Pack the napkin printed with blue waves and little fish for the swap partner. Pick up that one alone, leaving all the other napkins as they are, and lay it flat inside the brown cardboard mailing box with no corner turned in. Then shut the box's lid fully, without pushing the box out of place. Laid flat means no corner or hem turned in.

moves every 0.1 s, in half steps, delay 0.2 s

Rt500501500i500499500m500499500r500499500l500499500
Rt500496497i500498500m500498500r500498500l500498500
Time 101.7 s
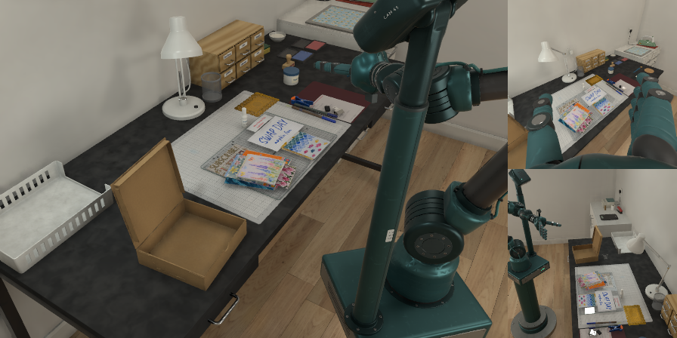C538 R551632524469524592595505531126t500424645i535574647m512574647r488574647l465574647

Rt500508503
Rt500529509i500497500m500497500r500497500l500497500
Rt500529509i500496500m500496500r500496500l500496500
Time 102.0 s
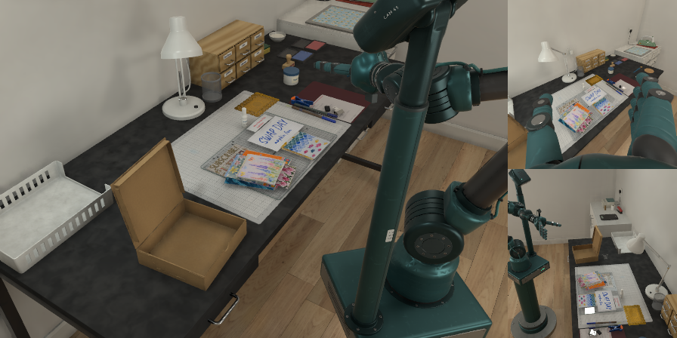C538 R551632524469524592595505531126t500424644i535572647m512572647r488572647l465572647

Rt500530507i500496500m500496500r500496500l500496500
Rt500528503i500495500m500495500r500495500l500495500
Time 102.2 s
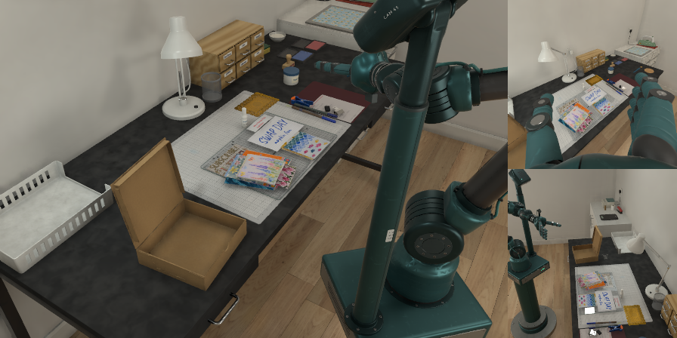C538 R551632524469524592595505531122t500430647i535571647m512571647r488571647l465571647

Rt500521501i500495500m500495500r500495500l500495500
Rt500516500i500494500m500494500r500494500l500494500
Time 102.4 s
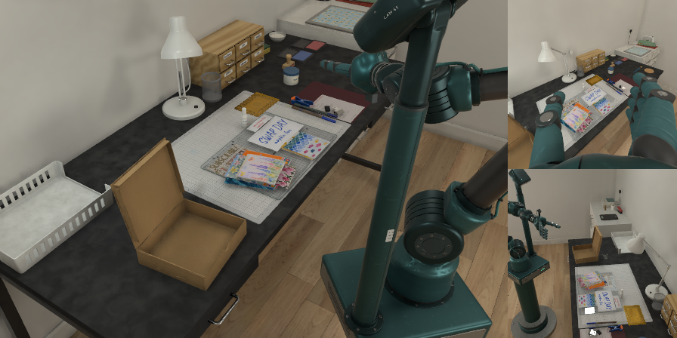C538 R551632524469524592595505531098t500451653i535567647m512567647r488567647l465567647

Rt500513499i500494500m500494500r500494500l500494500
Rt500511499i500494500m500494500r500494500l500494500
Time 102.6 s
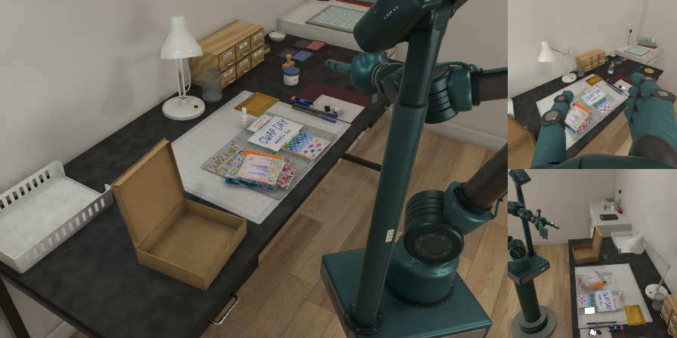C538 R551632524469524592595505531083t500463653i535563647m512563647r488563647l465563647

Rt500510498
Rt500509497
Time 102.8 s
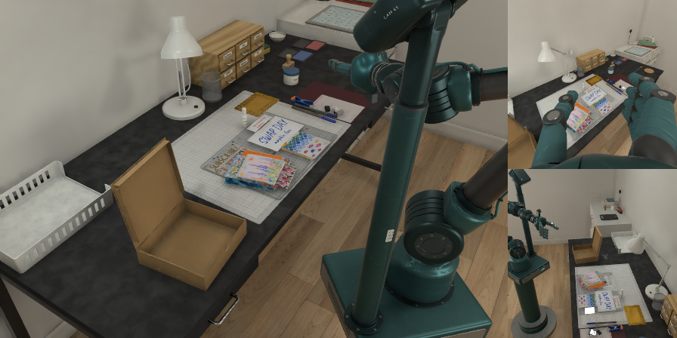C538 R551632524469524592595505531073t500469653i535560647m512560647r488560647l465560647

Rt500509497i500498500m500498500r500498500l500498500
R501502502t500509496
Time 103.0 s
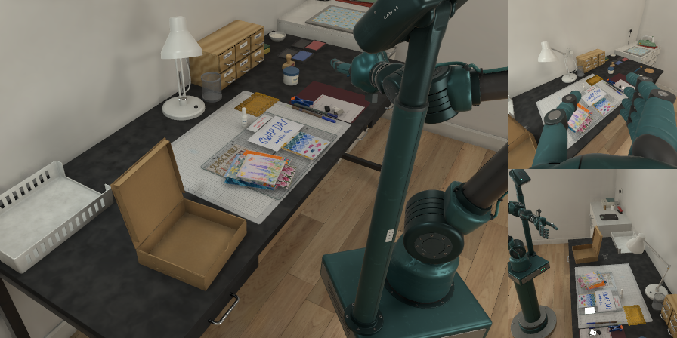C538 R551632524469524592595505531067t500472653i535557647m512557647r488557647l465557647

R500510507500496496500t500509496
R499518513499490491500t500510495
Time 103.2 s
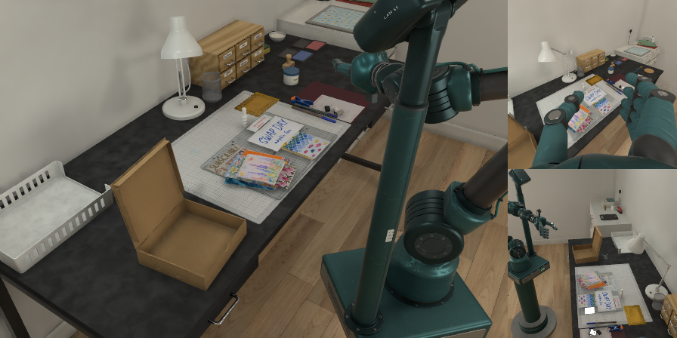C538 R551632524469524592595505531061t500477651i535557647m512557647r488557647l465557647

R500520514500488488500t500508496
R499520513500488488500t500506497
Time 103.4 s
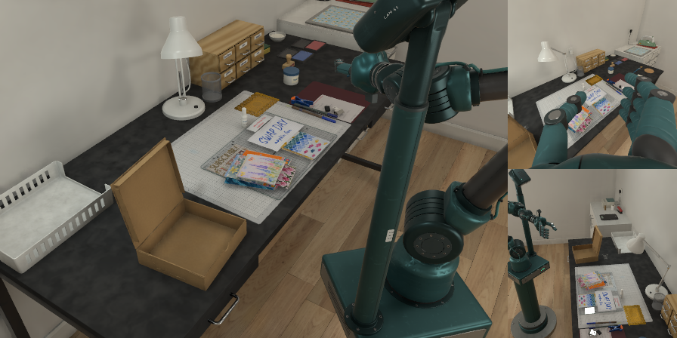C538 R551633524468525592595504532056t500482649i535556647m512556647r488556647l465556647

R497520514500488488500t500503498
R497520514500488488500
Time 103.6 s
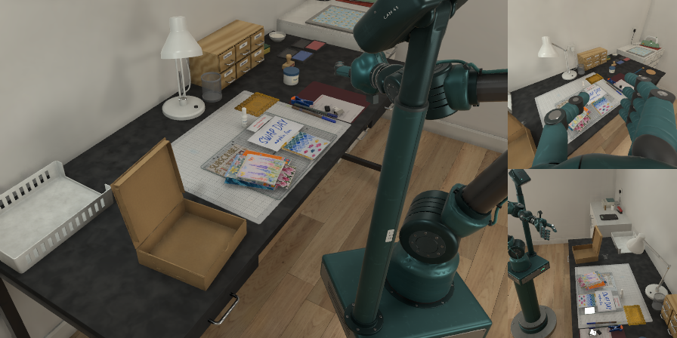C538 R551635526465526590593499536050t500487646i535556647m512556647r488556647l465556647

R497522514500488488500t500501499
R497522514500488488500
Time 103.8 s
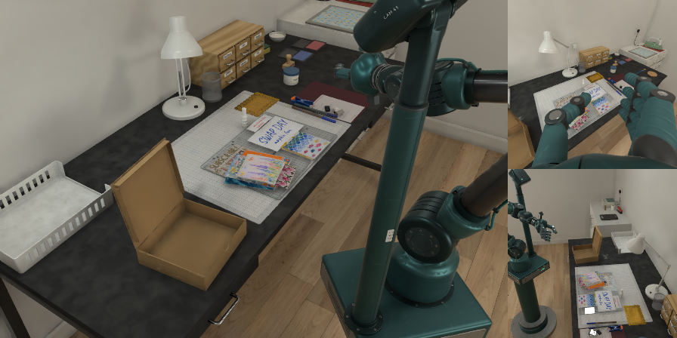C538 R551637527463528589592496539049t500489646i535556647m512556647r488556647l465556647

R498524516499488487500
R498524518499486487500
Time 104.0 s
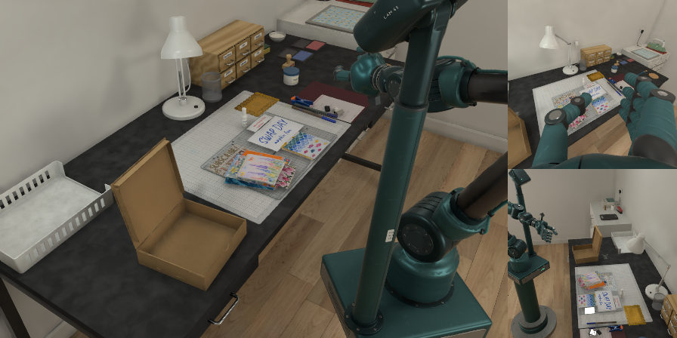C538 R551640529461530587590491544048t500490645i535556647m512556647r488556647l465556647

R497528521500484486500
R497532525499482484500
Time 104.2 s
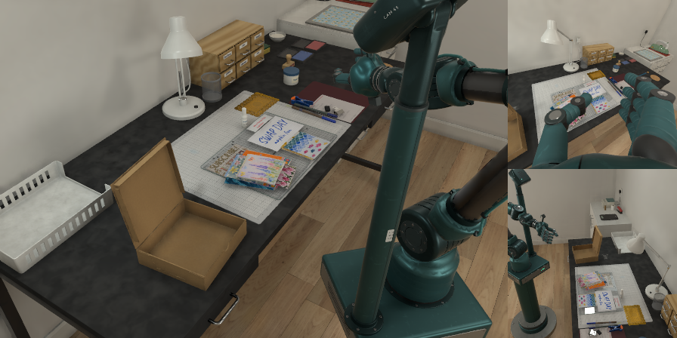C538 R551642531459532585587487547048t500490645i535556647m512556647r488556647l465556647

R497540528499478479500
R497546535500474474500
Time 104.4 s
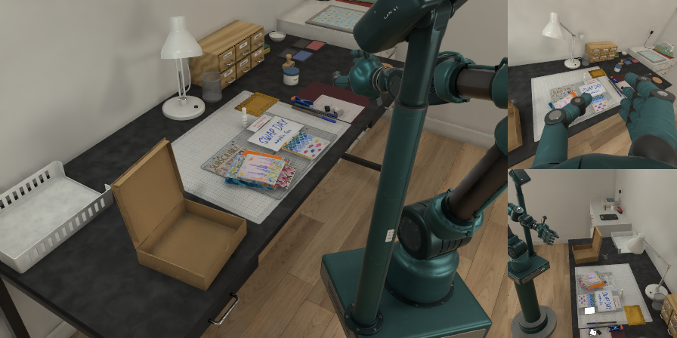C538 R550644533456533584585484551048t500490645i535556647m512556647r488556647l465556647

R496552538499472472500
R496554541499472472500
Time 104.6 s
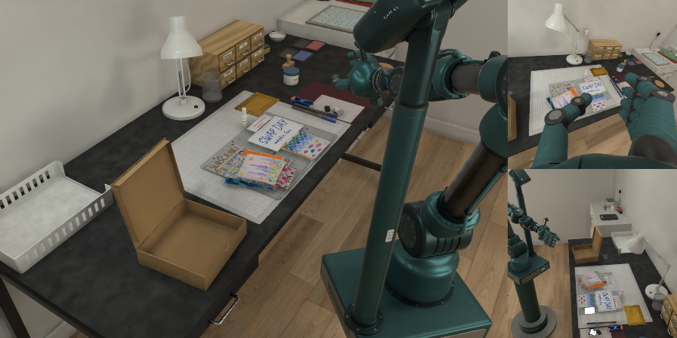C538 R550648535453537580580478556048t500490645i535556647m512556647r488556647l465556647

R494552539499472472500
R496550538499474472500
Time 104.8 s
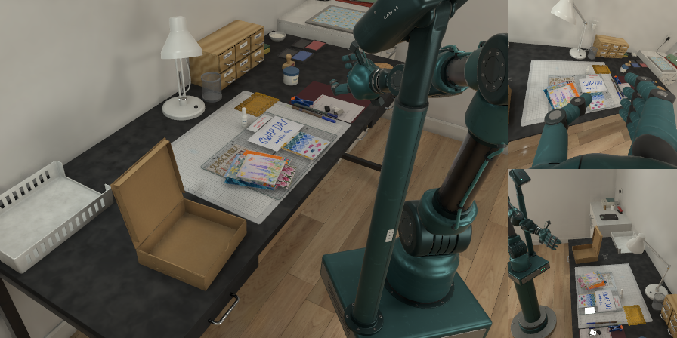C538 R549655540449543574569469566048t500490645i535556647m512556647r488556647l465556647

R496552538499474472500
R496552538499474472500
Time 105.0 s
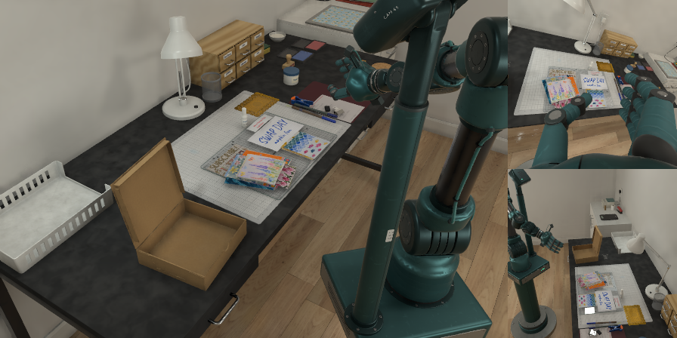C538 R549660544446548569559462572048t500490645i535556647m512556647r488556647l465556647

R496552541500472471500
R494550539500472471500
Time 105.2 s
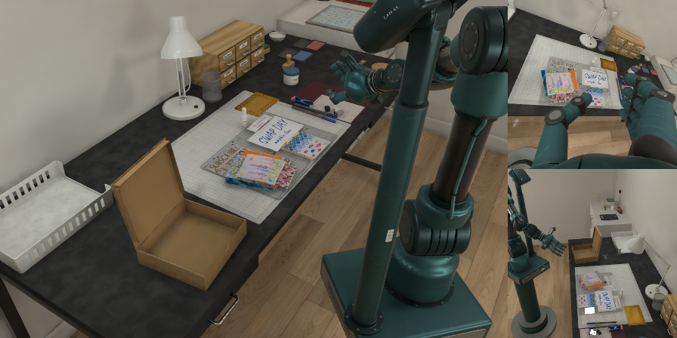C538 R548664547445552566551459575048t500490645i535556647m512556647r488556647l465556647

R494552539499472472500
R494552539499474472500
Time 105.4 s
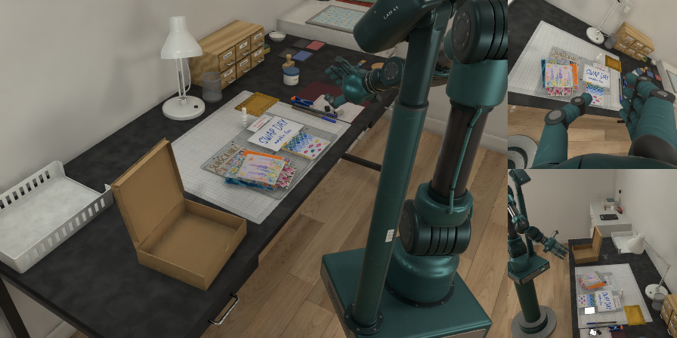C538 R548671552445559559536453581048t500490645i535556647m512556647r488556647l465556647

R494552539499474472500
R494550539499474469500
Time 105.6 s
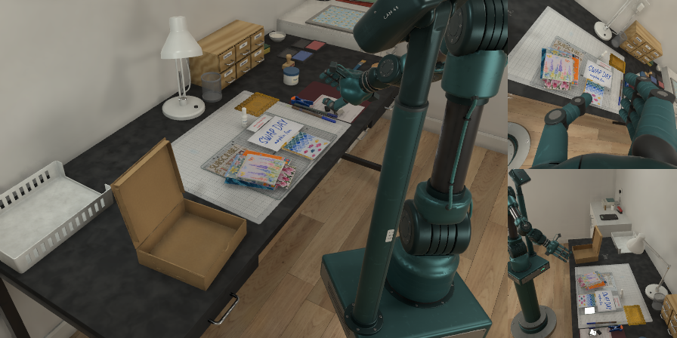C538 R547676556445565553523450584048t500490645i535556647m512556647r488556647l465556647

R496550538499474469500
R493552538499474472500
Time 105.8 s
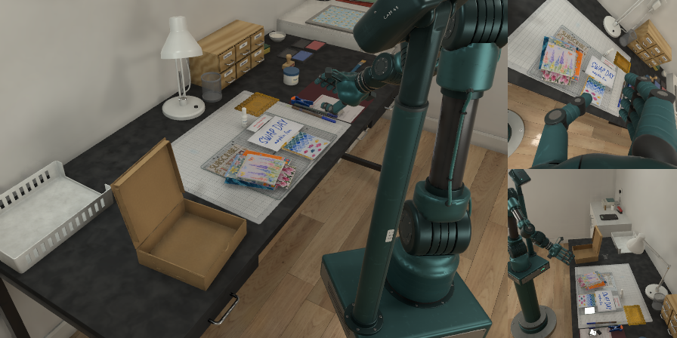C538 R546682560447570548510449585048t500490645i535556647m512556647r488556647l465556647

R493552538499474472500
R494552539500474471500
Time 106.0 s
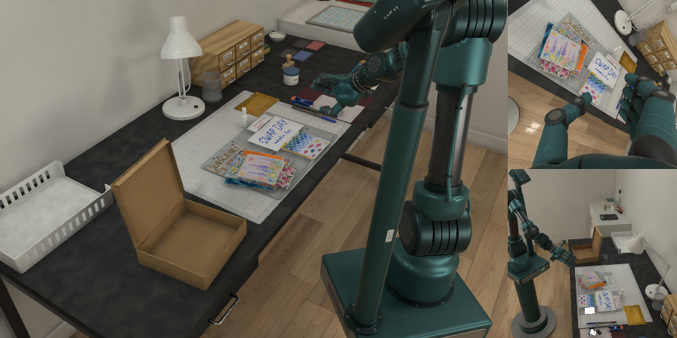C538 R546687563451576543496448586048t500490645i535556647m512556647r488556647l465556647

R494550539500474471500
R494552539499472472500
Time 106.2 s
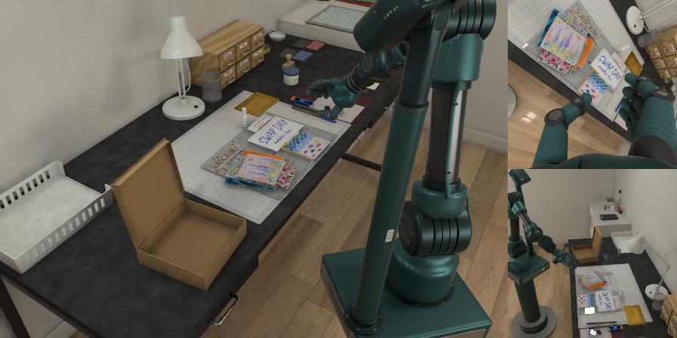C538 R545691566453579540486449585048t500490645i535556647m512556647r488556647l465556647

R493552538499472472500
R493552538500474471500
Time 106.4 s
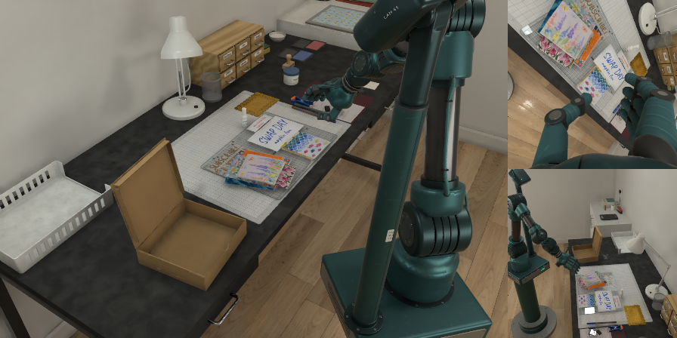C538 R545698571459584535470452582048t500490645i535556647m512556647r488556647l465556647

R492552539500474471500
R493552538500474471500
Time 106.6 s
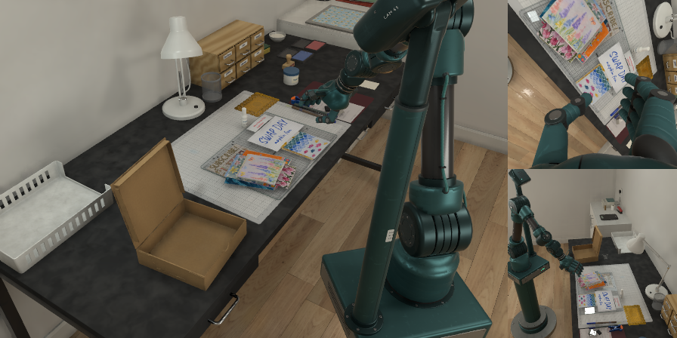C538 R544702574463587531460455580048t500490645i535556647m512556647r488556647l465556647

R493552538500474471500
R493550538500474471500
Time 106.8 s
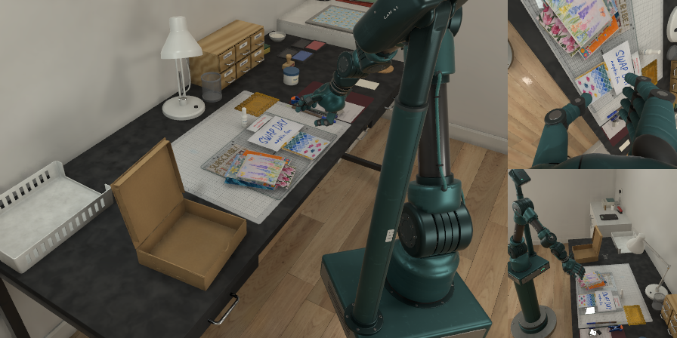C538 R544707578469591528449459576048t500490645i535556647m512556647r488556647l465556647

R492550539499474472500
R492550539499474472500
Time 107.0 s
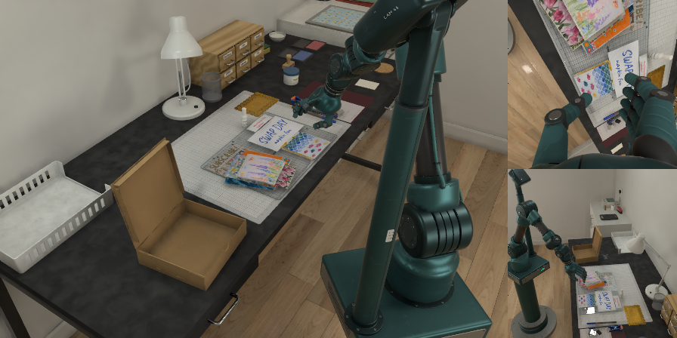C538 R543714582478594525436466569048t500490645i535556647m512556647r488556647l465556647

R492550539497476473500
R489548538495480477500
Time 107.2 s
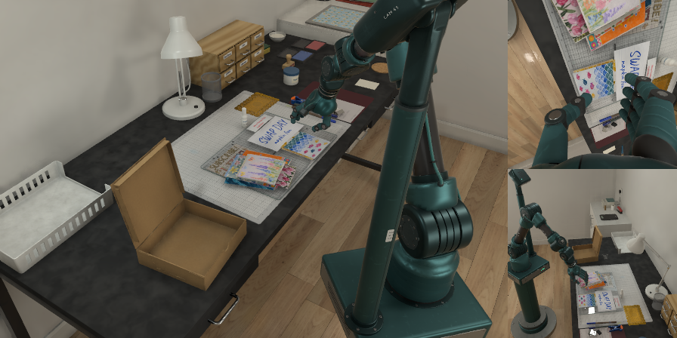C538 R542718585483596523429471564048t500490645i535556647m512556647r488556647l465556647

R489550543487488484500
R487552546481496489500
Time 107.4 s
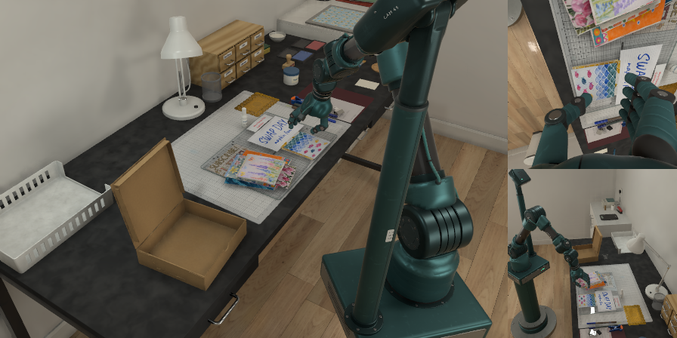C538 R542723589490597521421479557048t500490645i535556647m512556647r488556647l465556647

R487552549477500491500
R485548548478500492500
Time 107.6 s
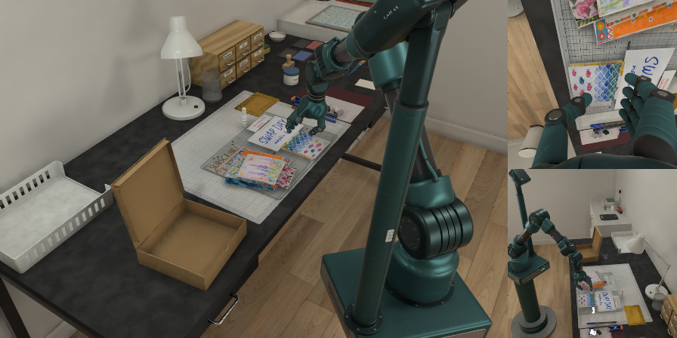C538 R540729595496599515417488554048t500490645i535556647m512556647r488556647l465556647

R488540541482500495500
R491528530486502497500
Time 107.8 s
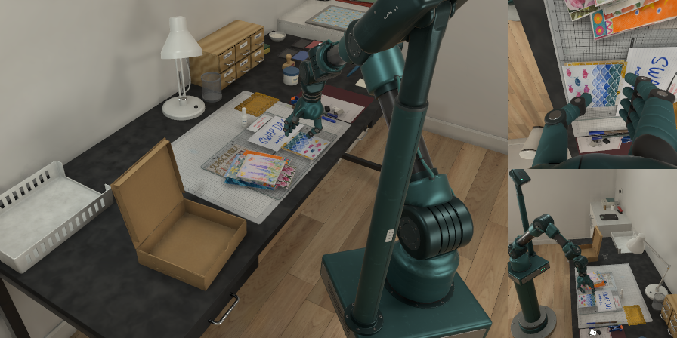C538 R539733598498600509416494555048t500490645i535556647m512556647r488556647l465556647

R495516515
R499504506497500499500
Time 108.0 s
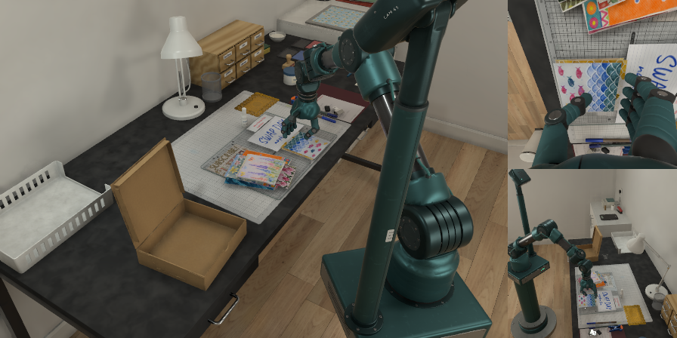C538 R537738603501600501416500555048t500490645i535556647m512556647r488556647l465556647

R500500500
hold
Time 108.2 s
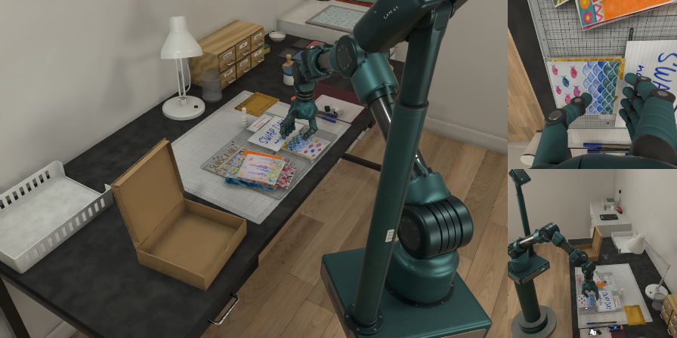C538 R537740604501600499417502555048t500490645i535556647m512556647r488556647l465556647

hold
R501508502
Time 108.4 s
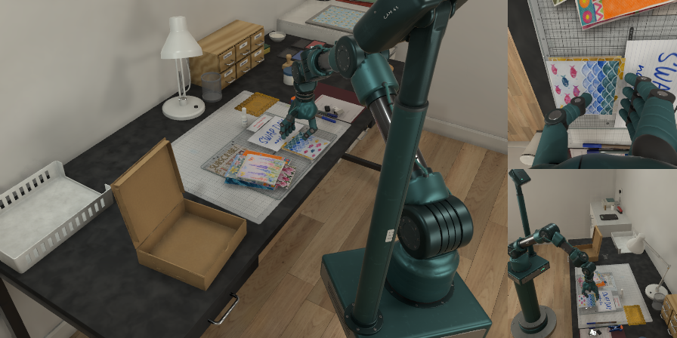C538 R537740604502600498417502555048t500490645i535556647m512556647r488556647l465556647

R504520502
R507526503
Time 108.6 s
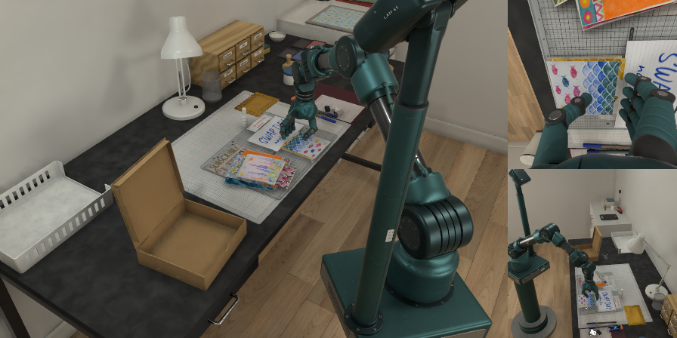C538 R537740604502600498417502555048t500490645i535556647m512556647r488556647l465556647

R506522501
R503516501
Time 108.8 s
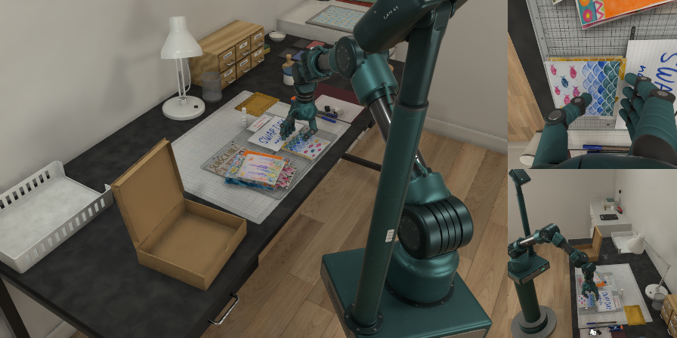C538 R537741604502600498417502555048t500490645i535556647m512556647r488556647l465556647

R500510500
R500506500
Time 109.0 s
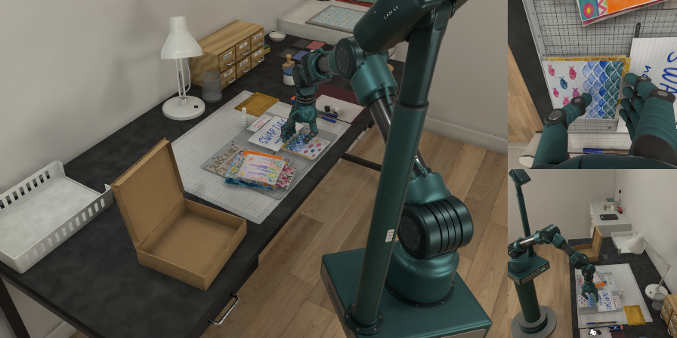C538 R538744605502600499417502555048t500490645i535556647m512556647r488556647l465556647

hold
hold
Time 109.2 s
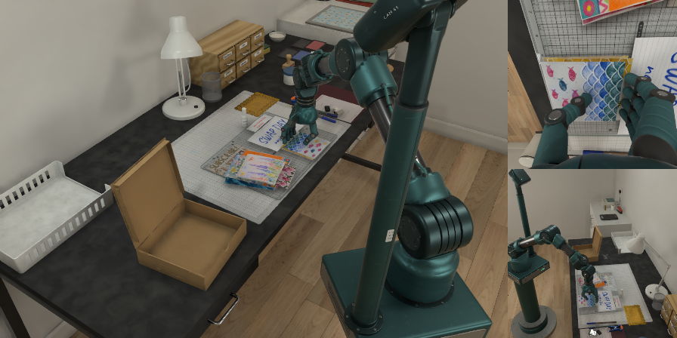C538 R538745605502600498417502555047t500490645i535556647m512556647r488556647l465556647

R500502500
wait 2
Rt500484500
hold
Rt500483500
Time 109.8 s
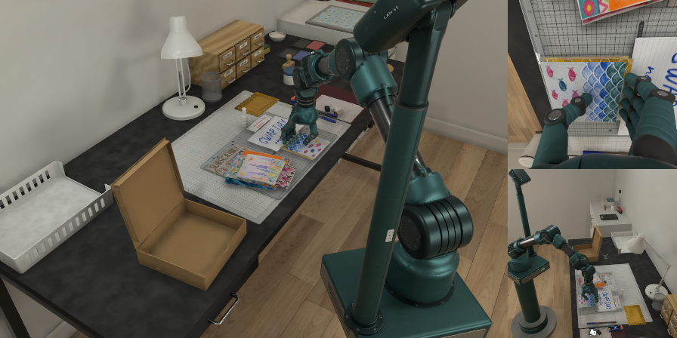C538 R538745605502600499417502555047t500490644i535556647m512556647r488556647l465556647

R500502500
hold
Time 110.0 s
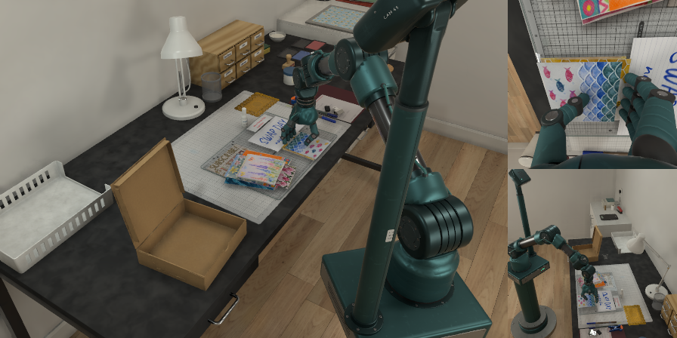C538 R538745605501600499417502555054t500483644i535556647m512556647r488556647l465556647

hold
hold
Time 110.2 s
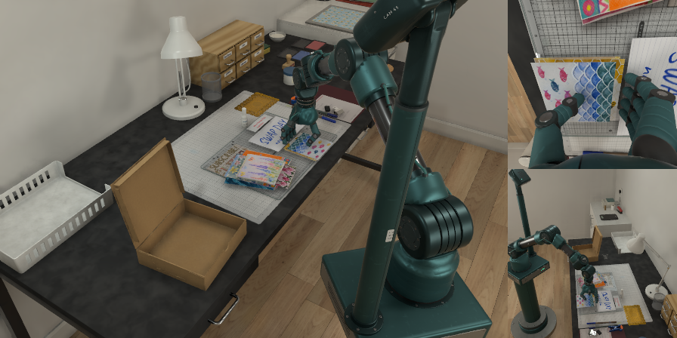C538 R538745605502600499417502555061t500476644i535556647m512556647r488556647l465556647

hold
hold
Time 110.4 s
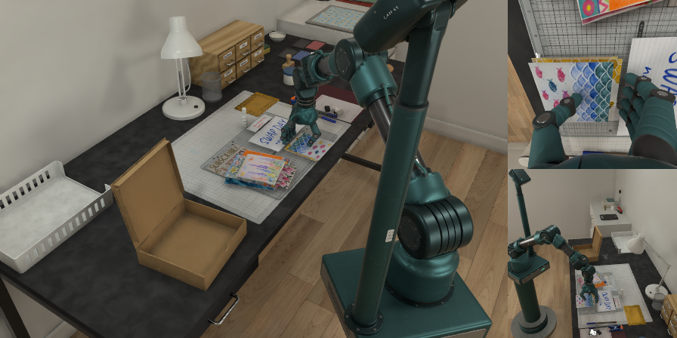C538 R538745605502600499417502555064t500474644i535556647m512556647r488556647l465556647

Rt500507501
hold
Rt500506500
hold
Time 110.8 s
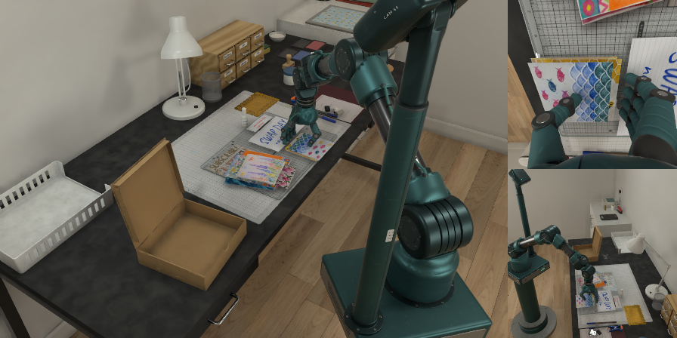C538 R538745605502600499417502555064t500474644i535556647m512556647r488556647l465556647

hold
hold
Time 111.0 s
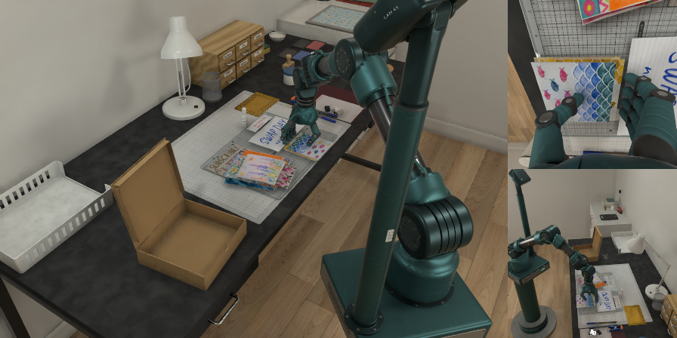C538 R538745604502600498417502555060t500477645i535556647m512556647r488556647l465556647

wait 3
R500494500
R500488500
R505488497
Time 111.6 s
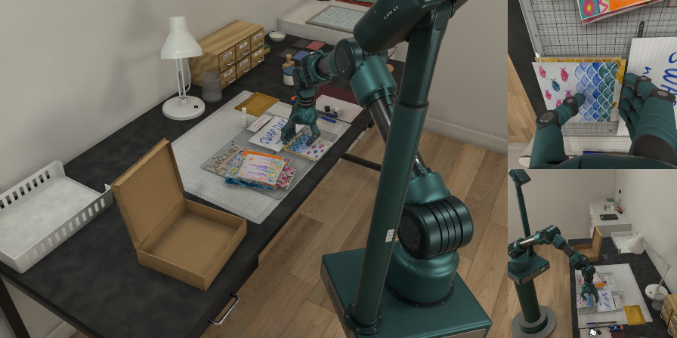C538 R538745604502600498417502555059t500479644i535556647m512556647r488556647l465556647

R512492492501502502500
R515498490
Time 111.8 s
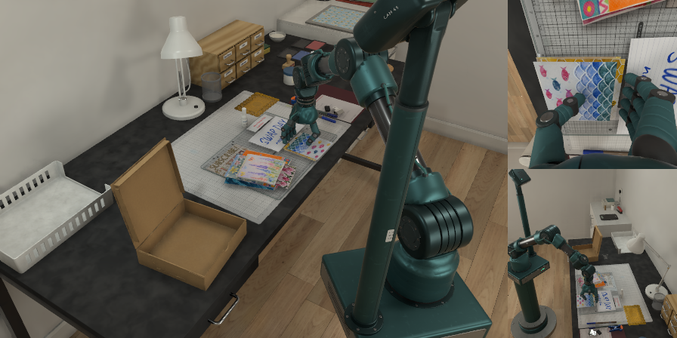C538 R538744604502600499417502555059t500479644i535556647m512556647r488556647l465556647

R515502490
R510506493
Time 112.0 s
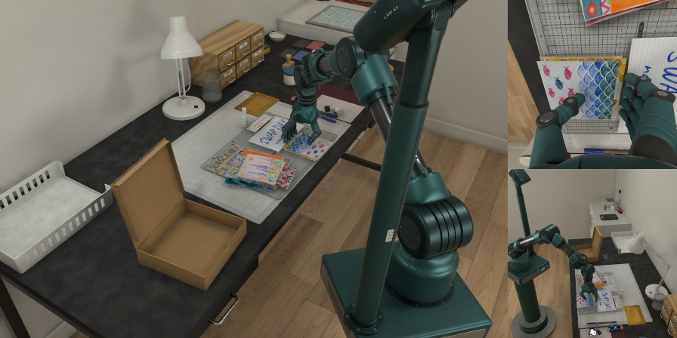C538 R539743604501600499417502555058t500479644i535556647m512556647r488556647l465556647

R505508497
R500510500
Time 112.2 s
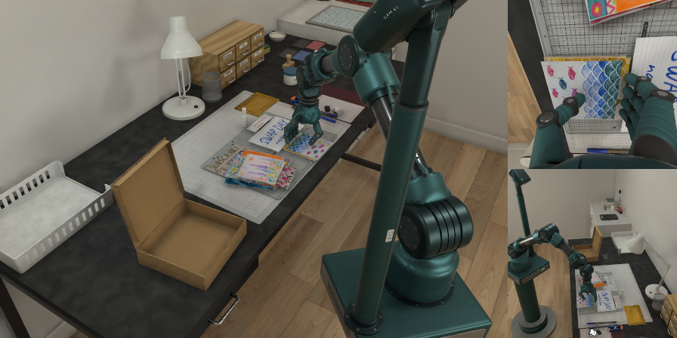C538 R541744603501600499417501556058t500479644i535556647m512556647r488556647l465556647

R500508500
R500504500
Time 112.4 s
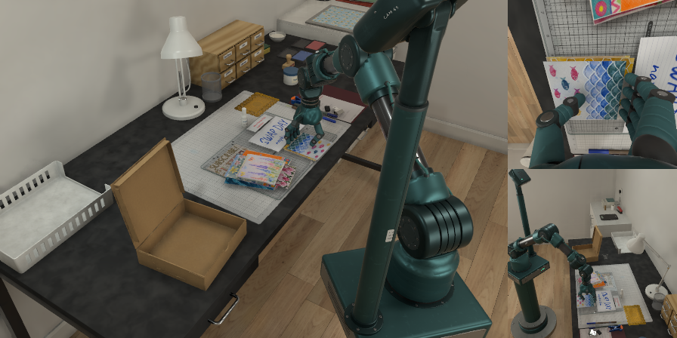C538 R541744602501600499417501556058t500479644i535556647m512556647r488556647l465556647

R500502500
hold
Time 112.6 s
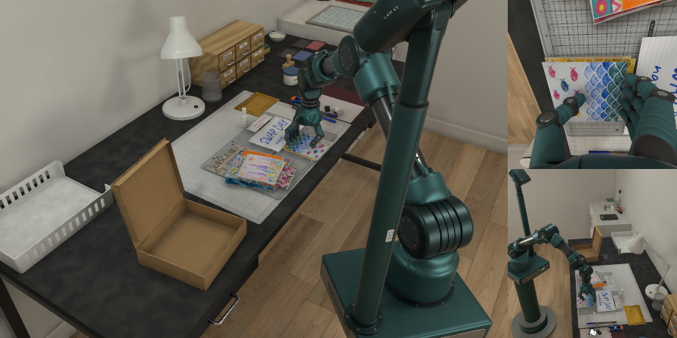C538 R541745603501600499417501556058t500479644i535556647m512556647r488556647l465556647

hold
hold
R498502501499500498500
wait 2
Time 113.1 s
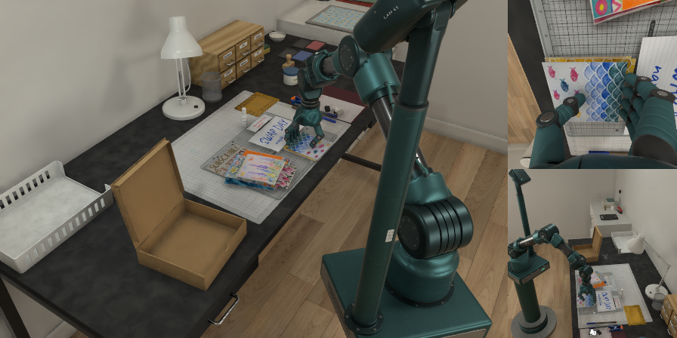C538 R541745602501600499417501556058t500479644i535556647m512556647r488556647l465556647

hold
Rt500487500
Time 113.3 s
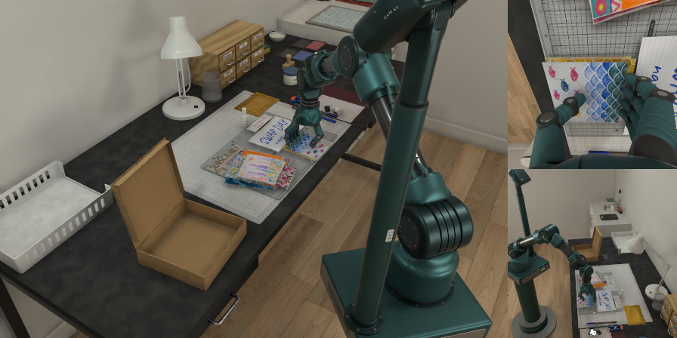C538 R541745603501600499417502556058t500479644i535556647m512556647r488556647l465556647

hold
Rt500489500
hold
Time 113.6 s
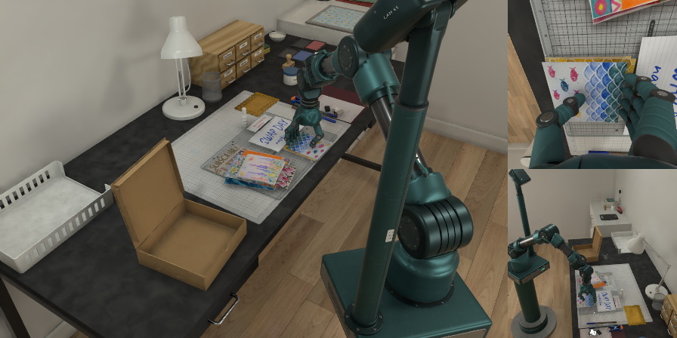C538 R541745603501600499417502556059t500478644i535556647m512556647r488556647l465556647

hold
hold
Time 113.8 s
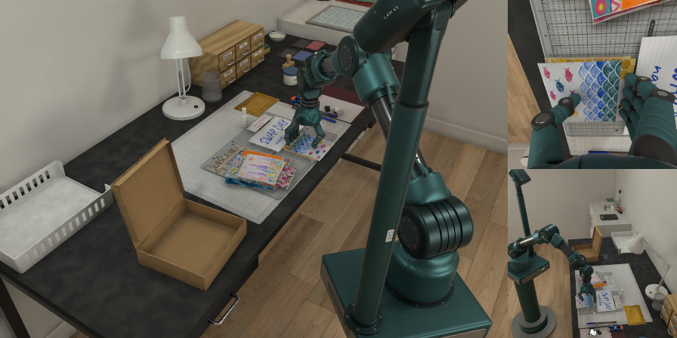C538 R541745603501600499417502556067t500470644i535556647m512556647r488556647l465556647

hold
hold
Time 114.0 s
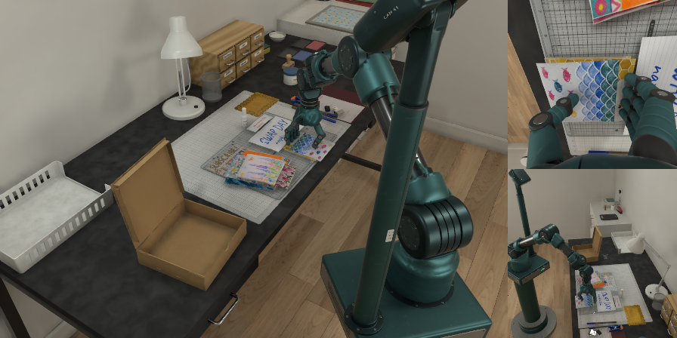C538 R541745603501600499417502556070t500468644i535556647m512556647r488556647l465556647

hold
Rt500486501
Rt500486501
Rt500488500
hold
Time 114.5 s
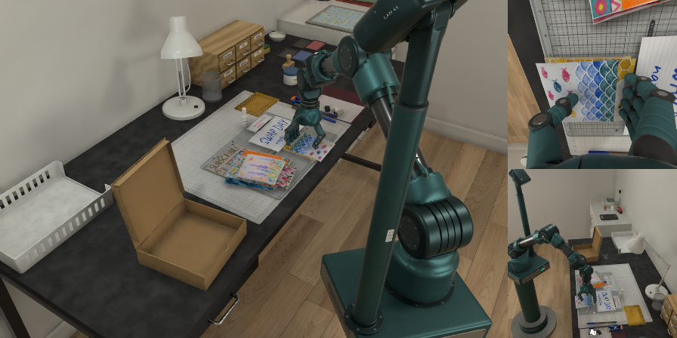C538 R541745603501600499417502556071t500466645i535556647m512556647r488556647l465556647

hold
hold
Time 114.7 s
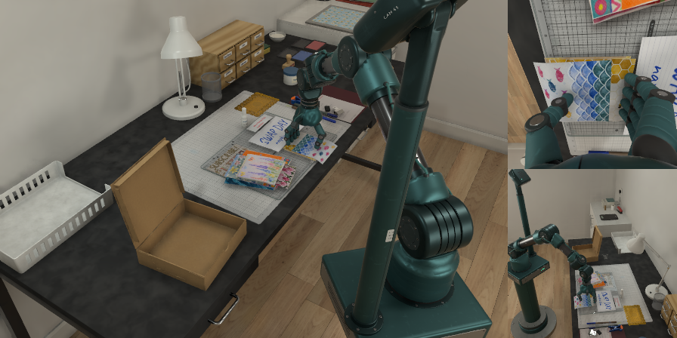C538 R541745603501600499417502556079t500458645i535556647m512556647r488556647l465556647

Rt500498500
hold
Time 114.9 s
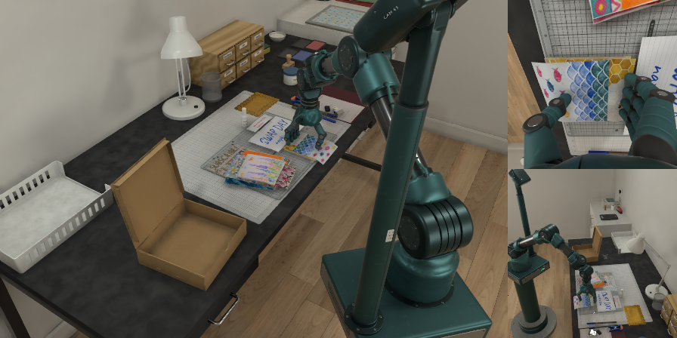C538 R541745603501600499417502556082t500455645i535556647m512556647r488556647l465556647

hold
Rt500484500
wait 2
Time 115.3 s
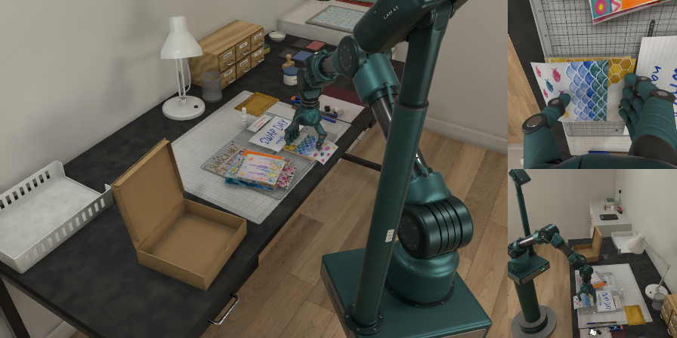C538 R541745603501600499417502556083t500454645i535556647m512556647r488556647l465556647

hold
hold
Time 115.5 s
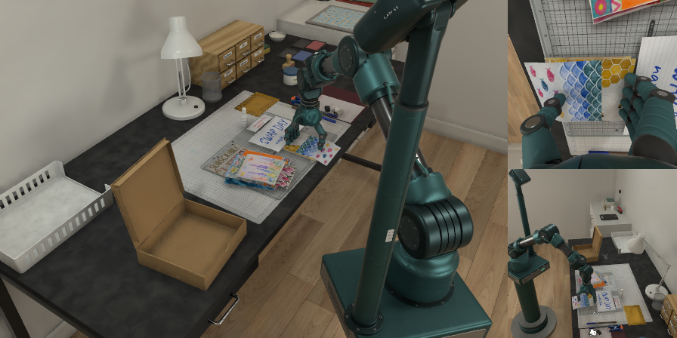C538 R541745603501600499417502556093t500444645i535556647m512556647r488556647l465556647

hold
hold
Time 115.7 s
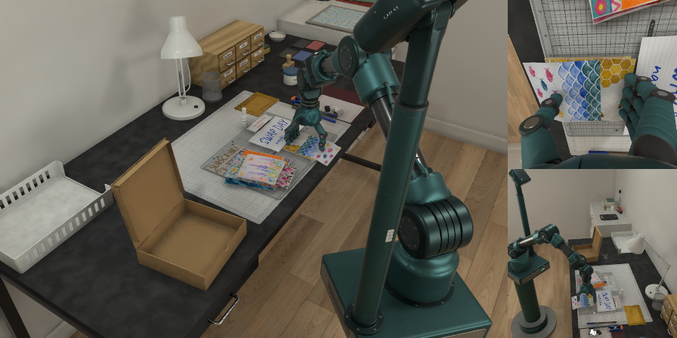C538 R541745603501600499417502556097t500440645i535556647m512556647r488556647l465556647

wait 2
R500494500t500505500i500498500m500498500r500498500l500498500
R502486499t500509500i500494500m500494500r500494500l500494500
R506470494t500512500i500491500m500491500r500491500l500491500
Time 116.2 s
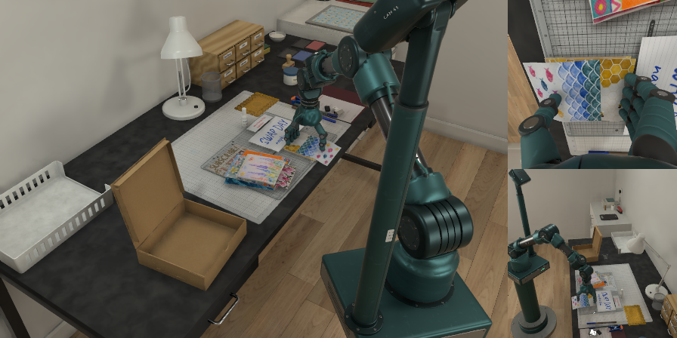C538 R541745603501600499417502556098t500439645i535556647m512556647r488556647l465556647

R514462489501500502500t500511500i500489500m500489500r500489500l500489500
R524466482507500507500i500489500m500489500r500489500l500489500
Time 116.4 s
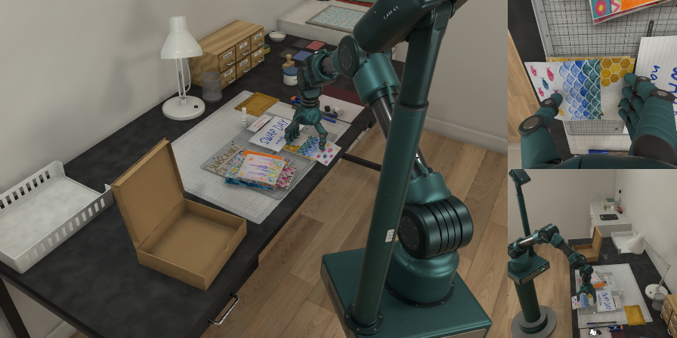C538 R541743603501600499417502556090t500444645i535552647m512552647r488552647l465552647

R532480477513500516500t500506500i500489500m500489500r500489500l500489500
R540494469515500524500t500506500i500489500m500489500r500489500l500489500
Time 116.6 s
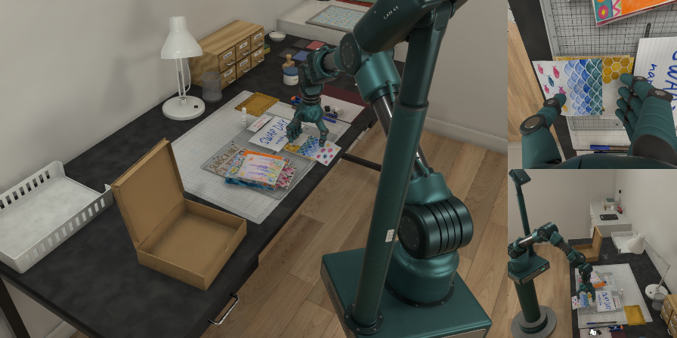C538 R543739601500600500417501556077t500450645i535545647m512545647r488545647l465545647

R542502466518500529500t500508500i500495500m500495500r500495500l500495500
R544504465521500532500t500509500i500495500m500495500r500495500l500495500
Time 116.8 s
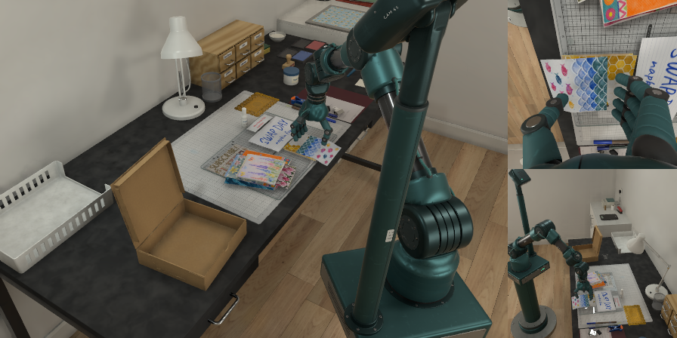C538 R546738599494600505417493555069t500452645i535539647m512539647r488539647l465539647

R544506465521500532500t500509500i500496500m500496500r500496500l500496500
R545506463521500532500t500510500
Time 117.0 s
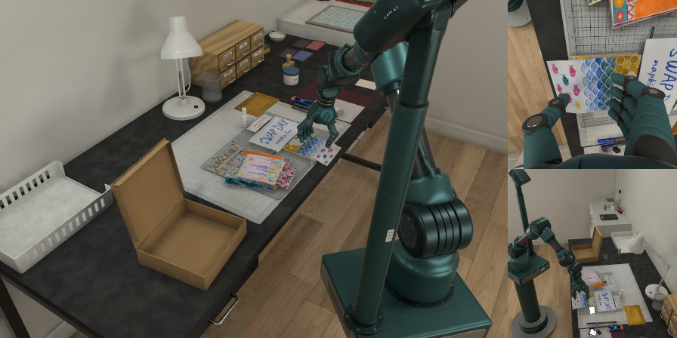C538 R550738595484598511419480555061t500456645i535535647m512535647r488535647l465535647

R544508465522498531500t500507499i500496499m500496499r500496499l500496499
R542510466522500531500t500501499i500499499m500499499r500499499l500499499
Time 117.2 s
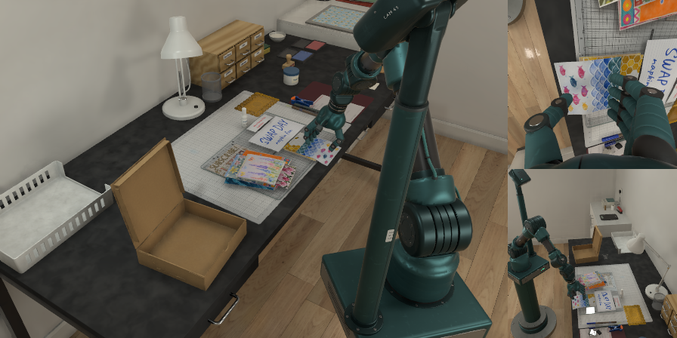C538 R555739592473595518421467553054t500460645i535533647m512533647r488533647l465533647

R536516472520500530500t500502500
R526528478514500522500t500507499i500498500m500498500r500498500l500498500
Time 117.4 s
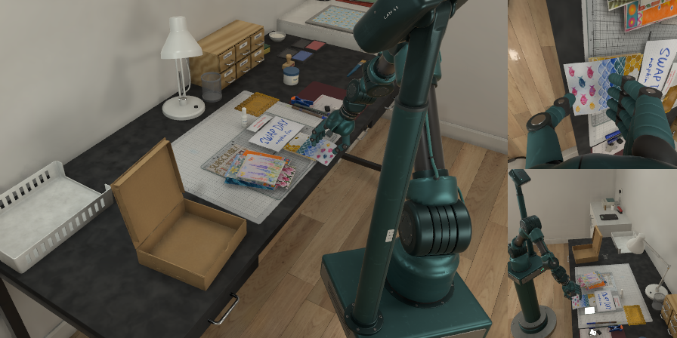C538 R558739589465591524424458550050t500464645i535531647m512531647r488531647l465531647

R517540486508500512500t500517496i500494499m500494499r500494499l500494499
R506548494503500505500t500501499i500500501m500500501r500500501l500500501
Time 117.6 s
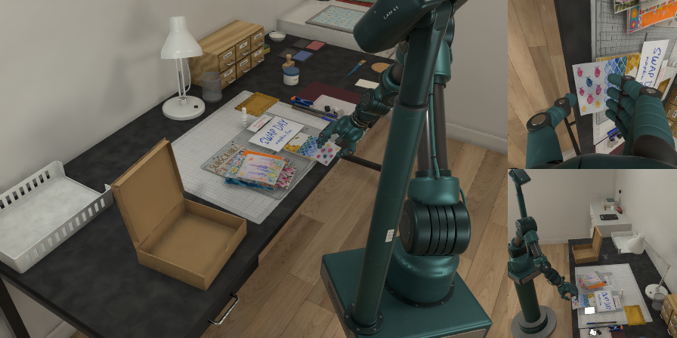C538 R562740587456585530429447547048t500464644i535531646m512531646r488531646l465531646

R498550501t500497501
R497540502i500503501m500503501r500503501l500503501
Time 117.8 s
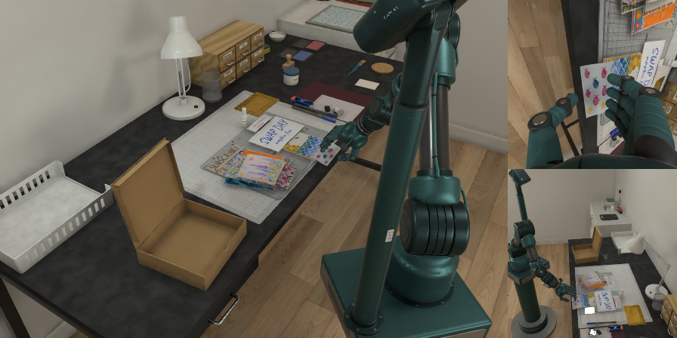C538 R564745585452581533432442545037t500472643i535528646m512528646r488528646l465528646

R498524501
R500514500
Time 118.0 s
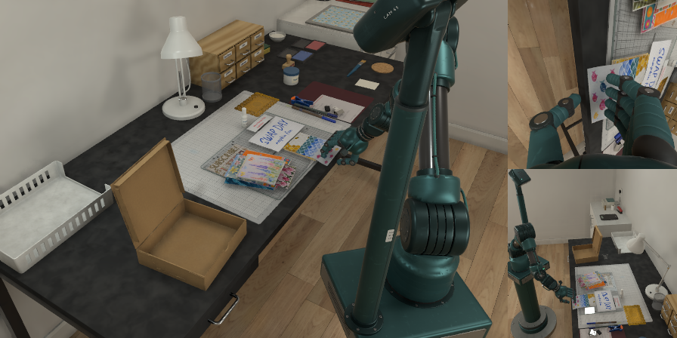C538 R563750585451581533433441545042t500469644i535530647m512530647r488530647l465530647

R500510500t500499500
R507506496500498500500
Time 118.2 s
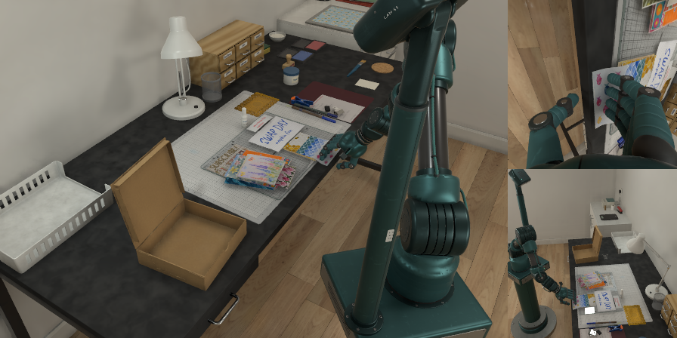C538 R563752585451581533433441545044t500468644i535530647m512530647r488530647l465530647

R515504493500494500500
R521504489500492500500
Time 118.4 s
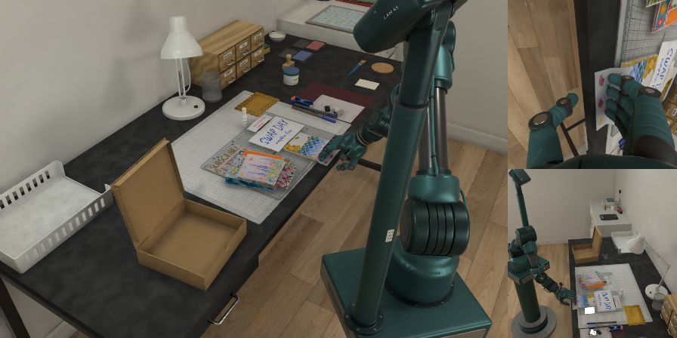C538 R563753585451581533433441545045t500467645i535531647m512531647r488530647l465530647

R523502488500492500500i500499499m500500499
R524502485499492498500r500500499l500500499
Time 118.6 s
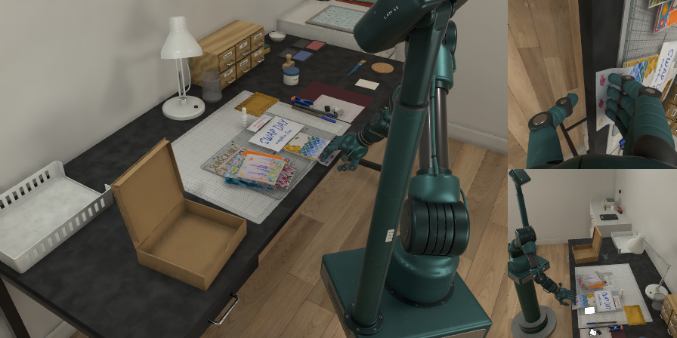C538 R565753584451581532432441544046t500467645i535531647m512531647r488531647l465531647

R522502486499492498500
R513502491m500499500r500499499
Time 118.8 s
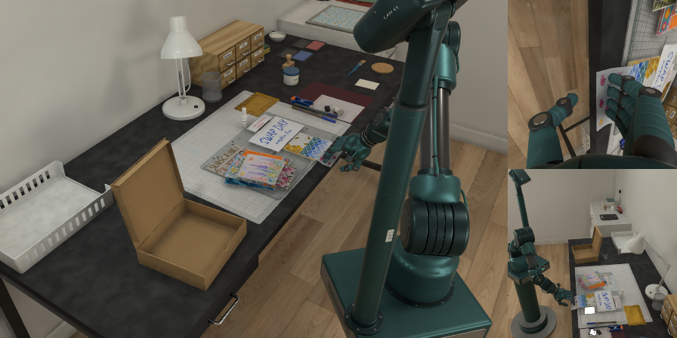C538 R567753583449580531431441541046t500467644i535532647m512532647r488531647l465531647

Rr500499500
hold
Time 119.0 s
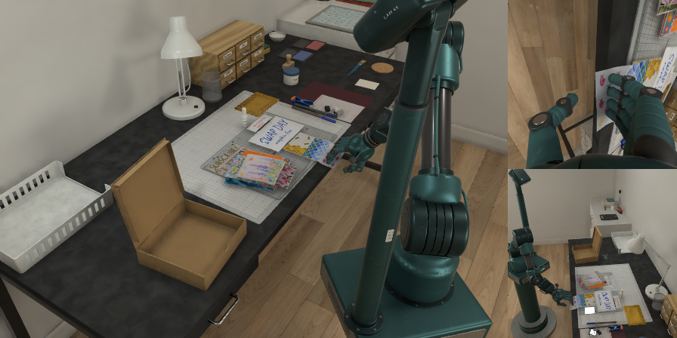C538 R569753582449581530430441540047t500467644i535532646m512532646r488532646l465531646

hold
Ri500498500m500498500
R500498500500502500500t500504500i500497500m500496500r500497500l500497500
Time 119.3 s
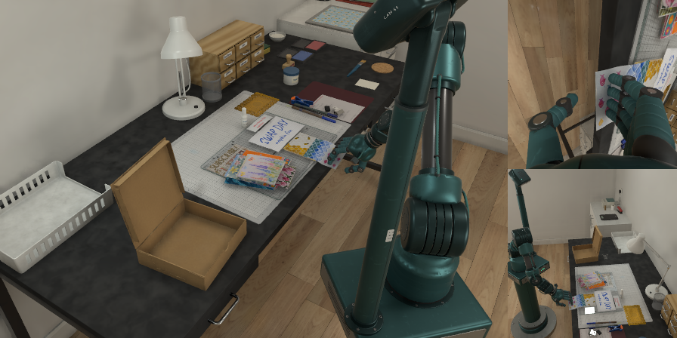C538 R570753582449581529429441539047t500467644i535532646m512532646r488532646l465531646

R499492498502508503500t500505500i500495500m500495500r500495500l500496500
R496490493506518506500t500505500m500495500l500496500
R492488491510528508500t500505500i500496500m500495500r500495500l500496500
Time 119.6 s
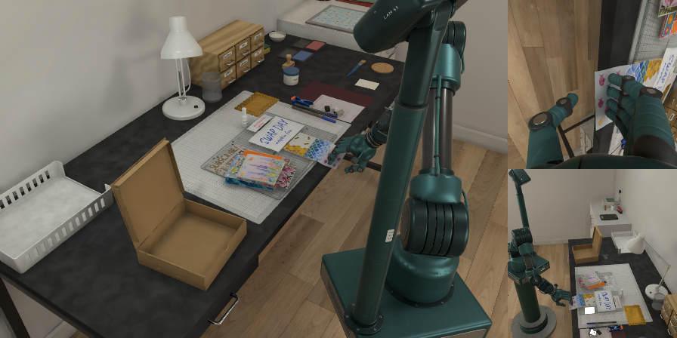C538 R570753582449581530430441540044t500468645i535530646m512530647r488530646l465530646

R488492489514534510500t500505500i500496500m500495500r500495500l500496500
R488496489515536509500t500505500i500496500m500495500l500496500
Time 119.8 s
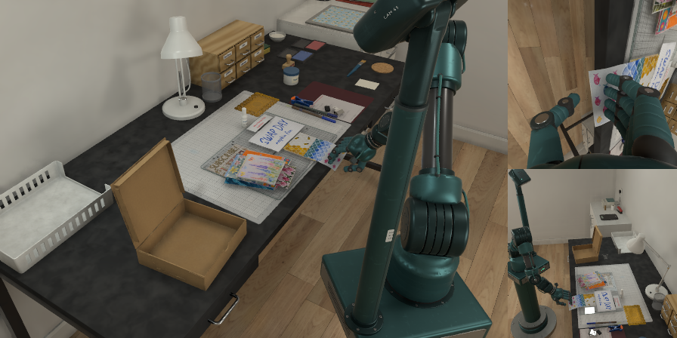C538 R569751581450578538436437545037t500471645i535527646m512526646r488527646l465527646

R487500487515538512500t500505500i500496500m500495500r500496500l500496500
R484500486515536512500t500505500i500496500m500495500r500496500l500496500
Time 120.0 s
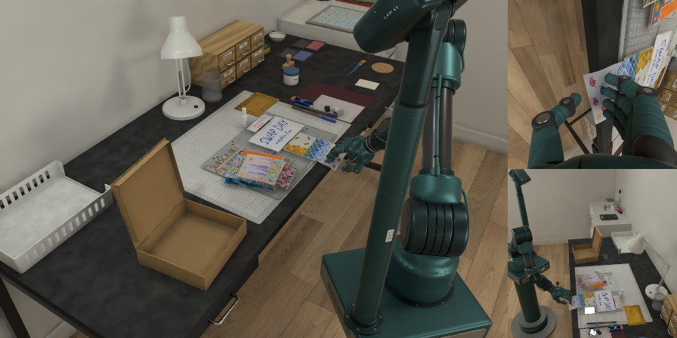C538 R568751580452574548445433549032t500474644i535525646m512523646r488524646l465525646

R484500486515536512500t500505500i500496500m500495500r500496500l500496500
R484500486515538509500t500505500i500496500m500495500r500496500l500496500
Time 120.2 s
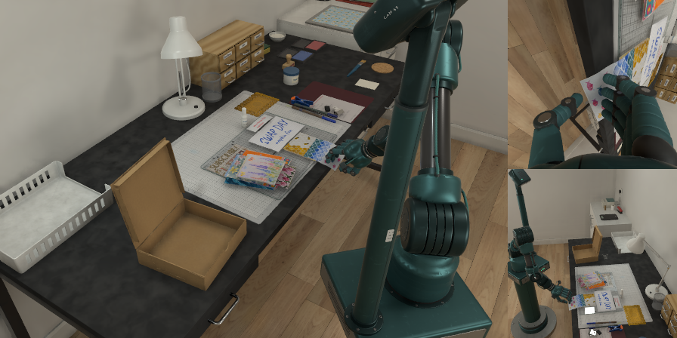C538 R567751579455570555452429552028t500475644i535523646m512521646r488522646l465523646

R482498488515538512500t500505500i500496500m500495500r500496500l500496500
R481500486515538512500t500505500i500496500m500495500r500496500l500496500
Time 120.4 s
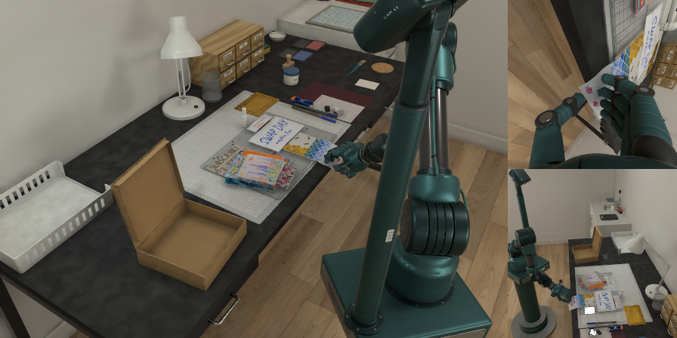C538 R565751578460566564462425554023t500478644i535521646m512518646r488520646l465521646

R484500486513534508500t500505500i500496500m500495500r500496500l500496500
R485500488510526505500t500505500i500496500m500495500r500496500l500496500
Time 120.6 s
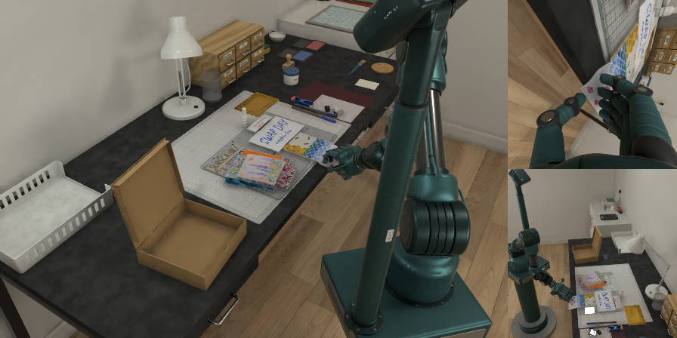C538 R564750576468560574475420554017t500481644i535518646m512515647r488517646l465518646

R491496494508516505500t500505500i500496500m500495500r500496500l500496500
R497496495t500505500i500496500m500495500r500496500l500496500
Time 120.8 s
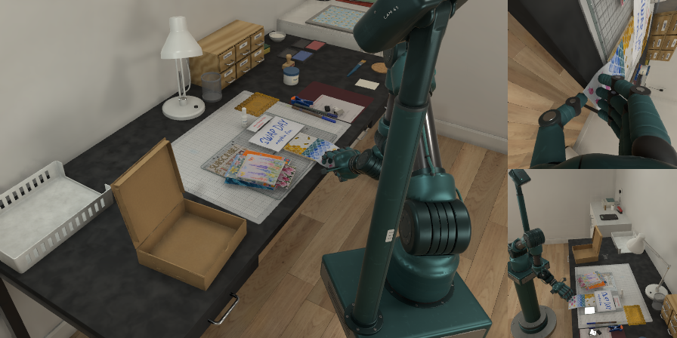C538 R562750575473557578481418554013t500483644i535516646m512513647r488515646l465516646

R502496496t500505500i500496500m500495500r500495500l500496500
Rt500505500i500496500m500495500r500495500l500496500
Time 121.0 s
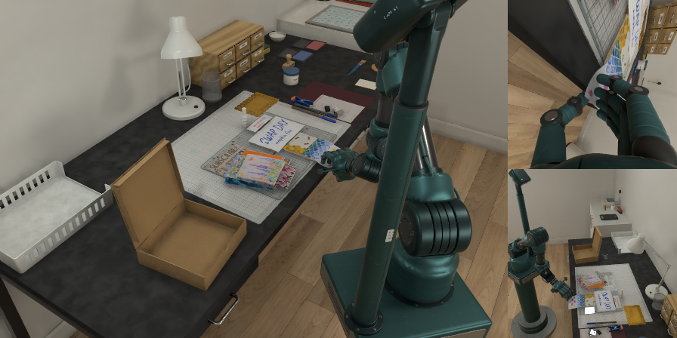C538 R562750574476555580485416553006t500486644i535513646m512509647r488512646l465513646

Rt500505500i500496500m500495500r500495500l500496500
R500500500t500505500i500496500m500495500r500495500l500496500
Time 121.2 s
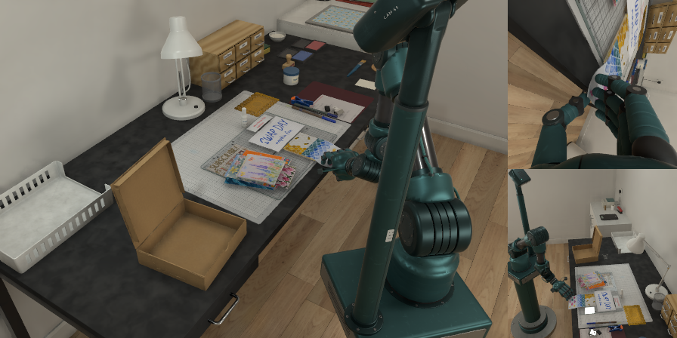C538 R562749574476555580485416553001t500488644i535511646m512506647r488510646l465511646

Rt500505500i500496500m500495500r500495500l500496500
R500498500t500506500i500495500r500495500l500496500
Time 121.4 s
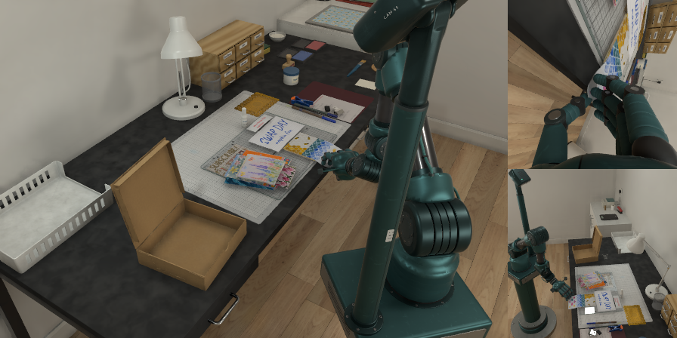C538 R562749574476555580485416553000t500490645i535509646m512504647r488507647l465509646

Rt500506499i500495500r500495500l500496500
Rt500502499i500495500r500495499l500496500
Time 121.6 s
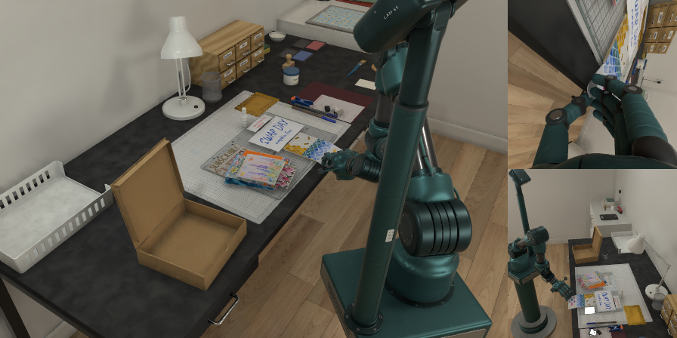C538 R562749574476555580484416553000t500491645i535507646m512504648r488505647l465507646

Ri500495500l500496500
Rt500504498i500499500r500497499l500498500
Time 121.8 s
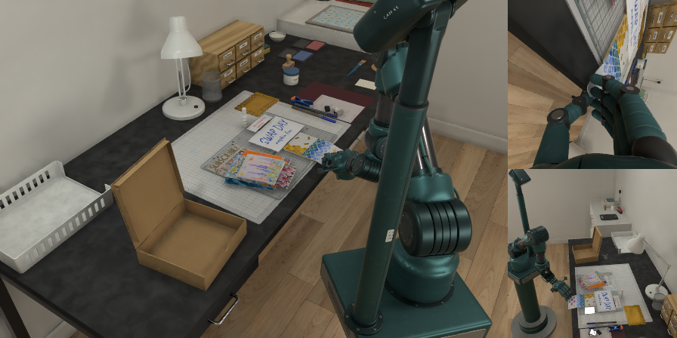C538 R562749574476555580484416553000t500491646i535504647m512504648r488504648l465505646

Rt500508497m500495498r500497499l500501500
R500498500i500500499r500496498l500501499
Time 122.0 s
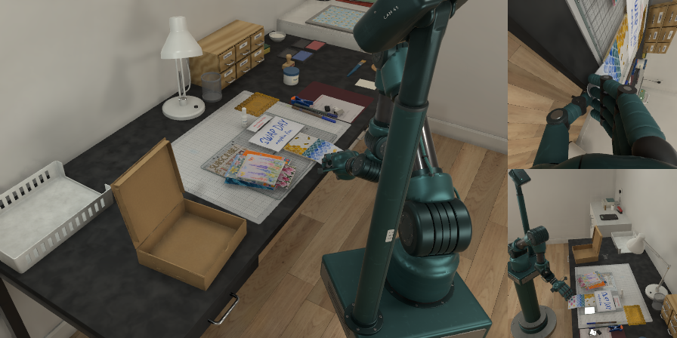C538 R562749574476555580484416553000t500490646i535501647m512504648r488503648l465503646

R499482503
R499464506t500508497
R497452507
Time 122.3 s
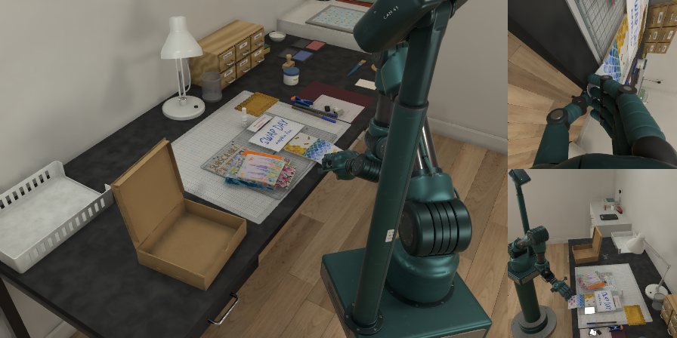C538 R562749574476555580484416553000t500491646i535502646m512504648r488504648l465503646

R500450507
R499446510496498498500
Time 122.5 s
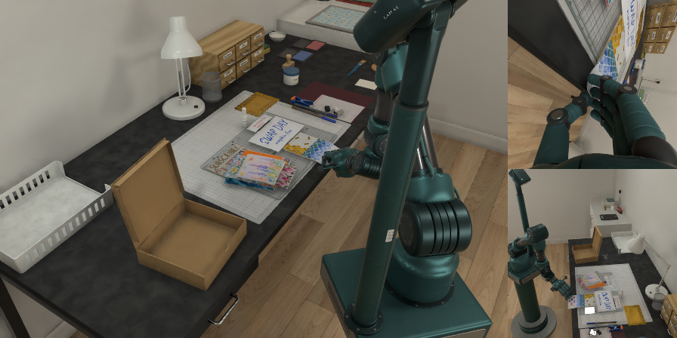C538 R561746575476555580484416552000t500491646i535501646m512504648r488503647l465503645

R498440511492496495500
R496428517484494494500
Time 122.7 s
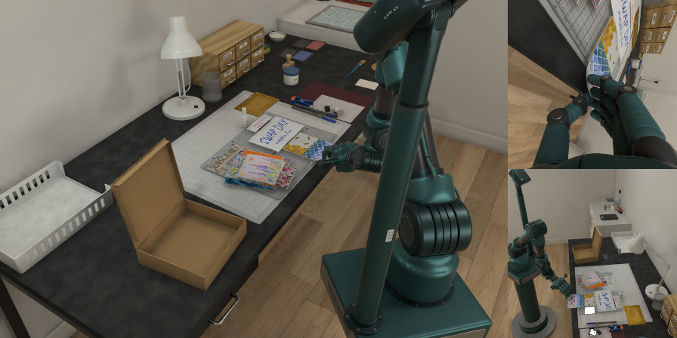C538 R561739576476555580484416553000t500492646i535501646m512504648r488504647l465503645

R496418519477490491500
R495406522472488490500
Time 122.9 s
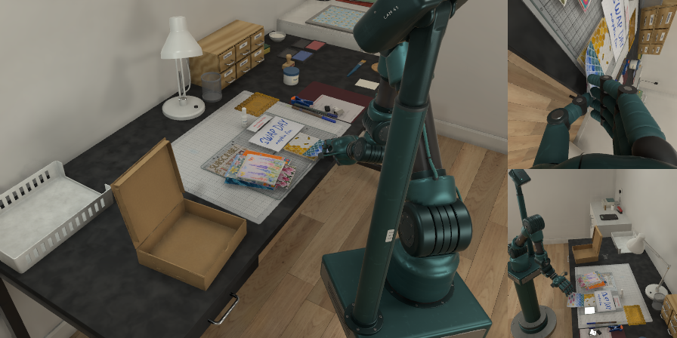C538 R561735577475557579483418554000t500492646i535501646m512504648r488504647l465503645

R495404522471486488500
R495402522471486488500
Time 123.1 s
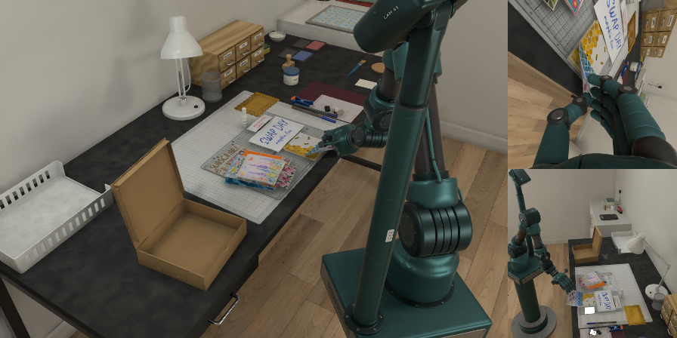C538 R560725579475565572477424561000t500492646i535501646m512504648r488504647l465503645

R495404522471486488500
R496416519472488490500
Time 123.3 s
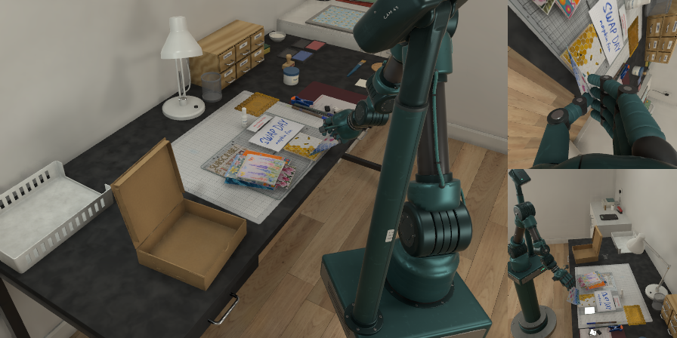C538 R560717581474571566473429565000t500492646i535501646m512504648r488504647l465503645

R495428515476490492500
R496446512481492493500
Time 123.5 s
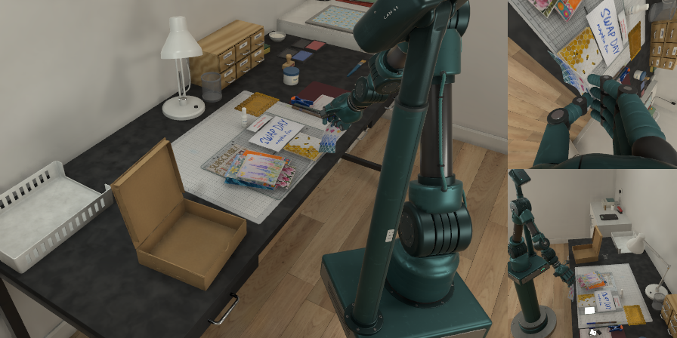C538 R559707583475578557466437570000t500492646i535501646m512504648r488504647l465503645

R497464509488494496500
R499482506
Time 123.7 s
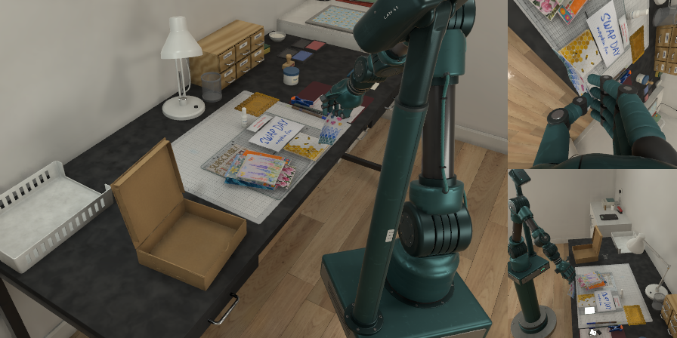C538 R559700584475583549462445574000t500492645i535501646m512504648r488504647l465503645

R501494502497500499500
R500500500
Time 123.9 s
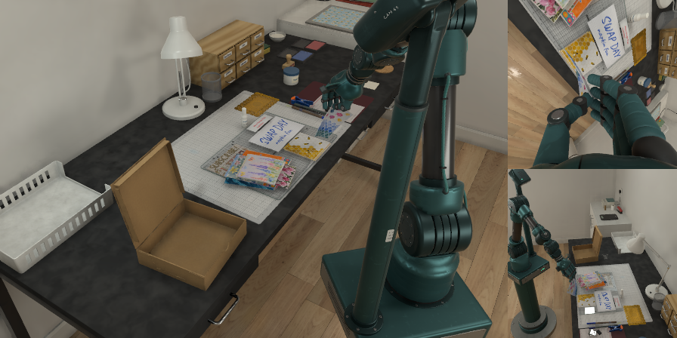C538 R559696585476586545459449576000t500492645i535501646m512504648r488504647l465503645

hold
hold
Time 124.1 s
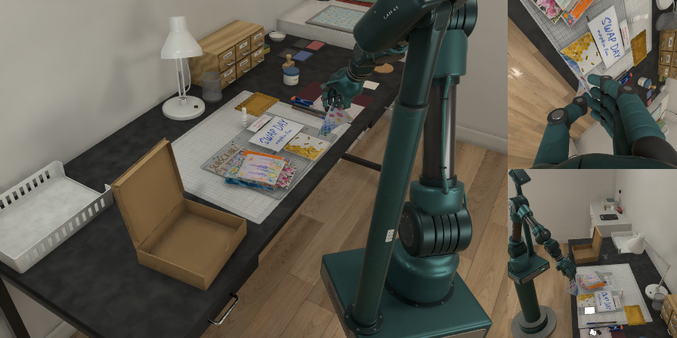C538 R559695585476587544459450576000t500492645i535501646m512504648r488504647l465503645

hold
hold
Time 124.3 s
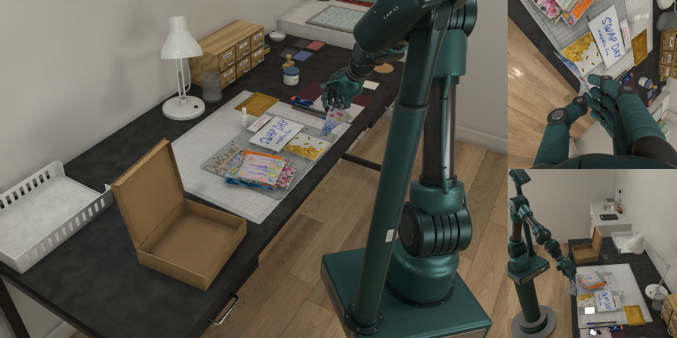C538 R559695585476587544459450576000t500492645i535501646m512504648r488504647l465503645

hold
hold
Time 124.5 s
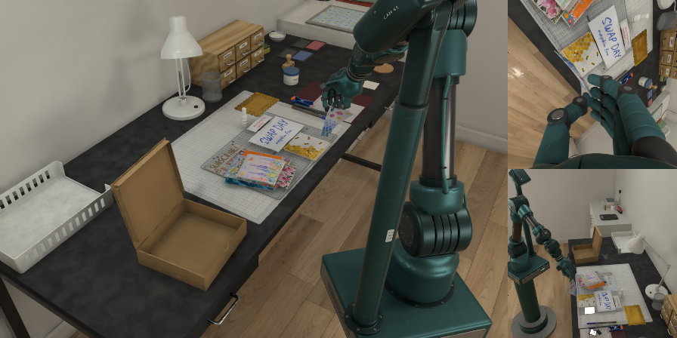C538 R559695585476587544459450576000t500492645i535501646m512504648r488504647l465503645

hold
hold
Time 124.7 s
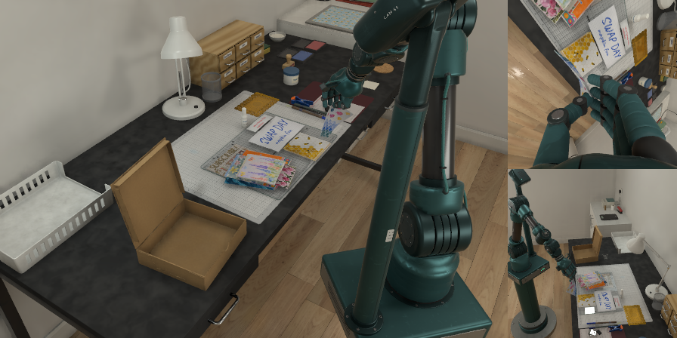C538 R559695585476587544459450576000t500492645i535501646m512504648r488504647l465503645

hold
hold
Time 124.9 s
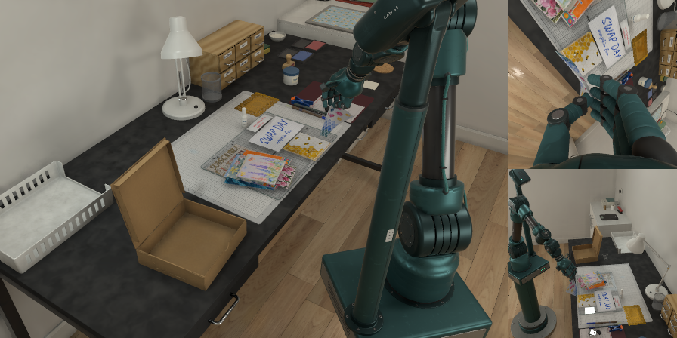C538 R559695585476587544459450576000t500492645i535501646m512504648r488504647l465503645

hold
hold
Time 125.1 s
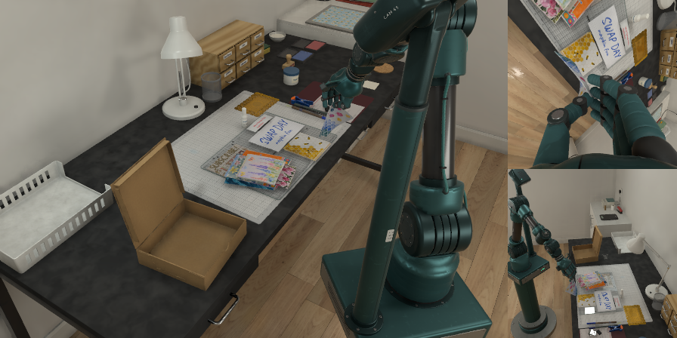C538 R559695585476587544459450576000t500492645i535501646m512504648r488504647l465503645

hold
hold
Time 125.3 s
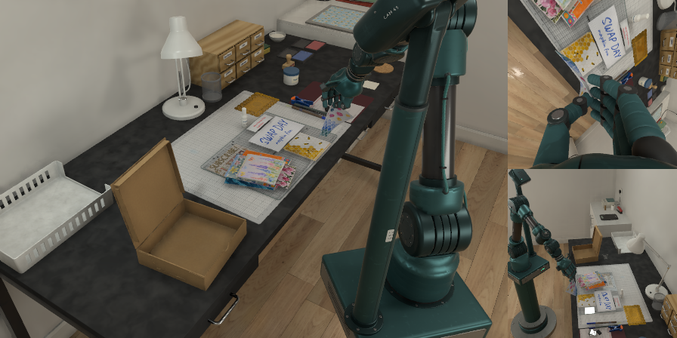C538 R559695585476587544459450576000t500492645i535501646m512504648r488504647l465503645

hold
R485500491
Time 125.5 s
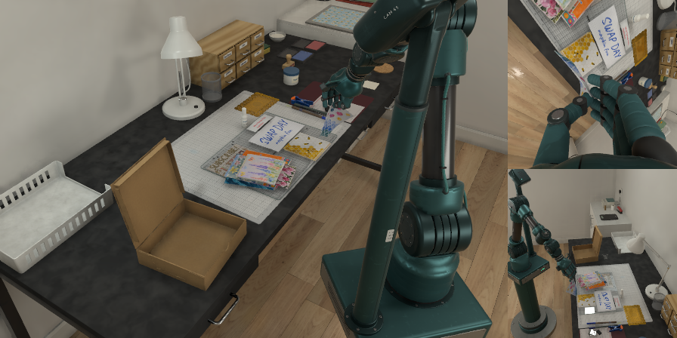C538 R559695585476587544459450576000t500492645i535501646m512504648r488504647l465503645

R467498478
R446496464
R429496453500502500500
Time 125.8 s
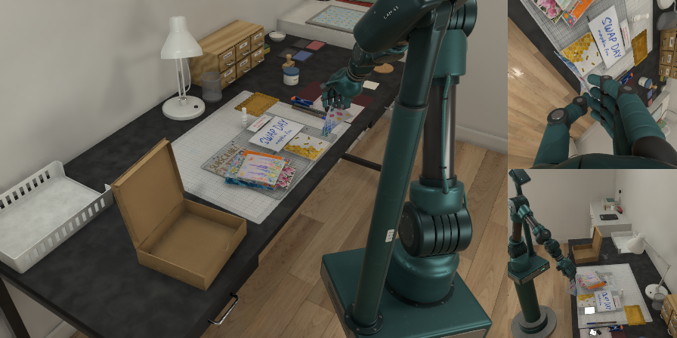C538 R558695585476587544459450576000t500492645i535501646m512504648r488504647l465503645

R416498445499504498500
R408496438
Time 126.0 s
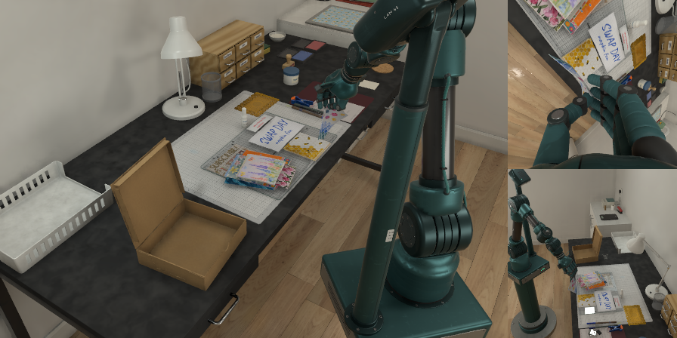C538 R553695581476587544459450576000t500492645i535501646m512504648r488504647l465503645

R404496436
R404496436498502501500
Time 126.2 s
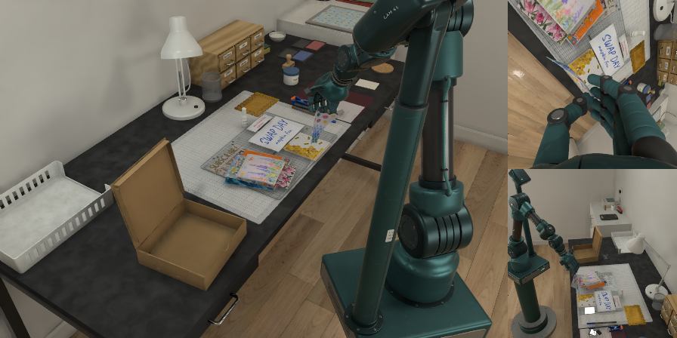C538 R545694576477587544460450577000t500492645i535501646m512504648r488504647l465503645

R402496437498504501500
R402496437
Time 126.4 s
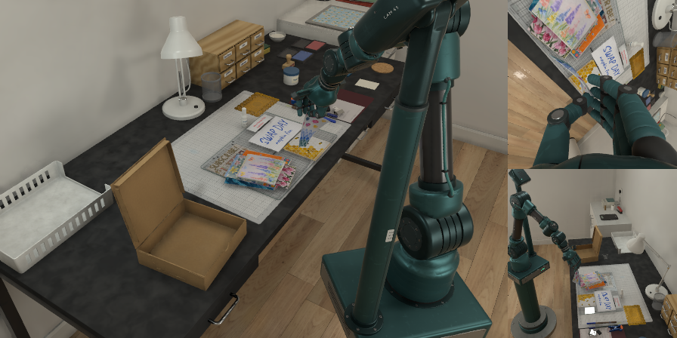C538 R533694567478587544460451577000t500492645i535501646m512504648r488504647l465503645

R404496436499502498500
R405496438499502498500
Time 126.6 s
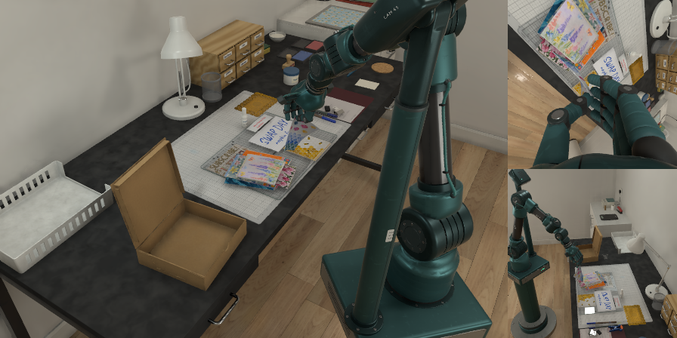C538 R525693562478587544461451578000t500492645i535501646m512504648r488504647l465503645

R405496438498504501500
R405496438
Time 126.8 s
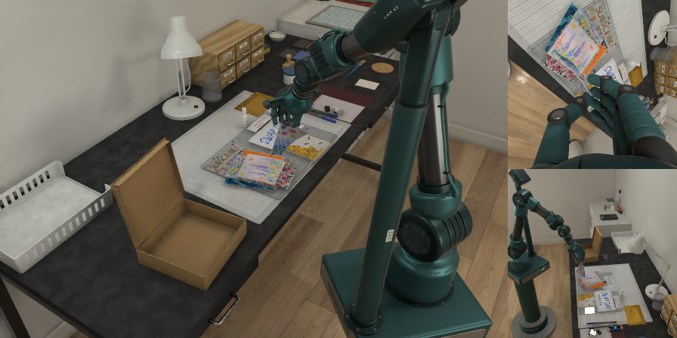C538 R513693554479587544462451579000t500492645i535501646m512504648r488503647l465503645

R404498436498502501500
R404498436499502498500
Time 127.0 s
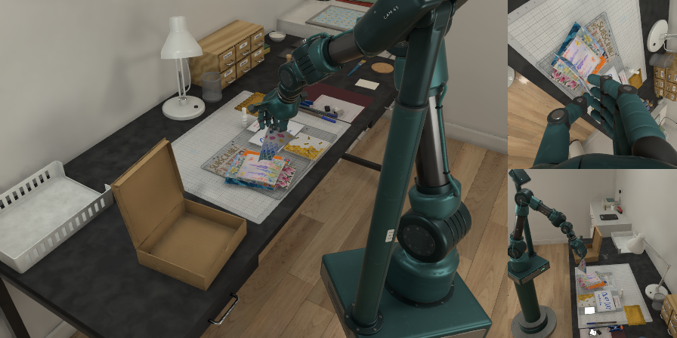C538 R503692547479587544463452579000t500492645i535501646m512504648r488503647l465503645

R404498436
R404498436500502500500
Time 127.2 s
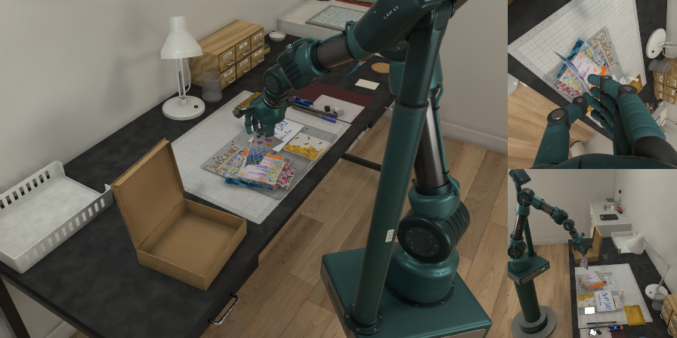C538 R496692542479588544464452580000t500492645i535501646m512504648r488503647l465503645

R405498435498504501500
R406502432
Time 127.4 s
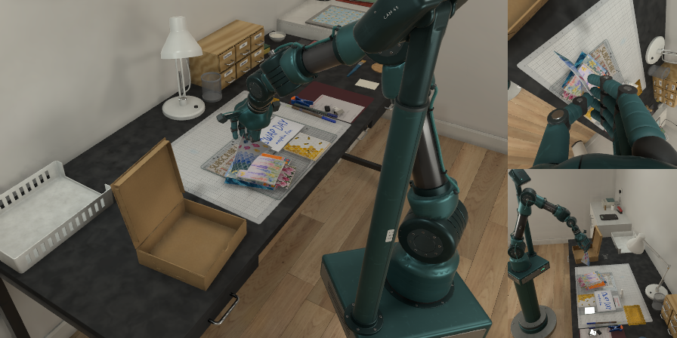C538 R484692534481588544464452580000t500492645i535501646m512504648r488503647l465503645

R408504431500502500500
R409508430500502500500
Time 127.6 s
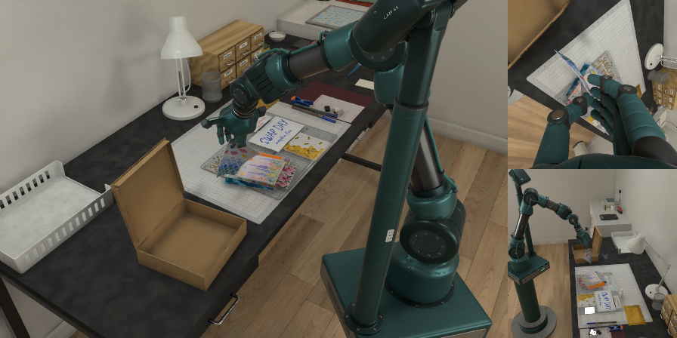C538 R477692529481588544465452581000t500492645i535501646m512504648r488503647l465503645

R413510428
R416514428498502501500
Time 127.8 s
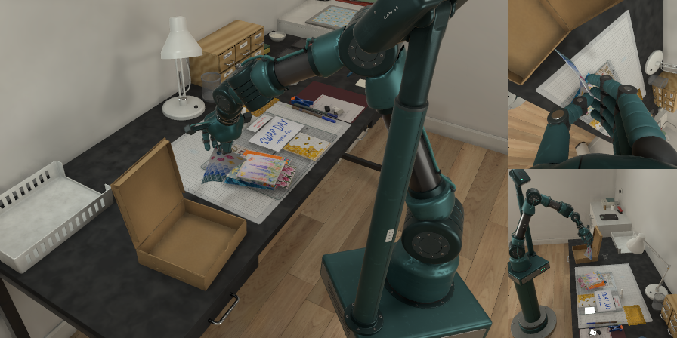C538 R468692522482588544466453581000t500492645i535501646m512504648r488503647l465503645

R427520438500502500500
R437530450500502500500
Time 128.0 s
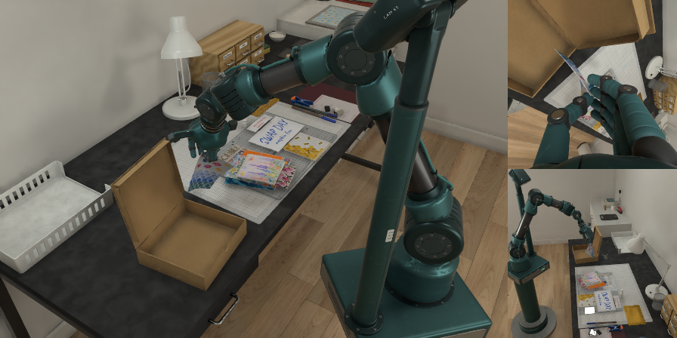C538 R459693514482588544466453581000t500492645i535501646m512504648r488503647l465503645

R455540472
R472548490
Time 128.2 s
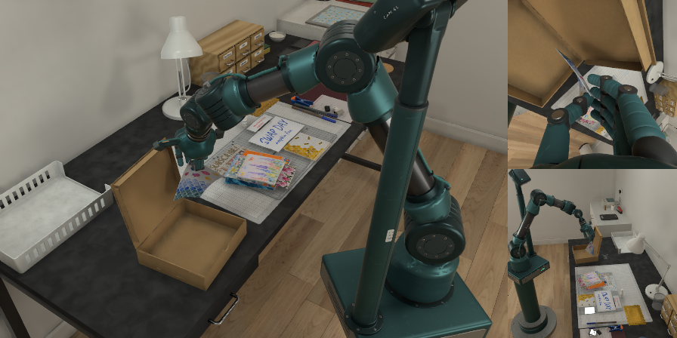C538 R451695507482588544467453582000t500492645i535501646m512504648r488503647l465503645

R484552501
R492554505
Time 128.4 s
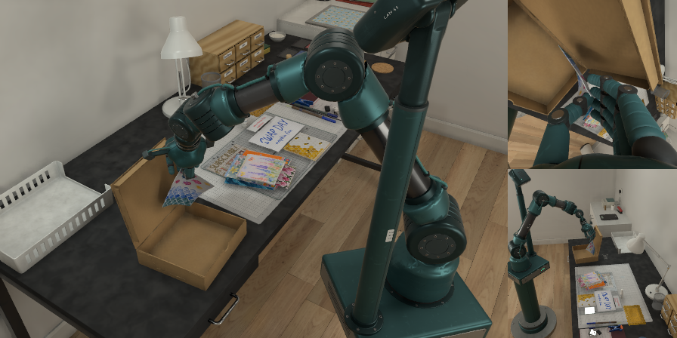C538 R446700503483588544467453582000t500492645i535501646m512504648r488503647l465503645

R499550498
R503544486
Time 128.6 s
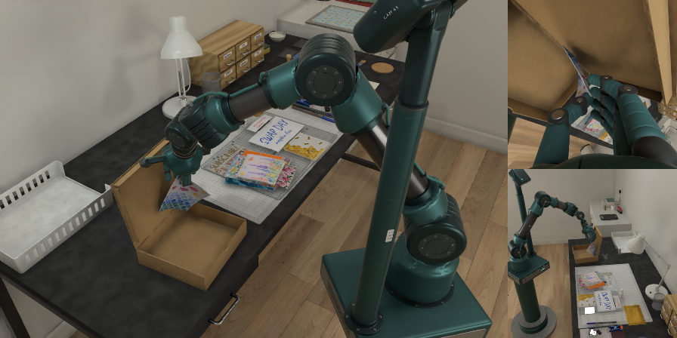C538 R444704503483588544467453582000t500492645i535501646m512504648r488503647l465503645

R508532468
R514526455
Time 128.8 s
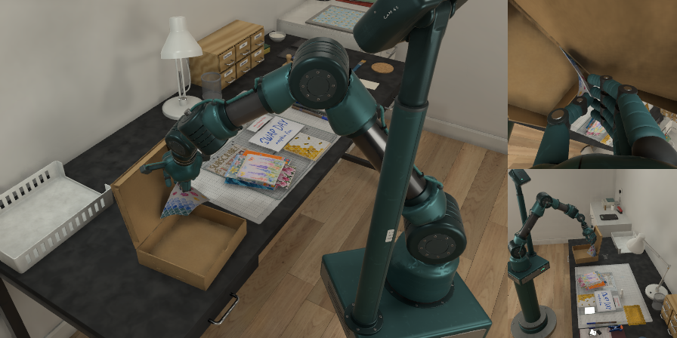C538 R444711503483588544467453582000t500492645i535501646m512504648r488503647l465503645

R516518447
R517522446
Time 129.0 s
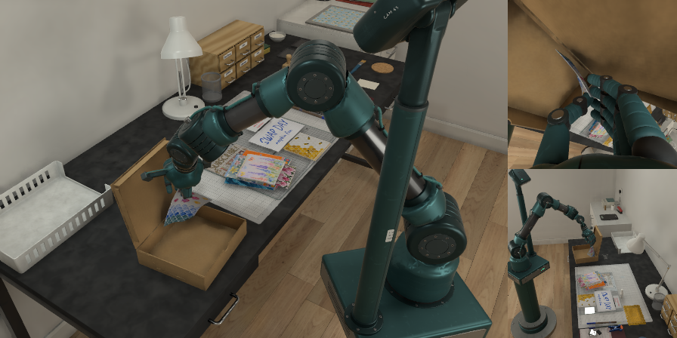C538 R445713501483588544467453582000t500492645i535501646m512504648r488503647l465503645

R516526447
R516532447
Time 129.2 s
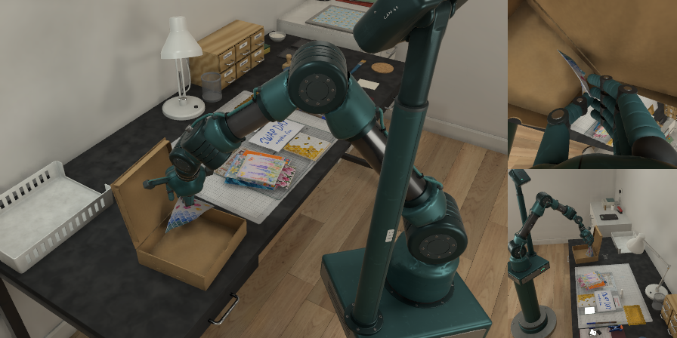C538 R446715496482588544467453582000t500492645i535501646m512504648r488503647l465503645

R516538451
R516542454499500498500
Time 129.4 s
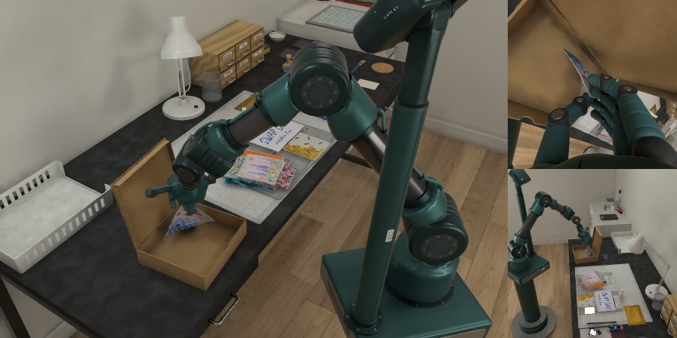C538 R448718490482588544467453582000t500492645i535501646m512504648r488503647l465503645

R515546457
R513546461497500499500
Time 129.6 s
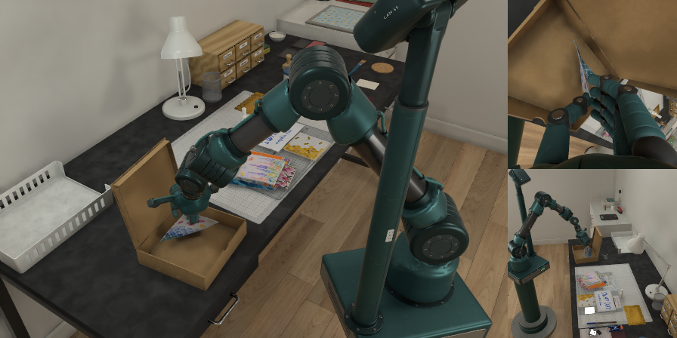C538 R450721485482588544467453582000t500492645i535501646m512504648r488503647l465503645

R510546465
R507544467497500499500
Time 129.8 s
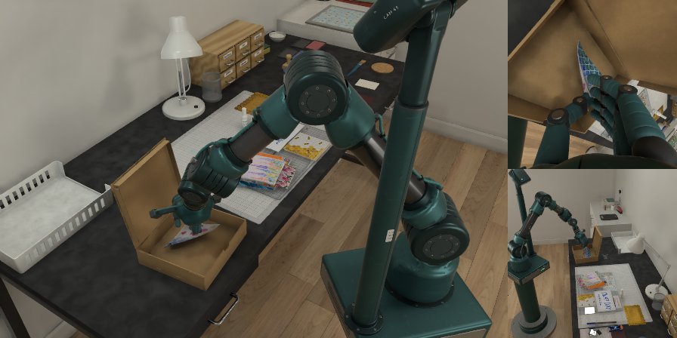C538 R452726481483588544467453582000t500492645i535501646m512504648r488503647l465503645

R505540471496500498500
R503538475
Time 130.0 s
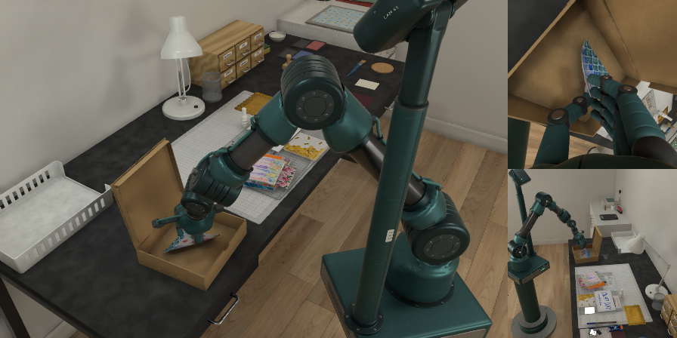C538 R453731477483589543467454582000t500492645i535501646m512504648r488503647l465503645

R500536478497500499500
R500530481497500499500
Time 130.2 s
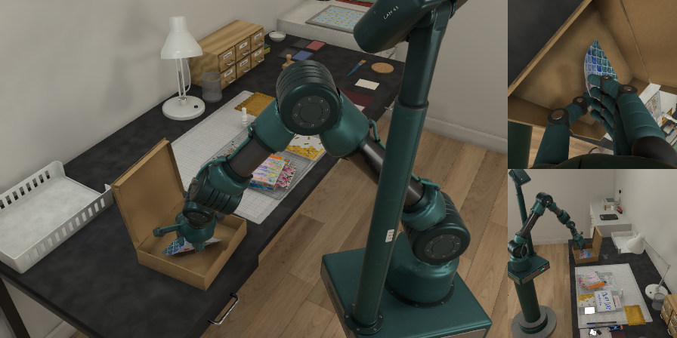C538 R453735474483589542467455583000t500492645i535501646m512504648r488503647l465503645

R500520488
hold
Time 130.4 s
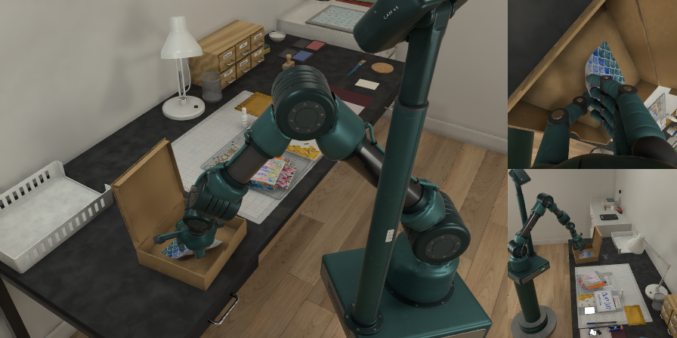C538 R454739472484590541467456583000t500492645i535501646m512504648r488503647l465503645

hold
hold
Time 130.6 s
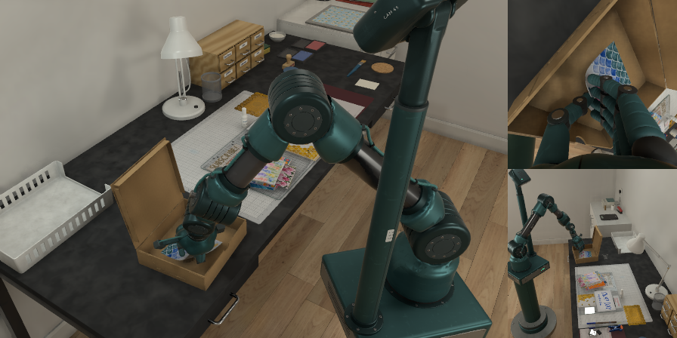C538 R454741470484590541467456584000t500492645i535501646m512504648r488503647l465503645

Rt500505498i500502501m500496498r500498499l500502501
Rt500496498i500510501m500505498r500507499l500508501
R501500497t500487499i500514501m500512499r500513499l500516501
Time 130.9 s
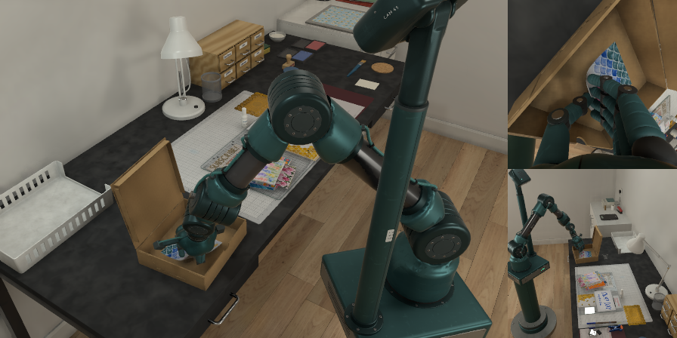C538 R453741470484590540467456584000t500492645i535501646m512504648r488504647l465504646

R501498494t500484499i500514500m500517499r500513499l500515500
R503496493t500485500i500513500r500513500l500512500
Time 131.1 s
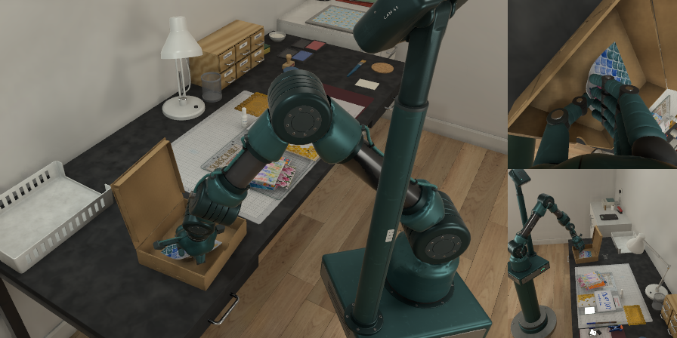C538 R453741470484590540467457584000t500492645i535506646m512506647r488507647l465508646

R503492493t500491500i500509500
R502478492
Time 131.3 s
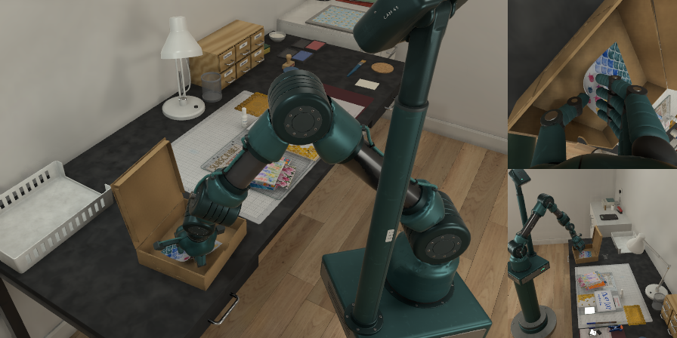C538 R454741470484590540467456584015t500483644i535515646m512516647r488515646l465518646

R503464493
R502456499500494500500
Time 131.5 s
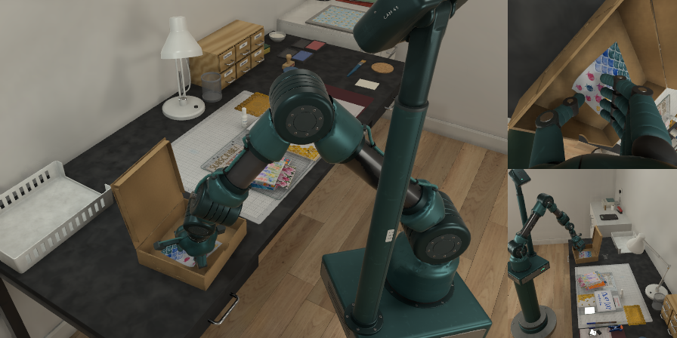C538 R454739469484590541467456584026t500477644i535521647m512521647r488521646l465522646

R500456504500488500500
R500458514499476498500
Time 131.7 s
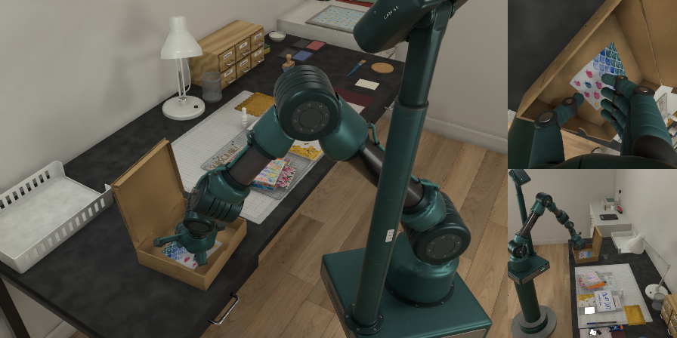C538 R454736468484590540466456584027t500477644i535522647m512522647r488522646l465522646

R498460523498466497500
R498464530496460498500
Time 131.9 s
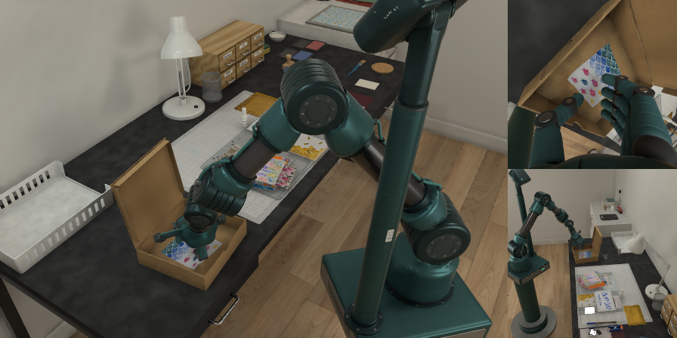C538 R454730469481590539460457581027t500476644i535522647m512522647r488522646l465522646

R498464530496460498500
R498464530496460498500
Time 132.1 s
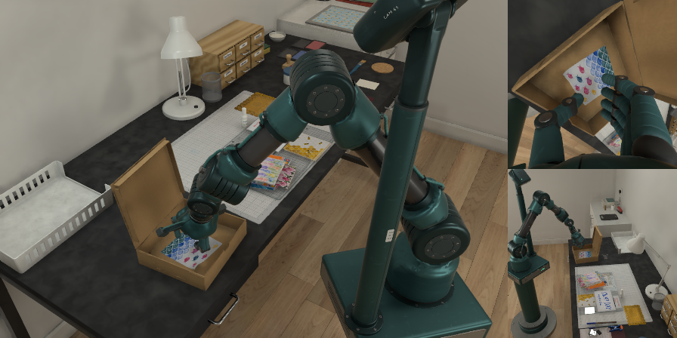C538 R454727471478591536451458576027t500476644i535522647m512522647r488522646l465522646

R497466528498460497500
R496464531496460498500
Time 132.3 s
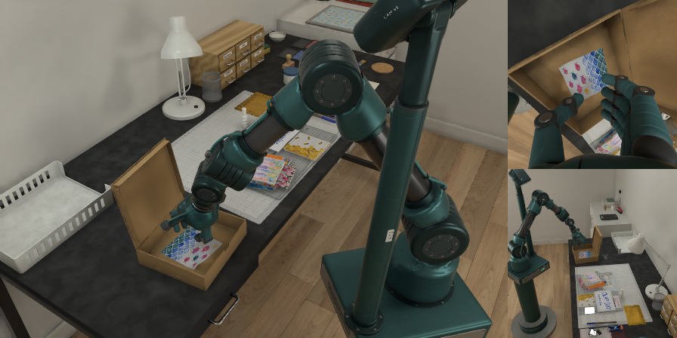C538 R453724474474591531440459569027t500476644i535522647m512522647r488522646l465522646

R497464528496462498500
R497466528496464498500
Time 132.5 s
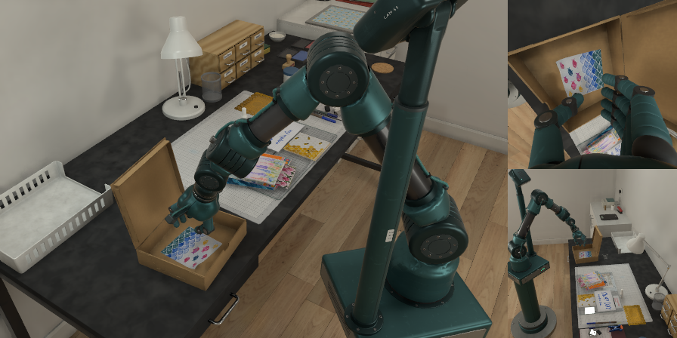C538 R453719478470592525428461557027t500476644i535522647m512522647r488522646l465522646

R496472524499468498500
R498482516499480498500
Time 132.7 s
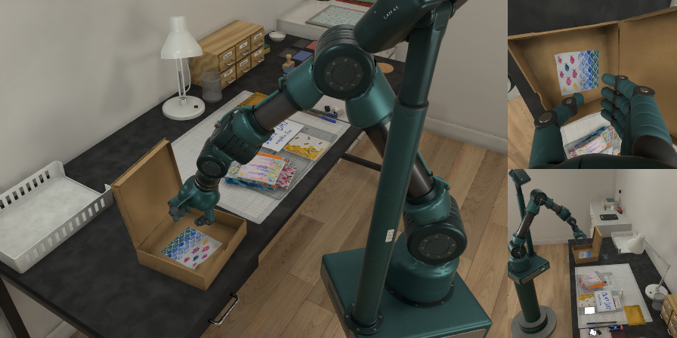C538 R453717480468592521423462551027t500476644i535522647m512522647r488522646l465522646

hold
hold
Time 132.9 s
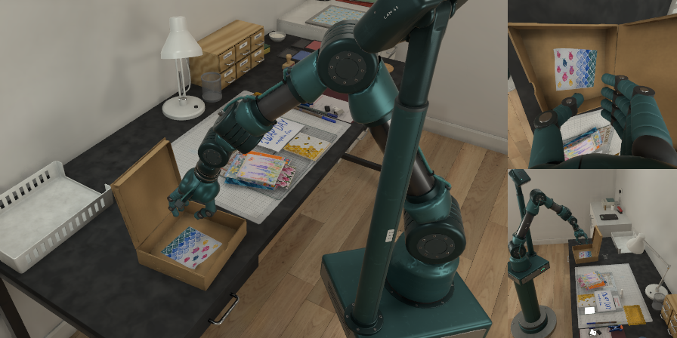C538 R452714482467593517417462541027t500476644i535522647m512522647r488522646l465522646

hold
R493482507501500502500t500496500i500503500m500503500r500503500l500503500
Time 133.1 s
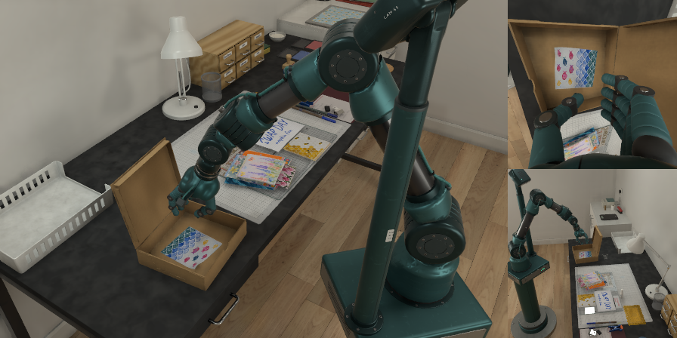C538 R452713482467593517417463541027t500476644i535522647m512522647r488522646l465522646

R484460515502500503500t500493500i500507500m500507500r500507500l500506500
R473434525502500506500t500490500i500510500m500510500r500510500l500509500
R466418529502500506500t500488500i500511500m500511500r500511500l500511500
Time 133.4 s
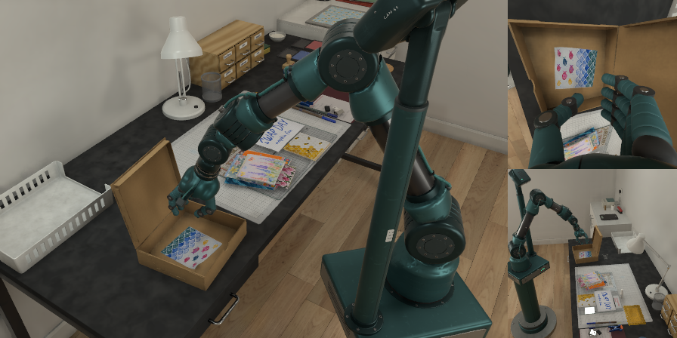C538 R452712483467593517417463541028t500476644i535522647m512522647r488522646l465523646

R461408532503500505500i500508500m500508500r500508500
R455404534503500505500r500505500
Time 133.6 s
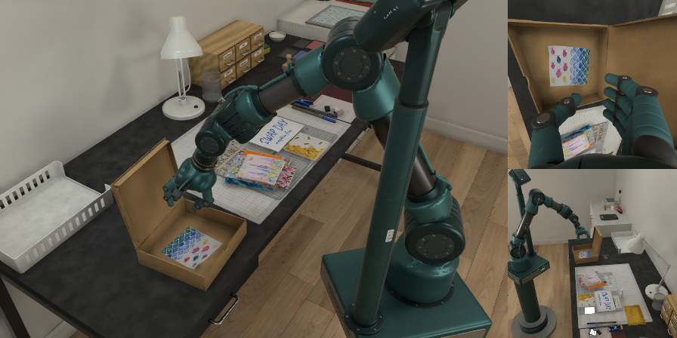C538 R449706485465592518418461541038t500471645i535528647m512528647r488528646l465527646

R446414538503502505500
R435430540
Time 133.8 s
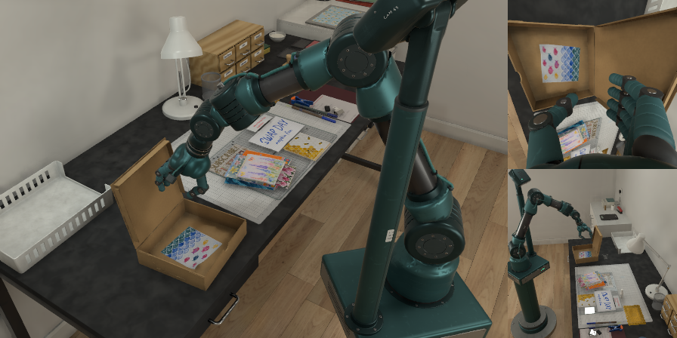C538 R445697488463591518418459540050t500466645i535534647m512533647r488533646l465534646

R426464541501500502500
R428498537
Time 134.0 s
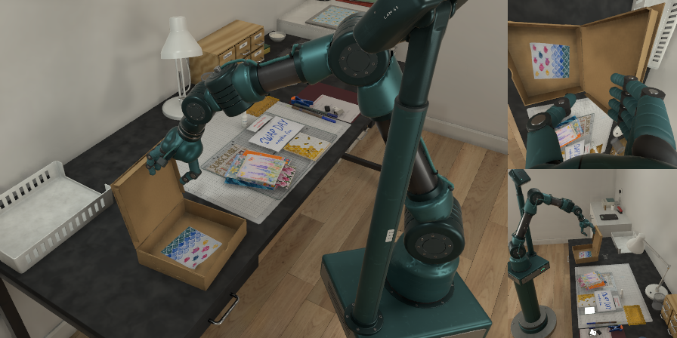C538 R440687492461590519419457540054t500463645i535535647m512535647r488535646l465535646

R445530529
R464546518
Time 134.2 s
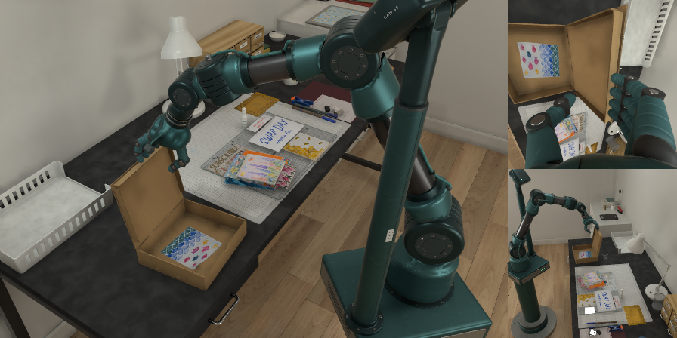C538 R433682496461590520420456540054t500463644i535535647m512535647r488535646l465535646

R492554505
R513552494
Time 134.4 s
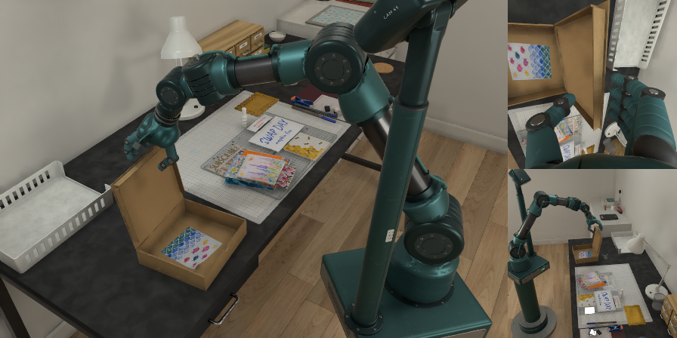C538 R425686499461590519419457540055t500463644i535535647m512535647r488536646l465535646

R536534482
R548512474
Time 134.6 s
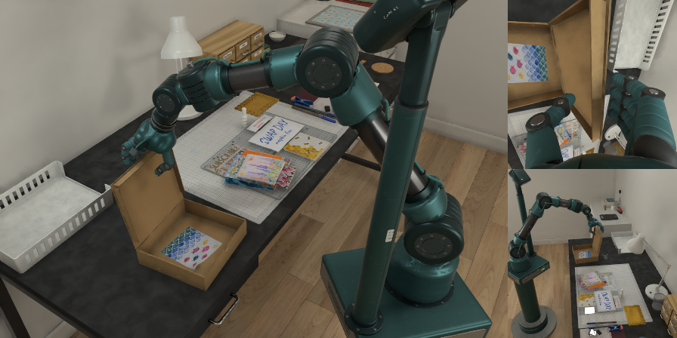C538 R425692500461590520419456540055t500462644i535535647m512535647r488536646l465535646

R555496471
R557496470
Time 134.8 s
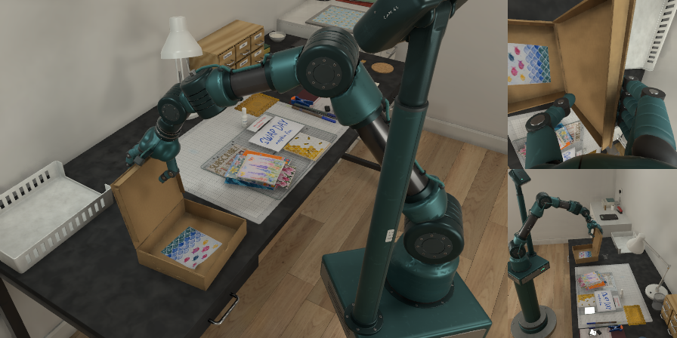C538 R429695497461590520420456540055t500462644i535535647m512535647r488536646l465535646

R559500469500500500500
R560504468501500502500
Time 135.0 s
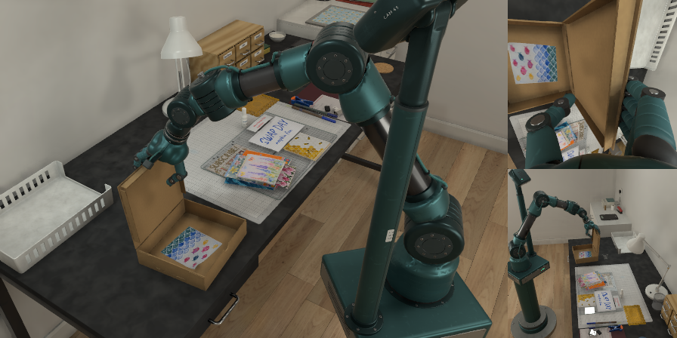C538 R433695495460590520420456540055t500462644i535535647m512535647r488536646l465535646

R564512466503500505500
R565518465503500505500
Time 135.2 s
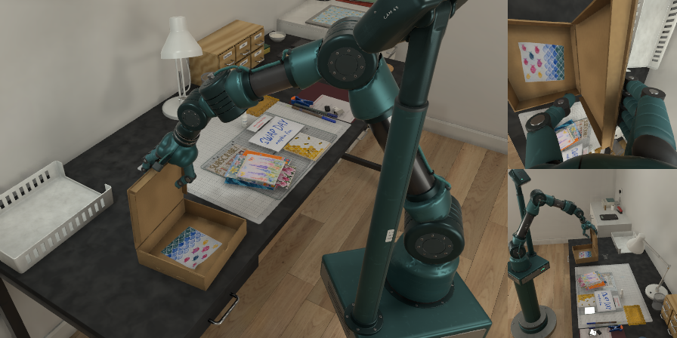C538 R441695492460590520420455540055t500462644i535535647m512535647r488536646l465535646

R565526465503500508500
R562532467504500509500
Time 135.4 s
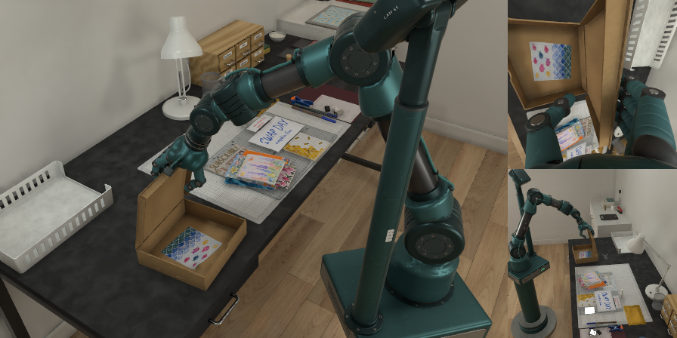C538 R447696488458588521421453539055t500462644i535535647m512535647r488536646l465535646

R559538469505500511500
R554542472507500510500
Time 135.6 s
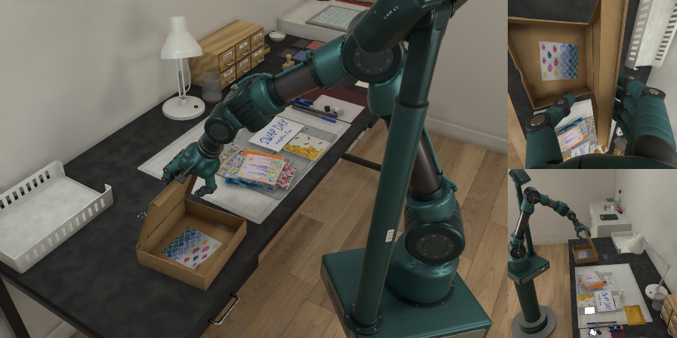C538 R454699485455587522422450539055t500462644i535535647m512535647r488536646l465535646

R550546475508500512500
R544546476505500511500
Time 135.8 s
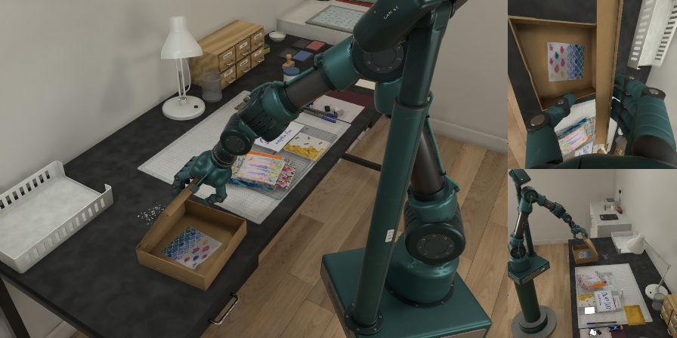C538 R458701483453585523424447538055t500462644i535535647m512535647r488536646l465535646

R540546481504500509500
R536546482504500507500
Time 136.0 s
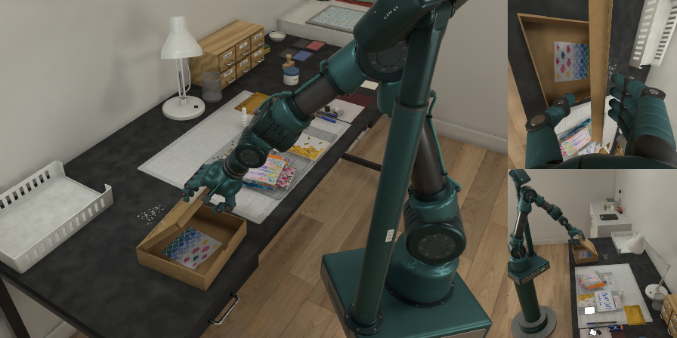C538 R465707480448582526427442536055t500462644i535535647m512535647r488536646l465535646

R531548482503500505500
R528548484
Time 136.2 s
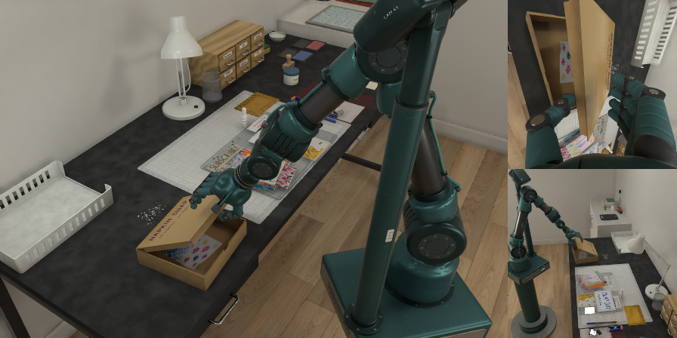C538 R468710478446580526428440536055t500462644i535535647m512535647r488536646l465535646

R526550485500500500500
R523548488498500497500
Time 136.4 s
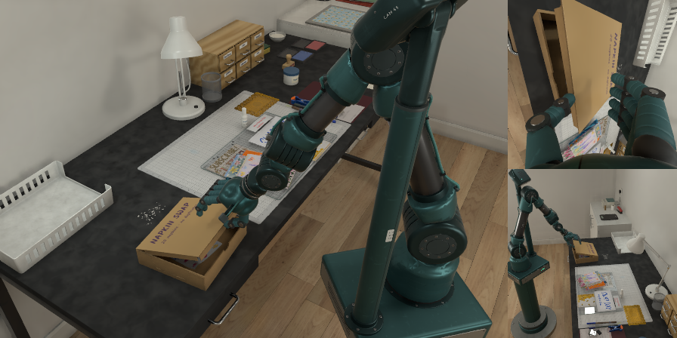C538 R472716476444578528430438535055t500462644i535535647m512535647r488536646l465535646

R522548490497500492500
R518546491496500491500
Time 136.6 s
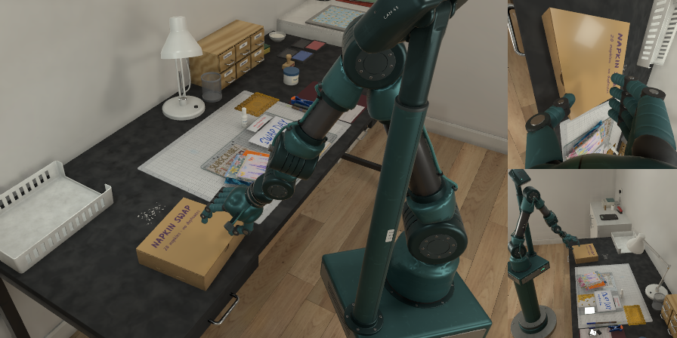C538 R474722475445579528430438535055t500462644i535535647m512535647r488536646l465535646

R515542493496500491500
R511536495495500492500
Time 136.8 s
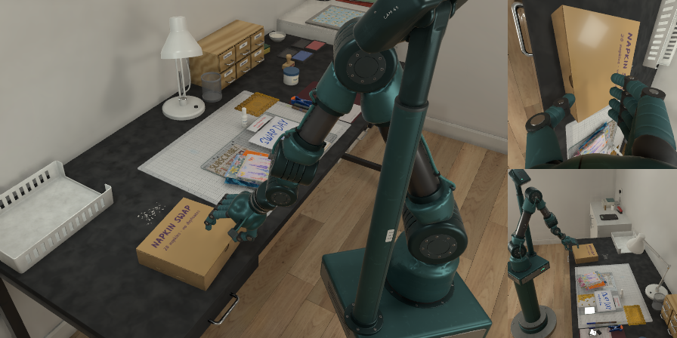C538 R476726474447580527428441536055t500462644i535535647m512535647r488536646l465535646

R508534497495500492500
R505532497495500492500
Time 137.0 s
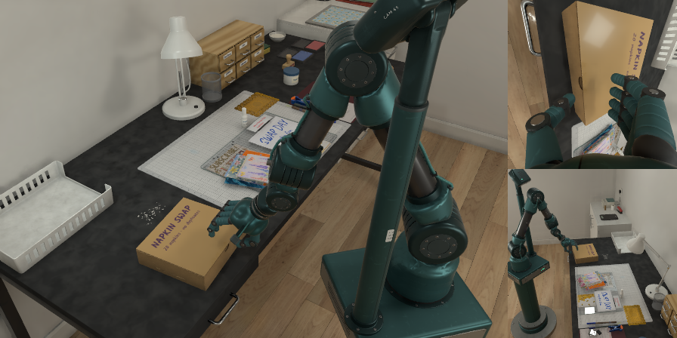C538 R478730473449582526426443537055t500462644i535535647m512535647r488536646l465535646

R505530497496500493500
R505528497496500493500
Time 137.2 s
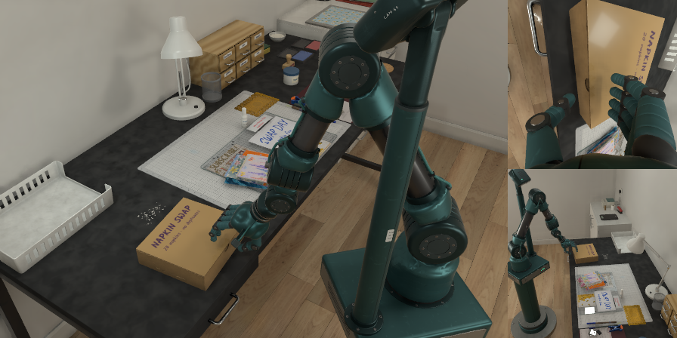C538 R479733473451584524425445537055t500462644i535535647m512535647r488536646l465535646

R503518498
R502508499
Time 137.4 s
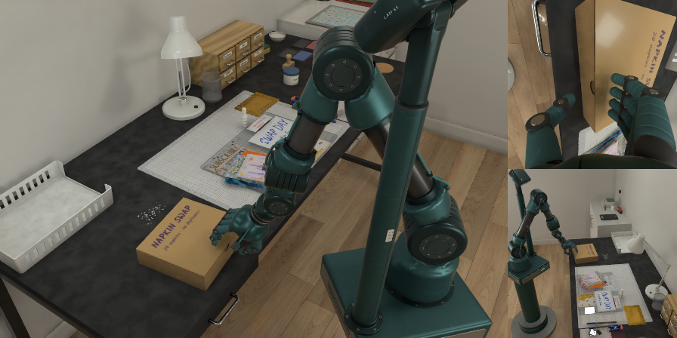C538 R479736473453585523424448538055t500462644i535535647m512535647r488536646l465535646

hold
hold
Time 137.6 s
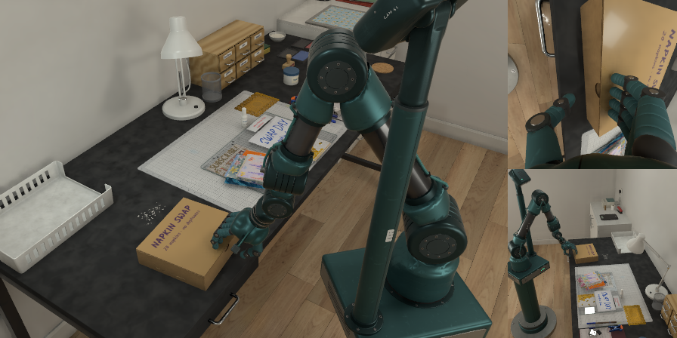C538 R480739472455587522423450539055t500462644i535535647m512536647r488536646l465535646

R498480501501500497500
R494460502498500494500m500500499
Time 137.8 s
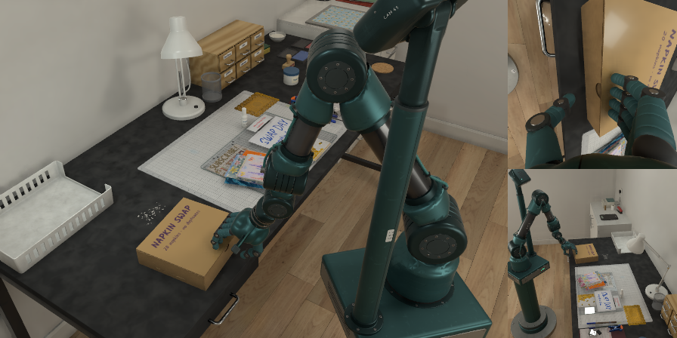C538 R480739472455586522423450539055t500462644i535536647m512536647r488536646l465536646

R488434503496500493500
R483420506496500493500
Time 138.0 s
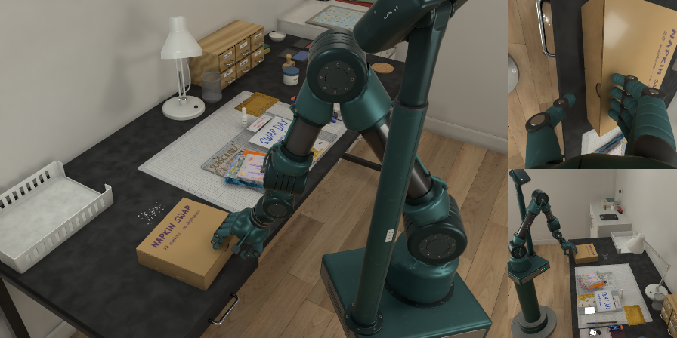C538 R480738472456587522422450539055t500462644i535536647m512536647r488536646l465536646

R473410510496500493500
R463412512497500492500
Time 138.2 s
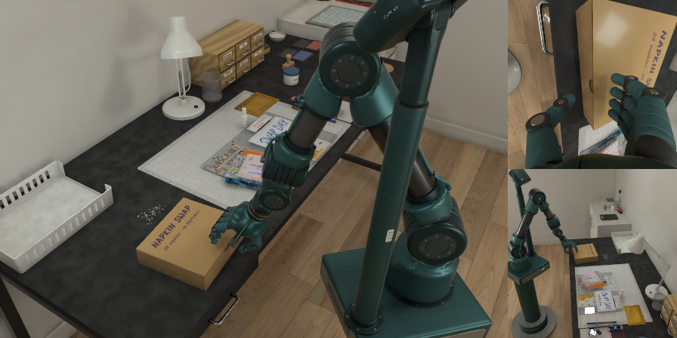C538 R478729473458588521421453539055t500462644i535536647m512536646r488536646l465536646

R458420513497500492500m500500501
R463432512497500495500
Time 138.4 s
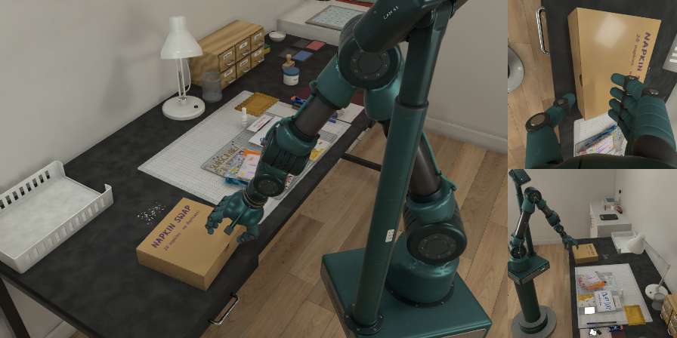C538 R476722473459589520420455540055t500462644i535536647m512536646r488536646l465536646

R470450510498500497500
R480464506
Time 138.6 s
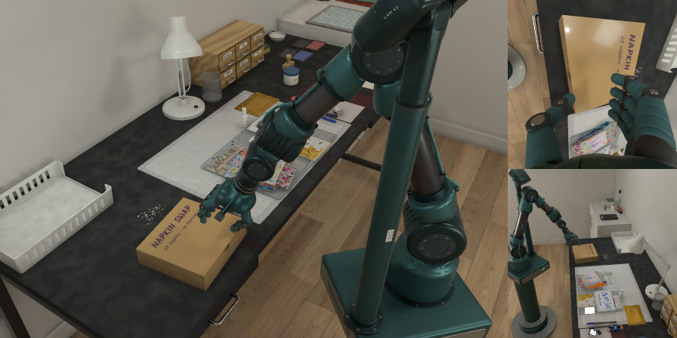C538 R472714475462590519419457540055t500462644i535536647m512536646r488536646l465536646

R489482502
R497494502500500500500
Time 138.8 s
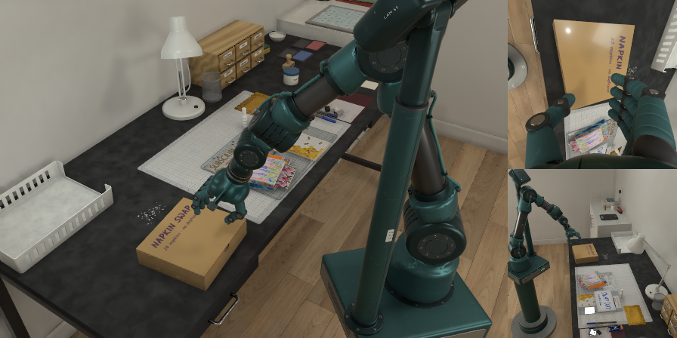C538 R469708476463591518418459541055t500462644i535536647m512536647r488536646l465536646

hold
R500500500
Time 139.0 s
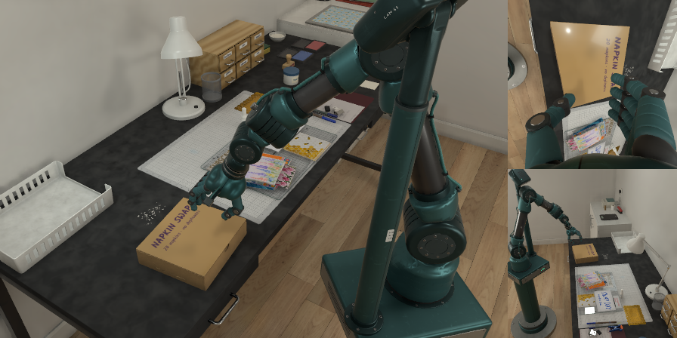C538 R468706476463591518418459541055t500462644i535536647m512536647r488536646l465536646

hold
hold
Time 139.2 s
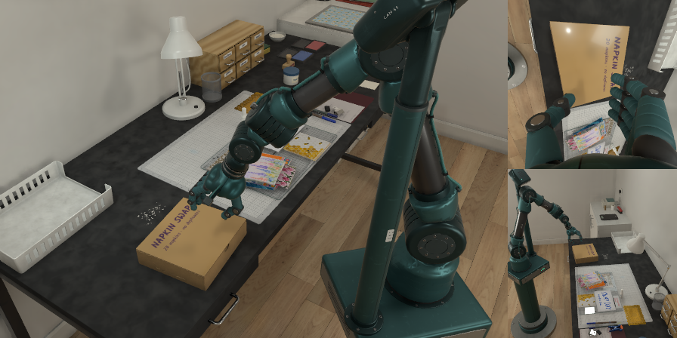C538 R468706476464591518418459541055t500462644i535536647m512536647r488536646l465536646

hold
hold
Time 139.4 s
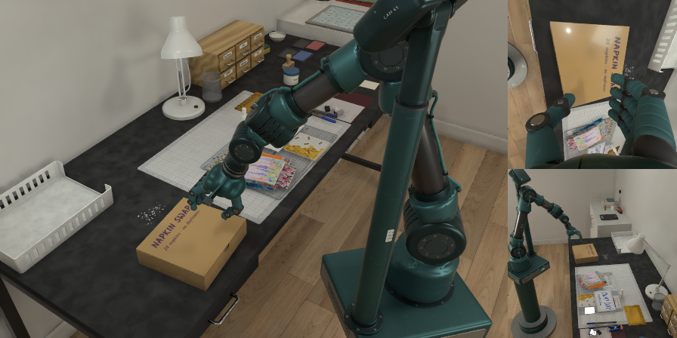C538 R468706476464591518418459541055t500462644i535536647m512536647r488536646l465536646

hold
hold
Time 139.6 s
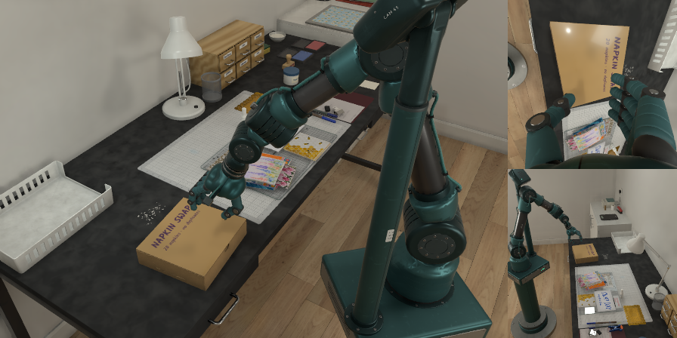C538 R468706476464591518418459541055t500462644i535536647m512536647r488536646l465536646

hold
hold
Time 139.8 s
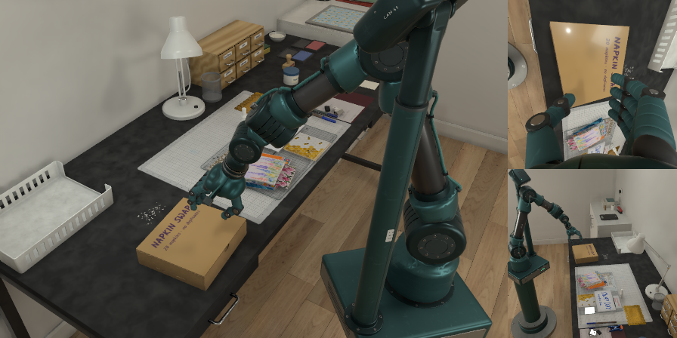C538 R468706476464591518418459541055t500462644i535536647m512536647r488536646l465536646

done
